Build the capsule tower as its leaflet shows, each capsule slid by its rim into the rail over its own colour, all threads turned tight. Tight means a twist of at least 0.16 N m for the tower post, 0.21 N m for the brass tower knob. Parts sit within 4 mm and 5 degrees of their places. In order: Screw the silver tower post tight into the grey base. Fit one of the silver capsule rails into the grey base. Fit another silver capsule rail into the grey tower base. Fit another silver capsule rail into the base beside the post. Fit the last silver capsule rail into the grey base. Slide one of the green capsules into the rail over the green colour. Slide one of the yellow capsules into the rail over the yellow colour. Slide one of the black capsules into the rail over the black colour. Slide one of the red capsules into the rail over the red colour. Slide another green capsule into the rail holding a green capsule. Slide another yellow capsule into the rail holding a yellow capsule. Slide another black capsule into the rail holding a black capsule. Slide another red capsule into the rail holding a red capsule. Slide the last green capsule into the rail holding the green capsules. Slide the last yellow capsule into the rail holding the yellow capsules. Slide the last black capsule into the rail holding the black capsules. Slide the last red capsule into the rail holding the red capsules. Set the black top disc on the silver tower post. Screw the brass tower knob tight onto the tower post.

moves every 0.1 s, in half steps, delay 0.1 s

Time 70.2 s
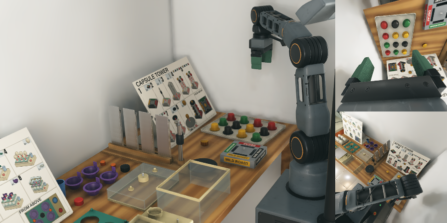C521 R586626692500600500445500416094e607594613

hold
R500494500
R500480500e500482500
R500464500e500464500
R500458500e500456500
R500462500e500458500
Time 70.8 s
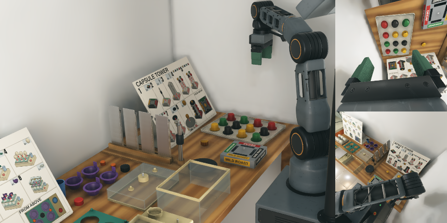C521 R586619692500600500445500416094e607588613

R500474500e500468500
hold
hold
hold
hold
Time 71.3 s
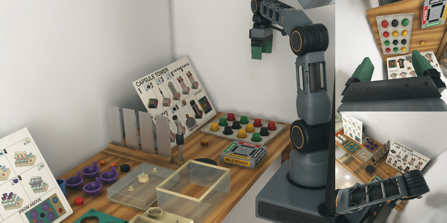C521 R586616692500600500445500416094e607584613

hold
R482502490497488501496
R462504477493474501490
R443508462489458500500
R429514453487446501484
R423518451488440503500
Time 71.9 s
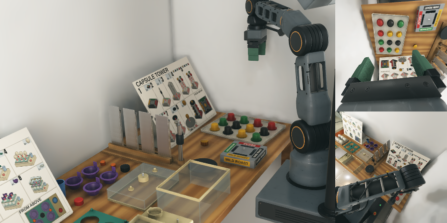C521 R579617688500600495462495408090e606584612

R421520450488438503493
R424520449489438504500
R425520447489438504495
R427522448491438505500
R427522448493438506496
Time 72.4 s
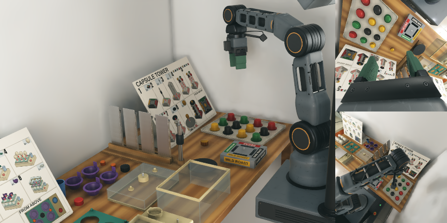C521 R558622674504599485518485403069e603584612

R429522447493438506500
R429522447494438504495
R429524447495438507500
R430524445497438507496
R431524443499438508500
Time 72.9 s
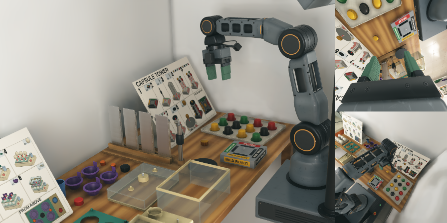C521 R537629658509598484574482435056e596585612

R431524443499438508495
R432524442500438509500
R433526440502440510500
R433526440501440512500
R433526438503440512500
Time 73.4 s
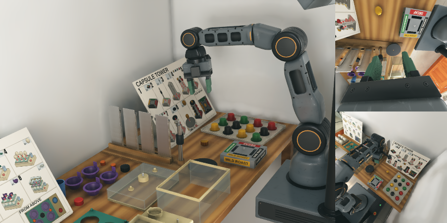C521 R519636642510599490598489486051e589586610

R433524438505440513500
R436524437506442511500
R444522445506450511500
R454522456506460511500
R473526473505474509500
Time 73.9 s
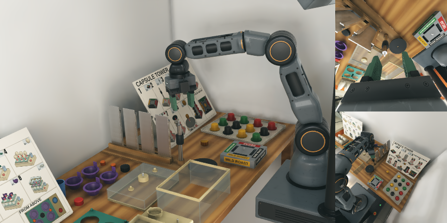C521 R504642627504600498594497534051e583588607

R488530488
R495520498499498502500
hold
hold
hold
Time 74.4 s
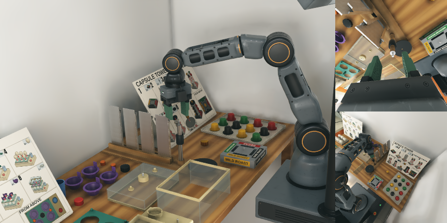C521 R500647623500600500589500545051e582589606

hold
R503518499500500500497
R505536498500500500494
R503546497
R503546499502500501491
R504546500
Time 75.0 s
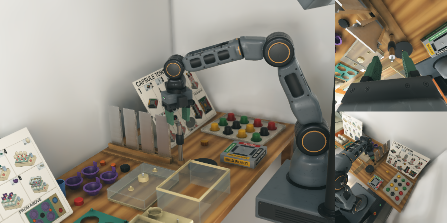C521 R500655623500600500589500545044e581589606

R505544498
R503542497
R503536499
R502520501
R502506501500498500497
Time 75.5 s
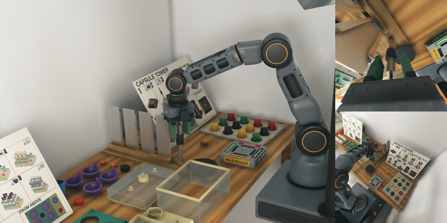C521 R501666622500600500589500545042e580589607

hold
R500500500
R500500500500500500475
hold
hold
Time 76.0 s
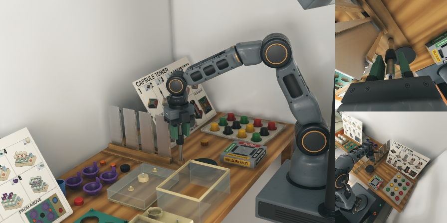C521 R501666622500600500589500546027e580589607

hold
hold
R500496500
R500476500
R502456501
R522452499498500499500
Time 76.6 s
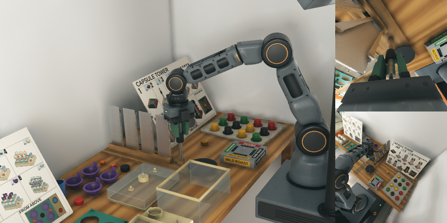C521 R501661622500600500589500546027e581589606

R544458500495498498500
R574470506493498497500
R595484513493498497500
R606492518
R606494523497500501500
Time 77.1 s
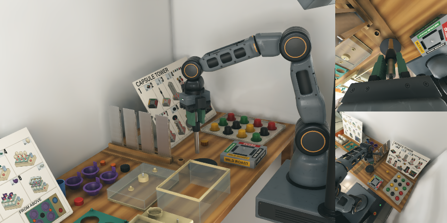C521 R519655624501600495588501547027e594585605

R603496524
R603496524499502502500
R603494524502502501500
R601492523506502501500
R588490519507502499500
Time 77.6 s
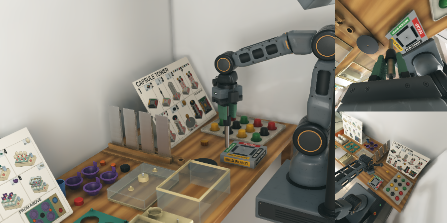C521 R547654630499600495589503546027e618583597

R572492514508500497500
R544506509
R520518504503500497500
R505516502
hold
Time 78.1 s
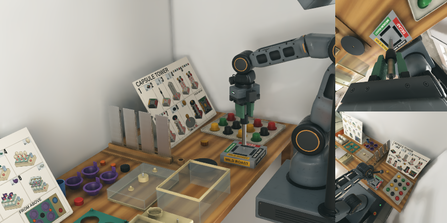C521 R560656633500600500589500546027e629586588

hold
hold
hold
R498506504
R496512505
R497520503
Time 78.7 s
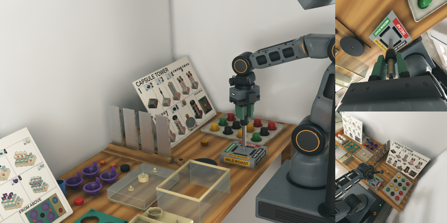C521 R560657633500600500589500546027e628586589

R500522500
R503514499
R500504500
hold
hold
R499500502500546500500
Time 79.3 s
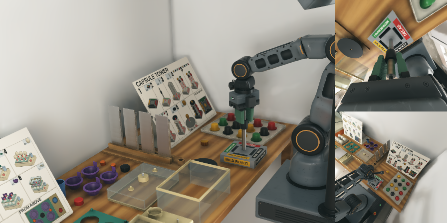C521 R560660633500600500589500546027e627585589

R499500502500594500500
R501500503500612500500
R501500503500614500500
R501502503500614500500
R503502503502614501500
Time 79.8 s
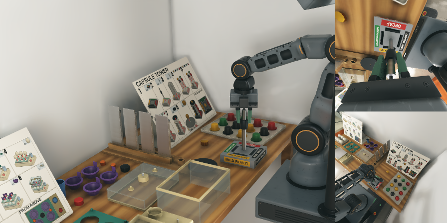C521 R559660633500600500592500462027e627585590

R504502502502614501500
R504502502500614500500
R504500502500614500500
R504502500500614500500
R504502500500614500500
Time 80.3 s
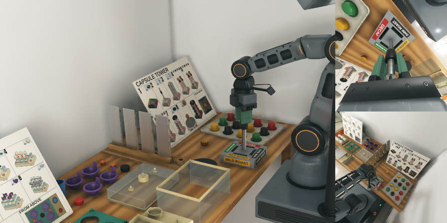C521 R559660633500600500523500403027e627585590

R505502498500614500500
R505502498498612499500
R503502497498614499500
R503502497498614499500
R504502495498614499500
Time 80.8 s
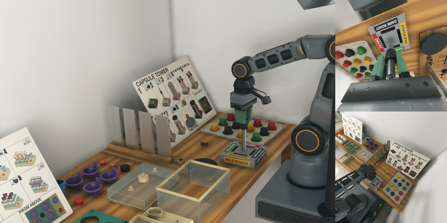C521 R559660634499600501427500432027e627585589

R502502495498616499500
R502502496497614501500
R500502496497614501500
R500502496497614501500
R500502496499614502500
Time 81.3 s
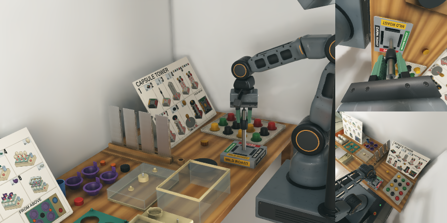C521 R559660634500600500405500530027e627585590

R500502496499614502500
R497502497499614502500
R497502497499614502500
R496502498499614502500
R496502498500606500510
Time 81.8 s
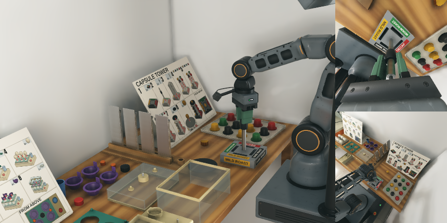C521 R560660633500600500490500599027e627585589

R496502498500566500509
R497502501499524502500
hold
hold
hold
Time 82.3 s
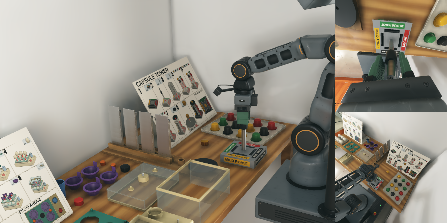C521 R559660633499600500529501596036e627585589

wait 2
R498500499500452500500
R499500497500404500500
R499500497501386498500
R500500500501384498500
R500500500500384500500
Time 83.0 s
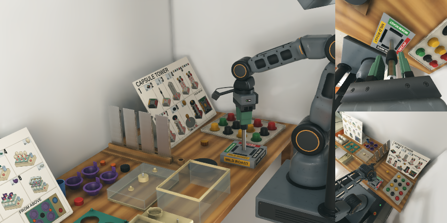C521 R559660633500600500474500596036e627585590

R500500500500384500500
R501498498500384500500
R500500500498384499500
R500500500500384500500
R500500500500384500500
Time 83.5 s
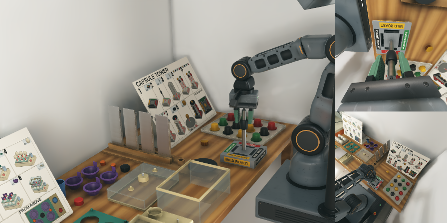C521 R559660633500600500401500511036e627585590

R503500499500384500500
R502500501501384498500
R500500500501384498500
R500498500500384500500
R502498501500384500500
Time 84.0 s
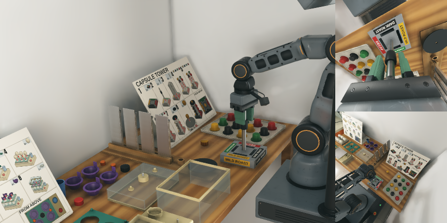C521 R559660633500600500444501417036e627585590

R502500501500384500500
R500500500500384500500
R499500502500384500500
R500500500501384498500
R500500500501384498500
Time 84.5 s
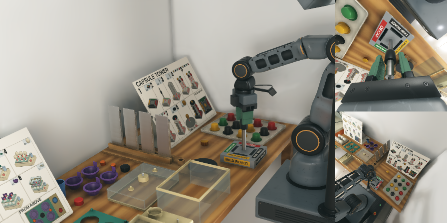C521 R560660633500600500547500412036e627585589

R500500500500384500500
R499500502500384500500
R500500500500382500500
R500500500500384500500
R500500500500384500500
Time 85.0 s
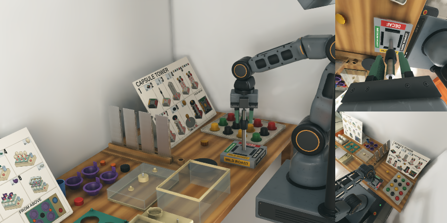C521 R559660633500600500600500501036e627585589

R500500500500392500481
R500498500500432500500
hold
hold
R498500499500500500500
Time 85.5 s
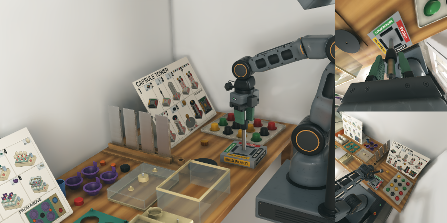C521 R560660633500600500580500560032e627585589

hold
hold
hold
R498500499500548500500
R500500500500596500500
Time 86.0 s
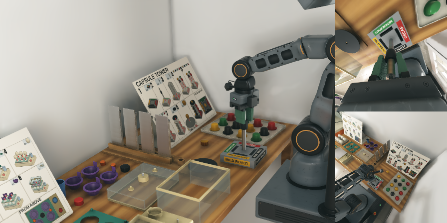C521 R560660633500600500587500549027e627585589

R500502500500616500500
R500502500500616500500
R500502500500616500500
R500502500500616500500
R502502501500616500500
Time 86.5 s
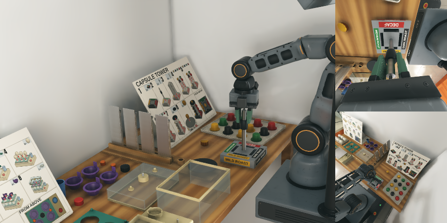C521 R559660633500600500589500455027e627585589

R502502501500618500500
R503502499500618500500
R503502499500616500500
R503502499500616500500
R503502497500616500500
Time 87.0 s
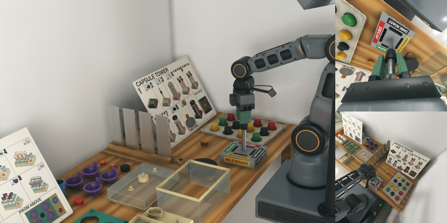C521 R559660633500600500491500400027e627585590

R503502497500616500500
R503502497500616500500
R504502495500616500500
R504502495498618499500
R502502495498618499500
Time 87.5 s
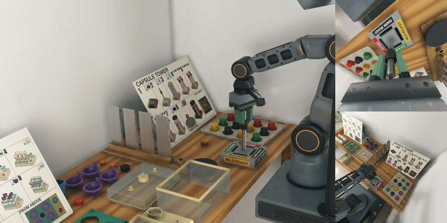C521 R559660634500600501408500462027e627585590

R502502495497616501500
R502502495497616501500
R501502494497616501500
R501502494499616502500
R500502496499616502500
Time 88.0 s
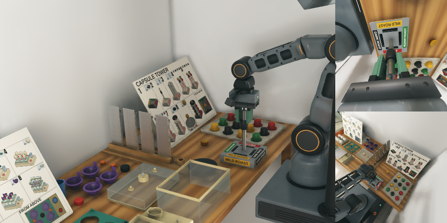C521 R560660634500600500423500564027e627585590

R498502495499616502500
R498502495499616502500
R498502495499616502500
R497502497499608502510
R497502497500568500509
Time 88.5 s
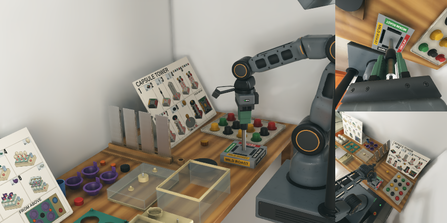C521 R560660633500600500519500598027e627585589

R499502497500524500500
hold
R498500499
hold
hold
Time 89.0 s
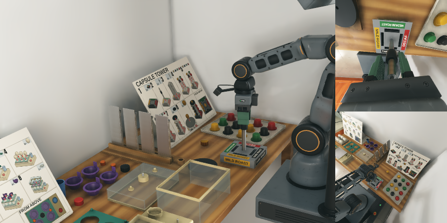C521 R559660633500600500529500596036e627585589

hold
R500500500500452500500
R500500500500404500500
R500500500500386500500
R502500501500384500500
R502500501500384500500
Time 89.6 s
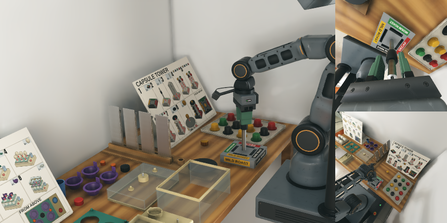C521 R559660633500600500464500593036e627585589

R502500501500384500500
R500500500501384498500
R500500500501384498500
R500500500498384499500
R502500501498384499500
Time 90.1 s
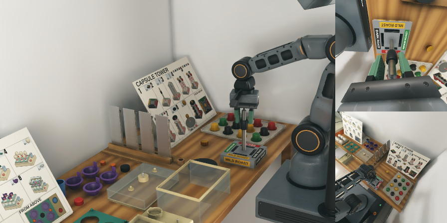C521 R560660633500600500401500511036e627585589

R499500502500384500500
R499500502500384500500
R500500500500384500500
R500500500500384500500
R500500500500384500500
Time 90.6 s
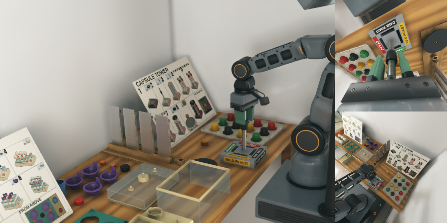C521 R560660633500600500444500417036e627585589

R500500500500384500500
R500500500500384500500
R500500500502384501500
R497500501502382501500
R500500500501384498500
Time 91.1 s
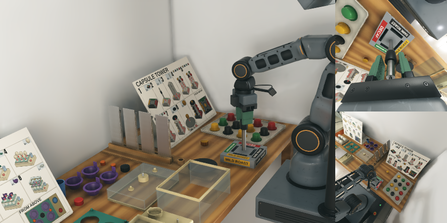C521 R560660633500600500548501412036e627585589

R500500500501384498500
R500500500500384500500
R500500500500384500500
R500500500500384500500
R500500500500384500500
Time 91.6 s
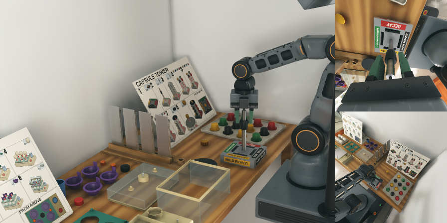C521 R560660633500600500600500502036e627585589

R500500500500392500481
R500500500500432500500
hold
hold
R500500500500500500500
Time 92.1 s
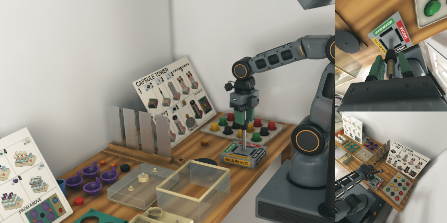C521 R559660633499600500580501560033e627585589

hold
hold
hold
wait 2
R500500500500548500500
R500500500500596500500
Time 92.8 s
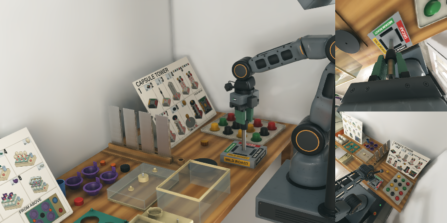C521 R559660633499600500583501556027e627585589

R500500500500614500500
R500500500500616500500
R502500501500616500500
R502500501500616500500
R502500501500618500500
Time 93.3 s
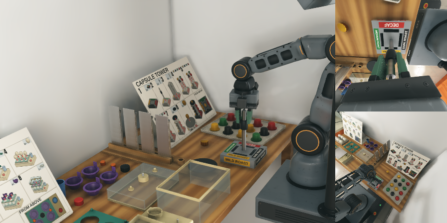C521 R559661633500600500584500446027e627585589

R502500501500616500500
R503500499500616500500
R503500499500618500500
R503500499500616500500
R503500499500616500500
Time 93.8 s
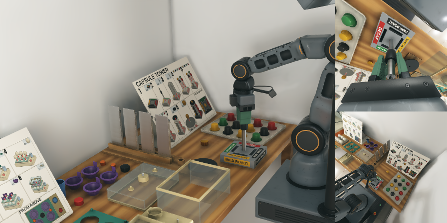C521 R559661633500600500501500400027e627585590

R503500497500616500500
R503500497500616500500
R503500497500616500500
R503500497500618500500
R503500497500618500500
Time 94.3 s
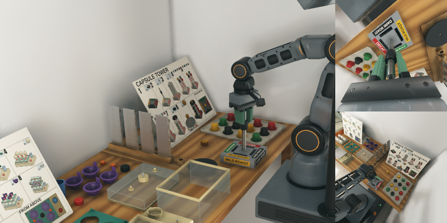C521 R559661634500600500412500452027e627585590

R503500497498616499500
R502500496497616501500
R502500496499616502500
R502500496500616500500
R502500496500616500500
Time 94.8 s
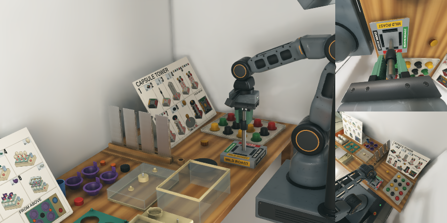C521 R559661634500600500417500556027e627585590

R502500496499616502500
R499500497499616502500
R499500497500616500500
R499500497500608500510
R501500498500568500509
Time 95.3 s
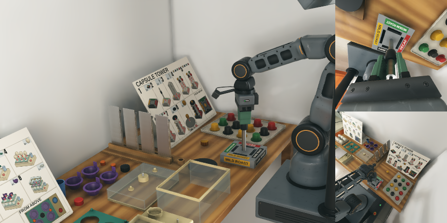C521 R560661633500600500519500598027e627585589

R501500498500526500500
hold
hold
hold
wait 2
R499500502500452500500
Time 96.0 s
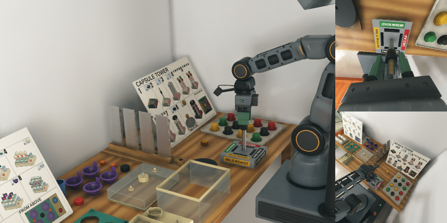C521 R560661633500600500530500595036e627585589

R499500502500402500500
R499500502500384500500
R500500500500384500500
R500500500500384500500
R500500500500384500500
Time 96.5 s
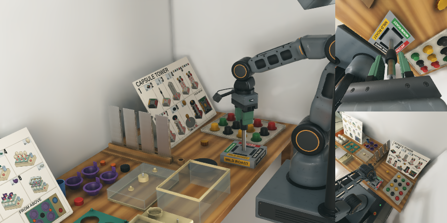C521 R560661633500600500444500583036e627585590

R499500502500384500500
R497500501500384500500
R498500499500384500500
R500498500501384498500
R500498500501384498500
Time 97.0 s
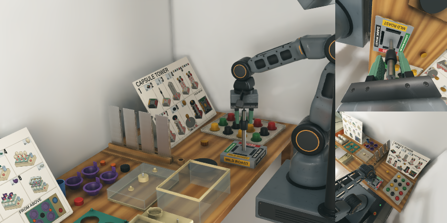C521 R559661633500600500401500489036e627585590

R500500500500384500500
R500500500500382500500
R500500500500384500500
R500500500501384498500
R500500500501384498500
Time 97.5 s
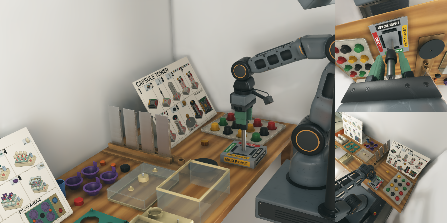C521 R559661633500600500463500407036e627585590

R500500500500384500500
R500500500500384500500
R500500500500384500500
R500500500500384500500
R500498500501386498500
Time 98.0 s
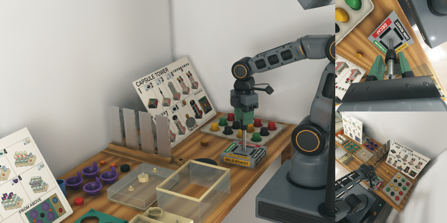C521 R559661633500600500565501424036e627585589

R500498500501384498500
R500500500500384500500
R502500501500384500500
R500500500500384500500
R500500500500392500481
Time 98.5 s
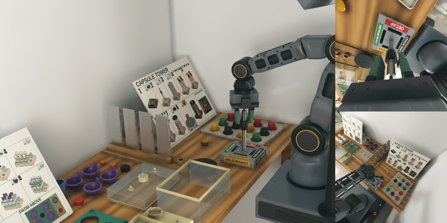C521 R559660633500600500597500523036e627585589

R500500500500432500500
R500500500500476500500
hold
hold
hold
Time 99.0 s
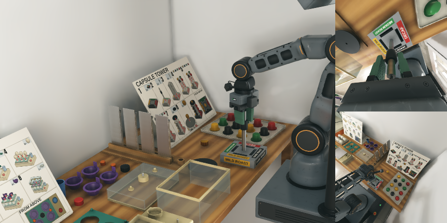C521 R559660633500600500580500560029e627585589

hold
hold
R500500500500548500500
R500500500500596500500
R500500500500614500500
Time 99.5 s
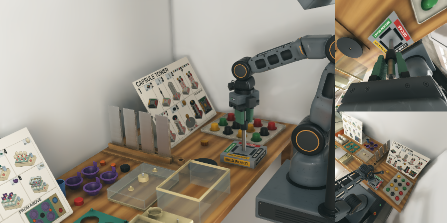C521 R559661633500600500592500538027e627585589

R500500500500616500500
R500500500500616500500
R500500500500616500500
R500500500500618500500
R500500500500618500500
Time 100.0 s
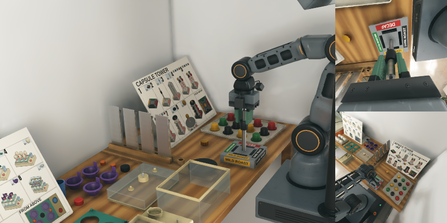C521 R559661633500600500578500437027e627585590

R500500500500616500500
R500500500500616500500
R501500498500616500500
R501500498502616501500
R501500498502616501500
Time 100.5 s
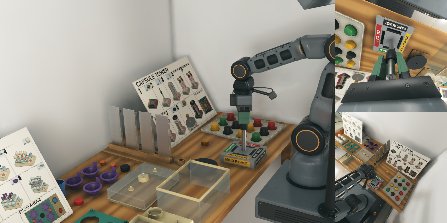C521 R559661633500600500469500405027e627585590

R501500498500616500500
R501500498500616500500
R501500498500616500500
R501500498500618500500
R501500498500618500500
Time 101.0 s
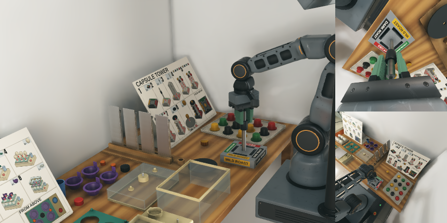C521 R559661633501600500401501483027e627585590

R501500498499616502500
R501500498499616502500
R499500497500616500500
R499500497500616500500
R501500498499616502500
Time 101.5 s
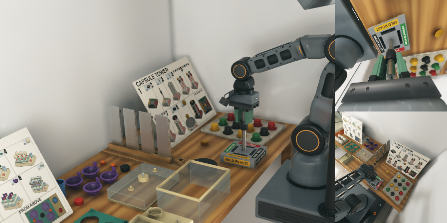C521 R559661633501600500439501579027e626585590

R499500497499616502500
R499500497500616500500
R499500497500608500510
R498500499500568500508
R500500500500524500500
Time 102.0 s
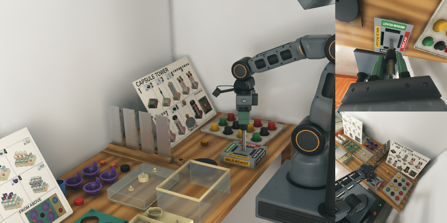C521 R559661633500600499528501596027e627585590

hold
hold
hold
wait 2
R498500499500456500500
R498500499500410500500
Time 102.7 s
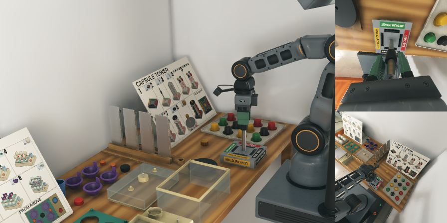C521 R559661633500600499517501599035e627585590

R500500500500392500500
R501500498500390500500
R501500498500392500500
R500500500500392500500
R500500500500390500500
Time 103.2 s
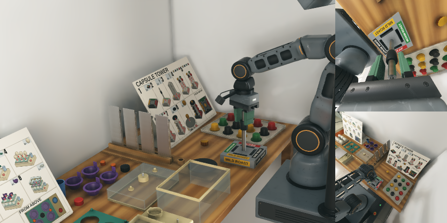C521 R559661633500600500426500567035e627585590

R500500500500390500500
R500500500500390500500
R500500500500392500500
R500500500500392500500
R500500500500390500500
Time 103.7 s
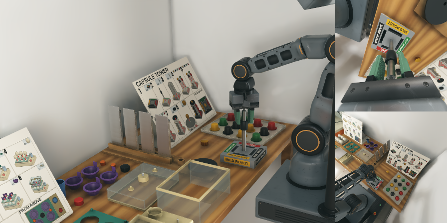C521 R559661633500600500402500481035e627585590

R502500501501390498500
R502500501501392498500
R500500500500392500500
R500500500500392500500
R500500500500392500500
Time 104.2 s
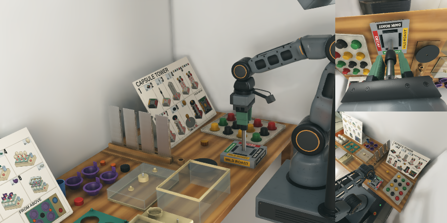C521 R559661633500600500475500403035e627585590

R500500500500392500500
R500500500500390500500
R500500500501398498482
R500500500501436498500
R499500502500478500500
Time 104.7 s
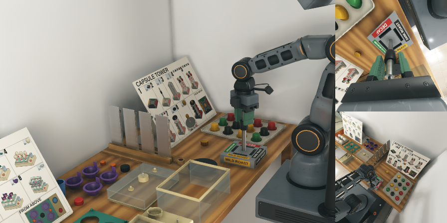C521 R559661633500600501559500419035e627585590

hold
hold
hold
hold
hold
R501500498500548500500
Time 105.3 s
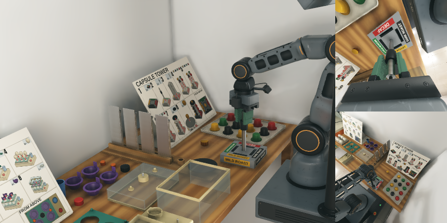C521 R559661633500600501560501420027e627585590

R501500498500596500500
R501500498500616500500
R501500498500618500500
R502500496499618502500
R502500496499618502500
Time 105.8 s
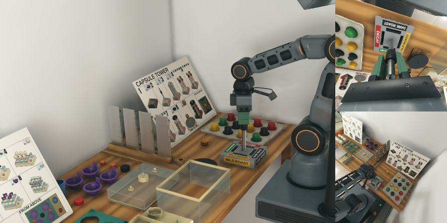C521 R559661633500600501465501406027e627585590

R502500496500618500500
R502500496498618499500
R502500496497618501500
R502500496497618501500
R502500496499618502500
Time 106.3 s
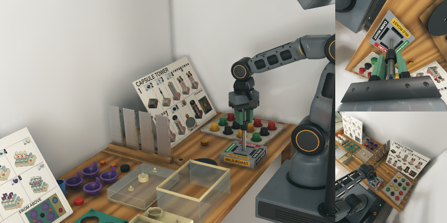C521 R559661634500600500401501488027e627585590

R500500496499614502500
R500500496499582502500
R500500496497550501500
R500500496498536499500
R501500498500534500500
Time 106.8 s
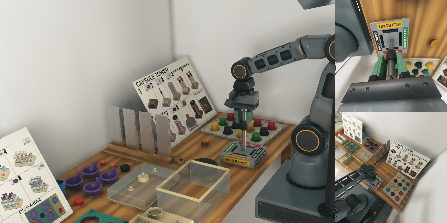C521 R559661633500600500415500552027e627585590

R501500498500532500500
R503500499500530500500
R503500499500532500500
R503500499498532499500
R503500499498532499500
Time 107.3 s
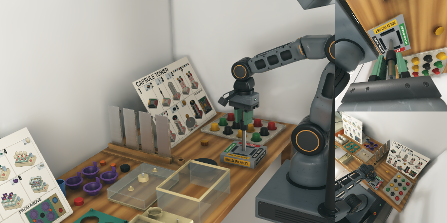C521 R559661633500600500432500573027e627585590

R503500499500532500500
R503500499500532500500
R503500499498530499500
R503500499498520499500
hold
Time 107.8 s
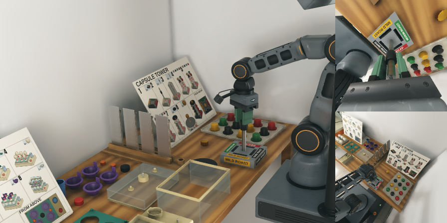C521 R559661633499600499451500587027e627585590

hold
R503500499501502498513
hold
hold
hold
hold
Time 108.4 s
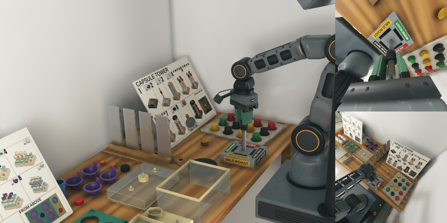C521 R559661633500600500452500588033e627585590

hold
R500496500
R500474500
R500452500
R500438500
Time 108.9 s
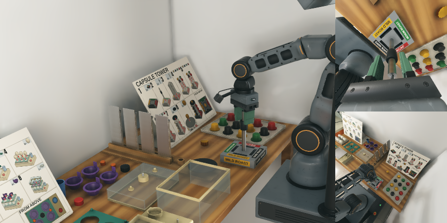C521 R559657633500600500452500588040e628586589

R496436500498498499500
R478446501496484500500
R456460500491468500497
R436474500487452499500
R425482502486442498500
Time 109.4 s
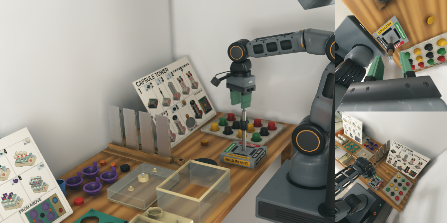C521 R555644633500600497442503581040e626585591

R421486505487438499500
R421488505488436501497
R421492505488436501500
R421494505488436501500
R420494504490436502500
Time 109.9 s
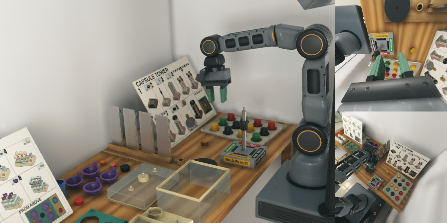C521 R532639634507599486405511530034e601583605

R420496502491438505497
R421500500491438505500
R421502500493436506500
R422502498495436507500
R421504496497436507500
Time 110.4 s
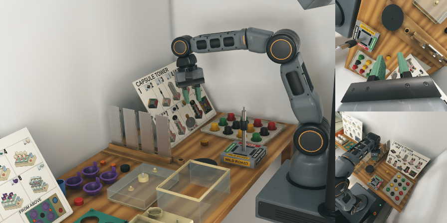C521 R510639634513598485405508470031e580590612

R420508493497438507500
R421512491499440508500
R428514490500446509500
R439516489500454509500
R462524492501470507500
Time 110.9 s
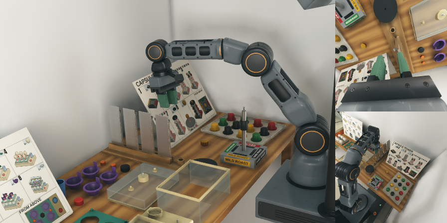C521 R490641632513599490435501424031e563601614

R482528496503486503500
R495520498
R498508499499500502500
hold
hold
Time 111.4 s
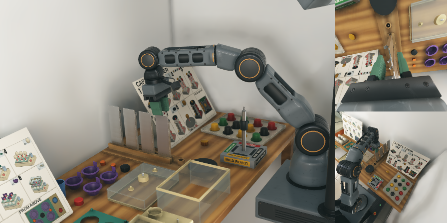C521 R486646631512599492443500418031e561601614

hold
R499512502500500500493
R501524503500498500487
R501530503
R499524502500500500469
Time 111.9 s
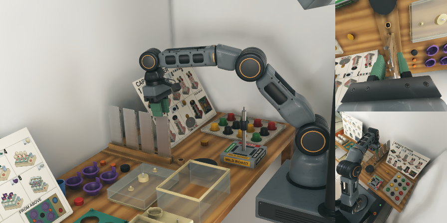C521 R486649631512599492444500417031e562601614

R499514502
R500506500
hold
hold
hold
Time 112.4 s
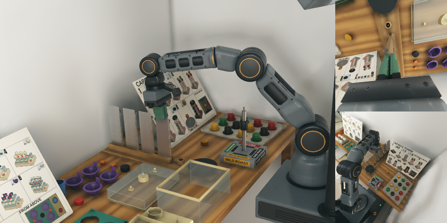C521 R486652632512599492443500418003e561602614

R500494500
R500474500
R504454502500496500500
R523454503497482501500
R545464507494464499500
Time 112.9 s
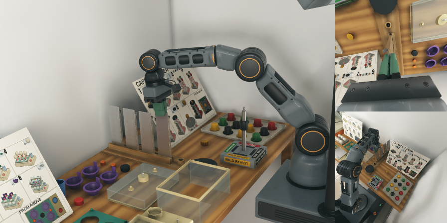C521 R486646632512599492446500416002e563600614

R565476511494450499500
R577482514494444499500
R584484513496442500500
R587486510497440501500
R589488511497438501500
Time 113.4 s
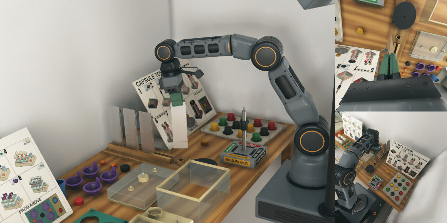C521 R506640635515599494492495400002e580589611

R591490512497438501500
R589494511499440502500
R588498508501440503500
R585504507504438502500
R581508505504438502500
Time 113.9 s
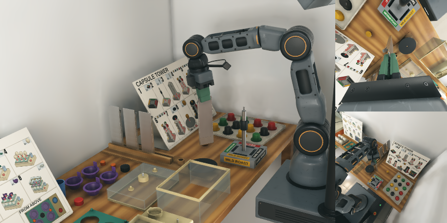C521 R530639637514599501547495412002e603583604

R573510504504442502500
R564512504505446502500
R550514500505456502500
R539514495504470502500
R531512490502486501500
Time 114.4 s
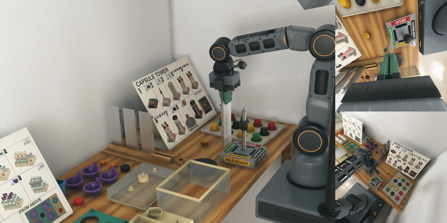C521 R546643638508599511581499442002e617583597

R525508487
R515504491
hold
hold
hold
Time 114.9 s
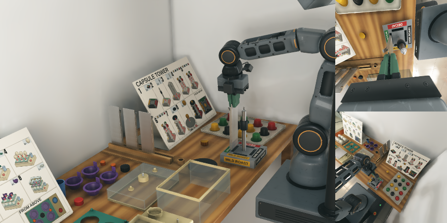C521 R551645636507599512585500447002e623584594

hold
R505502504
R509508508501500498500
R508510506
R501510503
R498510499
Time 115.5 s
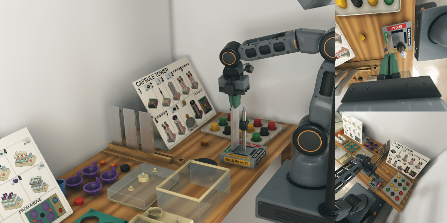C521 R553647637508599512585500447002e623584594

R500512500
hold
hold
hold
R500512500
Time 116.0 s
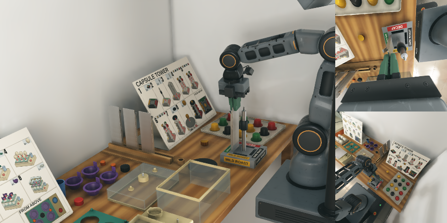C521 R552649637508599512585500447002e623584594

R500526500
R500526500
R500518500
R500508500
hold
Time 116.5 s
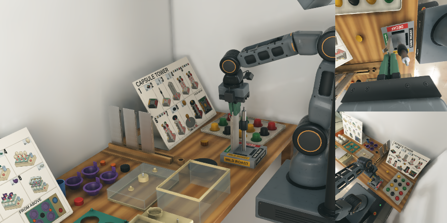C521 R552653637508599512585500447002e622584595

hold
R500504500500500500512
hold
hold
hold
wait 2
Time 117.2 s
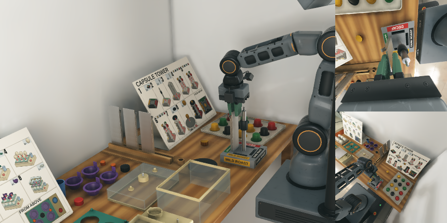C521 R552654637508599512585500447014e622584595

R502488501
R500464500
R488450501498494499504
R469452502494482499500
R441464505490468498503
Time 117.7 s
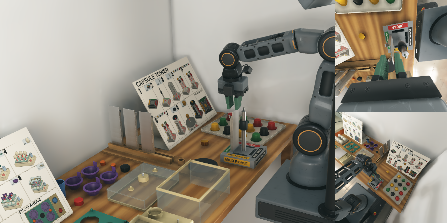C521 R549645637507599511588499452018e621584595

R415476509487456499500
R399484512487448499500
R397490516489444500500
R397494516491444500504
R396496513493444501500
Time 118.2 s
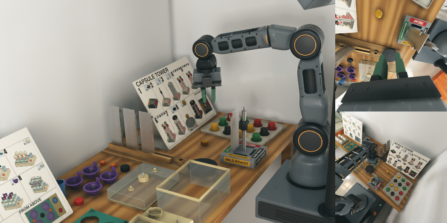C521 R524640640506600503600494498025e598584606

R396500513494444504500
R396502513496446505500
R397504511499446506505
R397506510501446507500
R399506506505446509500
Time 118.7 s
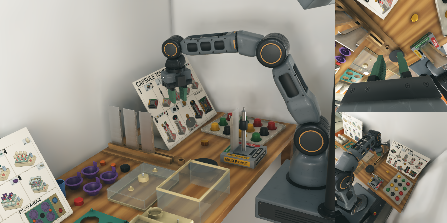C521 R496640643501600502588498548030e574593614

R397508501507446510500
R406508496509450510500
R415508493510454513500
R437512494508466512500
R462522497506480507500
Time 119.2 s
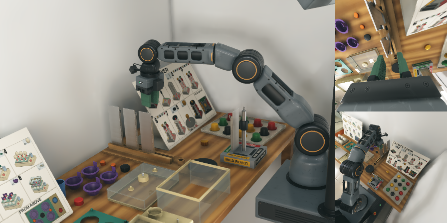C521 R474642642491599507562500579030e560604616

R483522499503492503500
R496512500501498503500
hold
hold
hold
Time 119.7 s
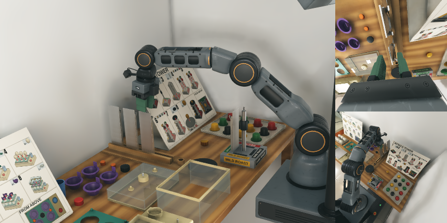C521 R470646642488599508557500582030e557606616

hold
R499510502500500500493
R497522501500500500488
R497528501
R498526499500502500470
R498514499
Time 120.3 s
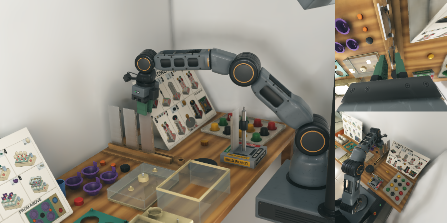C521 R470651642488599508557500582012e557606616

R500504500
hold
R500496500
R500476500
R503454497498500499500
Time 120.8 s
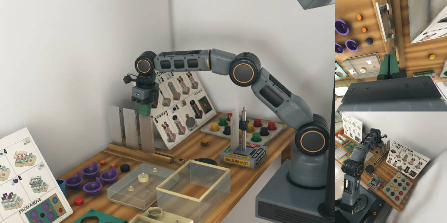C521 R470649642488599508558500582002e557606616

R521444483493500497500
R540448468487504494500
R564458454484512493500
R583472449481518489500
R595480452482526486500
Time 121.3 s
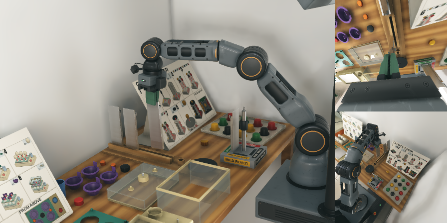C521 R483638633494600497564506577002e567597613

R598482460485532485500
R602486466488536484500
R605488470490540483500
R605490474494542484500
R606492479498544484500
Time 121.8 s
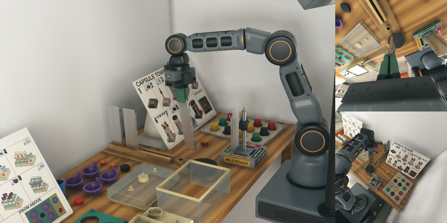C521 R508635625504599487585503553002e584588608

R606496483503544484500
R605500485505546485500
R603502489506548485500
R604506491510548487500
R601510494515548491500
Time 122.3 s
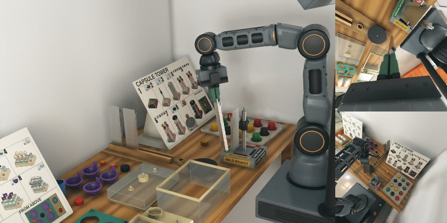C521 R538635620512599488599489509002e612583600

R597512497516550494500
R593516502519550495500
R589520506522548499500
R580522511525546502500
R566522514524542504500
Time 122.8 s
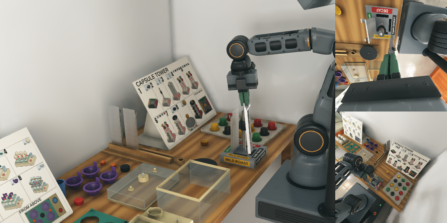C521 R563640621510599502592491463002e636588590

R539520520519532506500
R516516522515520506500
R495512522509510504500
R482508516
R484504511
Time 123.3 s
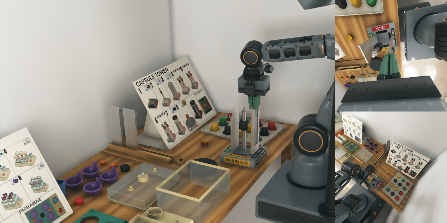C521 R567644626507599512585500447002e642590587

R494502504
hold
hold
hold
R504502511501500498500
R507506518502502496500
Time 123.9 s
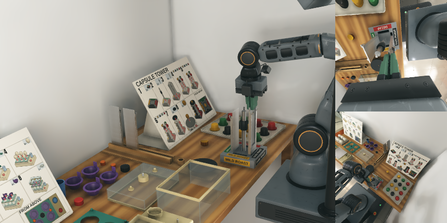C521 R565645627507599512585500447002e639589588

R504508515
R500508504
R500510500
R500512500
R500508500
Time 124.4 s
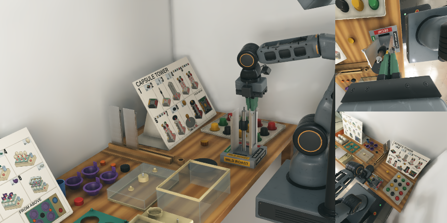C521 R566647629509599513585499447002e638589587

hold
hold
R500514500
R500526500
R500526500
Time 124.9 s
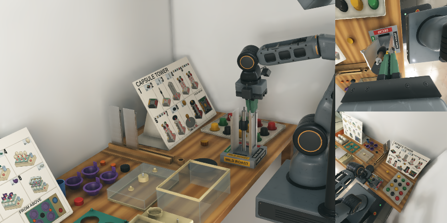C521 R566650629509599512584499447002e637589587

R500518500
R500508500
hold
hold
R501506498500500500512
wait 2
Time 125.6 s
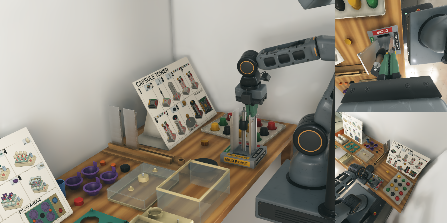C521 R566653629508599513584500446003e637588588

hold
hold
hold
R499486502
R499462502
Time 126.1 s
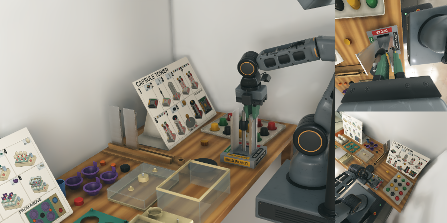C521 R566653629508599513585500447014e637589588

R488448503498494499503
R466448507496486498500
R437458514495476498506
R412466520495466498500
R397474527495460498500
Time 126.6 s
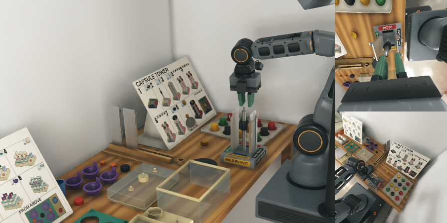C521 R557641631508599511591497458020e627585593

R393480529495456498500
R392482531496454498504
R390486532497454501500
R390490532499454502500
R389494534503454503500
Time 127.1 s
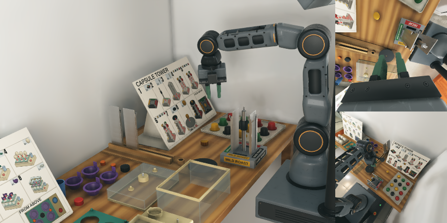C521 R528635639506599509600494499024e600584604

R389498534505454504503
R390500532506454507500
R388504532508454508500
R386506531511454509500
R385510528512454512503
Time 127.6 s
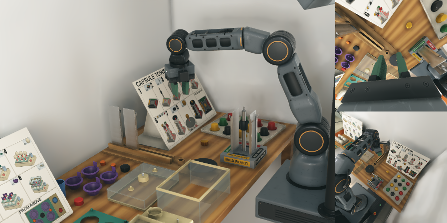C521 R498635648496599515591497540027e576592613

R386510526515454515500
R386512522518456519500
R384514517520458520500
R391516509520462520500
R404514504517468521500
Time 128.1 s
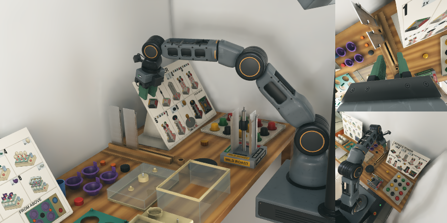C521 R467638653475594524568500573030e557606617

R429516502512478516500
R461524500506488511500
R483524499504496506500
hold
R500502500
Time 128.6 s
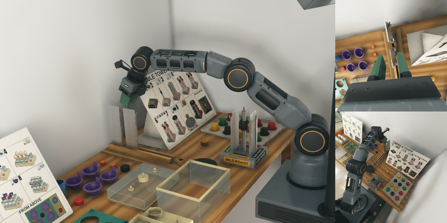C521 R454643653463589527557500582030e553611617

hold
hold
hold
R500516500497498503493
R500532500493498506488
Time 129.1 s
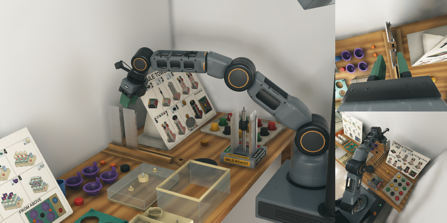C521 R454644653462589526557500582030e553610617

R500540500493500506500
R499536497494500504473
R499520497495500502500
R500506500
hold
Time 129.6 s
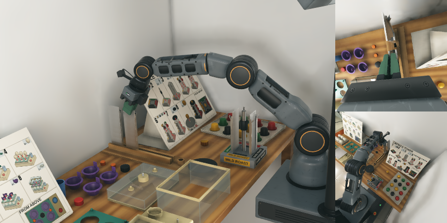C521 R454652654459589522557506582003e555609618

R499498497
R499476497
R504454500497502501500
R521450498491518500500
R538466497483534499500
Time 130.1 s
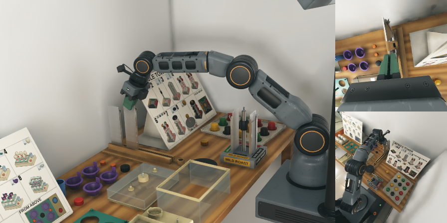C521 R455646653460589522558507581003e555609618

R554480496480548496500
R564488493479556493500
R569494491480560491500
R570498489480562491500
R571500488481562489500
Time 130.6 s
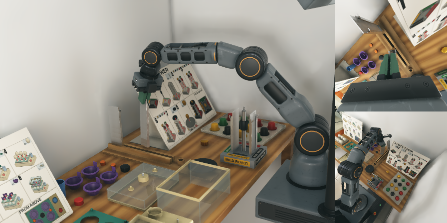C521 R470642651475595521590515542003e562601616

R574500486483562488500
R574500485485562489500
R574500485486562487500
R575500483489564486500
R574500480490564487500
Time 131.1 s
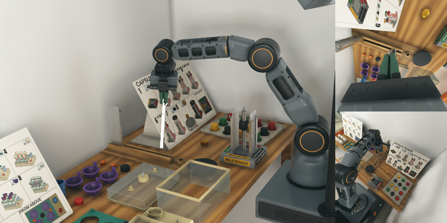C521 R492642647497599515597506478003e574593613

R573498478490562487500
R574498476493562486500
R574500476494564484500
R575500474496564483500
R573498473497562481500
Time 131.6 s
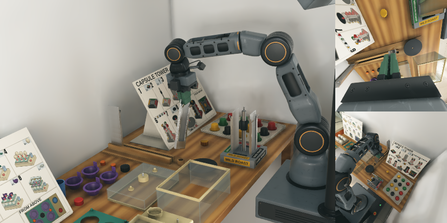C521 R512642641516599505568493427003e584588610

R571498472499562482500
R570498470501562483500
R570498470501564483500
R568498469504564482500
R566500468504562480500
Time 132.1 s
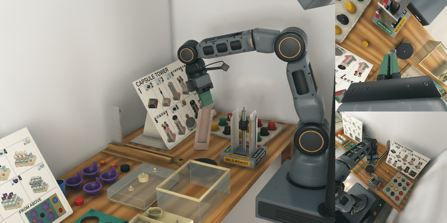C521 R531642633531595493515488402003e594585607

R565500465504560480500
R564500465506560481500
R559502469508560482500
R553504473508556482500
R544506484506542487500
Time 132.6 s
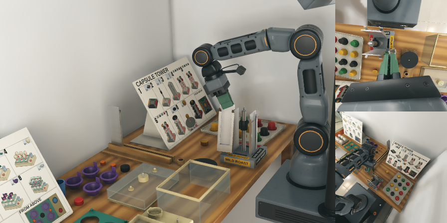C521 R548642624539590479459497409003e605583603

R533508495504528491500
R524508510502516495500
R517508521
R511506516
R504502506
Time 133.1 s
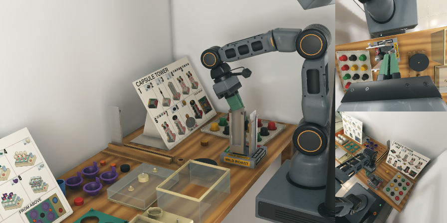C521 R554645626540588475447500415003e608583602

hold
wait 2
R508504501
R515508500
R511510500
R504508500
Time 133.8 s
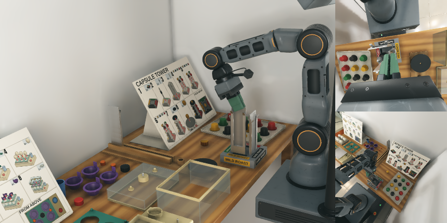C521 R555646626540588476447500415003e609583601

R500510500
R500514500
R500516500498500499500
hold
hold
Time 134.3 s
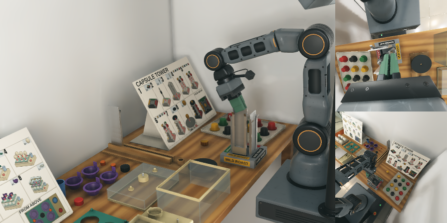C521 R556646626539589475447500415003e609583601

R498516499
R498514499
R500504500
R498492499
R493488501
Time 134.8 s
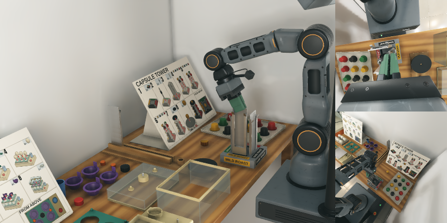C521 R556646627540588475447500415003e609583601

R488488503
R489494504
R495498502
hold
hold
hold
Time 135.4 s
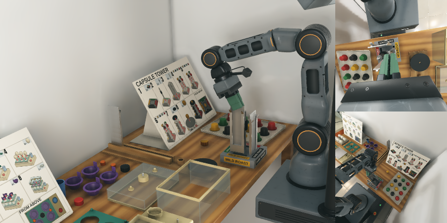C521 R554645627540588475447500415003e607583602

R508504497
R514510493
R511510496
R504508500
R500510500
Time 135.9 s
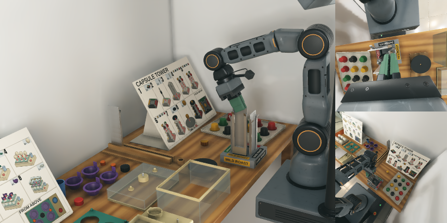C521 R556647626540588475447500415003e609583601

R500512500
R500508500
hold
R500500500
hold
R500502500499500502500
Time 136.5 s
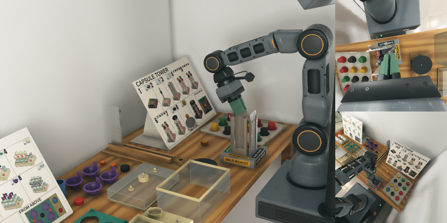C521 R556648626540588475447500415003e608583601

R500512500
R499524502
R497526501
R500520500
R500508500
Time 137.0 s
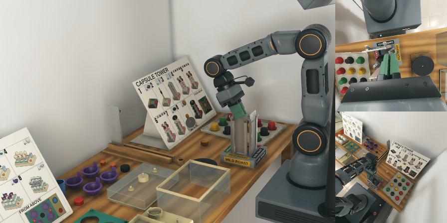C521 R556653626540588475447499415003e607583602

hold
hold
R500508500502500501511
hold
hold
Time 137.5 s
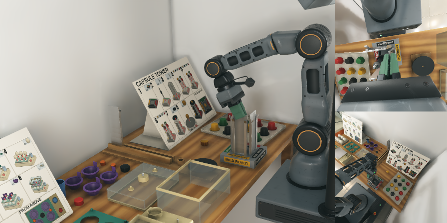C521 R556653626539588475447500415003e607583602

R497506501500500500500
R500502500
hold
R500488500
R500470500
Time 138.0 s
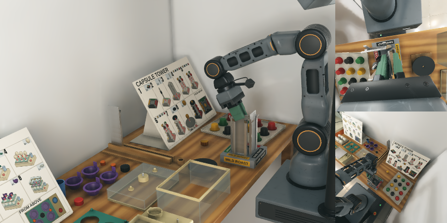C521 R556653626540588475447500415014e607583602

R500458500
R500460500500500500503
R499472502
R500488500
hold
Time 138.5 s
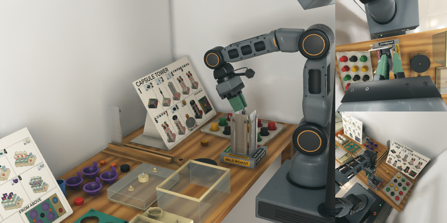C521 R556645626539589475447500415014e609583601

hold
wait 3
R500496500
R500488500e500488500
R500474500e500472500
R500462500e500460500
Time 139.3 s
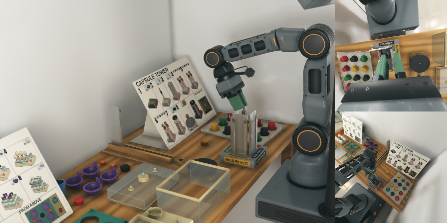C521 R556643626539588475447500415017e609580601

R500452500e500458500
R500450500e501458498
R500452500e500458500
R500456500e500458500
R500458500e500458500
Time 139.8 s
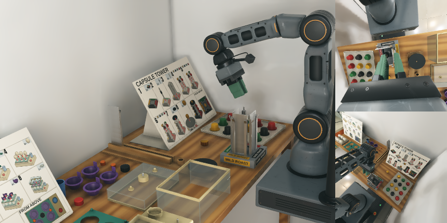C521 R556631626539588475447500415017e610571601

R500460500e500458500
R499458502e500458500
R499460502e500458500
R500460500e500458500
R500460500e500458500
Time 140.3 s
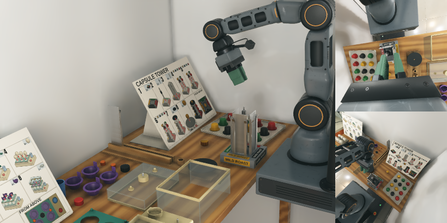C521 R556619626539588475447500415017e610557601

R500458500e500458500
R500464500e500458500
R500476500e497462501
R500490500
hold
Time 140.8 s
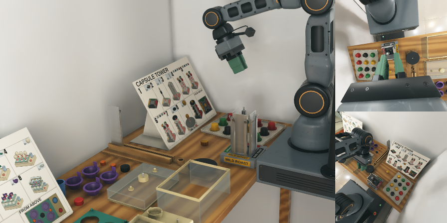C521 R556610626539588475447500415017e609548601

hold
hold
hold
hold
B507500500
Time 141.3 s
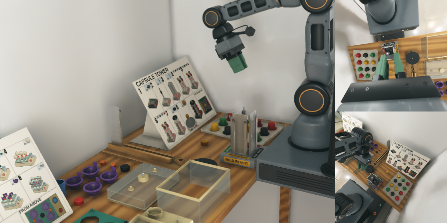C521 R556610626539588475447500415017e609548601

B518500500
B523500500
B516500500
hold
hold
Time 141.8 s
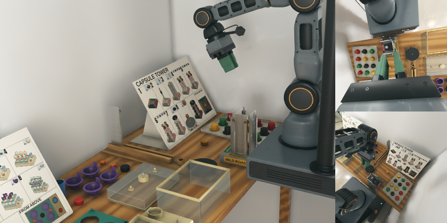C521 R549610630540588475447500415017e603548605

hold
hold
hold
hold
hold
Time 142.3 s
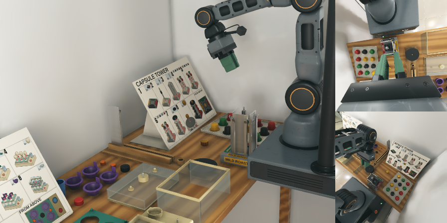C521 R550610630539588475447500415017e603548605

R497500501500498500500
R485502509498488504500
R468504519496474509503
R447510527494458515500
R433514534492448518504
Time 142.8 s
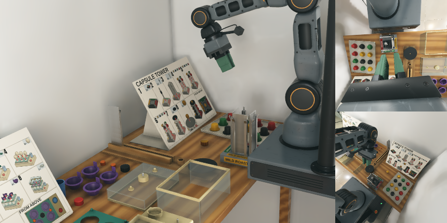C521 R543611634538590480464494407020e598548608

R427518536494442519500
R425520537495440517500
R424520534496440518500
R420520533496440518500
R421520531497438516503
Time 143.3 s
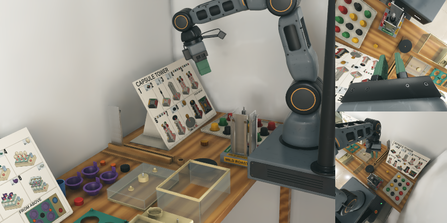C521 R522616643530595494520487403021e583551614

R419522530498438514500
R420522528498438514500
R418522527498438514500
R419522526501438513500
R419520526503438512503
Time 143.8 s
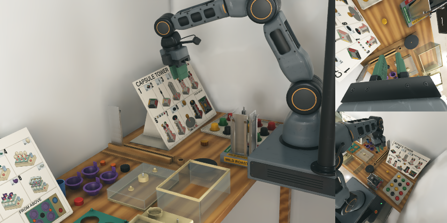C521 R501622650518598506571491430024e569558618

R420520524503438512500
R419522521504438511500
R419522519507438510500
R420522517509438510500
R420520517509436510500
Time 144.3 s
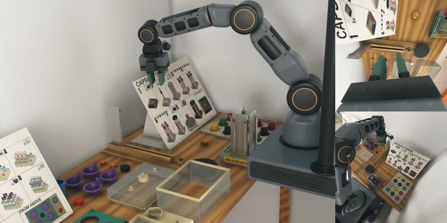C521 R479627656503599516598500480027e557566621

R420520517511436509503
R421522516511438509500
R422522514514438508500
R424522515516438509500
R424522515516438509500
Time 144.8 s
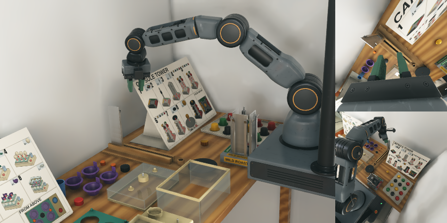C521 R458633660484596523592506538030e546577623

R426522515518440508500
R428524514520442509500
R435524513520446509500
R447524512518454510500
R467526510512472507500
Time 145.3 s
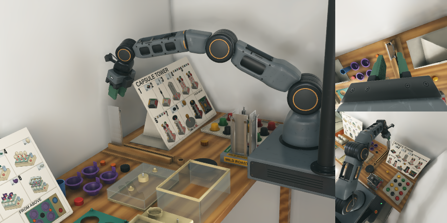C521 R440640663465590526561501579030e538589625

R487528505505488502500
R497518503502496501500
hold
hold
R500500500
hold
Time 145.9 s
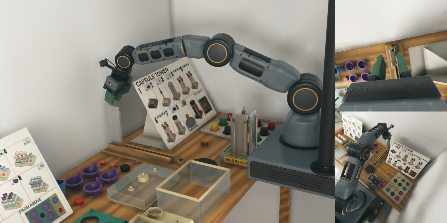C521 R438644664462589526557500582030e538591626

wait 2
R500516500500500500494
R499532497500500500488
R497538497
R497530497499502502472
R499520497
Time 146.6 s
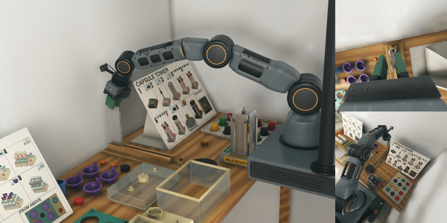C521 R438650664462589526557500582015e537593626

R500508500500500500500
hold
R500496500
R500476500
R503452499498502499500
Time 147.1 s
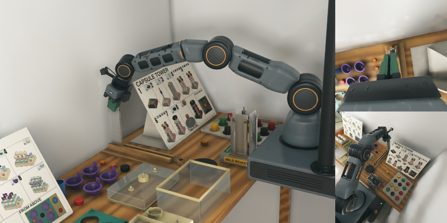C521 R438651664462589526557500582003e537593626

R520448494490516498500
R538458488480532496500
R550474485472546494500
R559482485470554493500
R563486486472560494500
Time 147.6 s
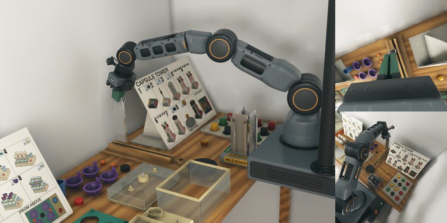C521 R446641661471594520577510563003e542584625

R562484488475562493500
R561484490476562494500
R560482492478564495500
R562480492480564496500
R560480493483564495500
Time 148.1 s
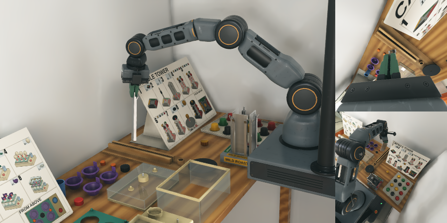C521 R463636658485598511599514508003e550573624

R559480495485566495500
R556480496486566496500
R555480498486566496500
R555480500488564497500
R553480499490566498500
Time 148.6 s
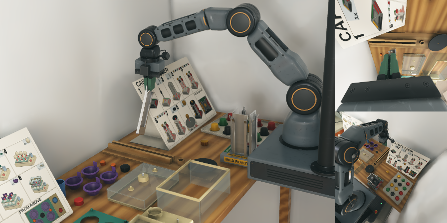C521 R478631657493600504585508448003e560565623

R553480499493566497500
R552480501493566497500
R550482500492566499500
R548482501494566499500
R548482501496566500500
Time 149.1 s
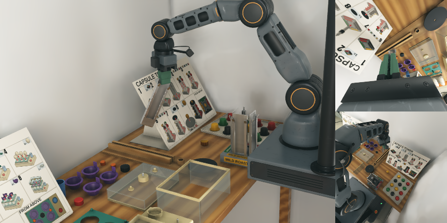C521 R491627657496600501544503410003e568559622

R545482502496566500500
R545484502496566500500
R542484503497566501500
R540484502497566503500
R540486502497568503500
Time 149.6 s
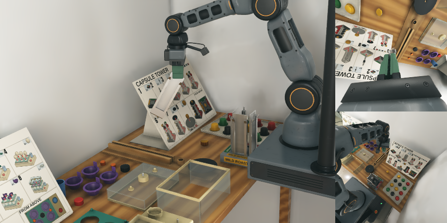C521 R504622658496600500477499403003e580553618

R540486502497566503500
R540486502498566505500
R538488503498568505500
R535488505498568505500
R533488504497566507500
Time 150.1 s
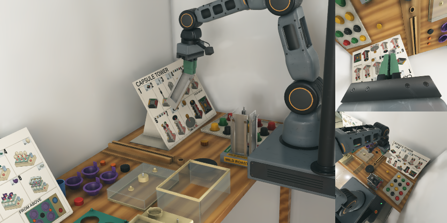C521 R515619658492600501423495436003e590550614

R535488505497566507500
R533490504496566509500
R531490505496566509500
R531490503496564509500
R530490502495564511500
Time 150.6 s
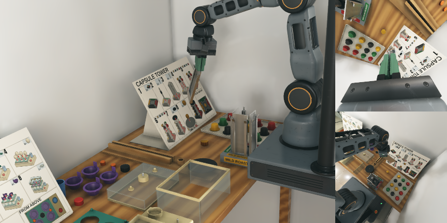C521 R524616660486599504401487493003e599548609

R529490504495566511500
R526490505494566513500
R526492505494566513500
R524492504492564514500
R522492505492560514500
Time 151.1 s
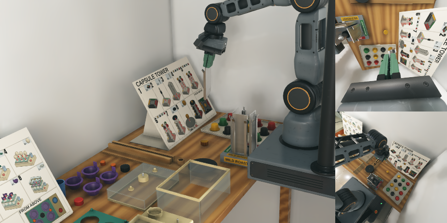C521 R532614661479597510418477552003e606548603

R514494504496538509500
R504498500
hold
hold
R510496502497528507500
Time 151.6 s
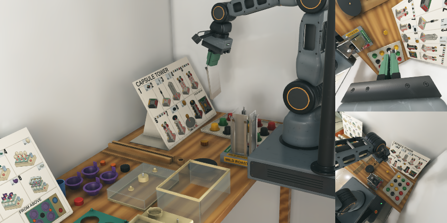C521 R534613661476596512433475570003e608548601

R518492504492554514500
R523490503490564518500
R520492504489564519500
R518494504487564519500
R516494503487562519500
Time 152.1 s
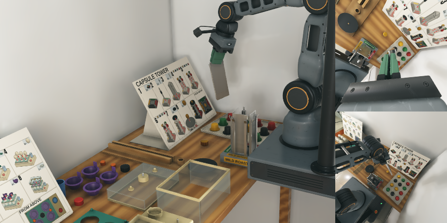C521 R538612662470594517479476595003e613549596

R516494503487562520500
R515494505486562522500
R514496502486558522500
R510498502487554520500
R508502501488542517500
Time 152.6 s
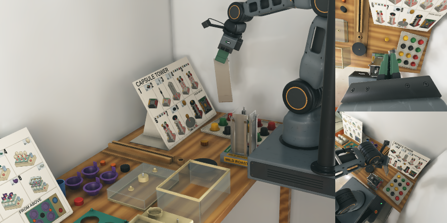C521 R542611663464590522532490594003e617550591

R504506500491526511500
R503504499495514507500
hold
hold
hold
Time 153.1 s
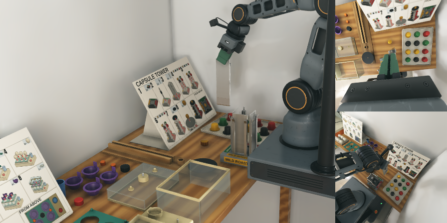C521 R543611663461589525554500584003e618551589

B499500500
R500500500 B491500500
B476500500
B461500500
B452500500
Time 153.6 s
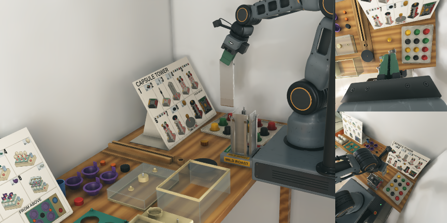C521 R551612658461589525553500585003e626551584

B450500500
B454500500
B465500500
B480500500
R494502504498500499500
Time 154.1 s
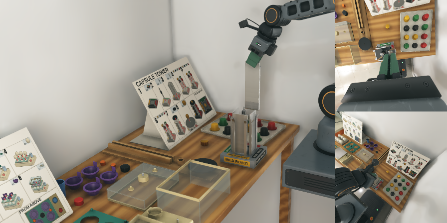C521 R569611646460588525553500585003e643551572

hold
hold
R503498499
hold
hold
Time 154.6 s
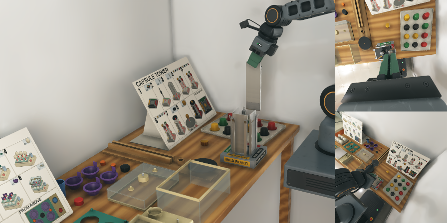C521 R568612646461589524553500585003e643550573

R500500500
R500508500e500510500
R500524500e500524500
R500538500e500536500
R500548500e499540502
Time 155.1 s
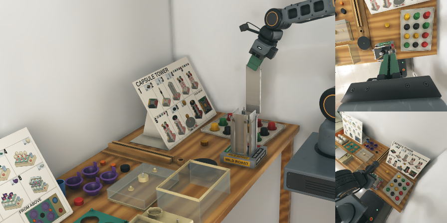C521 R568617646461589524553500585003e643555573

R500548500e499542502
R500544500e500542500
R500540500e500542500
R500540500e500542500
R500540500e501542498
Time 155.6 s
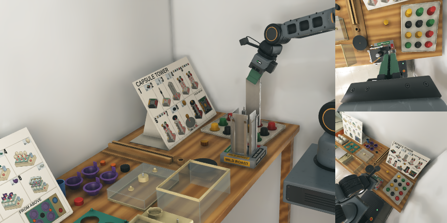C521 R568628646461589524553500585003e643564573

R500542500e501542498
R500540500e501542498
R500532500e502542496
R500516500e503532497
hold
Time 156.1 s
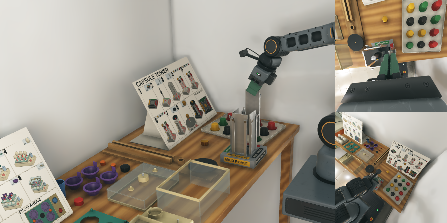C521 R568638646461589524553500585003e643577573

hold
hold
hold
R501502498
R500510496
R497520492497500501500
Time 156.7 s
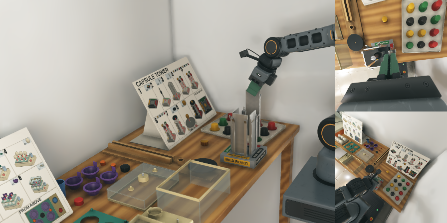C521 R568638646461589524553500585003e643577573

R493524486500498500500
R487524481
R484518476
R485510478
R492504488
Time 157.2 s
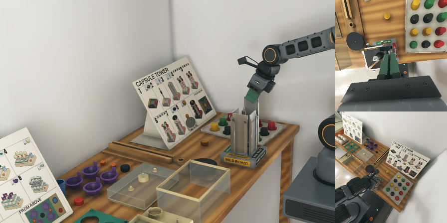C521 R566644642461589524553500585003e644577574

R498502495
hold
hold
hold
R492504499502502501500
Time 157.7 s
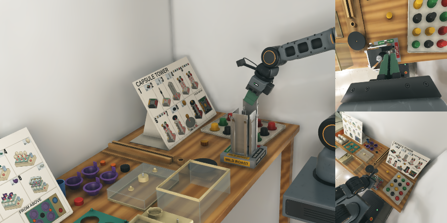C521 R565645640461589524553500585003e645577574

R486510498
R489512500502500501500
R497510501
R500510500
R500512500
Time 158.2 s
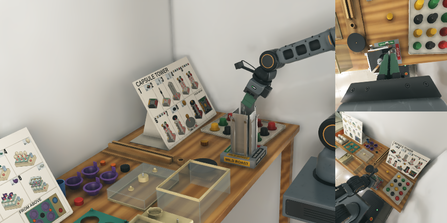C521 R563647640460588526553500585003e644577576

hold
hold
hold
R501512498
R501526498
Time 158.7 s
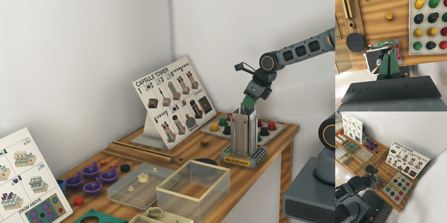C521 R563649640460588526553499585003e643576576

R500528500
R500518500
R500510500
hold
hold
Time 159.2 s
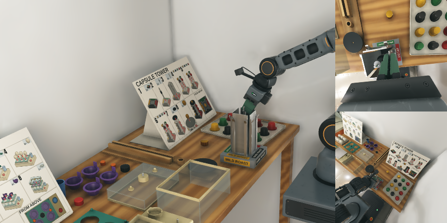C521 R563653640460588526553499585003e642576577

R501508498500500500511
hold
hold
hold
hold
R499502502
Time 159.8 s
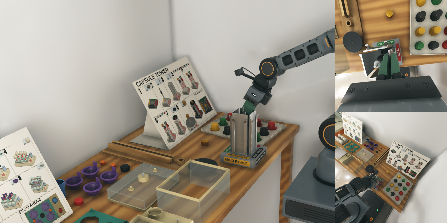C521 R563654640460588526553499585013e642576577

R502486501
R500464500
R499454506502496495509
R502462516506490485500
R503484532508480471508
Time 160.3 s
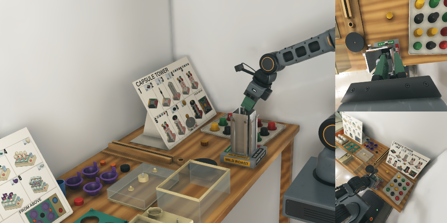C521 R563647641462589526551497586023e643576577

R505508548505472459500
R506528557502470451506
R507538558498472449500
R511544555494474449505
R512550551490474452500
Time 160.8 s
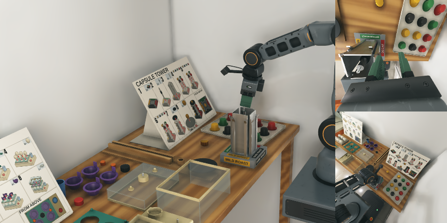C521 R565651654495597522522480595040e624575593

R516556548489474451506
R521560542487474451500
R524566535486476452500
R529568528485474454500
R531564520486474457500
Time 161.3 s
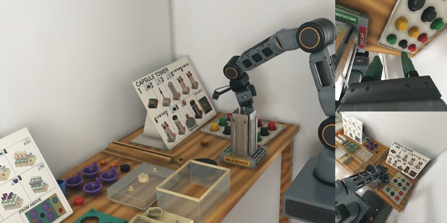C521 R569666665531594514494487599047e609580607

R528556510489476465500
R524548504494482478500
R523538503500492491500
R518526504501498498500
R508512501
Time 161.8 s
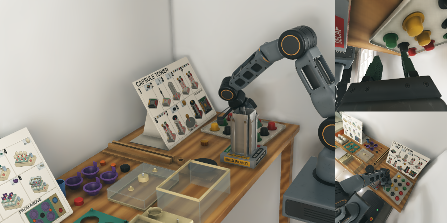C521 R577681668553584515474499597047e599587617

hold
hold
hold
hold
R509516504500500500497
R520532509
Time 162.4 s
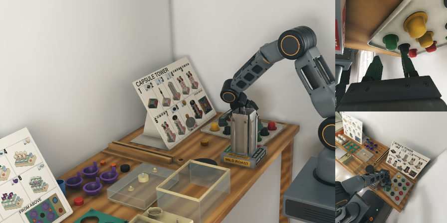C521 R578683669552584515474499597047e599587617

R523540512498500499500
R519534511
R511520505
R504506502500500500497
hold
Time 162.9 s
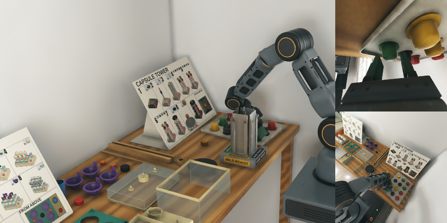C521 R582690671553584514474500597041e598589621

R500500500500500500497
hold
R498500499500500500497
hold
R500500500500500500497
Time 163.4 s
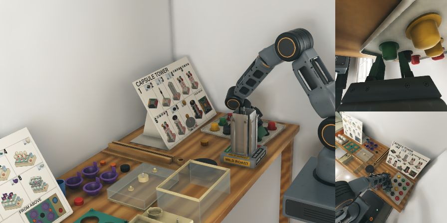C521 R582690671553584514474500597035e598589621

hold
R500498500500500500497
hold
R500500500500500500497
hold
R500500500500500504500
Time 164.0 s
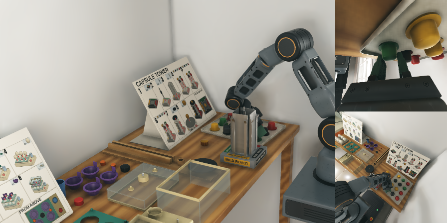C521 R582690671553584514474500597030e598589621

R497490501496500518500
R496482500491500535500
R495484498487500549500
R491490496486500553500
R488496497486500553500
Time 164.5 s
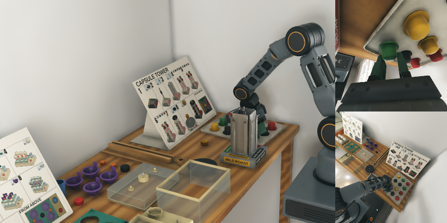C521 R580687670522597506474500597029e608583617

R488500497486500551500
R490502498487500549500
R490504498488500547500
R490506498488500543500
R490510498489500541500
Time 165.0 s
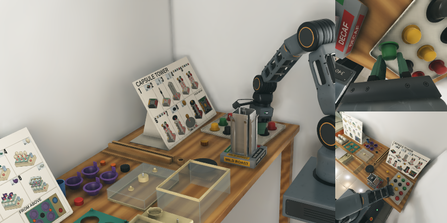C521 R577688669478597494474500597029e615581617

R488512497489500541500
R490512498490500537500
R498514499495500522500
R508514501
R514510504501500498500
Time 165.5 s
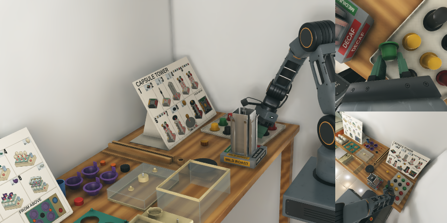C521 R576691669455588488475500597029e617584623

R517506505501500492500
R517504505504500482500
R515502505508500473500
R512502503509500469500
R508500501509500469500
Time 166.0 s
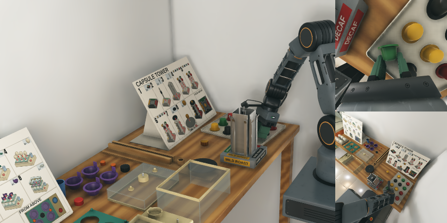C521 R580692670469595492475500597030e617583622

R504500502505500478500
R500502500503500488500
hold
R500502500
hold
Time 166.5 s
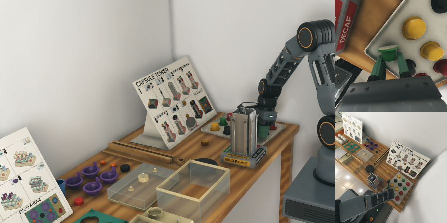C521 R581692671482598495475500597029e615583620

hold
R500500500503500488500
R500498500506500476500
R498498499504500480500
R498496499
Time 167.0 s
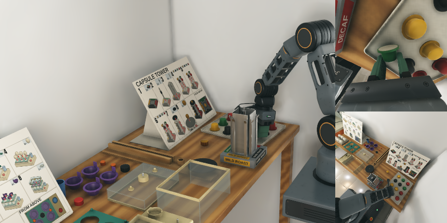C521 R581691671493600498475500597029e613583619

R498476499501496498500
R494450499500488496500
R483436499500466489500
R473432501501446483500
R468432499500436480500
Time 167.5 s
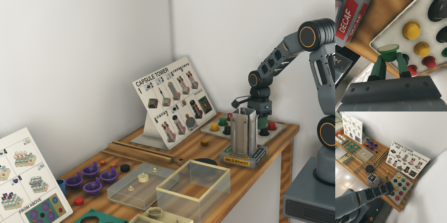C521 R579681671499600498458502591029e614581614

R467434494499434478500
R468436493499434478500
R467438490497434477500
R467438486494434478500
R467438481494436478500
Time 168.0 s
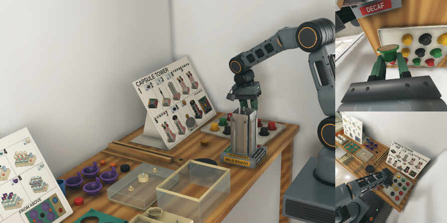C521 R569661668522598504412518544029e611580609

R467440477493436477500
R465442471491436476500
R464446469488436477500
R463450464488436477500
R461456459486436477500
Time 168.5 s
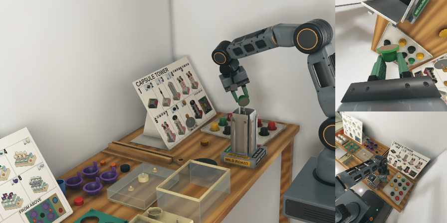C521 R561647661536593513408537491029e608579605

R459460454487436475500
R456468450487438475500
R455476448487440475500
R456490450488446477500
R462504457491456481500
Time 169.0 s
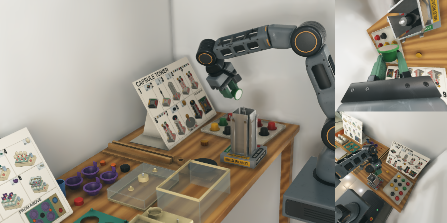C521 R550638648545585526440551439029e603580601

R475518472495472487500
R489528486498486495500
R495522496
hold
hold
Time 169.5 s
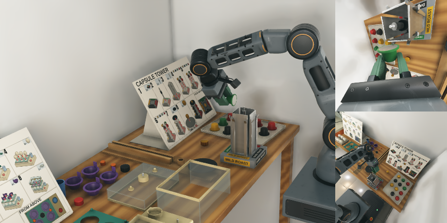C521 R545642643546583532456553427029e599582599

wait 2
R500516504501502498494
R499532506499502497500
R499538506
R499538502
R501538498
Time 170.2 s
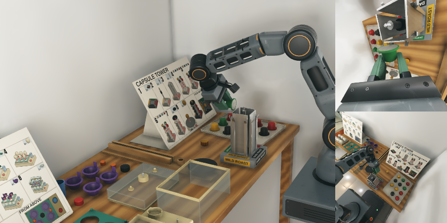C521 R545649644548582531456553428029e596583600

R501538498
R503540499
R503544499
R503552499
R500560500
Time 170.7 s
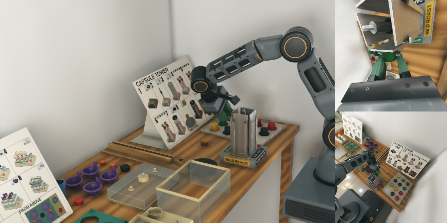C521 R545660643548582531456553428029e593585602

R500564500
R500564500
R500562500
R500560500
R503552499
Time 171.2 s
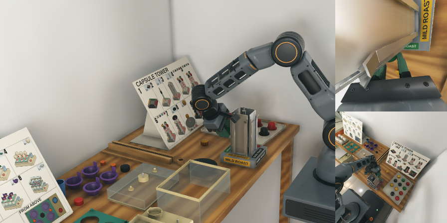C521 R545675643548582531456553428029e587588604

R500540500
R500522500
hold
hold
hold
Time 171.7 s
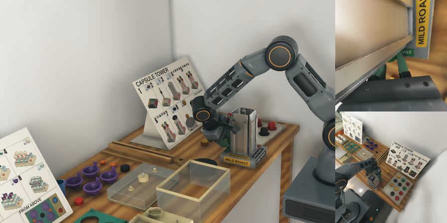C521 R545684643548582531456553428029e584591605

R500500500500500500511
hold
hold
hold
hold
hold
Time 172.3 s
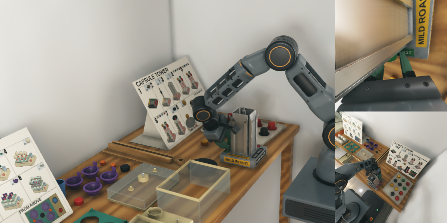C521 R545684643548582531456553428040e584591605

R497496501
R489480506
R479466513501504503504
R476480520511520516500
R480504526520538529505
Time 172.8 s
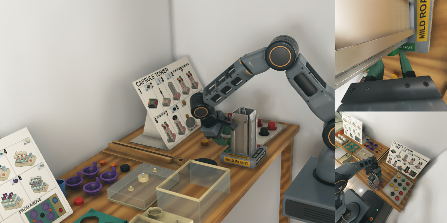C521 R542680645547583531453553430040e584591605

R495512537528550532500
R508510547529554528500
R520506555531554524500
R527502558532554523500
R533498558532556521500
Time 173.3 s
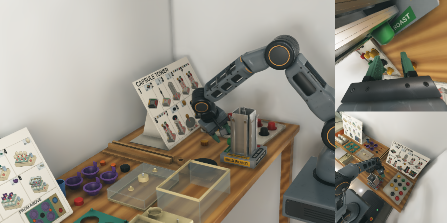C521 R542682655540586533419550470045e585592609

R539494556532556521503
R542492553532554521500
R545490551532552523500
R548488545533552525500
R550486540532550527500
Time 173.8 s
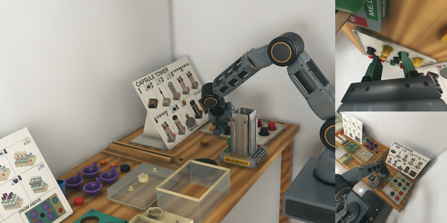C521 R554680672541583538410528534048e592589615

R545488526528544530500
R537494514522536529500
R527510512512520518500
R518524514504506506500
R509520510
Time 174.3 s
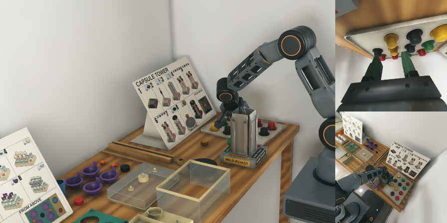C521 R565680678535584542423500563048e598586615

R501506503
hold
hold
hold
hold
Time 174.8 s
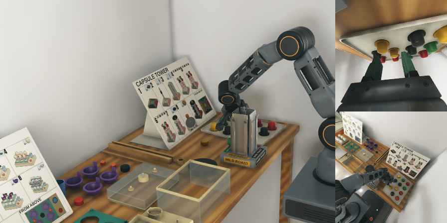C521 R565682679535584542423500563048e597587615

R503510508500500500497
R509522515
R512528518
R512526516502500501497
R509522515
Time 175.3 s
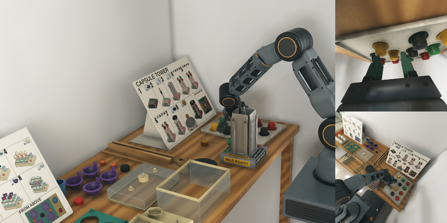C521 R566686681535584542423501563045e596588618

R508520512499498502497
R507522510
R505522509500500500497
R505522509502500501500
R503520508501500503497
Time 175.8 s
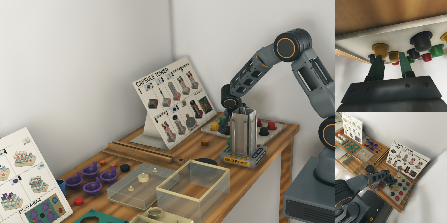C521 R568687683535584541423501563038e596589620

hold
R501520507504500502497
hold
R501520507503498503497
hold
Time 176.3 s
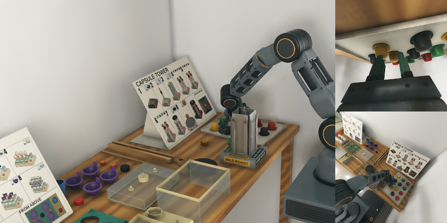C521 R568687683536584542423501564034e596589620

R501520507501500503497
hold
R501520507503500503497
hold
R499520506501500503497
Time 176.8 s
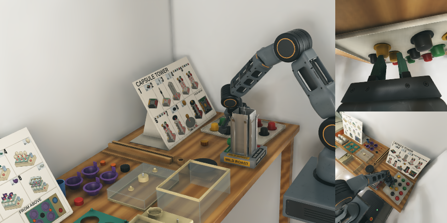C521 R568687683535584542423501563029e596589620

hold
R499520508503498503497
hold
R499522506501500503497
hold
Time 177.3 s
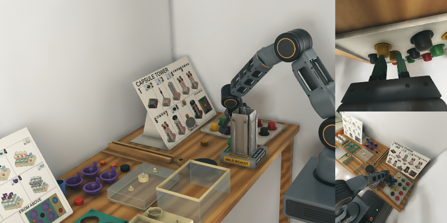C521 R568687683535584542422501563026e596589620

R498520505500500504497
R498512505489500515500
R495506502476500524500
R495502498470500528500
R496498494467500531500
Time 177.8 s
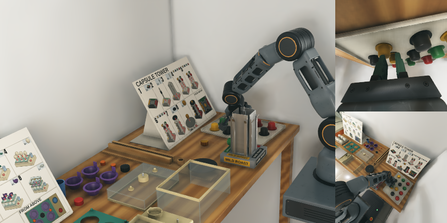C521 R568687683526592531422501563021e600588621

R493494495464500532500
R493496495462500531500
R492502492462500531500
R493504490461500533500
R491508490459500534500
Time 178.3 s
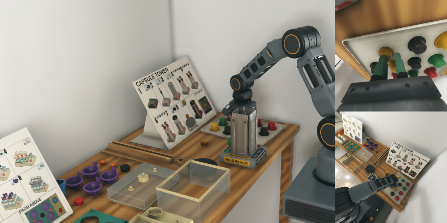C521 R566687681501600500422500563021e605588625

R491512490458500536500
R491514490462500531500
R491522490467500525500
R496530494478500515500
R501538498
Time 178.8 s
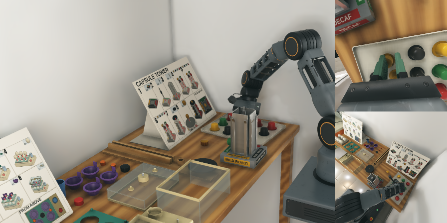C521 R565687680471589465423500563021e608594635

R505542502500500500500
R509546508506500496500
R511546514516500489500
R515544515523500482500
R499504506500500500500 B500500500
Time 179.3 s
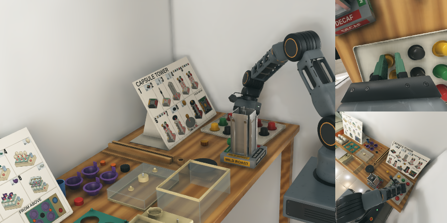C521 R565687680472590465423500564022e608594636

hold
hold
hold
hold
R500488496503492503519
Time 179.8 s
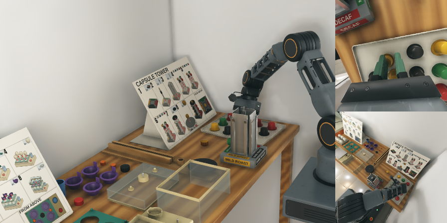C521 R565687681472589465423500564021e608594636

R500474491506480507521
R499478487509464515500
R501492483511448520500
R503500484514442523500
R503500484513440525515
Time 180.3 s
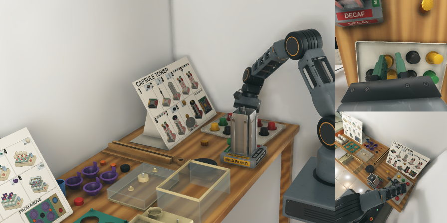C521 R565683678472588463408486536032e609592633

R501500483513440525500
R501500483515440526500
R501498483516440529500
R501498483516440529500
R500500485514442528500
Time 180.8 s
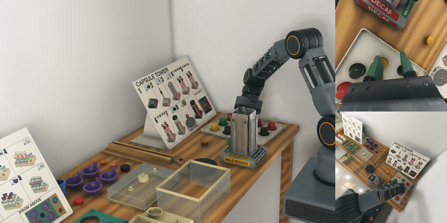C521 R565682674471586459410460480043e609591631

R500498485514442528503
R500496485516440529500
R501496483516442529500
R502496486516442529500
R502496486516442529500
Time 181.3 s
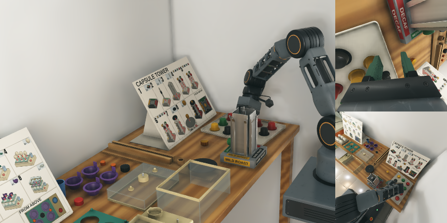C521 R565682670471585456443448436046e609590630

R502496486516442529500
R500496485516442529500
R501496487516442529500
R501494487515442531503
R502494486517442531500
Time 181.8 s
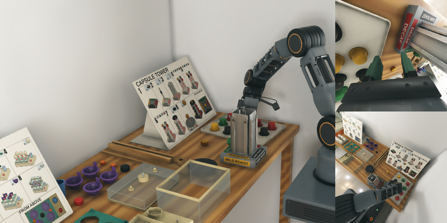C521 R566681666473584453500451413046e610589628

R502494486517442531500
R501496487515444531500
R500496489515444531500
R500494489517442531500
R501494487517442531500
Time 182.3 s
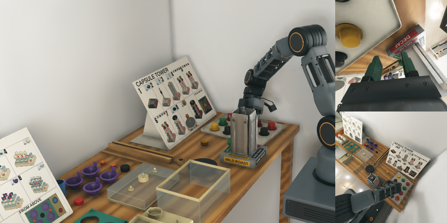C521 R566679662474583451557473423049e610587626

R502498490516446529500
R500504489515454526500
R496516485508472517500
R492524483502490505500
R493520490
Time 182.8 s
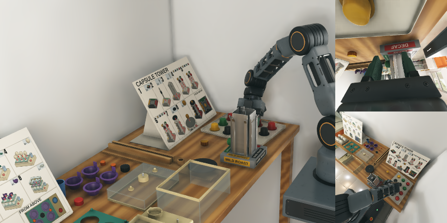C521 R566681658475583451589500454049e609587625

R497508497500500500500
hold
hold
hold
R506494520502508501500
R515488546504514502500
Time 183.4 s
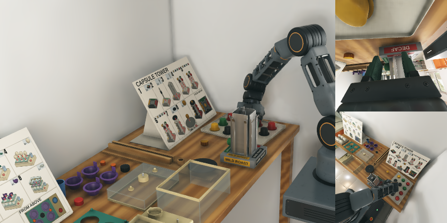C521 R565682658475584451589500454049e610587626

R523488576503516503500
R531490594503518503500
R530488590500520500500
R524488570497520497500
R506504531497512497500
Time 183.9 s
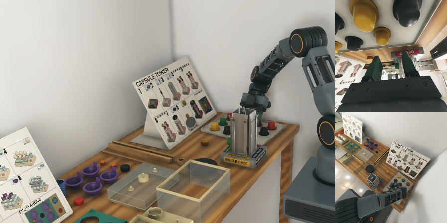C521 R572679679466584457580502440049e613592634

R494522499
R491520490
hold
hold
hold
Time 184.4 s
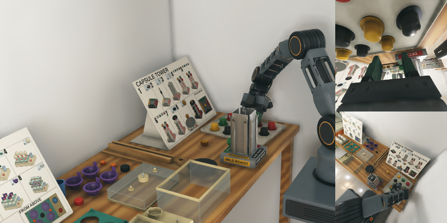C521 R572682680465584458578500437049e613593636

hold
R493510497500502500497
R486522492
R483528488
R483526488
R485524489500500500497
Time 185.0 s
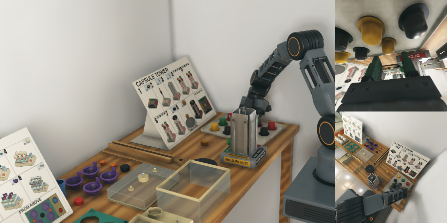C521 R569686679465584458577500436046e611594637

R488520493
R493512495500500500497
hold
R500500500500500500497
hold
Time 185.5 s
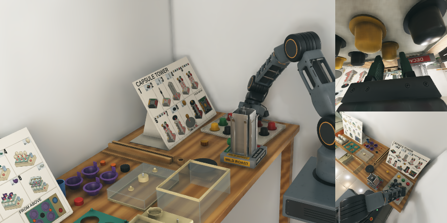C521 R567690677465584458577500436037e609595637

R500500500500500500497
hold
R500498500500500500497
hold
R500500500500500500497
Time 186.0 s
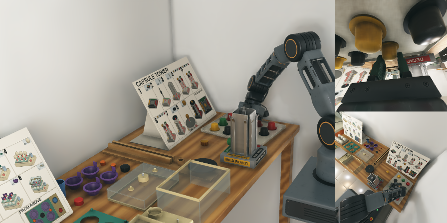C521 R567690677465584458577500436031e609595637

hold
R500500500500500500497
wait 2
R500500500503500497500
R499492502514500489500
R501484503528500477500
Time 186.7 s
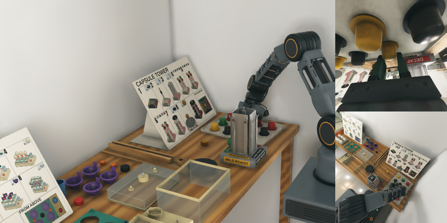C521 R567689677468587462577500436029e609594635

R502486501538500469500
R503490503543500467500
R504496506541500466500
R504498506541500466500
R504502506539500467500
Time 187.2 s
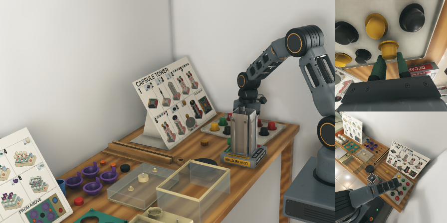C521 R568687678494600493577500436029e607588625

R505504504537500470500
R504508506537500470500
R504510506534500471500
R504512506532500472500
R504512506528500477500
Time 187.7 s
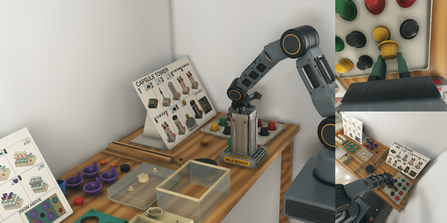C521 R569689680524593529577500436029e600587619

R498512499519500487500
R494512493
R494510489497500501500
R490508487491500505500
R490504487486500511500
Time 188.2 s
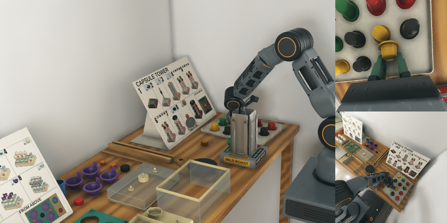C521 R568692678528590534577500436029e597588619

R490502489479500517500
R493500490473500521500
R496500494476500520500
R499500497483500514500
R498502499492500508500
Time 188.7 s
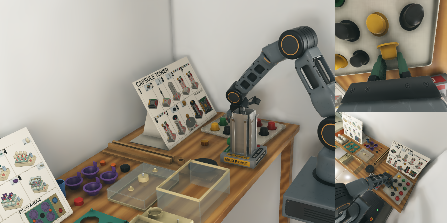C521 R566692676513598517577500437029e601587620

R500502500497500503500
hold
hold
R500500500490500507500
R497500497483500514500
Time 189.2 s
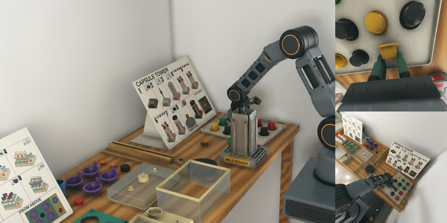C521 R565692676510599513577500437029e602587621

R499500497483500514500
R499500497484500511500
hold
R500498500497500503500
R498476499
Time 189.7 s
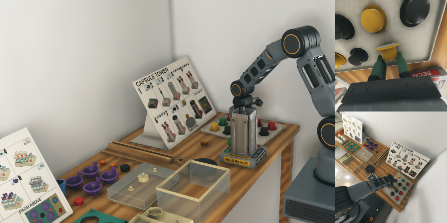C521 R565691675502600502577500437029e604587622

R493450497503502499500
R477422488510504498500
R460406476517506496500
R454402465522504499500
R454402456526502501500
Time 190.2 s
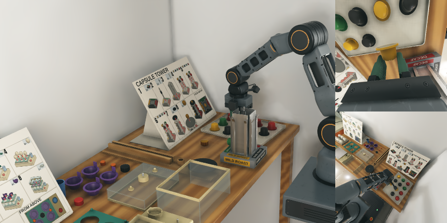C521 R558671670503599513575507435029e608581610

R456408446529498504500
R460414437529494504500
R465422426528492506500
R471432417526490509500
R479442410523488512500
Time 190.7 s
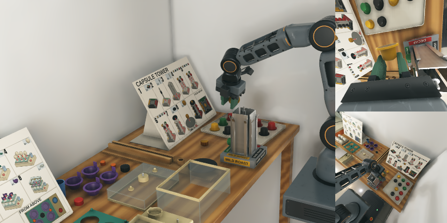C521 R548648652496592539578528443029e620575593

R485452404519488513500
R494464399514490513500
R501474398509494515500
R506486407504498515500
R508500423499504513500
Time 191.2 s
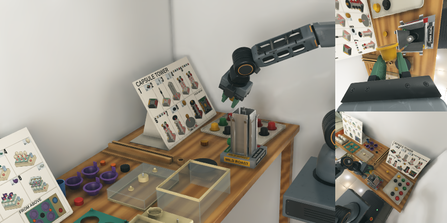C521 R547639628482585550577544453029e634575587

R506516452497504507500
R503526477498502504500
R501522494
hold
hold
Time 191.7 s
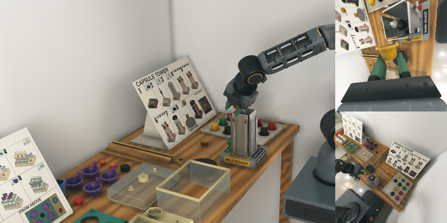C521 R548643619479584550573547451029e638575587

hold
hold
R500516500503504503494
R500532500507506505500
R500538500505504502500
R500538500504502502500
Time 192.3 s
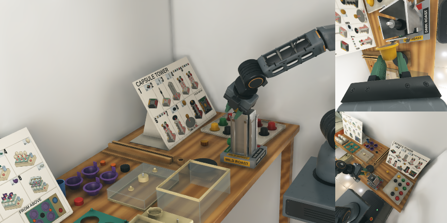C521 R548647619479582553571550451028e636575587

R501540503
R501540503
R503542503
R503544503
R502552501
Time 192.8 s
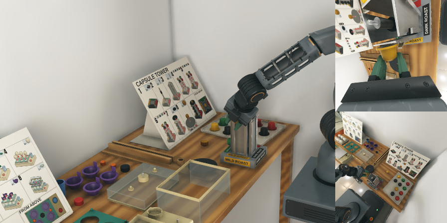C521 R548658619479581554570551451028e630574588

R502560501
R500566500
R500566500
R501566498
R503564499
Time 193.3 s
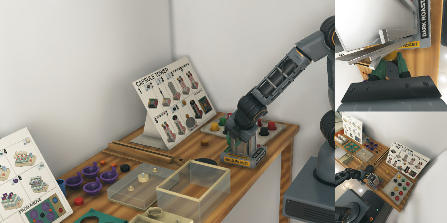C521 R548675620479581554570551451028e617575589

R500554500
R500542500
R501522498
hold
R502502501
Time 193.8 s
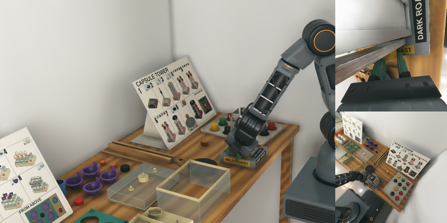C521 R548686620478581555570552451028e609577589

hold
R500502500498502499512
hold
hold
hold
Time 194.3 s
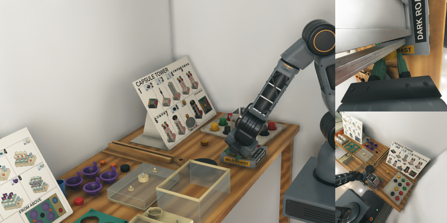C521 R548686619479581554570551451030e609577589

hold
hold
R501498498
R496480489
R485458485499502502500
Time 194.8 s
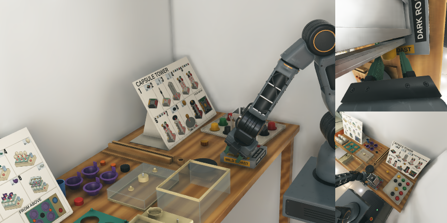C521 R548684619479581554570551451040e610577589

R474440495498516514500
R463430514496532524503
R459426534495542531500
R459424548494546533504
R465426559495550535500
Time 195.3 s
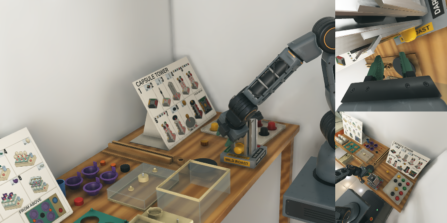C521 R540668622478579557545560434040e616576589

R474430565498552534500
R480434570499552532500
R487438575499552532500
R496444579500552530500
R505450583500552530500
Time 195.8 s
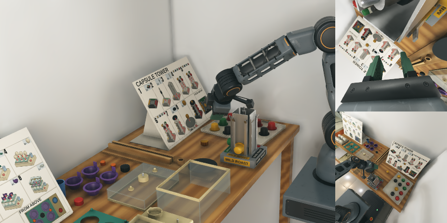C521 R534650641483575564490564424044e616576591

R513458584502554529500
R519464585502556529503
R527474584502556529500
R535482583503554528500
R543492580503556528500
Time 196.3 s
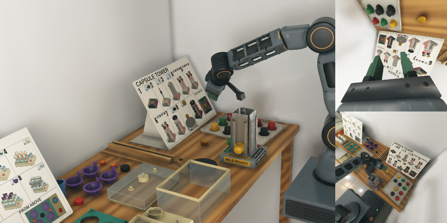C521 R539640663498572570437554443044e613577595

R549502576503556528500
R555514570503556528500
R560522563503556528500
R566534553502556525500
R570546544502556525500
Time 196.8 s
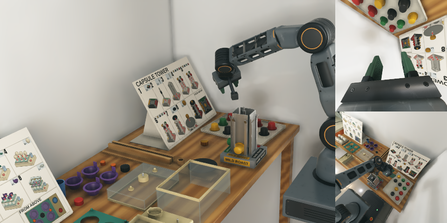C521 R553643683516572567407533487047e609578602

R571558531502554525500
R571564518500552524500
R572572501500552524500
R571578488498550523500
R568578475497546521500
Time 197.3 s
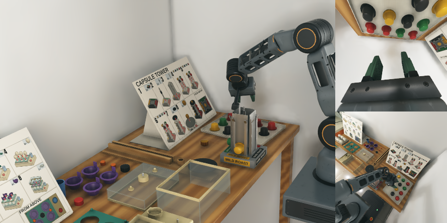C521 R573660688531577556407511535047e609580608

R561576466497542521500
R550568461497534516500
R539556465495526511500
R526544485497514507500
R517536505
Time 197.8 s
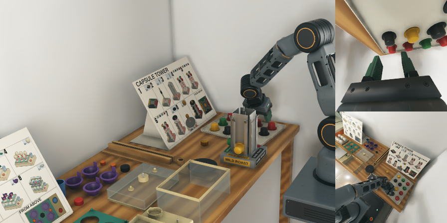C521 R587679680534584543423499563047e610580611

R509520508
hold
hold
hold
hold
R503510508
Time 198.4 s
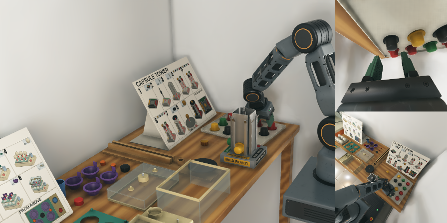C521 R588682681534584543423499563047e609581613

R507522514498500499497
R509528519
R510526517
R510524517
R507522514500500500497
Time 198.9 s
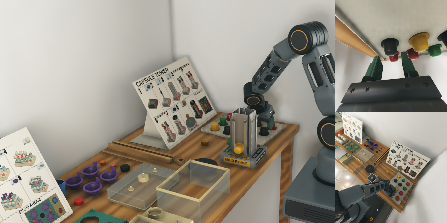C521 R590687684534584542423500563045e607584617

R505512509
R501504503500500500497
hold
R500500500500500500497
hold
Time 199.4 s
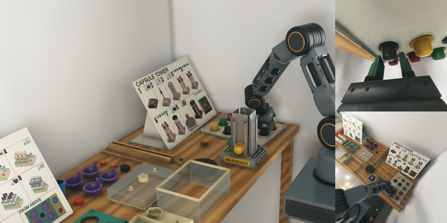C521 R591690686535584542423500563036e606585620

R500500500500500500497
hold
R500500500500500500497
hold
R500500500500500500497
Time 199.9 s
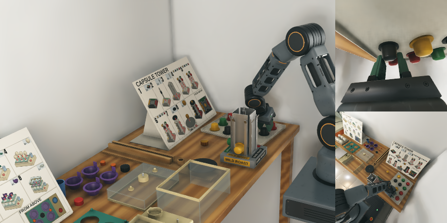C521 R591690686535584542423500563030e606585620

hold
R500498500497500501500
R499490497488500508500
R497482497477500518500
R497484497472500525500
R497492497468500528500
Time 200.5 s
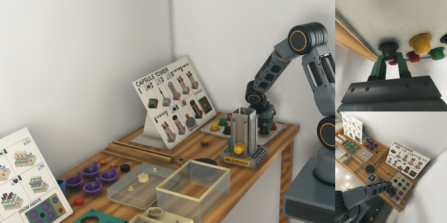C521 R591688686529589534423501563029e609584619

R496496494466500529500
R494496493463500530500
R492500492462500531500
R491506490459500534500
R491510490455500537500
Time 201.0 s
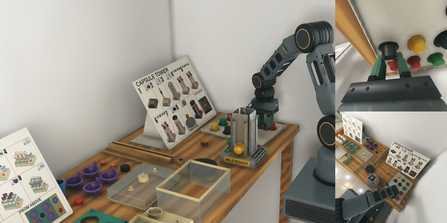C521 R589687684500600499423501563029e615585625

R490512489455500537500
R490512489459500534500
R493514490468500528500
R501514498482500516500
R507514505
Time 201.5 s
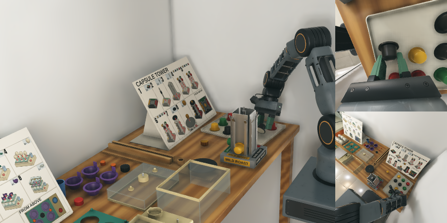C521 R587690681471589465422500563029e618592636

R510512511501500498500
R514512517505500493500
R513508519514500489500
R512506516522500484500
R509506510527500479500
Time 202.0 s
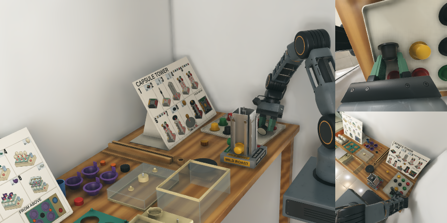C521 R590693685474591468422500563030e618593638

R506504507524500480500
R503502503517500486500
R500502500508500492500
R500502500503500497500
hold
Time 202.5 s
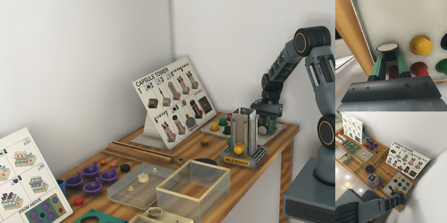C521 R591693687488598485422500563029e616590633

hold
R500500500508500492500
R500498500515500487500
R498498499513500490500
R500496500
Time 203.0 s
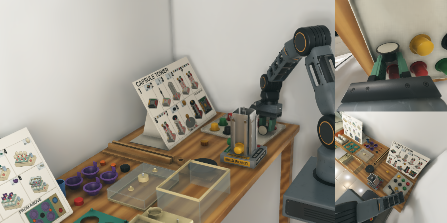C521 R591693687493599492422500563029e615588630

R501476498498502499500
R500452489494506499500
R498436464482518501500
R495434437469532502500
R489436425462542503500
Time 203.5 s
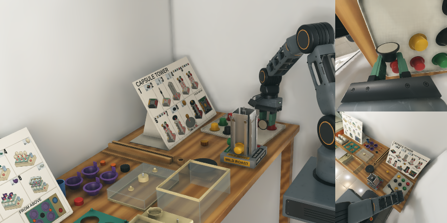C521 R591684683493599487426504568029e617585625

R484434421460546502500
R479432423458546501500
R477432424457546499500
R474430425458544497500
R472428424457544494500
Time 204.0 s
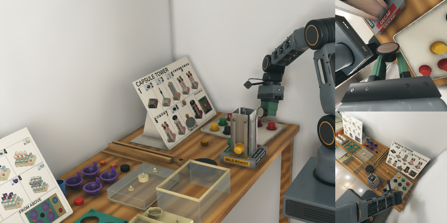C521 R586664661480587455462535586029e621579613

R469430425455542493500
R469432425453542492500
R473436423451540492500
R474440421451538492500
R475448423447536492500
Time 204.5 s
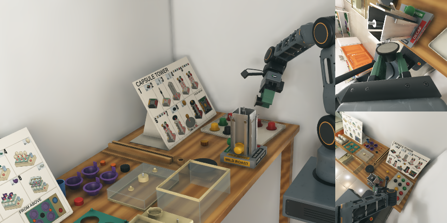C521 R580648642466569436494567574029e623576604

R478458427443532495500
R484472436446528498500
R488486449454524501500
R492506468469516502500
R496520485482508501500
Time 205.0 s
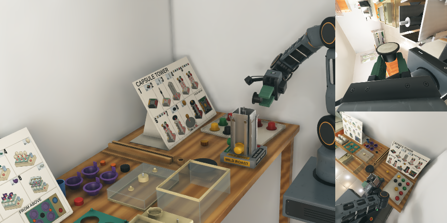C521 R574639623447534422514594532029e626575597

R500516496
hold
hold
hold
hold
R501518498500500500494
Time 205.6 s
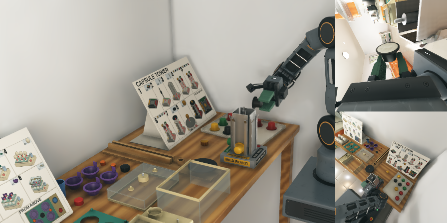C521 R574641622445530422515595527029e625575598

R499534497501498498500
R500542500
R500542500500498500500
R499542502
R497542501
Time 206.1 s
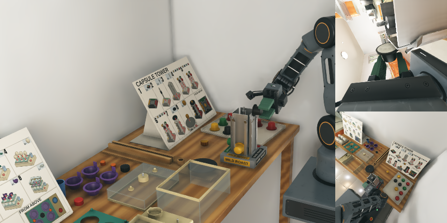C521 R574651622447531421515595527029e622577606

R497548501
R497554501
R500562500
R500566500
R500566500
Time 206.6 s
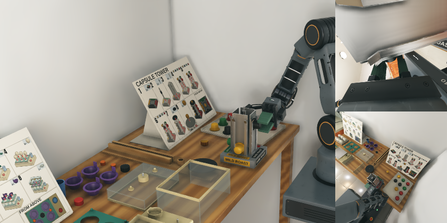C521 R574665622447530421515595527029e618582618

R500564500
R500556500502500501500
R500544500
R500524500
R500508500
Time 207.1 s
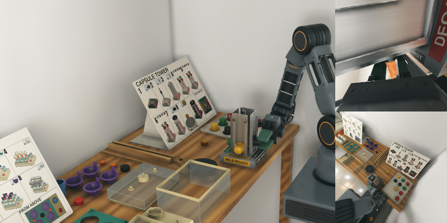C521 R574679622446530421514595527029e614588629

hold
hold
R500500500500500500511
hold
hold
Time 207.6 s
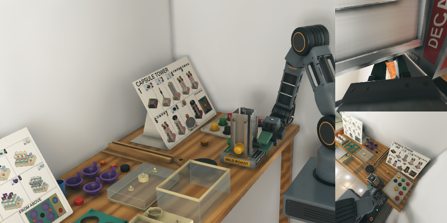C521 R574680622446531421514595528029e613588629

hold
hold
hold
R506488496
R517468490
R525466507506494492504
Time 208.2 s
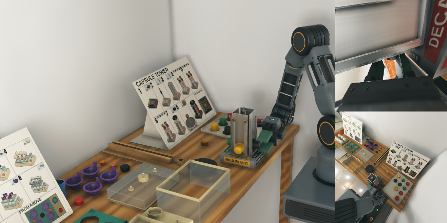C521 R574679622446531421514595528040e615586626

R530486542513484475500
R530504576520476465505
R526514595523474462500
R521516601527476464500
R516514608529478463500
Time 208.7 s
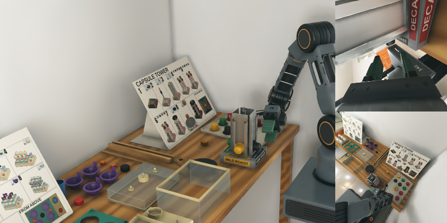C521 R582677638471554421531584546045e615586627

R513510610531478465500
R510508611531478465500
R507504612532480466500
R506500612534482467503
R504498611534482467500
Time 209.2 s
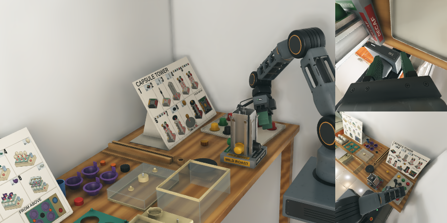C521 R585679664502576435541558570045e611592633

R499496611534484467500
R496494609534484467500
R493494606535484465500
R490500596534484467500
R491508581530484472500
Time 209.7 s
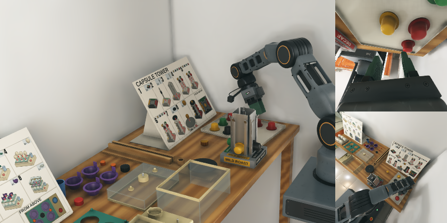C521 R584677696538586467541516590048e601605643

R499518552522490479500
R509528519511494490500
R513526501
R507512499
hold
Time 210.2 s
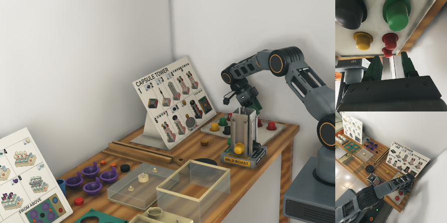C521 R586682705551584480536500593048e598610646

hold
hold
hold
R508518497500500500497
R517536496
R521540496
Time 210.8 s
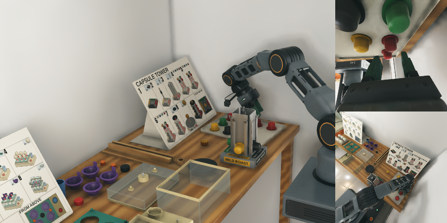C521 R587684705551584481536500593048e598610646

R517534496
R511520496500500500497
hold
R500500500500500500497
hold
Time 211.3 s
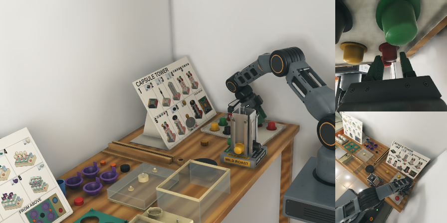C521 R590690704551584481536500593039e599611647

R500500500500500500497
hold
R500500500500500500497
hold
R500500500500500500497
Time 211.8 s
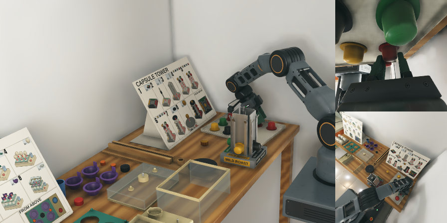C521 R590690704551584481536500593033e599611647

hold
R500500500500500500497
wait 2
R500498500501500503500
R497490501506500516500
R495482502512500532500
R494482504517500545500
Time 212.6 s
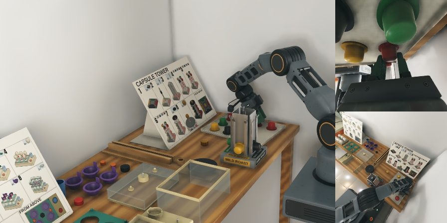C521 R589690704547587482536500593030e600609646

R491488505520500550500
R489494504519500552500
R488498503521500553500
R488502503521500553500
R489504504518500549500
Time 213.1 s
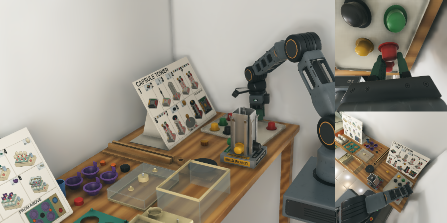C521 R587687705503600499536500593030e611595637

R490508507517500545500
R489510504515500541500
R490510502514500537500
R492512503512500532500
R500512500507500518500
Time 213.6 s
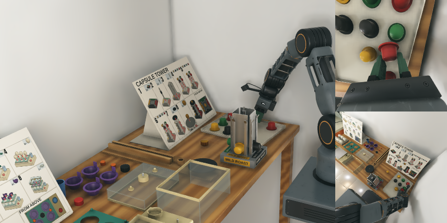C521 R584689706461591515536500593029e619591635

R508514497502500505500
R513512495499500497500
R518510495497500492500
R517506492492500483500
R514504493490500474500
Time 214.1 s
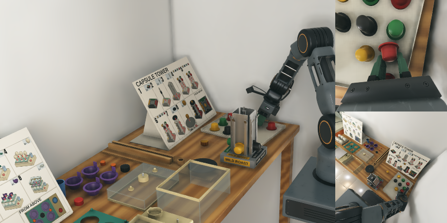C521 R586692705458590516536500593030e620592636

R511504496490500469500
R508504497489500471500
R504502500492500479500
R502502501494500489500
R500504500498500495500
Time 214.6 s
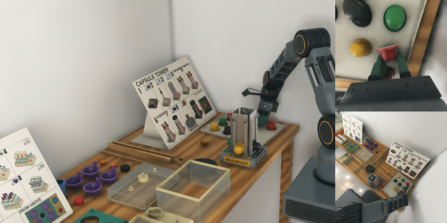C521 R589692704481598507536500593029e616593636

hold
hold
R498500499493500486500
R501498498490500474500
R500500500494500480500
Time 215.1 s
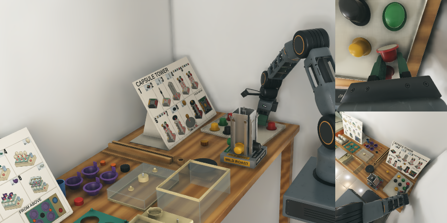C521 R589692704488599504536500593029e614594637

R498498499
R497480497499498497500
R492458488496492498500
R480444465488476497500
R469442441480462496500
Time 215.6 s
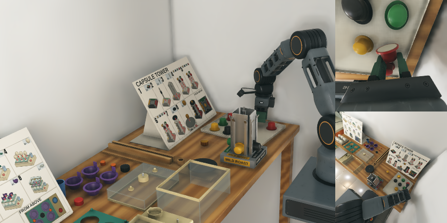C521 R588686702495600500532501595029e614591633

R464442427477454497500
R464442423476450496500
R465440421473448497500
R467438420473450497500
R472438420472452499500
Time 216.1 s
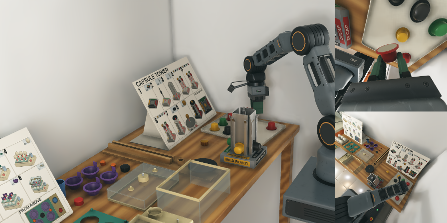C521 R579670682504598478488522597029e611585624

R472436420472450499500
R474434421472450499500
R477430422471452501500
R481430424471454501500
R481432428474456499500
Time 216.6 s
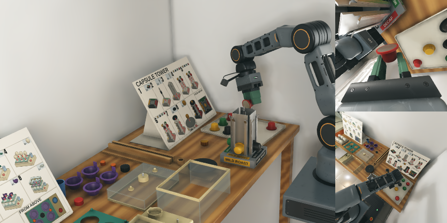C521 R573652661519590461449543574029e610582614

R486440437478462501500
R489452449482468501500
R493480466487478501500
R495506482
R499510493496496500500
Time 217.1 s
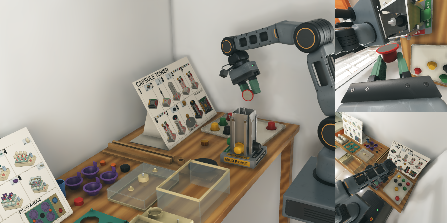C521 R570641648531583454431553549029e610580610

R501504498
R500500500500500500500
hold
hold
R501516503505500498494
R502532505508498497500
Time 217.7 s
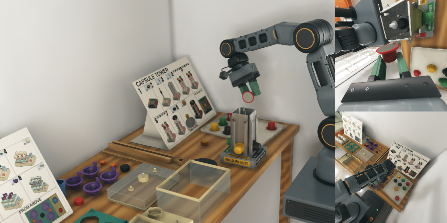C521 R570642647531583454430553548029e609580610

R500538504
R499538502501500498500
R500538500
R499538497
R497540497
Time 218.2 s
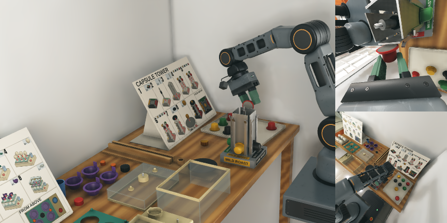C521 R570653648534584457431553550029e607582612

R497544497
R499552497
R500560500
R502564501
R502562501
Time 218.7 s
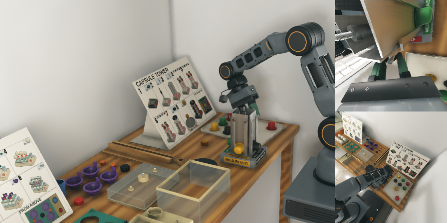C521 R570667647534584457431553550029e603585616

R500562500
R500560500
R500552500
R500540500
R500522500
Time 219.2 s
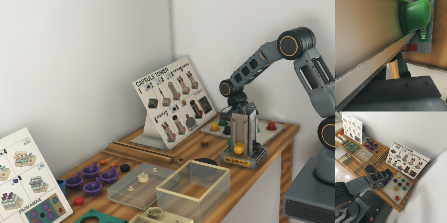C521 R570682647534584457431553550029e598589621

hold
hold
hold
R500500500500500500511
hold
hold
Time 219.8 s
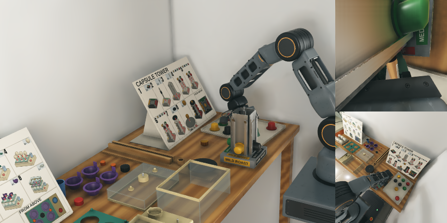C521 R570684647533584457431553550029e598589621

hold
R502496501
R507480510
R512464523501498503503
R510464542502486516500
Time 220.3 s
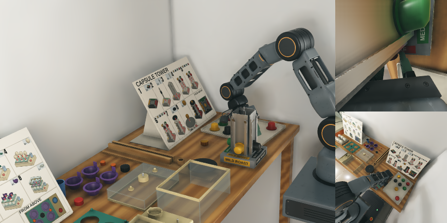C521 R570683648533584457431553550040e599589621

R504478556502472531500
R501492562505462539500
R501500562507458543500
R503504558508454541500
R503506558511454540503
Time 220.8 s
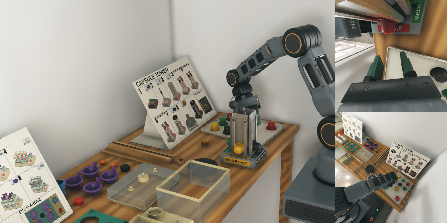C521 R572678662518592467409529530043e605586622

R502506555514454539500
R504506554516452538500
R505506553518452534500
R507506553520454533504
R510504552523454532500
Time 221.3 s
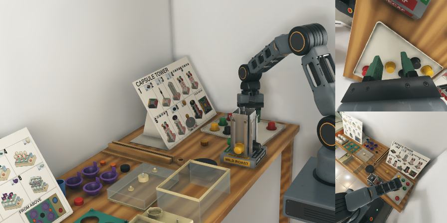C521 R572679677495598482401493488046e610586624

R510502552527456529500
R509502554530458526500
R508500556533458523500
R509498559537460521500
R508496560539462520500
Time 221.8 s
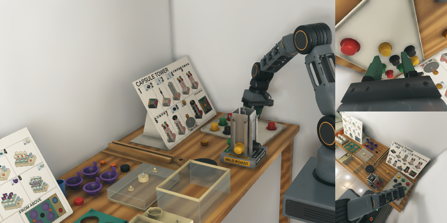C521 R575680694471596502422478442047e615586627

R509494563541466516500
R509492565543470512500
R505494563540476509500
R497498557533482506500
R490512537518490504500
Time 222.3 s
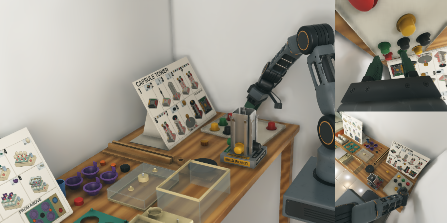C521 R577678711456586526443496418047e618589631

R486524518508498501500
R489518506
R495506502500500500500
R500500500
hold
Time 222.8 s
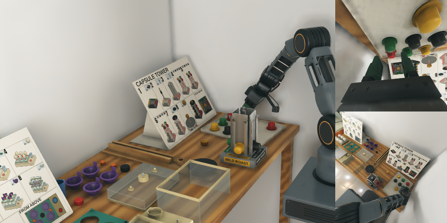C521 R574682715454584530445500416047e616591634

hold
hold
R491510505
R483522510500500500497
R479528513
R481528513
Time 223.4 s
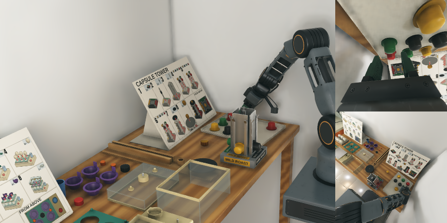C521 R572685716454584530445500416047e615594637

R482524512
R484522511500500500497
R490512507
R497504503500500500497
hold
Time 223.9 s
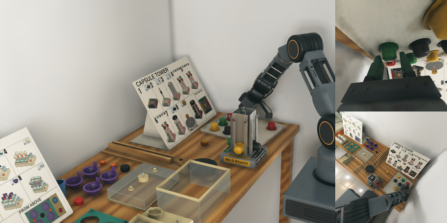C521 R568690719454584529445500416041e612597640

R500500500500500500497
hold
R500500500500500500497
hold
R500500500500500500497
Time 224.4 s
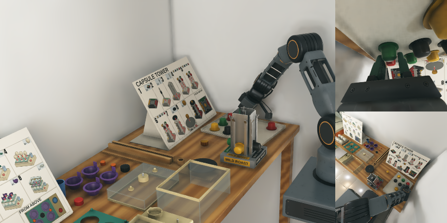C521 R568690719454584529445500416032e612597640

hold
R500500500500500500497
hold
R500498500
R501492498493500490500
R503484497485500478500
R503484497479500469500
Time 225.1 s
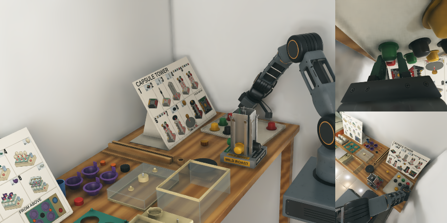C521 R568689719459587526446500416029e611597640

R506490496475500463500
R509496495473500457500
R509498495471500452500
R510502493469500451500
R512504492469500451500
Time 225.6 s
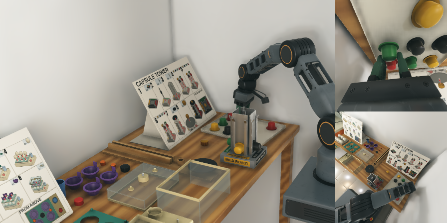C521 R570687717495600503446500416029e604606646

R512508492470500454500
R510512491473500457500
R510516491474500460500
R508516492478500466500
R501516498487500481500
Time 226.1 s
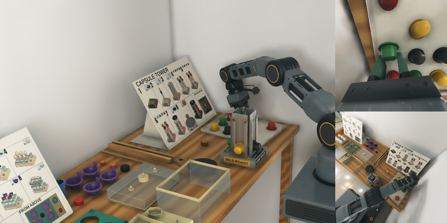C521 R573689716531593480445501416029e596624653

R492516503
R488514508499500502500
R484512511504500506500
R484508511511500516500
R485504509516500524500
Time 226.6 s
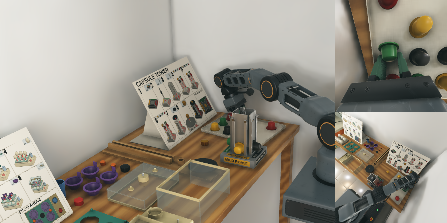C521 R571692717536590477445501416030e594634655

R489504506518500530500
R491502505517500527500
R497502503512500518500
R499502502507500510500
hold
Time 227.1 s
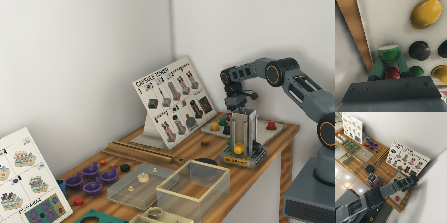C521 R569693718517598489445500416029e597620652

hold
hold
R500500500503500503500
R500500500506500507500
R500500500504500506500
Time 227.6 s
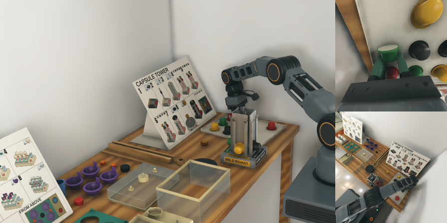C521 R569693718515599491445501416029e598618651

R500498500
R499478493498500499500
R495456481495502496500
R485444445491506490500
R475444413488508484500
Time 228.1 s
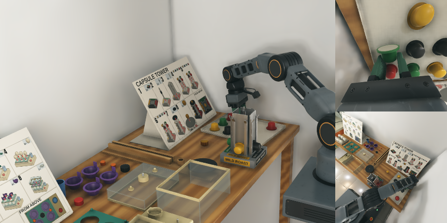C521 R568687715515598490444500417029e598612647

R468438399489504480500
R466434398493498482500
R464432399496494483500
R464430399500492485500
R465430401503492488500
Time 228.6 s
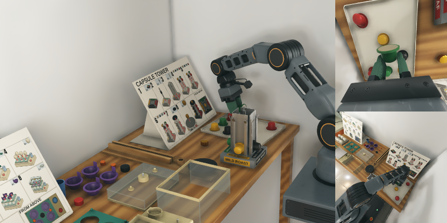C521 R560670688530594484444504417029e594597631

R466430404504492491500
R464430403506492496500
R465430401509492500500
R467432400511492505500
R468436403510494507500
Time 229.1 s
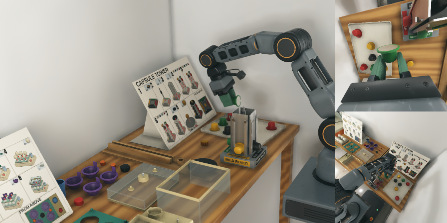C521 R550651662535593494451513414029e598585612

R471446413509498510500
R475460428506502511500
R484484452504502511500
R492506474
R495510491
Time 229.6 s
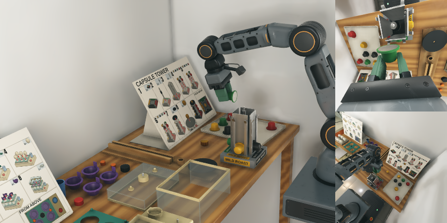C521 R545642643527596501451514414029e604580602

hold
hold
hold
hold
R498518499499500502494
R497536501
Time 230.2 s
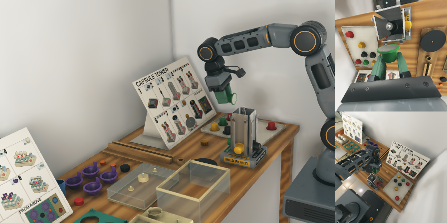C521 R544643643527596500451514414029e603580602

R497542501
R500540500
R501540498
R503542497
R503548499
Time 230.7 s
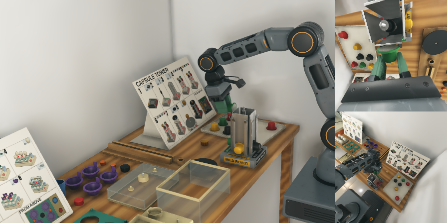C521 R544654643526596500451513414029e601581604

R503552499
R502560501
R500564500500500500500
R500558500
R500544500
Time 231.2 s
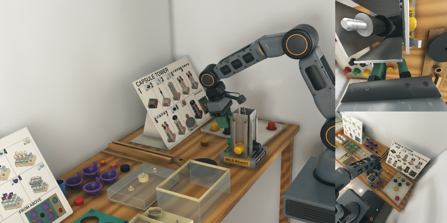C521 R544670643527596500451513414029e597584606

R500524500
hold
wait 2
R502500501500500500511
hold
hold
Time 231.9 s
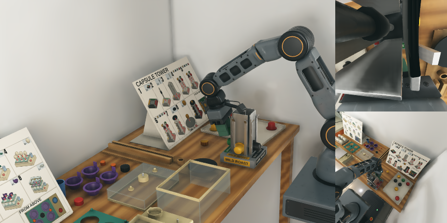C521 R545674643526596500451514414029e596585607

hold
hold
hold
R494488504
R483466510
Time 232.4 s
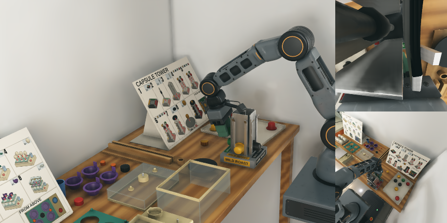C521 R544673643526596500451514414040e596585607

R487456525491494505504
R506460546478484516500
R525474561468476528505
R536492566468472534500
R541508566473470536500
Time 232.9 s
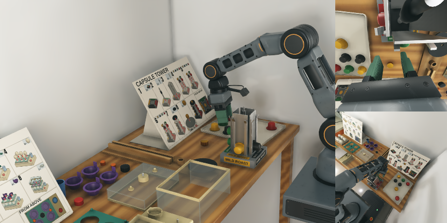C521 R547665655510598483465488407045e601584613

R547516567480468539500
R553522567488468543500
R556524566494472543503
R558526567500474544500
R562526567507474544500
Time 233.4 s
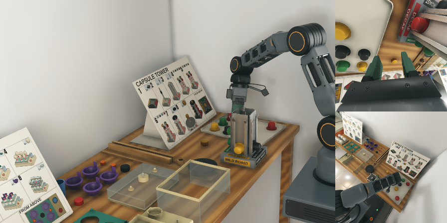C521 R561671673478593471500471404048e609586623

R567526567515476541500
R569524567522480540500
R562522562526484535500
R551520553528488530500
R528522536522492520500
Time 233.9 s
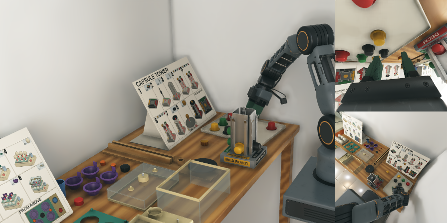C521 R576677689452586481523491403048e617588630

R501530513511496509500
R487526501
R491512496
hold
R500500500
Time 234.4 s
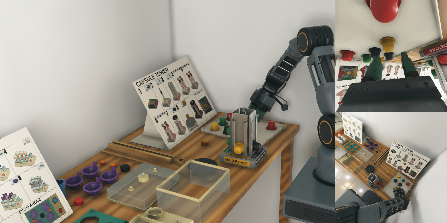C521 R577682692447584486526500403048e619590634

hold
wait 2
R492512499500500500497
R481522498
R477528498
R478526499
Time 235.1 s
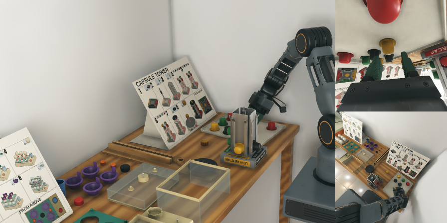C521 R573686692447584485526500403045e617592635

R480524500500502500497
R480520500
R489514500502500501497
hold
R500500500500500500497
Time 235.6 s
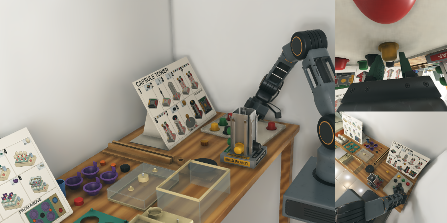C521 R570690692447584486526500403039e615594637

R500498500
R500500500500500500497
hold
R500500500500500500497
hold
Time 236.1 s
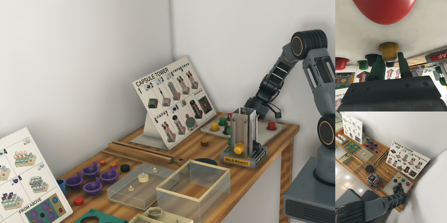C521 R570690692447584486526500403030e615594637

R500500500500500500497
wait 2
R500498500502500496500
R502488501505500483500
R504480502507500468500
R506484501510500458500
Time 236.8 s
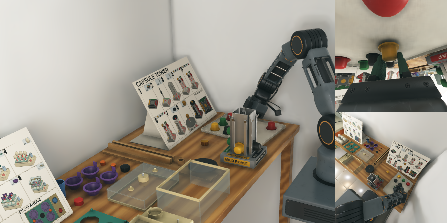C521 R570688692458590489526500403030e614592634

R508492501511500455500
R507496503512500453500
R509498504512500453500
R510500502513500451500
R512504503514500449500
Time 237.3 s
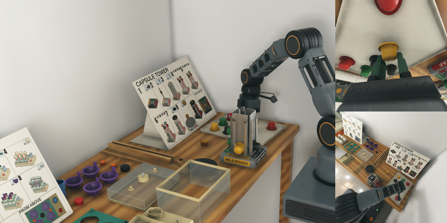C521 R573687693495600498525500403030e608591631

R512508503514500449500
R514512504514500449500
R512512503512500453500
R508512501511500461500
R502514501506500476500
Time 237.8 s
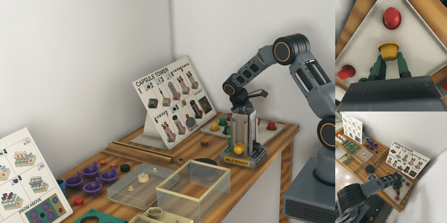C521 R576690693542590511525500403030e597597632

R494514499
R487514494499500502500
R481510494499500508500
R483506495496500518500
R484504497494500528500
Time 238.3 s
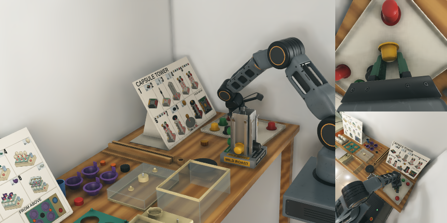C521 R572693692540591511525501403030e595598633

R488504497490500533500
R493504497491498531500
R498504499495500522500
R500504500497500512500
hold
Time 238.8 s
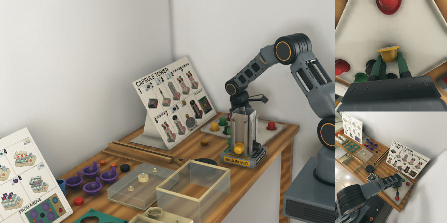C521 R570692692519598506525501403030e600595632

hold
hold
R500502500497500512500
R498502499495500522500
R500500500494500524500
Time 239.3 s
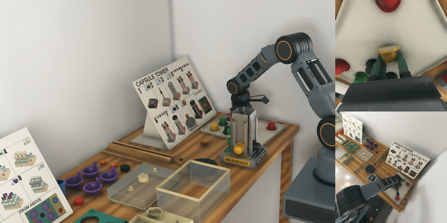C521 R570692692513599504525501403030e601595632

R500500500494500519500
hold
R500500500498500504500
R497480497
R491454490498496499500
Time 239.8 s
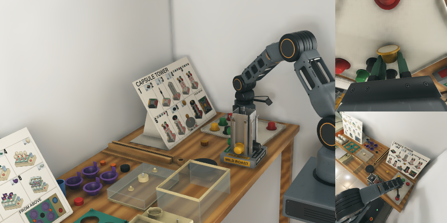C521 R570690692502600501525500403029e604593631

R477432472496492498500
R462420453495488496500
R455414439499484493500
R456416431499480493500
R459420425501478492500
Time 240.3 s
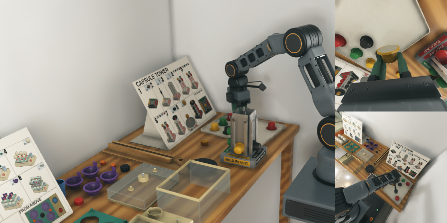C521 R562672680506600500535498406029e605586622

R463424420504476491500
R465428417506474492500
R468432414508474492500
R473438412510472493500
R476444406511470496500
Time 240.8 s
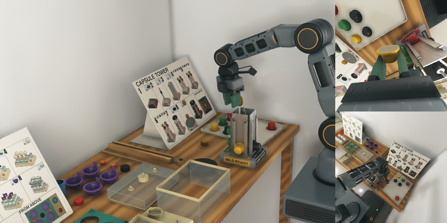C521 R552650656513599509558500419029e610578602

R479452403512468499500
R484458401512468499500
R491464400509470500500
R497472403506472501500
R502484411502476501500
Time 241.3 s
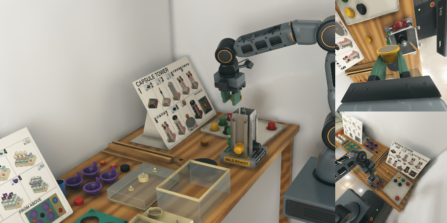C521 R549640632509597521577507437029e619575592

R507498424499480502500
R505514454499488502500
R503526479
R500522496498498499500
hold
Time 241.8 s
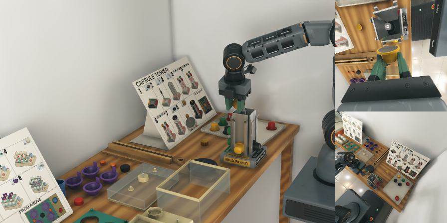C521 R550643618506597523584508447029e627574588

hold
hold
hold
R502516501497498501494
R502534501495496502500
R502542501495498502500
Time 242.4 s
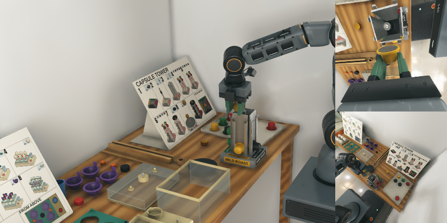C521 R550646618505598521585507448029e626574589

R502542501
R502540501
R501540503
R501546503
R502554501
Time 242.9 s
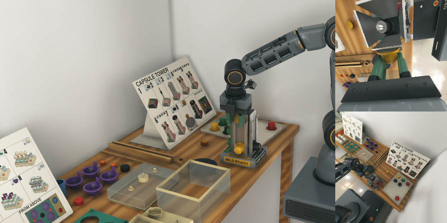C521 R550657619504598520585507448029e624575589

R502560501
R500564500
R500556500
R500544500
R502524501
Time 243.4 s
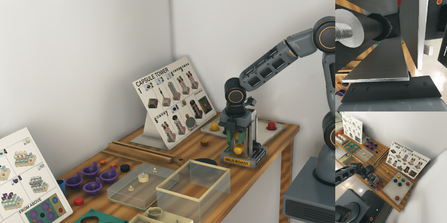C521 R550673619504598520585507448029e615576592

hold
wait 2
R498500499500500500511
hold
R500500500
hold
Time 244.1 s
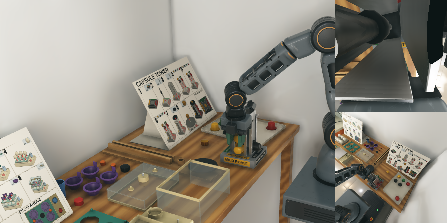C521 R550674619504598520585507448029e614576592

hold
hold
R499496497
R493480490
R486462483502504501503
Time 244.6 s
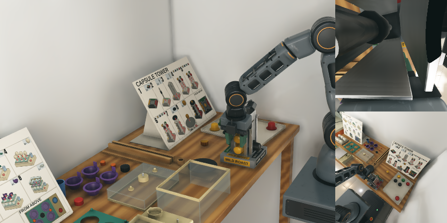C521 R550673619504598520585507448040e615576591

R474456491503522503500
R463460505504542506500
R463472521505556509500
R467480529509562510500
R474488534509564510500
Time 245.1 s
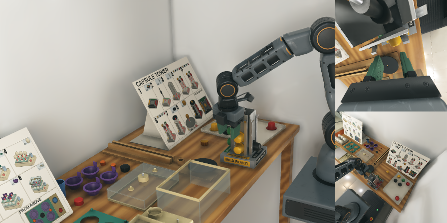C521 R543664619506598521567512427043e613576592

R477494538509564510500
R481496542510564511500
R485498544512564512503
R489500545512564512500
R492502547512564512500
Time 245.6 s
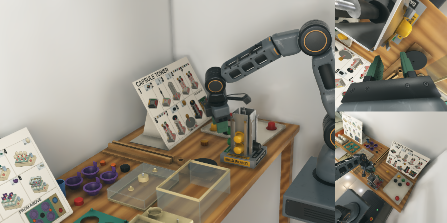C521 R537662630511596526506525403043e604579596

R498504549512562512500
R500506550514562513500
R502506551517562512500
R503508552517562512500
R507510553516562514500
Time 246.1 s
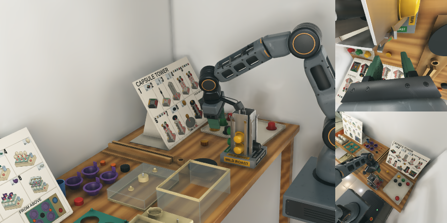C521 R536663644517594530449535421046e598582601

R510510552518560514500
R512510553518560514500
R513510554518560514503
R515512555520560515500
R517514556522560514500
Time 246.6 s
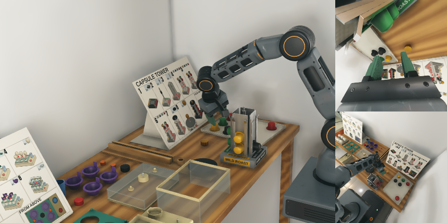C521 R539666658523591533412534468046e595585607

R519514556524560515500
R522516555523558517503
R522516555523556517500
R522518555525556518500
R523520558527556518500
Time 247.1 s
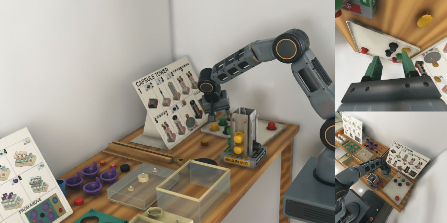C521 R545670674530588538406521526049e592589614

R525524557527552518500
R523530552522542514500
R520536544515530511500
R519536532508516506500
R515532520
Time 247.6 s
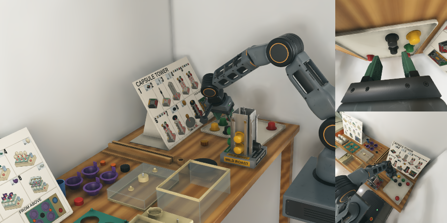C521 R550677686534584542421501562049e590593620

R508518508
R501506503
hold
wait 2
R504510506500500500497
R508522512
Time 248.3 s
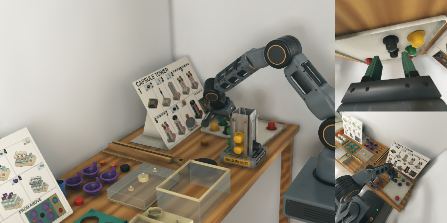C521 R552682689534584542422500563049e589595623

R510528517
R510526517
R510524517500500500497
R507520514
R503512508500500500497
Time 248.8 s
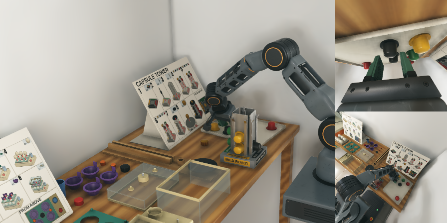C521 R554688693535584542423500563043e588598626

hold
R502500501502500501497
hold
R501500498500500500497
hold
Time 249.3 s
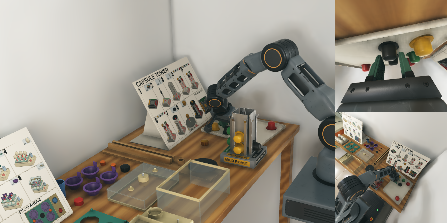C521 R555690695534584543423499563037e588599627

R500500500500500500497
hold
R500500500500500500497
hold
R500500500500500500497
hold
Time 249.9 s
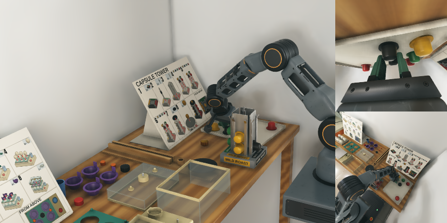C521 R555690694534584542423499563029e588599627

hold
R500498500497500501500
R499490497484500512500
R497482497469500526500
R495482496459500534500
R492490492455500537500
R491496492454500539500
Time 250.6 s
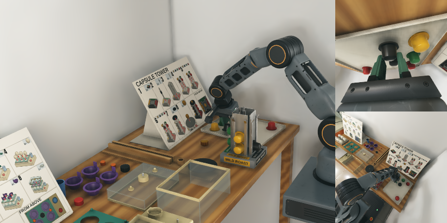C521 R554687693517596521423500563029e595596629

R491502490452500540500
R492508488449500541500
R490510489451500542500
R490514489454500539500
R491516490462500531500
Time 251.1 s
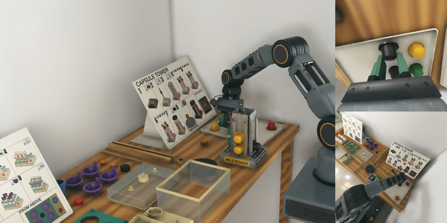C521 R552688690484597481423500563029e599600637

R499516497477500518500
R505514504
R510512513500500500500
R514512517506500496500
R514510517514500489500
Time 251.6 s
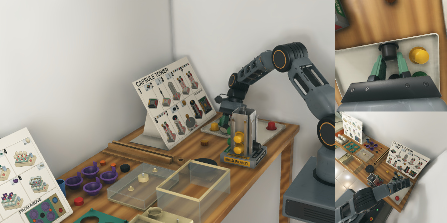C521 R552692691471589464423500563029e601606644

R513508515523500482500
R509508510527500479500
R506506507525500478500
R503504503517500486500
R502502501508500492500
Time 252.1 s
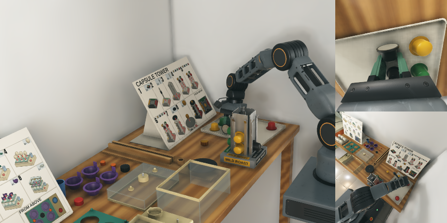C521 R555693695486598483423500563029e599602640

R500502500
R498502499501500498500
hold
hold
hold
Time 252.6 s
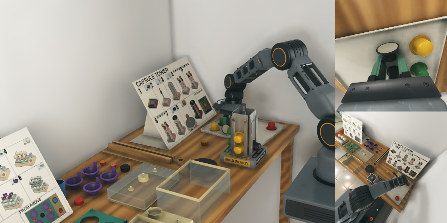C521 R555693695488598485423500563029e599602640

R502476496498502499500
R504448486494506499500
R513430460483518499500
R524428436469532497500
R529426423462538497500
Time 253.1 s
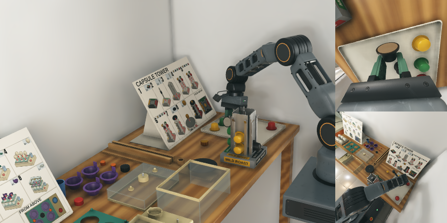C521 R557682689487596477429507570029e601598636

R531428420460542498500
R534428419459542495500
R533430420457542494500
R532430418457544494500
R532432418456544491500
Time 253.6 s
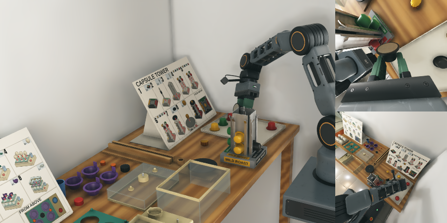C521 R566661665474582449465542584029e613584622

R530436417456542491500
R526438415454540491500
R523442414452538490500
R519446412450536489500
R515450411448534490500
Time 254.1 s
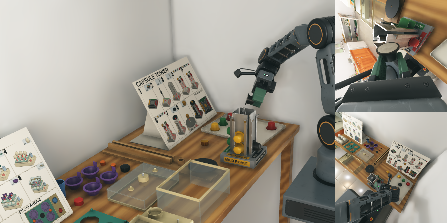C521 R573645642458559431499576565029e622577607

R510456413448532490500
R504468421451526492500
R500480435457518494500
R499502458471510496500
R498518479484504497500
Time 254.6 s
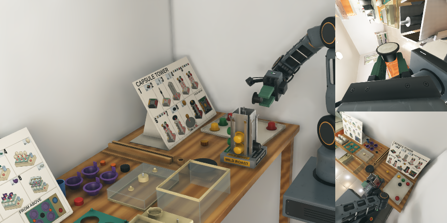C521 R575639623446534423515594530029e626575597

R499516493
R501506498
hold
hold
hold
R501516498499498502494
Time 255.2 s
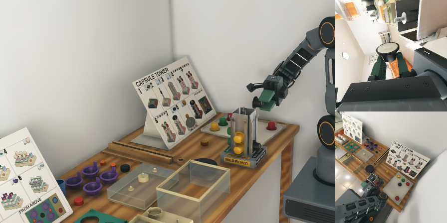C521 R575641622446531422516595527029e626575598

R499534497499494502500
R498542499
R499540502
R499540502
R497542501
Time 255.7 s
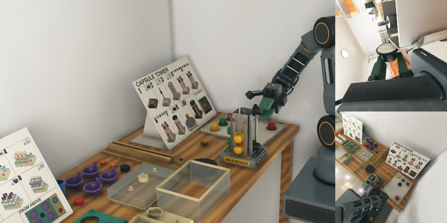C521 R574650622448530420514595527029e622577606

R497546501
R497552501
R499560502
R500562500
R500554500
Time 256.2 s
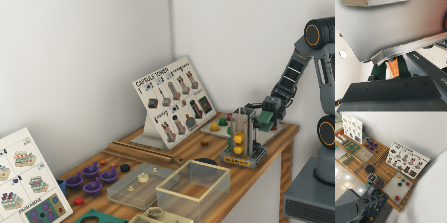C521 R574663622448530420514595527029e619580615

R500544500
R500524500
R502508501
hold
hold
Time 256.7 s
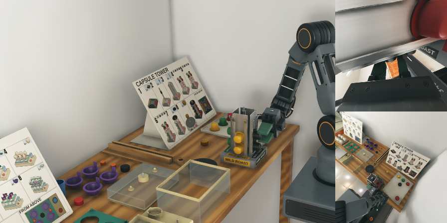C521 R574672622448531421514595527029e616584623

R500498500500500500511
hold
hold
hold
hold
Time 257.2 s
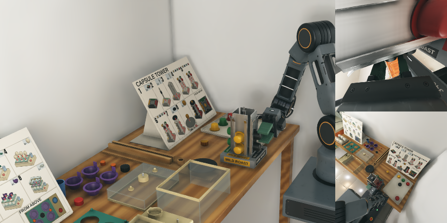C521 R574672622448531421514595527040e616584622

hold
R501498498
R510480493
R521464496502496496504
R531476524508486482500
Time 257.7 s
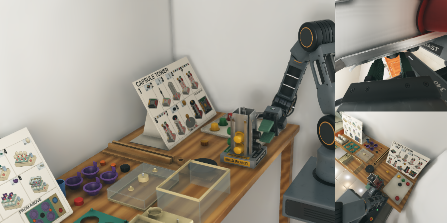C521 R576668622449532420515595528040e618581618

R535500559513476464505
R535518585519472456500
R534526596522474455500
R532528601526476455500
R531526608528480456500
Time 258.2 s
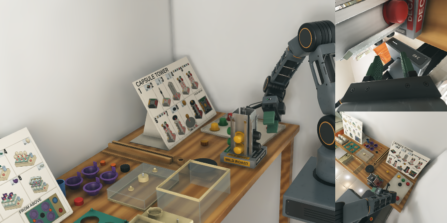C521 R585671643484559421539577550045e616585625

R531524610533482455500
R528522611535484456503
R524520613536486459500
R524516615537488460500
R521512616541490461500
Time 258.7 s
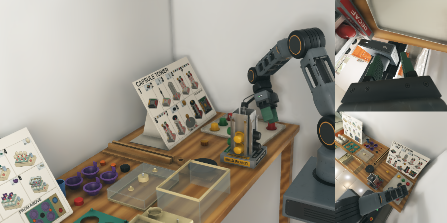C521 R592676670517578440553544572045e611591633

R517508610540490463500
R515508596536492468500
R513510575531494474500
R515520540520496485500
R515530506510498493500
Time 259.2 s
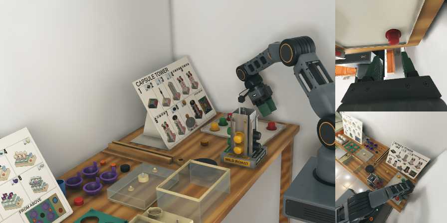C521 R597679695545584469555502583048e606600641

R511522496
hold
hold
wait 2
R508518497500500500497
R517534492
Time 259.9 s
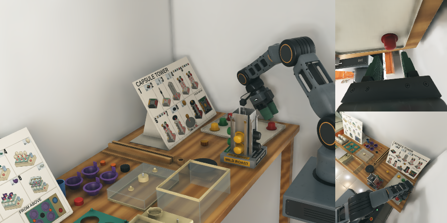C521 R598682695545584470555500584048e606601642

R519540491
R515534491500498500497
R509520495
R503508499500500500497
hold
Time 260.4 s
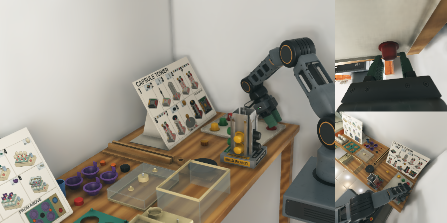C521 R602690693546584471554500584039e607602643

R500500500500500500497
hold
R500498500500500500497
hold
R498500499500500500497
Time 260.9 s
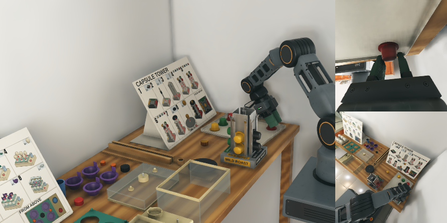C521 R602690693546584470554500584033e607602643

hold
R500500500500500500497
hold
R500498500501500503500
R497490501510500517500
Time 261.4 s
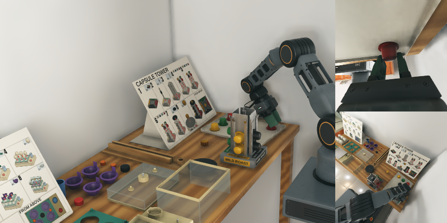C521 R602690693545584471554500584029e607601643

R496482505521500531500
R496482505527500543500
R491490505531500549500
R489496506533500549500
R488498508533500549500
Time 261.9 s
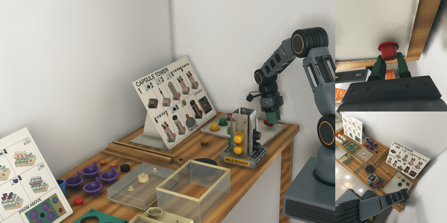C521 R600687694514599491554500584029e614591634

R488502508531500549500
R490504507528500545500
R490508507524500539500
R493510506521500531500
R493512506518500528500
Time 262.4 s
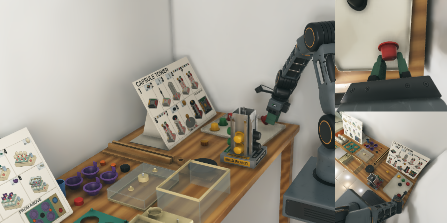C521 R597688696473595517554500584029e622585626

R496510505516500524500
R502512501510500513500
R507512494
R511512490498500499500
R516508489495500496500
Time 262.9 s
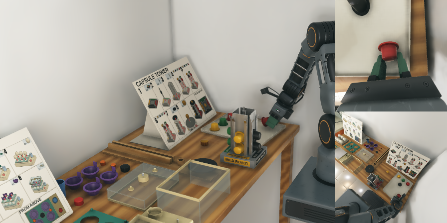C521 R598692695461589525554500584029e625585627

R515506491489500484500
R510504491484500476500
R508504492482500472500
R507504494483500475500
R503504497488500482500
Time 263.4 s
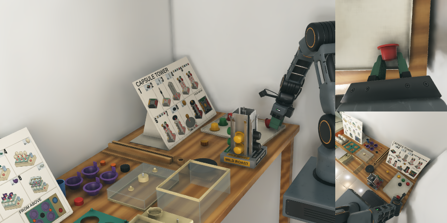C521 R601692693479597513554500584029e623585627

R501504498494500489500
hold
hold
R500504500498500499500
hold
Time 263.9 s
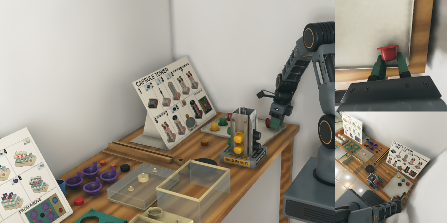C521 R602692693484598511554499584029e622586627

hold
R501504498491500492500
R502502496486500483500
R501502498487500481500
R501502498488500484500
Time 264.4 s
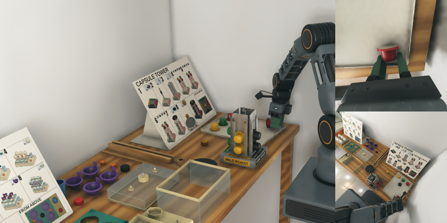C521 R602692693493600504554500584029e620587629

R501502498491500490500
R498500499
R495480496498494499500
R489458491498486499500
R473442477498468499500
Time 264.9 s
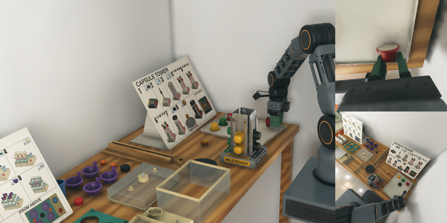C521 R602688692498600500550501586029e619586627

R457438464496448500500
R450440454493440501500
R450440450493438501500
R450442445492436503500
R450442441491436505500
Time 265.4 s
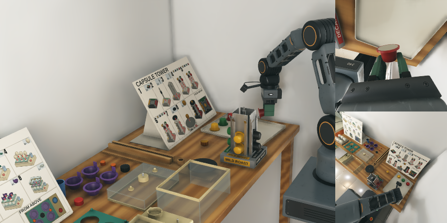C521 R589671679498600494498506600029e618580615

R452440440490438507500
R453440438489438506500
R454438436488438508500
R456436435488440508500
R459436434487442510500
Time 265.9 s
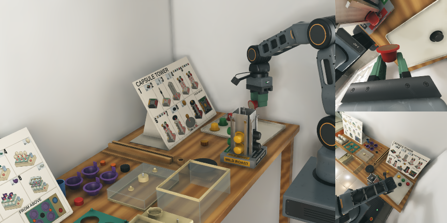C521 R578656664499599485448512585029e619577605

R460436437487442510500
R468442444487450510500
R474454454488460508500
R482480470491474505500
R489502484495486502500
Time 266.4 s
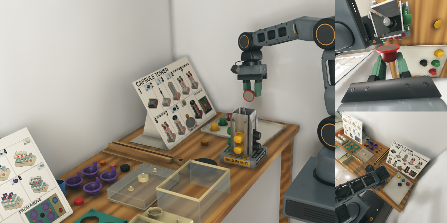C521 R569642649500597475415514551029e621575598

R496508494497494501500
hold
hold
hold
hold
R500518504497500501494
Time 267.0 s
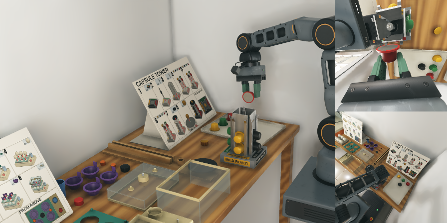C521 R569643648501596473414514548029e621576598

R501534507
R502542505497500501500
R500542500
R499542497
R499542497
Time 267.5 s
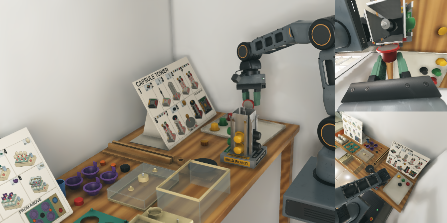C521 R569653649500596472414514548029e619576601

R499546497
R499552497
R498560499
R498564499
R500556500
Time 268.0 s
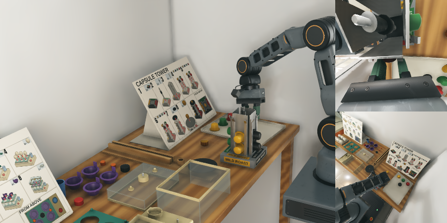C521 R569667648500596472414514548029e616577605

R500544500
R500524500
R500508500
hold
hold
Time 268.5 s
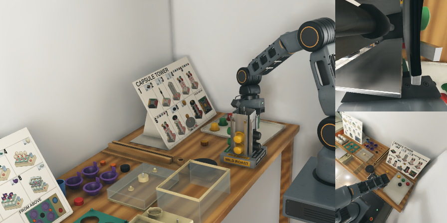C521 R568675648500596472414514548029e613579609

R500500500500500500511
hold
hold
hold
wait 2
R501496503
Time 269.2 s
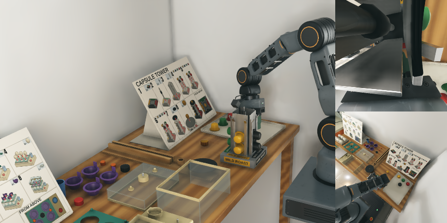C521 R568675648500596472414514548040e613579608

R508480512500498500500
R511464525501494503504
R503470543505480513500
R492486558509462524500
R483500564514450528500
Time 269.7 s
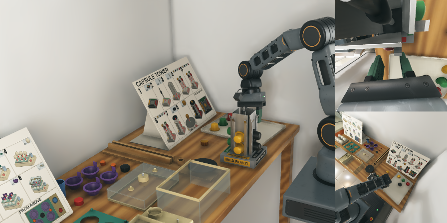C521 R570669653498596473410510542040e614579608

R481504564515448531500
R481506559516446529500
R481508557517446527500
R480510557517446527500
R480510555519444526503
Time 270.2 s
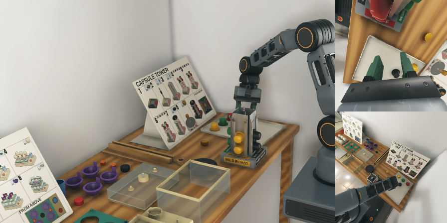C521 R565670670483597481402481494044e612582616

R482512556522444525500
R483512554522446525500
R484512556523448523500
R485512554525446522500
R485512554528446521500
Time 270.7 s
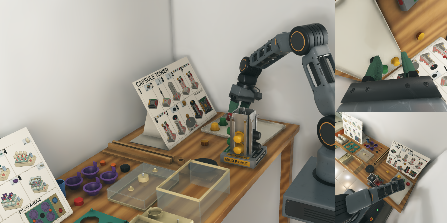C521 R560673685468594486425466443047e610587626

R487512555528448521500
R488512558531448520500
R488510558532450521500
R489508559533450519500
R492508558534450517500
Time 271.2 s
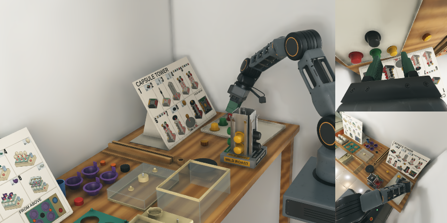C521 R556676700455589492468476408047e609594635

R491510555532456516500
R491512546529464513500
R486520527518480508500
R481526509
R487520501
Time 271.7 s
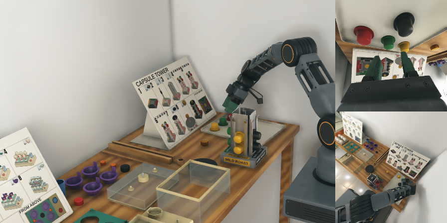C521 R552680713446584497505500400047e607603644

R496506498500500500500
hold
hold
hold
R490510502
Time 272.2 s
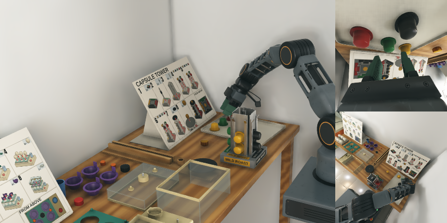C521 R551682713446584497505500400047e607603644

R481522503500500500497
R476528500
R478526501
R480524500
R482522501
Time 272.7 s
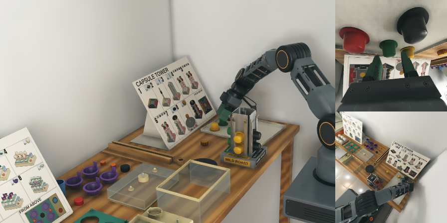C521 R546688714446584497505500400044e604607646

R489514500500502500497
hold
R500500500500500500497
hold
R500500500500500500497
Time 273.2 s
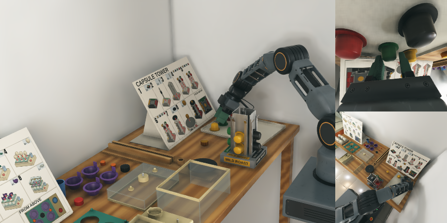C521 R544690714446584497505500400038e603609647

hold
R500498500500500500497
hold
R500500500500500500497
hold
R500500500500500500497
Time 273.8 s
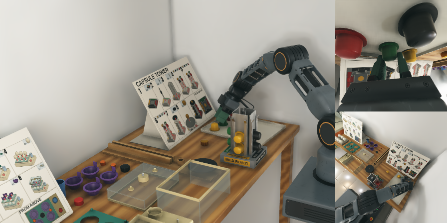C521 R544690714446584497505500400029e603609647

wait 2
R500498500500500496500
R503490499500500480500
R504482500502498461500
R508484501503500449500
R510490502503500443500
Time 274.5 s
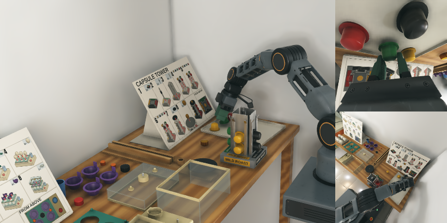C521 R545687713463593498505500400029e601609646

R513498501503500438500
R514502502505500434500
R515508500503500434500
R515510500502502435500
R515514500503502443500
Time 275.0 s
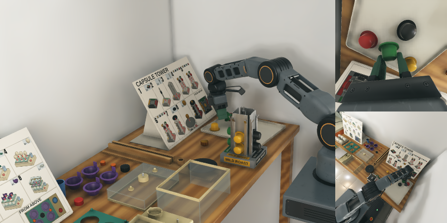C521 R549688714526597501505500400029e586624647

R513516499504500451500
R505518498502500470500
R494516499
R486512498499498502500
R481512498499498508500
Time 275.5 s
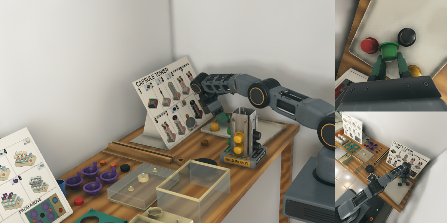C521 R550691714547588503505501400029e581639648

R483508499499500517500
R485506500497500527500
R488504501496500533500
R491504500499500532500
R496504500499500522500
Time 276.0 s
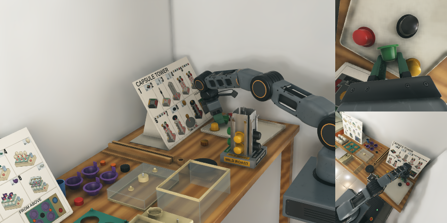C521 R545692714527596501505500400030e583633648

R498504499499500513500
hold
hold
hold
R500502500500500511500
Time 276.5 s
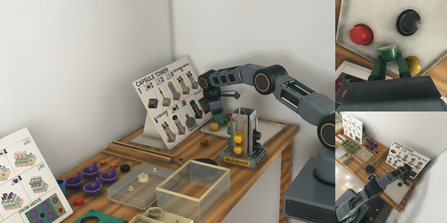C521 R545692714519598501505500400029e585626647

R500500500499500522500
R500498500498502523500
R500498500498502519500
R500500500497500512500
R500498500
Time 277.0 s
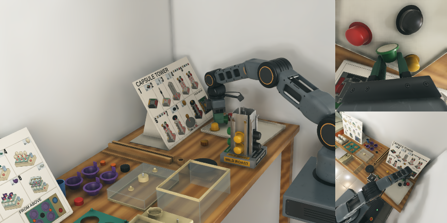C521 R545692713503600500505500400029e589620647

R498482495498502499500
R497460481499506497500
R496446450493514495500
R495446421490522489500
R494444405490524487500
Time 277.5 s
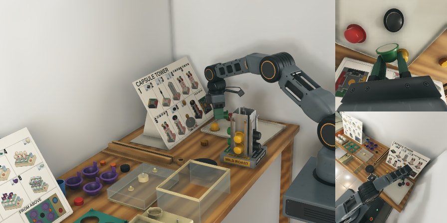C521 R544684706506600496497496400029e590614643

R496438400491524485500
R498434401493522486500
R497434403495520487500
R500432402497520488500
R503430403497522488500
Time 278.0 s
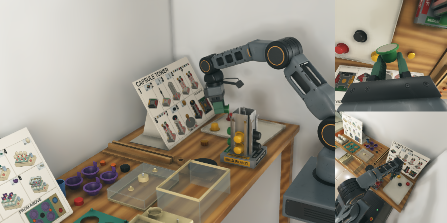C521 R543665677517598488474493404029e593595625

R504430406500522489500
R503430408502522490500
R502430407503522493500
R501432413504522495500
R501442424505522498500
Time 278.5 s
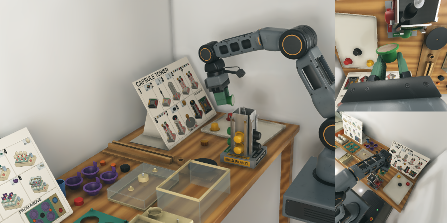C521 R544647653521597487454498411029e600583610

R499456438504520500500
R498484460502514501500
R495506481
R497512492500502500500
hold
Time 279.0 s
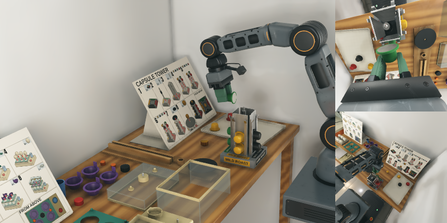C521 R544643643520597488445500416029e604580604

hold
hold
hold
R500514500503504508494
R499530502506506511500
R500536500505504509500
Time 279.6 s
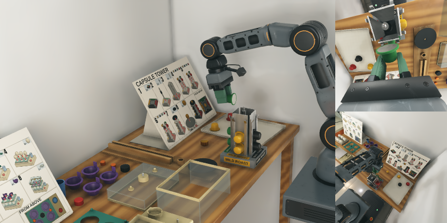C521 R544645643516598489444500417029e605580604

R500536500
R500536500
R502536501
R503538499
R503538497
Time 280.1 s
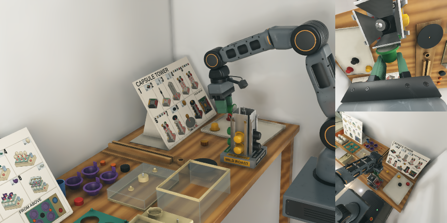C521 R544655643514599490443500418029e604580604

R503538499
R502534501
R500520500
hold
R500500500
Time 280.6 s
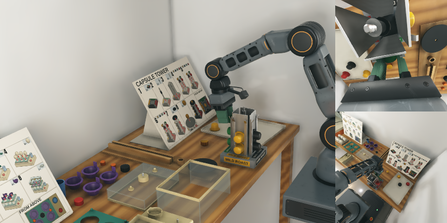C521 R544663643514599490443500418029e603581605

hold
R500500500500500500511
hold
hold
hold
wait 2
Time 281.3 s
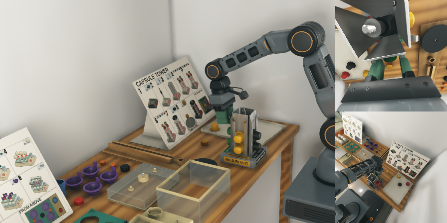C521 R544663643514599490443500418040e603581605

R499496502
R490480507
R482466516497496501504
R481476533489480506500
R485496550480462511505
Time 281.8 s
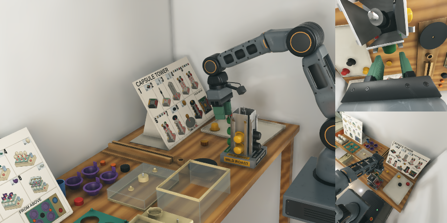C521 R541658646512598488448496414040e601582607

R489512561476454516500
R491518566476450520500
R494522567478450525500
R496524568482450527500
R497526571486452531500
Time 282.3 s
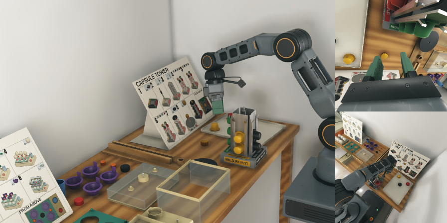C521 R539662662504596472489472405045e596589619

R499528572488452532503
R505530574491454535500
R506530575495454537500
R509530574498456539500
R509532574499458541500
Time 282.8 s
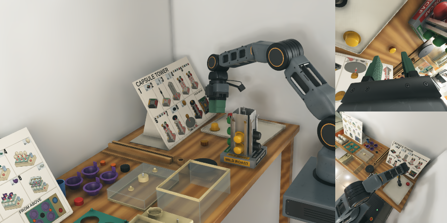C521 R540670684487591461545470416048e594603638

R511532575503460543500
R512530573505462544500
R508526562508468541500
R503524547510474533500
R496526520506486520500
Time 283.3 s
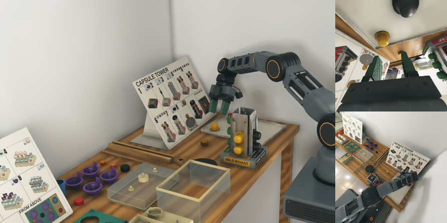C521 R542677701469585457575494434048e596616649

R489530495501496507500
R491520490
hold
hold
hold
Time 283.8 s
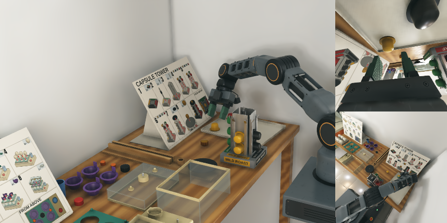C521 R540682701466584457577499437048e596619650

hold
R493510495500500500497
R487522490
R484528486
R486526487502500501497
R487524490
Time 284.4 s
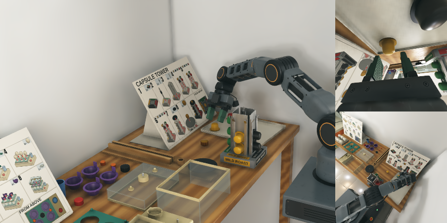C521 R538686699466584457578499437042e595620650

R488520493500500500497
R493514495
R499504497500500500497
hold
R500498500500500500497
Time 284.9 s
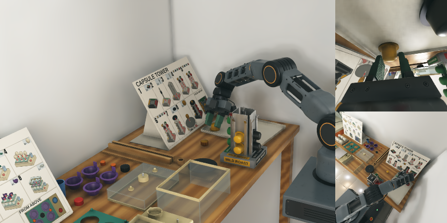C521 R536690697466584458578500437036e594620650

hold
R500500500500500500497
hold
R500500500500500500497
hold
R500498500503500497500
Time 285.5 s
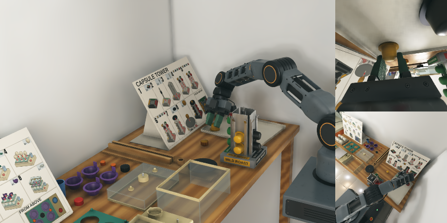C521 R536690697466584458578500437030e594621650

R501490503517500486500
R504480506533500475500
R506480507543500467500
R508488508548500460500
R507498510549500458500
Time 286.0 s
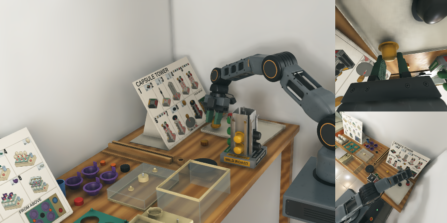C521 R537687698484597481578500437029e591611642

R508502512549500458500
R508506512548500460500
R508510512547500462500
R509512510543500467500
R508514508537500470500
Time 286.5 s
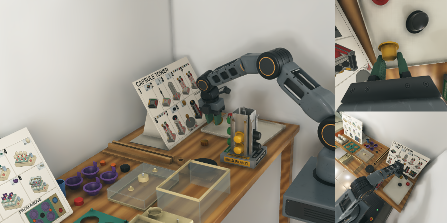C521 R539688702520595524577500437029e584609634

R502516501521500481500
R496516494
R491512490499500502500
R489510486493500506500
R487508485486500511500
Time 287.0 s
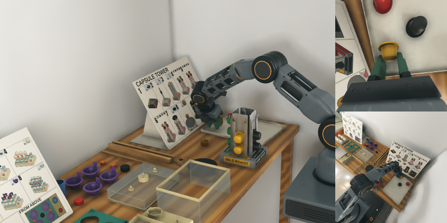C521 R539691701529589536577500437029e581610632

R490506487479500517500
R493502490473500521500
R496502494474500519500
R497502497483500514500
R500504500492500508500
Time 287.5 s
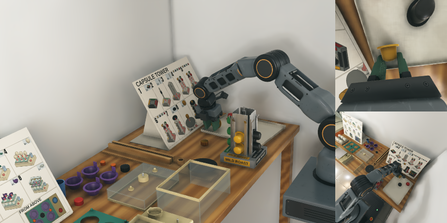C521 R536692698514597518577500437029e584609635

R500504500497500503500
R502504501497500501497
R502504501
hold
hold
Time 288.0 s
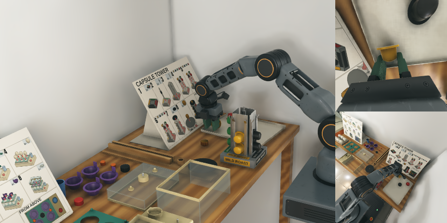C521 R536692698512598515577501437029e584609635

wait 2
R500502500490500507500
R499500497484500512500
R501500498483500514500
R501502498484500512500
hold
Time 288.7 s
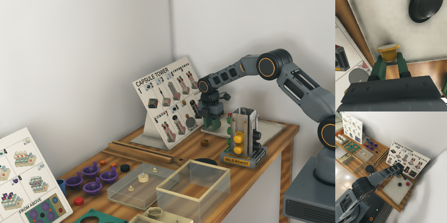C521 R536692697502600504577500437029e586610637

R500500500
R501482494498500499500
R502460481496500498500
R502444451492500492500
R500438421489502486500
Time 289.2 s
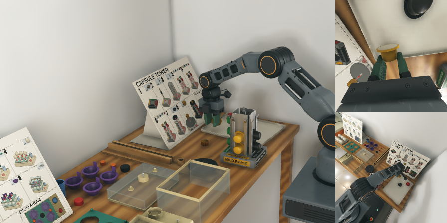C521 R536684692504600500577497437029e588605634

R502434407489500484500
R505432404493498486500
R509430406498494486500
R511430406499492487500
R512430409502492490500
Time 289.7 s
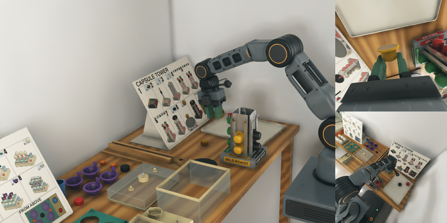C521 R538666667517598496578484440029e592591619

R513430410506490492500
R515432411511488494500
R517434411514488498500
R518438410514490502500
R520442410514490504500
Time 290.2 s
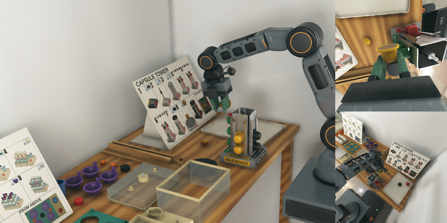C521 R542649643519598508583488446029e605579601

R522448409515492506500
R523456408514496508500
R524470415509500508500
R524488430506502507500
R517508457503504503500
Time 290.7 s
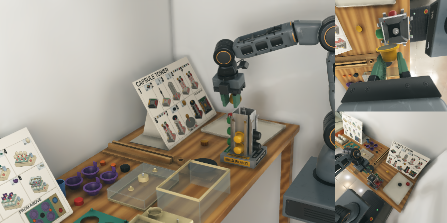C521 R548639622513597519585499448029e620575591

R507520479
R501518494
hold
hold
hold
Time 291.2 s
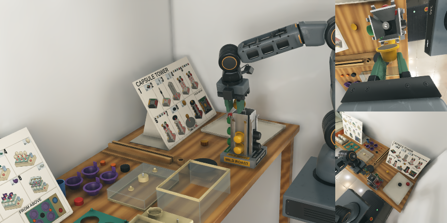C521 R550642618512597519585500447029e623575589

hold
R500516500503500499494
R500532500505500498500
R500538500
R503538499501500498500
R502540501
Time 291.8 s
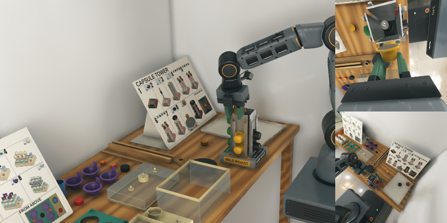C521 R550650618514597521585500447029e621575590

R499540502
R501538503
R503538503
R503540503
R502538501
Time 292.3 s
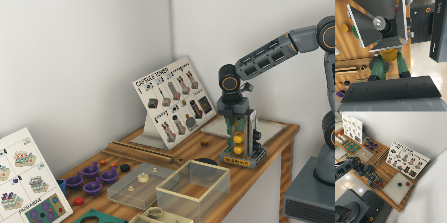C521 R550661618514597521585500447029e617575591

R501524498
R498506499502500501500
R500500500
hold
R500500500500500500511
R500498500
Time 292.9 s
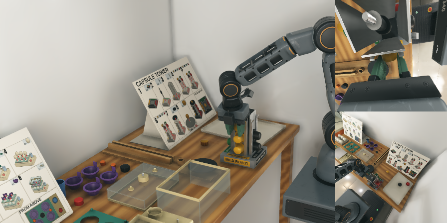C521 R550664618514597522585500447029e616576591

hold
hold
hold
hold
R498496499
R493480490
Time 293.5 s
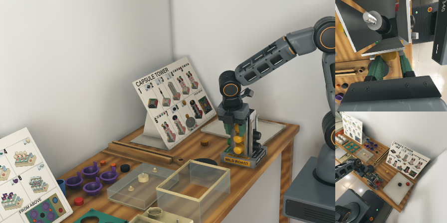C521 R550664618514597522585500447040e616576591

R486462483500506500503
R478454490504526506500
R471458507510546513500
R471468522511558516500
R476476531511562516500
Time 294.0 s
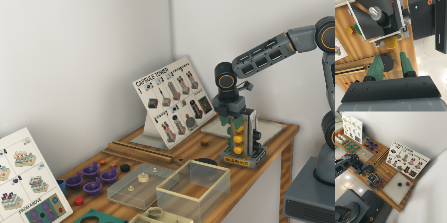C521 R546655617513596523573506432043e616576590

R480484539513564515500
R484488546513564515503
R487492549513564515500
R491496551514564513500
R494500554515564511500
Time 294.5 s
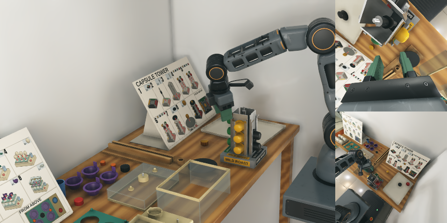C521 R540650627514596526521523405043e611577593

R497502557515564511500
R500504559517562512500
R504508561517562512500
R508510562517562512500
R509512565517564512500
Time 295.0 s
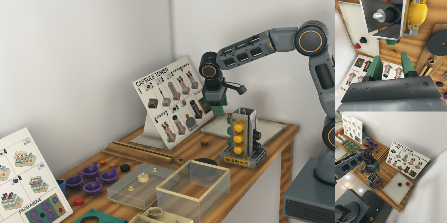C521 R540651643521593529461535415046e604579598

R512514567519562511500
R515518566519562511500
R518520565519562511500
R521520566519562511500
R524522565520560509500
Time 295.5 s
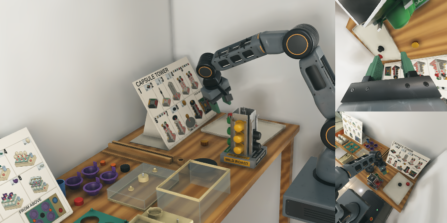C521 R543655661529591530418540458046e598583606

R525524563522560510503
R525528563522560510500
R527530562523560508500
R530530561525560509500
R531532559525560509500
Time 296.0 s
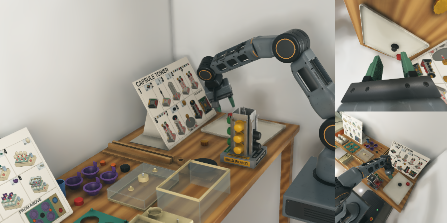C521 R551663680539588528409533524049e593590618

R530534557525558509500
R530536557526558509500
R527536553528558510500
R524538550529556508500
R516538542527550508500
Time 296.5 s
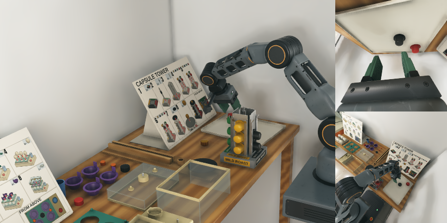C521 R558671694546585525431516571049e590597627

R512536533523540508500
R515534522513524506500
R517532512505508502500
R511518505
R504506502
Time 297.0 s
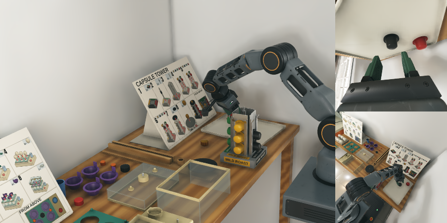C521 R562682702549584524455500590049e589603633

hold
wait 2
R507510505500500500497
R513522510
R516528514
R514526513500500500497
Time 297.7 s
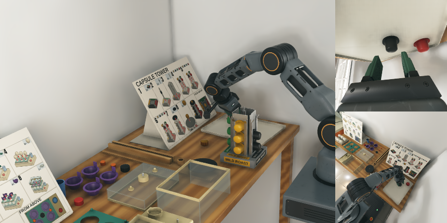C521 R564684703549584525455500589045e589604634

R513524510
R511522509500498500497
R507512505
R502504501500500500497
hold
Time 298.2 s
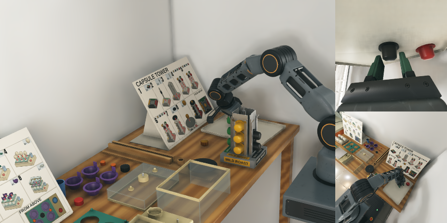C521 R567690706549584525455500589036e589607637

R500500500500500500497
hold
R500498500500500500497
hold
R500500500500500500497
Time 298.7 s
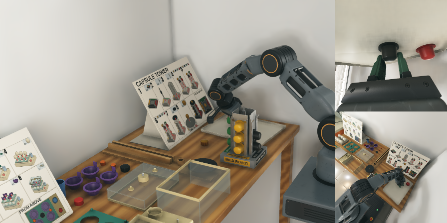C521 R567690706549584525455500589030e589607637

hold
R500498500498500504500
R496490498489500519500
R495480498481500538500
R493482497476500549500
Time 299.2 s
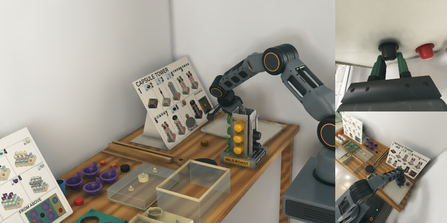C521 R566688705536591518455500589029e593603637

R491490496472500553500
R489496495471500555500
R489502495473500556500
R487508494473500556497
R487512494471500555500
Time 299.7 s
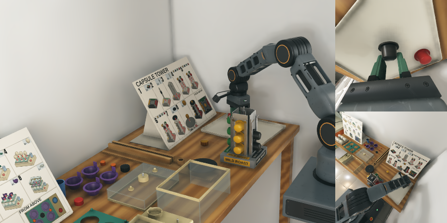C521 R563687704487599494454500589029e604600640

R487514494473500551500
R489514495479500543500
R497514497487500525500
R508514501
R515514506500500500500
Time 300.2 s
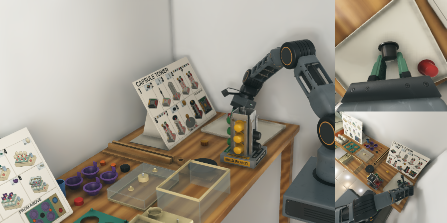C521 R561691703458588479454500589029e608604645

R518512508503500493500
R518510508507500484500
R516506507513500475500
R513506506516500470500
R507504503515500472500
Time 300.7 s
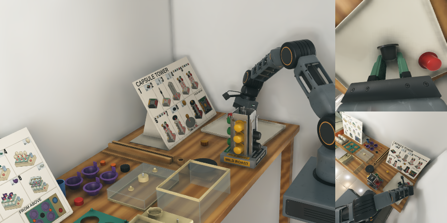C521 R566693705473595486455500589029e607603644

R502502501509500480500
R500504500505500489500
R500504500502500495500
hold
hold
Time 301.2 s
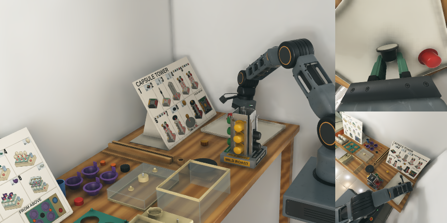C521 R567693706482598491455500589029e605603643

R500500500505500489500
R499500502511500481500
R500498500511500479500
R500498500508500482500
R500500500505500489500
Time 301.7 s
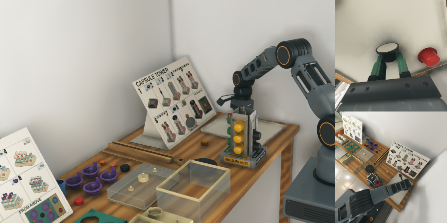C521 R567693706495600497455500589029e603602642

R498498499
R501478494498502499500
R502454481496506498500
R506436450493516495500
R508430423488526493500
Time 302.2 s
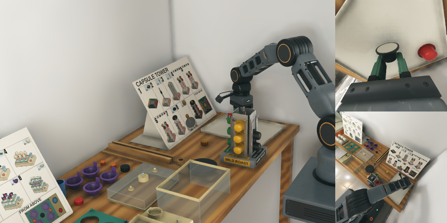C521 R568684701499600496460503592029e604596636

R509426410488532493500
R509426406490534493500
R509426406492534494500
R508426407493534495500
R508426407497534497500
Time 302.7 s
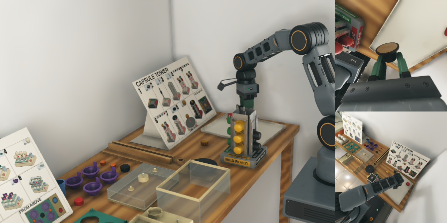C521 R570666678502599489487512598029e609585621

R509430406498534499500
R510434404499534502500
R509438406498534504500
R510444404499536506500
R508450403500536509500
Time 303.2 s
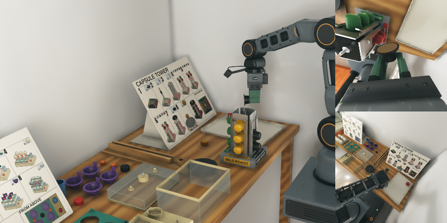C521 R573647650496599489522512597029e626575593

R509458401499536513500
R509466401497538516500
R506478411495536515500
R503492425494530515500
R499508452493520510500
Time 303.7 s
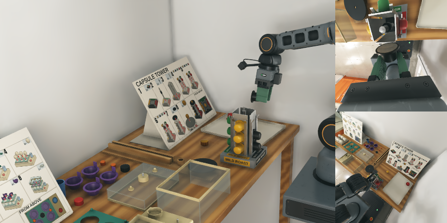C521 R575640626480598491549518585029e645577573

R501520474496510505500
R500516491
R499506497499500502500
hold
hold
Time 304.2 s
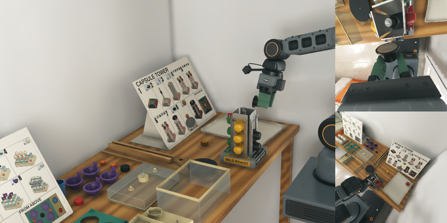C521 R575643623477597490553521582029e647578571

hold
R500514500496500494494
R500530500492498488500
R498536499493498490500
R500536500
R500536500
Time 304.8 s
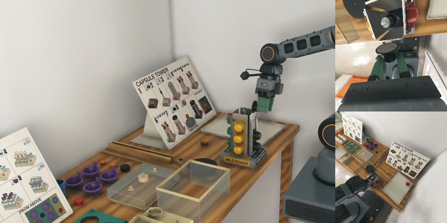C521 R575648623483597486553521582029e644577575

R499536502
R497538501
R497538501
R497538501
R500534500
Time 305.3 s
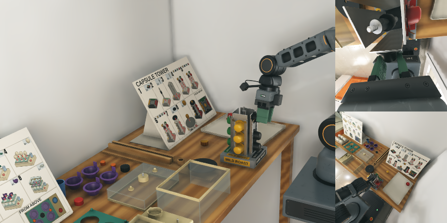C521 R574658623483597486553521582028e640576578

R500520500
hold
hold
hold
R500500500501500498512
hold
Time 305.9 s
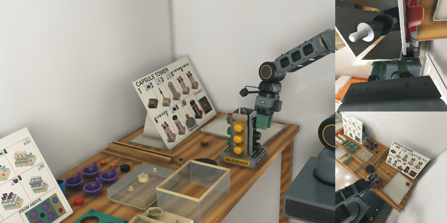C521 R574663623483598486553521582028e638575580

R500500500500500500500
hold
hold
hold
R506488496
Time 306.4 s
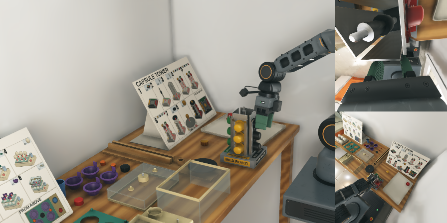C521 R574663623483598486553521582040e638575580

R517468490
R530464502504490495503
R543480532512472488500
R543500561519454482500
R534512576520446480500
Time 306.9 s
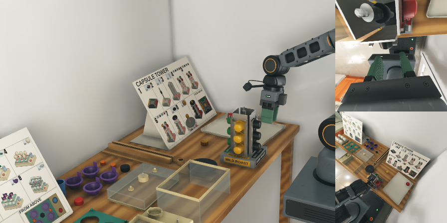C521 R582657627490599490542513590044e641576576

R522516584519442482500
R513518591518440484500
R504518591515438485500
R496518594515438487500
R490518596515438487503
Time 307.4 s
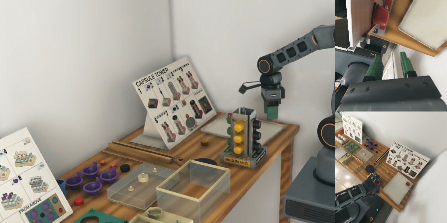C521 R586661650506600505489495599043e628574589

R487520595515438487500
R482522595512440488500
R478522595512440488500
R473522595514438489500
R470522594516438489500
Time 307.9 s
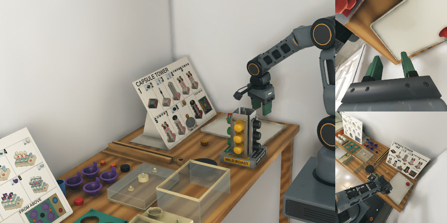C521 R581667675510597521437490577047e617577605

R468522593516440489500
R465522594516440489500
R463520593518440488500
R462520592518442488500
R457520593521442487500
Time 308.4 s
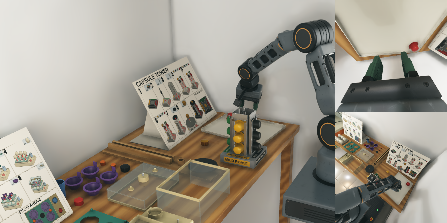C521 R572672700503592538405491531047e609584620

R455518592523444488500
R459520583520452489500
R468522569517462490500
R477528553513474495500
R486532537507488499500
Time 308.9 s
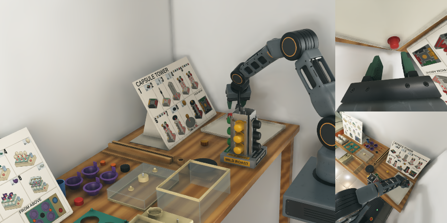C521 R562677721493585552401500488046e603594633

R493526521
R497514507
hold
R500500500
hold
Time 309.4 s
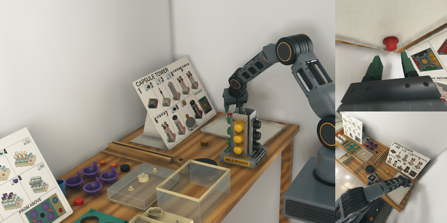C521 R561682725492584554401500485046e602597635

hold
R498510510
R496522518500500500497
R495530522
R493528521
R494526519
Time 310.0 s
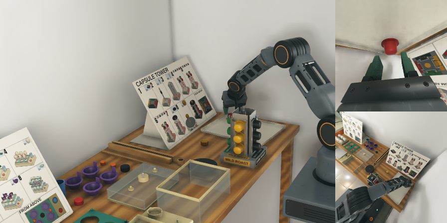C521 R560687729492584554401500485044e600602640

R496522518500500500497
R497512512
R498504504502500501497
hold
R501500498500500500497
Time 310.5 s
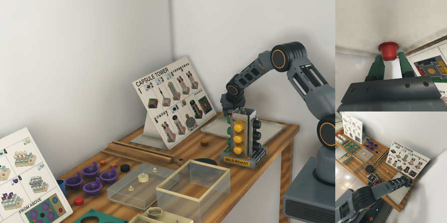C521 R559690732491584554401500485038e599605642

hold
R500498500500500500497
hold
R500500500500500500497
hold
R500500500500500500497
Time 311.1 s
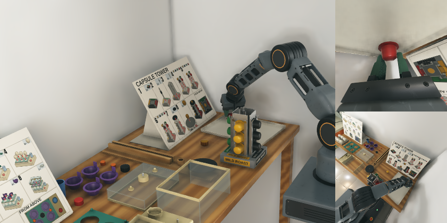C521 R559690731491584554401500485029e599605642

hold
R500496500
R500476500
R502456496498502499500
R512456473485512504500
R522472444470524509500
R529488425458532510500
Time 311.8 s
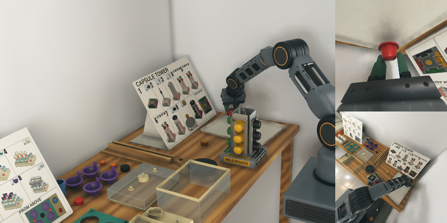C521 R561682727493587548400497491029e602599638

R529502414452534510500
R529510408448532510500
R527510405444530508500
R519508401441526509500
R512508403441524511500
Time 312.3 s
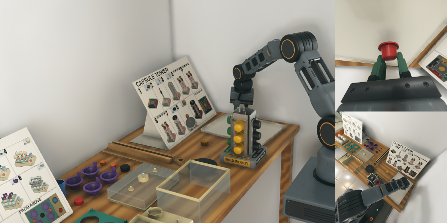C521 R568683704493600506403492523029e606594634

R507508405442524512500
R502510411447522512500
R497512427455518509500
R494516445464514506500
R495524467479508504500
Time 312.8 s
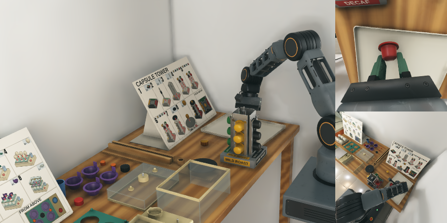C521 R569685681481591464410498543029e608594635

R499530487
R502526501497500501500
R505518509
R507512514503500499500
R510510517508500497500
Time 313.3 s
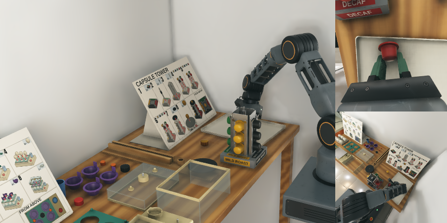C521 R569691679479588458411500545029e607597638

R508506517517500492500
R507504514525500487500
R506502511529500484500
R503502508529500484500
R503502503520500489500
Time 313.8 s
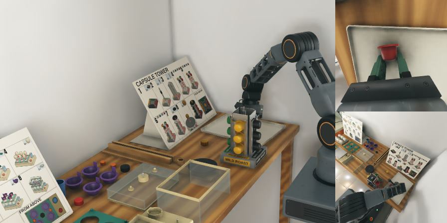C521 R571692684488596476411500546029e607594634

R500502500511500496500
R500504500503500497500
hold
hold
R501500498509500495500
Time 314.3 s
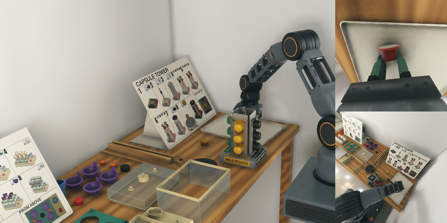C521 R571692684491598483411500546029e607593633

R500500500517500490500
R500498500518500488500
R500500500515500491500
R500500500509500495500
R499498497
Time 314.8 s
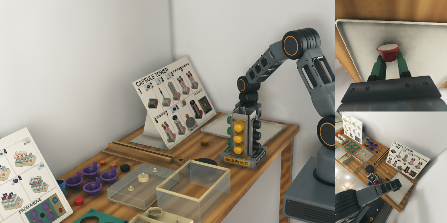C521 R571692684499600496411500546029e606590629

R498480495
R498454490498500499500
R495428472494502499500
R495414452489506500500
R499408438487506501500
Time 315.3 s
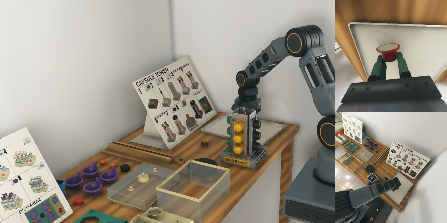C521 R571681680499600494412502547029e609585621

R503406434487506501500
R503408434488506503500
R503408434489506506500
R499410432490504509500
R494416434492502509500
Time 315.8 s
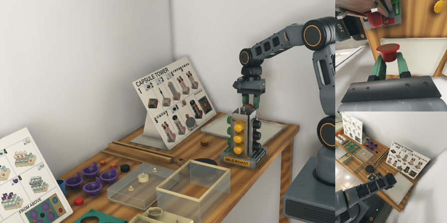C521 R571658664496599485414504551029e617578607

R490428439494500508500
R488444449497498507500
R490476467
R495504482
hold
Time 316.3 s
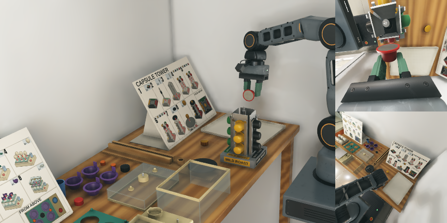C521 R569642649489598481414500551029e625575594

R499504497499500502500
hold
hold
hold
R499514502503498497494
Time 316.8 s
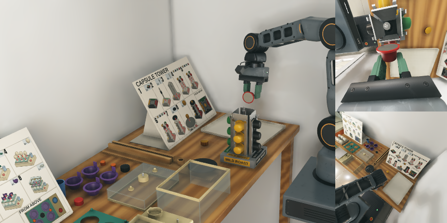C521 R569643649489597481414500551029e625575594

R498530504507496494500
R498536504506498496500
R500536500
R500534500
R499536497
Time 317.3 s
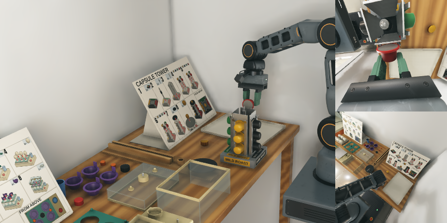C521 R569652649491598484413500549029e623575596

R499536497
R499538497
R498536499
R500534500
R500520500
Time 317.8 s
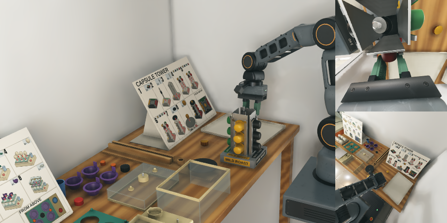C521 R568662649491598484413500549029e621576598

hold
hold
hold
R500500500500500500511
hold
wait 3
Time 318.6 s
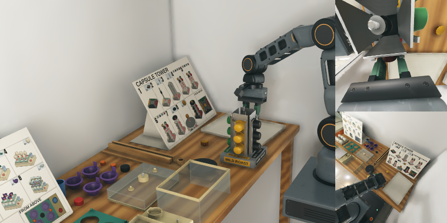C521 R568663649491598484413500549034e621576599

hold
R504488506
R511468516
R505460528495510498500
R488468538488530493500
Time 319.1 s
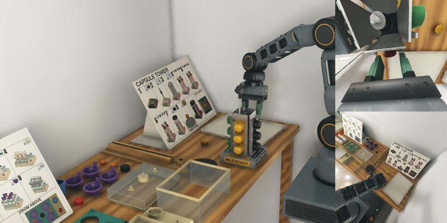C521 R569658651491598484413500550040e621576599

R465486539479544489500
R447504531473550486500
R435518519470550484500
R427526507467548486500
R423530497463544486497
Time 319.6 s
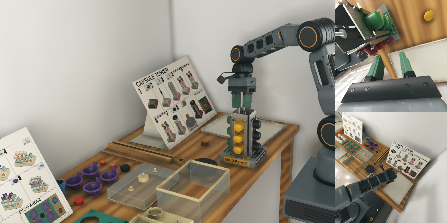C521 R557658659493593465442525578040e608583616

R421534485460540487497
R421540472458534486500
R421542461455530483500
R426542450454526480500
R432544442454520480500
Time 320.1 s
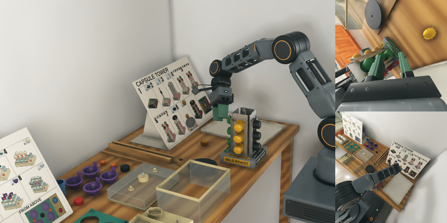C521 R536667652490575435476562575037e592598629

R439546430454516480500
R448546425454512480500
R459544425461508480500
R473542431470504484500
R486538443481502489500
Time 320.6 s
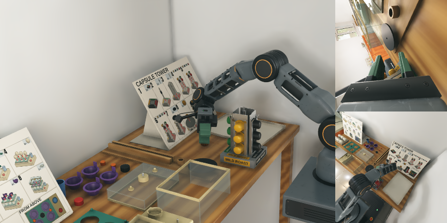C521 R523678635493548413497587549037e580610632

R494532460
R498522475498500499500
hold
hold
hold
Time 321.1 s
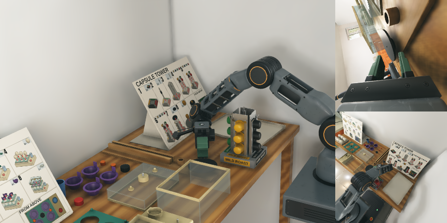C521 R520685626495541409502591541037e576614630

R500500500
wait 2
R499504488
R496508479
R496506474
R499504478
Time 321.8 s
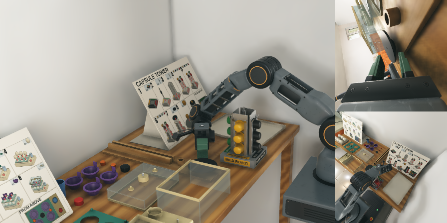C521 R520686623495541409502591541037e575613629

R499502478499500497500
R498502479499500497463
R499500488500500500500
hold
hold
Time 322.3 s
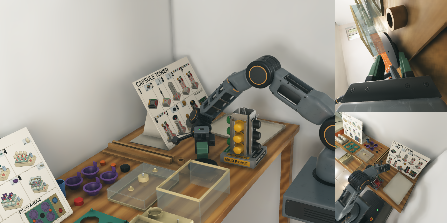C521 R520687618495541409502591540029e575612627

hold
hold
hold
hold
R500500500
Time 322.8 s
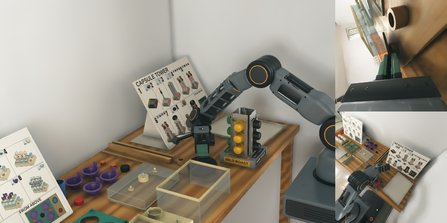C521 R520687618495540409502592540006e575612627

R500480500
R500458500
R501442503502502501500
R499430506499504502500
R504414517497512507500
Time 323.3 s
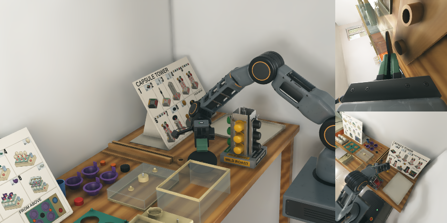C521 R520677618494541409503591541004e579605624

R512402532495520511500
R529400543493528512500
R543406552489530510500
R560418553485530509500
R575432553483530510500
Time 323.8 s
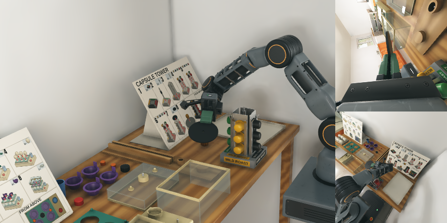C521 R527652629470533411503594534004e596591623

R587446547479530508500
R594458539478528506500
R600470531476524505500
R599480524473522506500
R588490514475516507500
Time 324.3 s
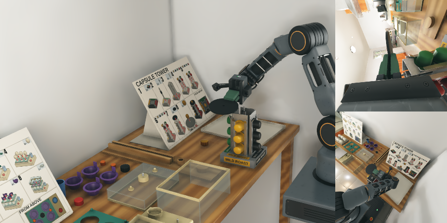C521 R552640640445513417503599514004e613584621

R572500505478512506500
R546516500486506502500
R522526501493502501500
R506520501
hold
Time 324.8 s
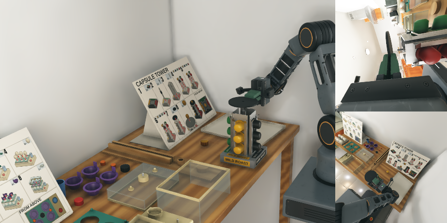C521 R565642641438500422500600500004e617584623

hold
hold
hold
R502506501
R502512501
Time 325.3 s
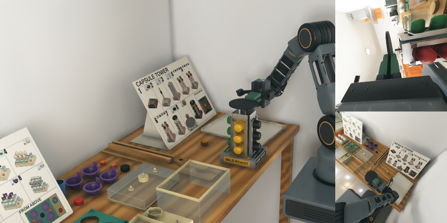C521 R565643641438500421500600500004e617584624

R502518501
R500518500
R500520500503500499500
R500520500
R500514500500500500500
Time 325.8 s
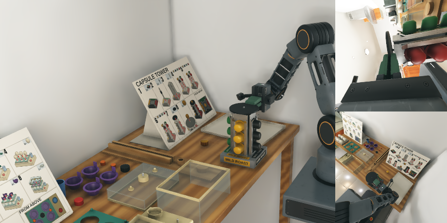C521 R566648641438501421501600501004e616586626

hold
hold
hold
R500500500500500500510
hold
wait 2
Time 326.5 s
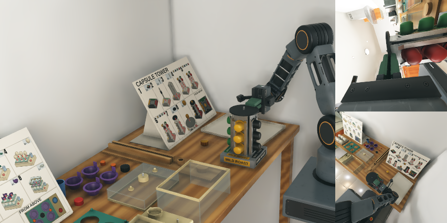C521 R566649641438500421500600500007e616586627

hold
hold
R509500510
R522500529
R529506539511496505505
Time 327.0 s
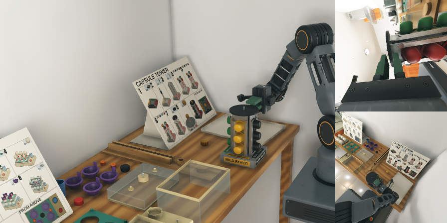C521 R568649644438501421500600501014e616587629

R524516535530492517500
R513522525544486528509
R505526518551482533500
R501528513554478537511
R498528510553474539500
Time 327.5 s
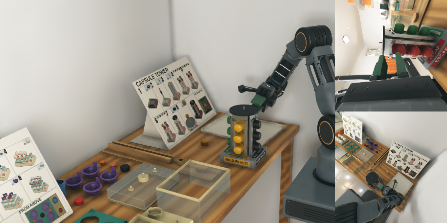C521 R571655651447518417473589536026e616590632

R494526508551472538503
R493524506548470539500
R493522506546466540500
R492520508544462539500
R490520507541462540504
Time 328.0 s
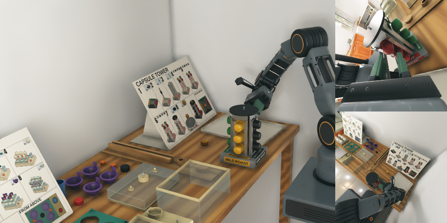C521 R570661653460536416436554554029e613590633

R489520504540460539500
R488520503537458540500
R487518505537456540500
R487518505535454539504
R484516506533452539500
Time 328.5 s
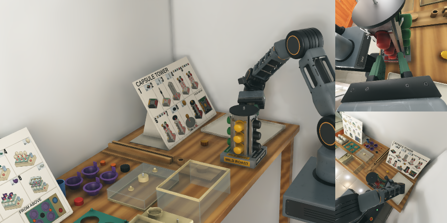C521 R566666654477556420404502529037e608591632

R482516505530450537500
R481516505529448539500
R481516505527448538504
R481514505525446537500
R478514506524444535500
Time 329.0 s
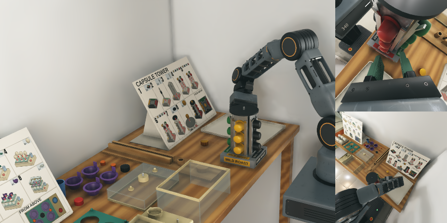C521 R561671655492570429409466477041e604592630

R476512505524444535500
R475512507522444534504
R475512507520442533500
R473512506521440531500
R472510505519440530500
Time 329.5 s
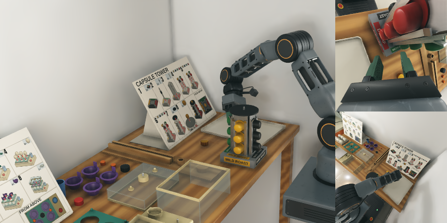C521 R554674657502583444449453428045e599592627

R471510507518438528504
R470510509518438528500
R468510508518438528500
R466510507517438525500
R464510508518436523500
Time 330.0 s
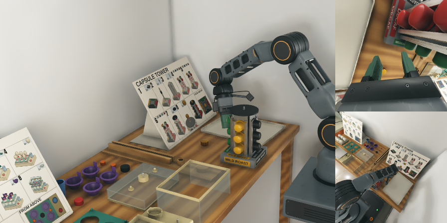C521 R547677659507591460504459409049e595593625

R463508510519436521500
R460508511517436521500
R459510513518436519500
R457510514521436518500
R455510513521434518500
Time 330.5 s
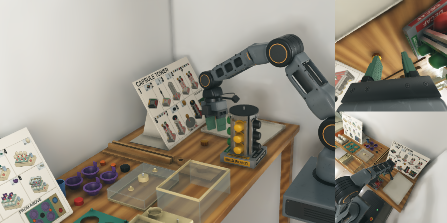C521 R535679662507598483567483428049e590594622

R456516516521438516500
R460524517520446513500
R468530514516460509500
R483536508508480506500
R497532503
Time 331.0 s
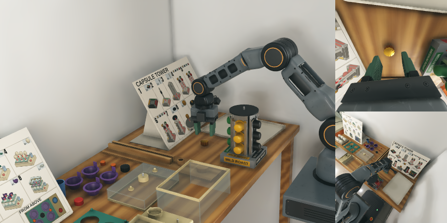C521 R526687666500600499592500462049e585597621

hold
R500504500
R500500500500500500500
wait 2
R498516499500500500496
R497532501500502500491
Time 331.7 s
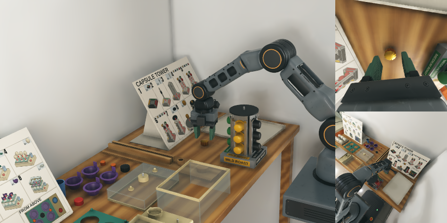C521 R526688666500600500593500462049e585598622

R497538501
R497530501500502500473
R498518499
hold
hold
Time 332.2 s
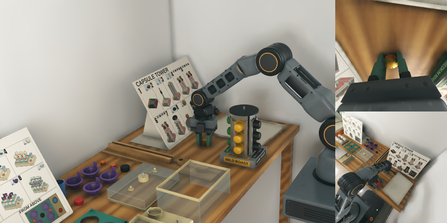C521 R525696666500600500592500461029e582601623

R500498500
R500478500
R502452501502498501500
R510424498504494500500
R516406494506488501500
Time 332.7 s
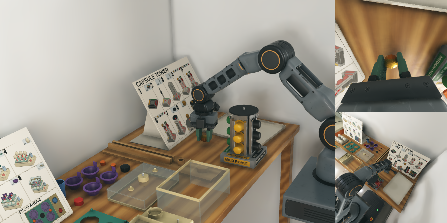C521 R525689666499600501592501462028e584599622

R522396485508480501500
R528398477508474501500
R532402468505470502500
R533406460502466501500
R537412451500464500500
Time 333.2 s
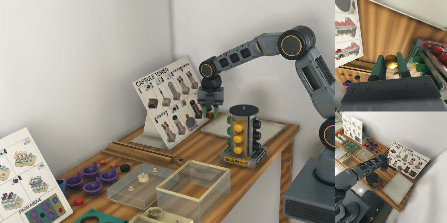C521 R533660659496600507599505487028e600583609

R542418444498462499500
R546426439496458498500
R552434437495456498500
R556444437493458495500
R561454440493460495500
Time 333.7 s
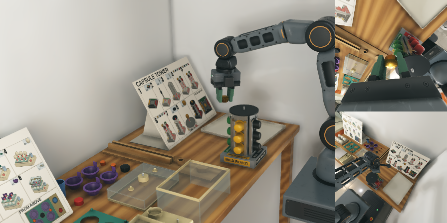C521 R547641643495600503597504524028e618576596

R560468448496466494500
R555482459497472492500
R538502473499482493500
R521516487499492497500
R509514495
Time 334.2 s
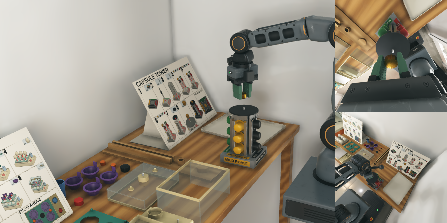C521 R559638633499600500590500545028e629574588

R503506499500498500500
hold
hold
hold
R502512501
R502524501
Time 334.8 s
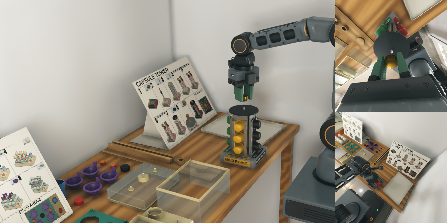C521 R559639633499600500589500545028e629574588

R502526501
R503522499501500498500
R501522498
R500520500
R500512500
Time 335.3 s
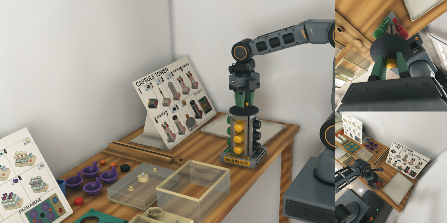C521 R559645633500600500589500545028e628574589

R500504500
hold
hold
R500502500500548500500
R500502500500594500500
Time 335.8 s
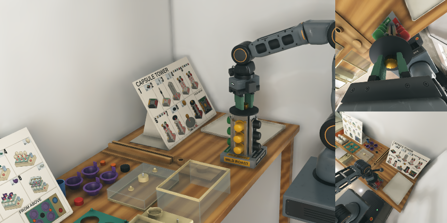C521 R559647633500600500595500533028e628574589

R500502500500610500500
R501502498500612500500
R501502498500614500500
R501502498500614500500
R501502498500614500500
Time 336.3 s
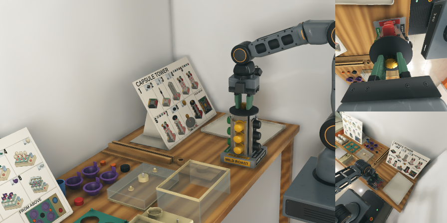C521 R559647633500600500576500435028e627574589

R501502498500614500500
R501502498500614500500
R501502498500614500500
R501502498500614500500
R502502496500614500500
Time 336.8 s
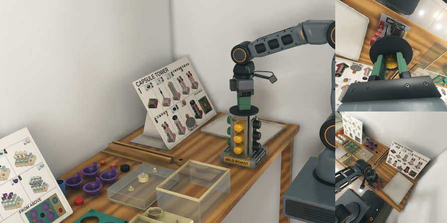C521 R559647633500600500491500400028e627574589

R502502496500614500500
R502502496500614500500
R501502498502612501500
R499502497502614501500
R499502497500614500500
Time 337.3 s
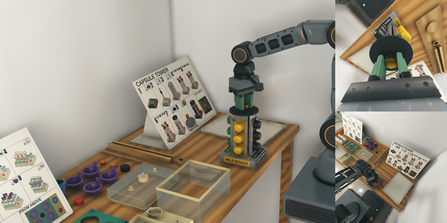C521 R559647633500600500405500469028e627574589

R499502497500614500500
R499502497500614500500
R499502497499614502500
R499502497499614502500
R499502497500614500500
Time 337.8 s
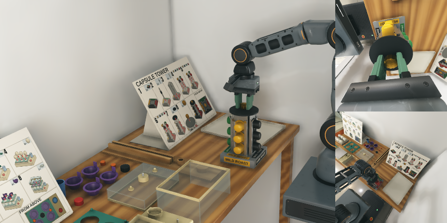C521 R559647633500600500426500567028e628574589

R499502497500612500500
R499502497499614502500
R499502497502614501500
R498502499500606500510
R500502500500568500509
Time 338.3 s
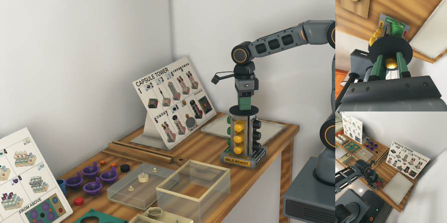C521 R559647633501600500519500598028e627574589

hold
hold
hold
hold
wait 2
R498500499500456500500
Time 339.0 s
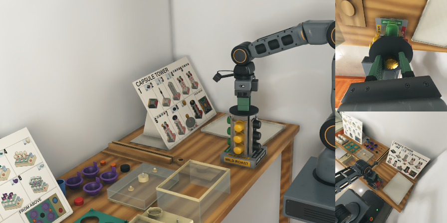C521 R559647633501600500530500595037e627574589

R498500499500410500500
R498500499500390500500
R500500500500390500500
R500500500500390500500
R500500500500390500500
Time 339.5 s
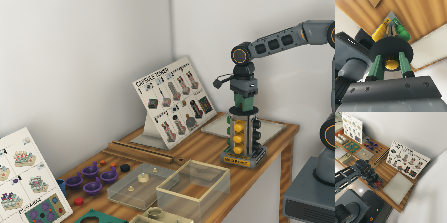C521 R559647633500600501440500580037e627574589

R500500500500390500500
R500498500500390500500
R500498500500390500500
R501500498500392500500
R501500498500392500500
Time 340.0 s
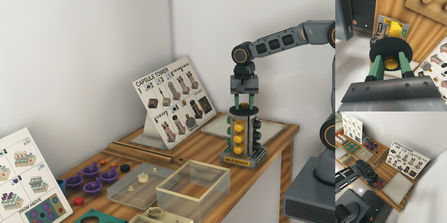C521 R559647633499600500400499500037e628574589

R500500500501390498500
R500500500501390498500
R500500500500390500500
R501500498500390500500
R500500500500390500500
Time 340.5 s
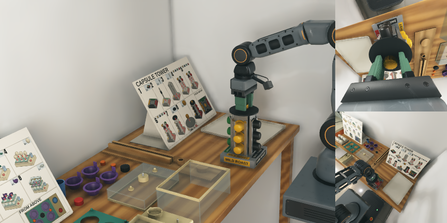C521 R559647633499600500457500410037e628574589

R500500500501390498500
R500500500501390498500
R500500500500390500500
R502500501500390500500
R502498501500390500500
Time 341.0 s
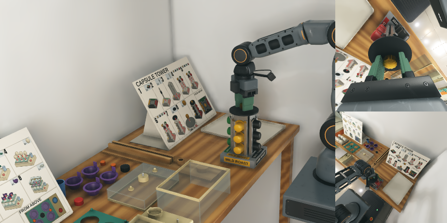C521 R559647633500600500555500417037e628574589

R500498500501390498500
R500500500501390498500
R500500500500392500500
R500500500500392500500
R499500502500390500500
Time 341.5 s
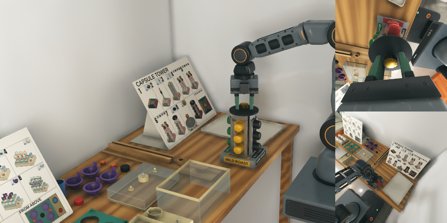C521 R560647633500600500600500504037e628574589

R499500502500390500500
R500500500500398500482
R500500500500436500500
R500500500500476500500
hold
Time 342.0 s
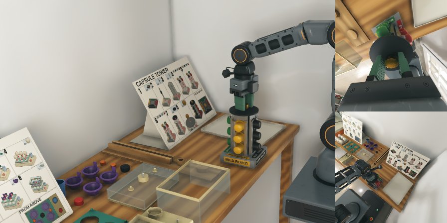C521 R559647633500600500574500567031e628574589

hold
hold
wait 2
R498500499500546500500
R498500499500592500500
R498500499500608500500
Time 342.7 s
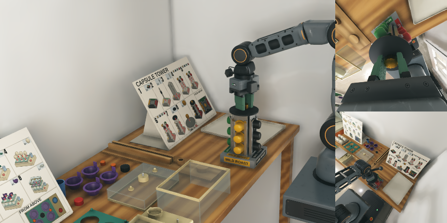C521 R559647633500600500592500540029e628574589

R500500500500610500500
R500500500500610500500
R500500500500610500500
R500500500500610500500
R501500498500610500500
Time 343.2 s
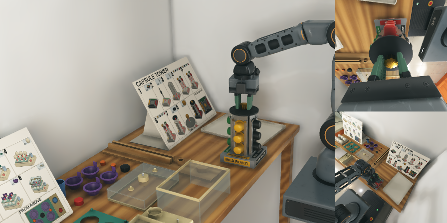C521 R559647633500600500582500442029e627574589

R503500499500610500500
R503500499500610500500
R503500499500610500500
R503500497500610500500
R503500497500610500500
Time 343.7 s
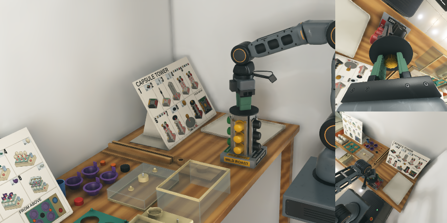C521 R559647633500600500492500400029e627574589

R503500497500610500500
R503500497500610500500
R502500495500610500500
R502500495500610500500
R502500495500610500500
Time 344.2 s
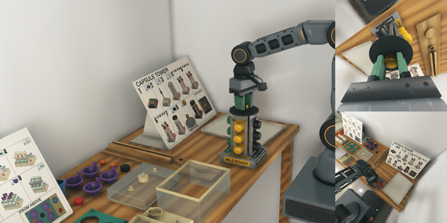C521 R559647634499600501411500455029e628574589

R502500495500610500500
R501500494497610501500
R501500494497610501500
R501500494499610502500
R500500496499608502500
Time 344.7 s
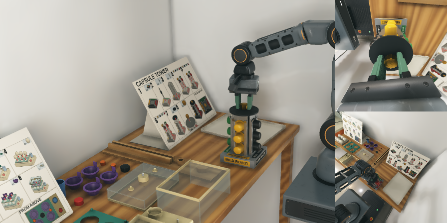C521 R560647634500600501416500554029e628574589

R498500495499610502500
R498500495500610500500
R498500495499610502500
R498500495499610502500
R497500497500602500510
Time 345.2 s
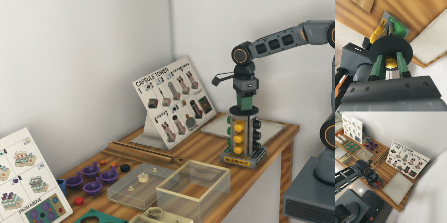C521 R560647633500600500492500600029e628574589

R497500497500564500508
hold
hold
hold
hold
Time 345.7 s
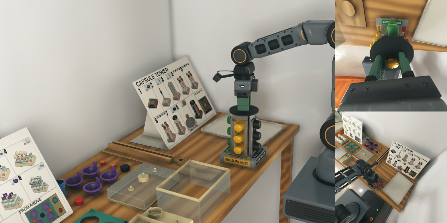C521 R559647633501600500530500595037e627574589

hold
hold
R502500501500454500500
R502500501500410500500
R502500501500392500500
R500500500500390500500
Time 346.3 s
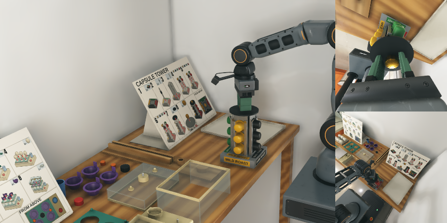C521 R560647633500600500477500597037e628574589

R502500501500390500500
R502500501500390500500
R502500501500390500500
R500500500500390500500
R500500500500390500500
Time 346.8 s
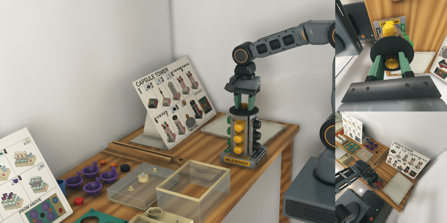C521 R560647633499600500405499531037e628574589

R499500502500390500500
R499500502501392498500
R500500500501392498500
R500500500500390500500
R500500500500390500500
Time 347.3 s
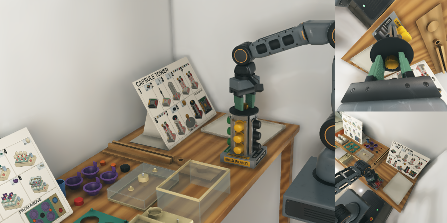C521 R560647633499600500424500435037e628574589

R499500502500390500500
R500500500500390500500
R500500500501390498500
R500500500501390498500
R498500499500390500500
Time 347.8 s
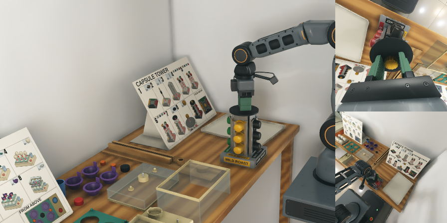C521 R560647633500600500517500402037e628574589

R500500500500390500500
R500500500500390500500
R500500500500390500500
R500500500500392500500
R500500500501390498500
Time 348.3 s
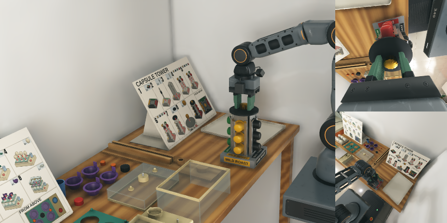C521 R560647633500600499593500464037e628574589

R500500500501390498500
R500500500500390500500
R500498500500390500500
R500498500500398500482
R500500500500436500500
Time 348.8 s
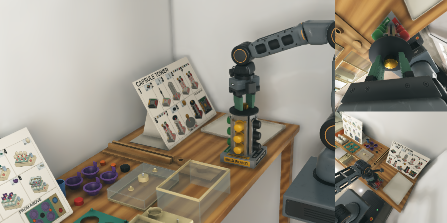C521 R560647633501600500580499560037e627574589

R500500500500478500500
R500500500500496500500
hold
hold
hold
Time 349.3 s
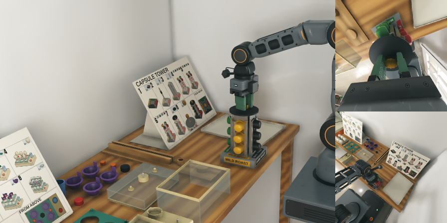C521 R560647633500600500574499568028e628574589

hold
R500500500500546500500
R500500500500592500500
R500500500500610500500
R502500501500610500500
R502500501500608500500
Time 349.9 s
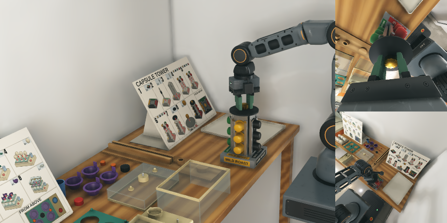C521 R559647633501600500600499499028e627574589

R502500501500608500500
R502502501500610500500
R502502501500610500500
R502502501500610500500
R502502501502610501500
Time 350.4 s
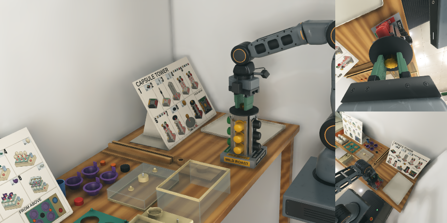C521 R559647633500600499552499415028e627574589

R504502500502610501500
R504502500500610500500
R504502500500610500500
R503502499500610500500
R503502499500610500500
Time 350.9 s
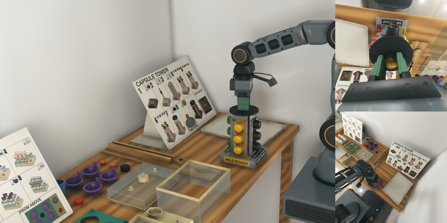C521 R559647633499600500462500407028e627574589

R503502497500608500500
R503502497500610500500
R503502497500610500500
R503502497500610500500
R503502497500610500500
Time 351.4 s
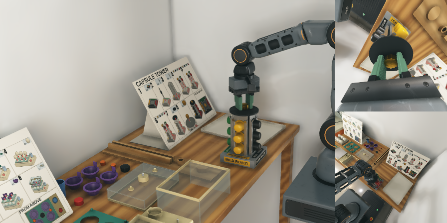C521 R559647634500600500400500495028e628574589

R502502496500610500500
R502502496500610500500
R501502498500610500500
R501502498500608500500
R501502498500610500500
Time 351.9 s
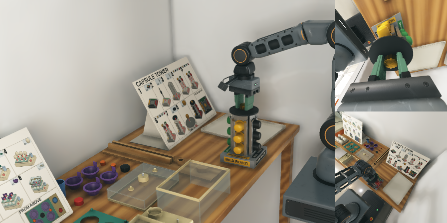C521 R560647633500600500436500576028e627574589

R501502498500610500500
R501502498502610501500
R501502498502602501510
R500502500500564500509
R500502500500522500500
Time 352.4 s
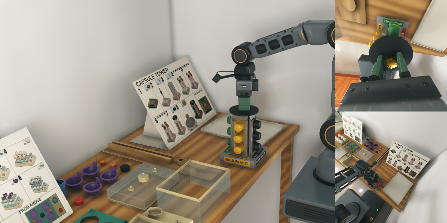C521 R560647633500600500526500597028e628574589

hold
hold
hold
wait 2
R500500500500454500500
R498500499500410500500
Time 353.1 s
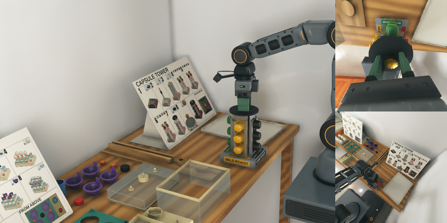C521 R560647633500600500526500597037e627574589

R497498501500392500500
R499498502500390500500
R500500500500390500500
R500500500500390500500
R498500499500392500500
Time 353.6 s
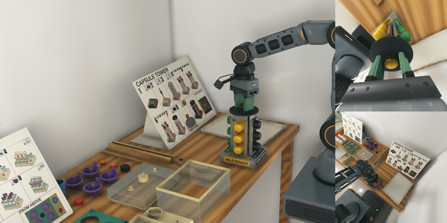C521 R559647633500600500432500573037e627574589

R498500499500390500500
R500500500500390500500
R500500500500390500500
R500500500500392500500
R500500500500392500500
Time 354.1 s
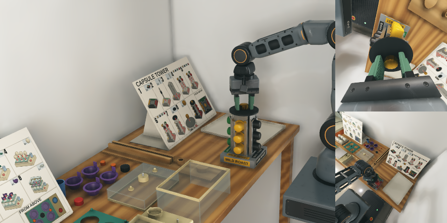C521 R559647633499600500402499480037e628574589

R500500500500390500500
R501500498501390498500
R501500498501390498500
R500500500500390500500
R500498500500390500500
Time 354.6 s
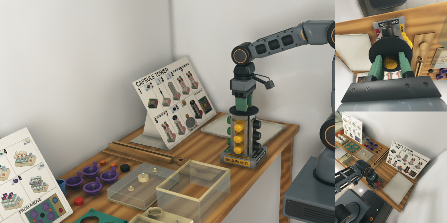C521 R559647633500600500457500410037e627574589

R500498500500390500500
R500500500500390500500
R502500501500392500500
R502500501500390500500
R500500500500390500500
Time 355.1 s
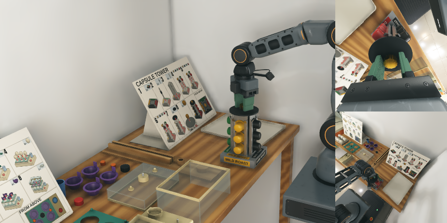C521 R559647633500600499564500423037e628574589

R500500500501392498500
R500500500501390498500
R500500500500390500500
R500500500500390500500
R500500500500390500500
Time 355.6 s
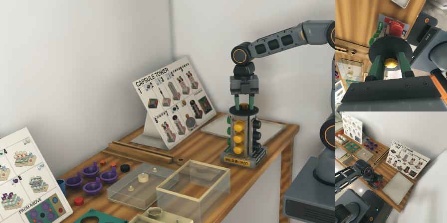C521 R559647633501600500599499515037e627574589

R500498500500398500482
R499500502500436500500
hold
R500500500
R500498500500500500500
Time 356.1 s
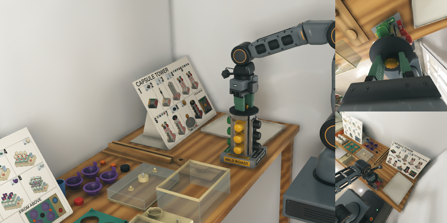C521 R559647633501600500574499567033e627574589

hold
hold
hold
R501500498500546500500
R501500498499592502500
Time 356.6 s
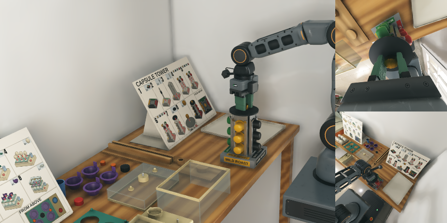C521 R559647633501600500582499557028e627574589

R500500500499608502500
R498500499500608500500
R500500500500610500500
R501500498499610502500
R501500498499610502500
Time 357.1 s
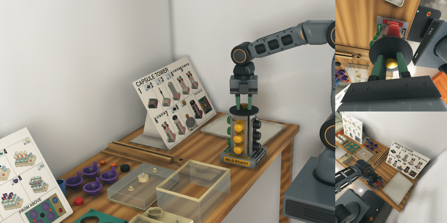C521 R559647633501600500595499470028e627574589

R501500498500610500500
R501500498500610500500
R501500498500610500500
R501500498500610500500
R501500498502610501500
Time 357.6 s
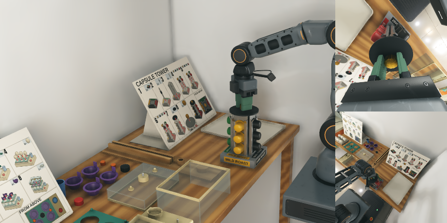C521 R559647633500600499513499401028e627574589

R501500498502610501500
R501500498500610500500
R501500498500610500500
R501500498500610500500
R501500498500610500500
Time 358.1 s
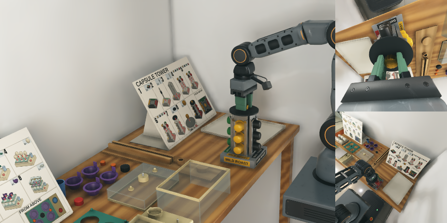C521 R559647633500600500422500438028e627574589

R502500496500610500500
R502500496500610500500
R502500496500608500500
R499500497500608500500
R499500497500610500500
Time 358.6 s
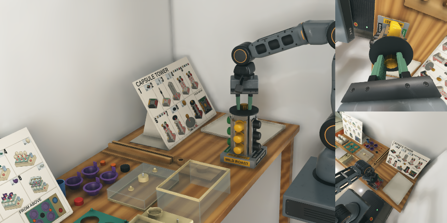C521 R559647633500600500406500535028e627574589

R499500497500610500500
R499500497500610500500
R499500497500610500500
R499500497500610500500
R499500497500610500500
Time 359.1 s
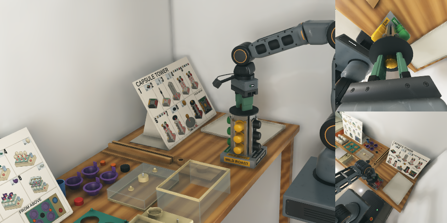C521 R559647633500600500471500596028e627574589

R499500497500602500510
R499500497500564500509
hold
hold
hold
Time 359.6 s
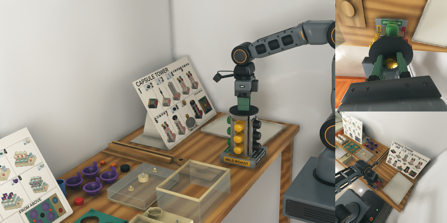C521 R559647633500600500530500595035e627574589

R500500500500500500500
hold
hold
hold
R500500500500454500500
R500500500500408500500
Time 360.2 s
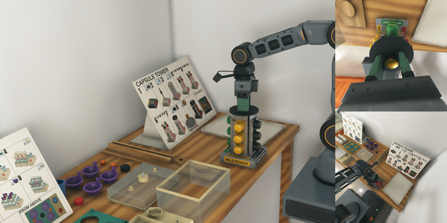C521 R559647633500600500527500596037e627574589

R500500500500392500500
R500500500500392500500
R500500500500392500500
R500500500500392500500
R500500500500392500500
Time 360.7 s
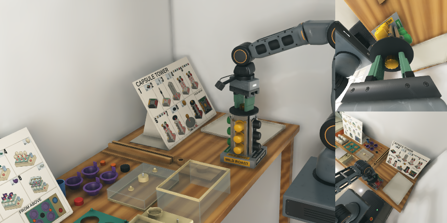C521 R559647633500600500433500574037e628574589

R500500500500392500500
R500500500500392500500
R500500500500392500500
R500500500501392498500
R500500500501390498500
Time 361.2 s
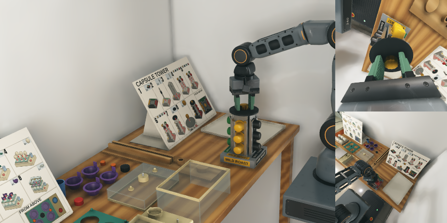C521 R559647633500600500404500472037e628574589

R500500500500390500500
R500500500500392500500
R500500500500392500500
R500500500500392500500
R500500500500392500500
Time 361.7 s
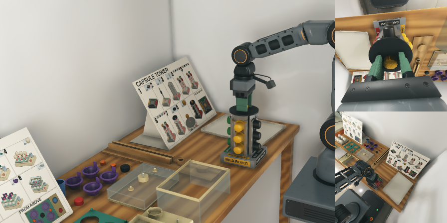C521 R559647633499600500473500404037e628574589

R500500500500400500482
R500500500500436500500
R500500500501476498500
hold
hold
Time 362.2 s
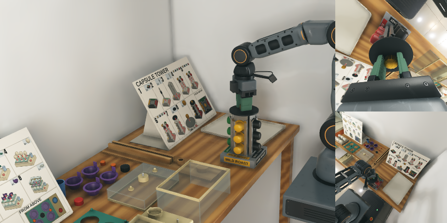C521 R559648633500600500522500402029e627574589

hold
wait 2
R501500498500544500500
R501500498499586502500
R501500498499604502500
R501500498500604500500
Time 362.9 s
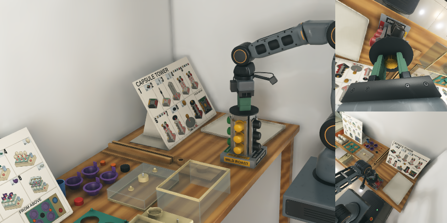C521 R559648633500600500482500402028e627574589

R501500498500604500500
R501500498499606502500
R501500498499606502500
R501500498499606502500
R501500498499604502500
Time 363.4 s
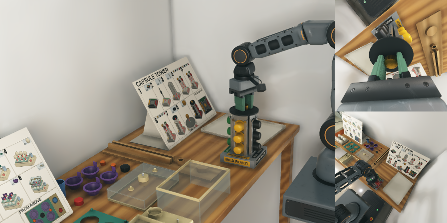C521 R559648633500600500409500458028e627574589

R499500497499604502500
R499500497499604502500
R501500498499600502500
R501500498501574503500
R499500497502546501500
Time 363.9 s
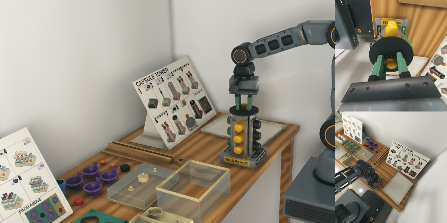C521 R559648633500600500412500547028e627574589

R499500497500532500500
R501500498500530500500
R501500498500530500500
R501500498500530500500
R501500498500530500500
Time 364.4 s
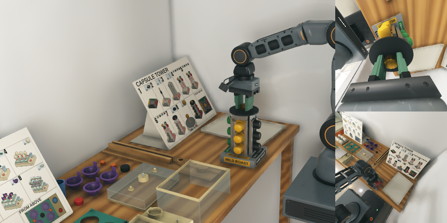C521 R559648633500600500428500569028e627574589

R499500497500532500500
R499500497500532500500
R501500498502530501500
R501500498500520500500
hold
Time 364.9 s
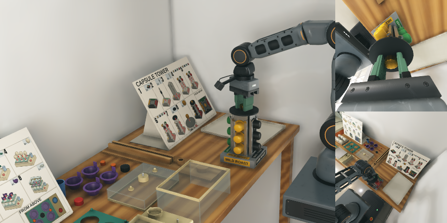C521 R559648633500600501445500584029e627574589

hold
R501500498500504500516
hold
hold
hold
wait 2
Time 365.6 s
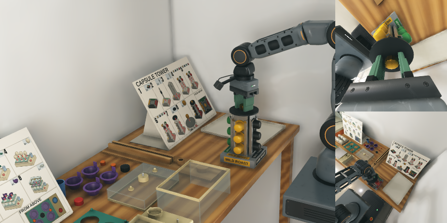C521 R559648633500600500448500585039e627574589

hold
hold
R502488501500500500509
R502468501
R509454495500500500516
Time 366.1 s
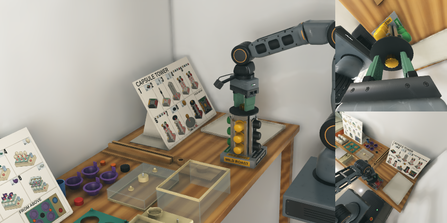C521 R560645633500600500448500586045e628574589

R522452485
R534454478500500500521
R540456474
R534462478500500500507
R527470483
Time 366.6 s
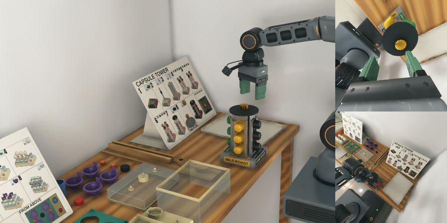C521 R568633628500600501448499586070e638575582

R516482489
R507492494
hold
hold
hold
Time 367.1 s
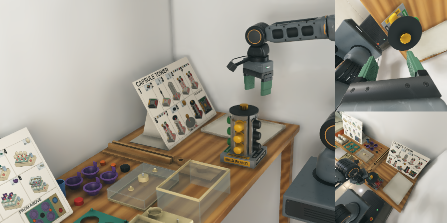C521 R570630626500600501448499586070e641576581

hold
hold
hold
hold
hold
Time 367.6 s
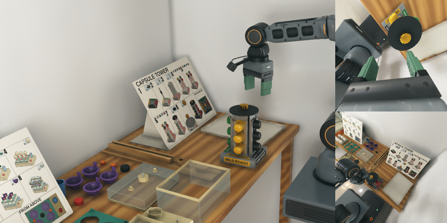C521 R570630626500600501448500586070e641576581

done
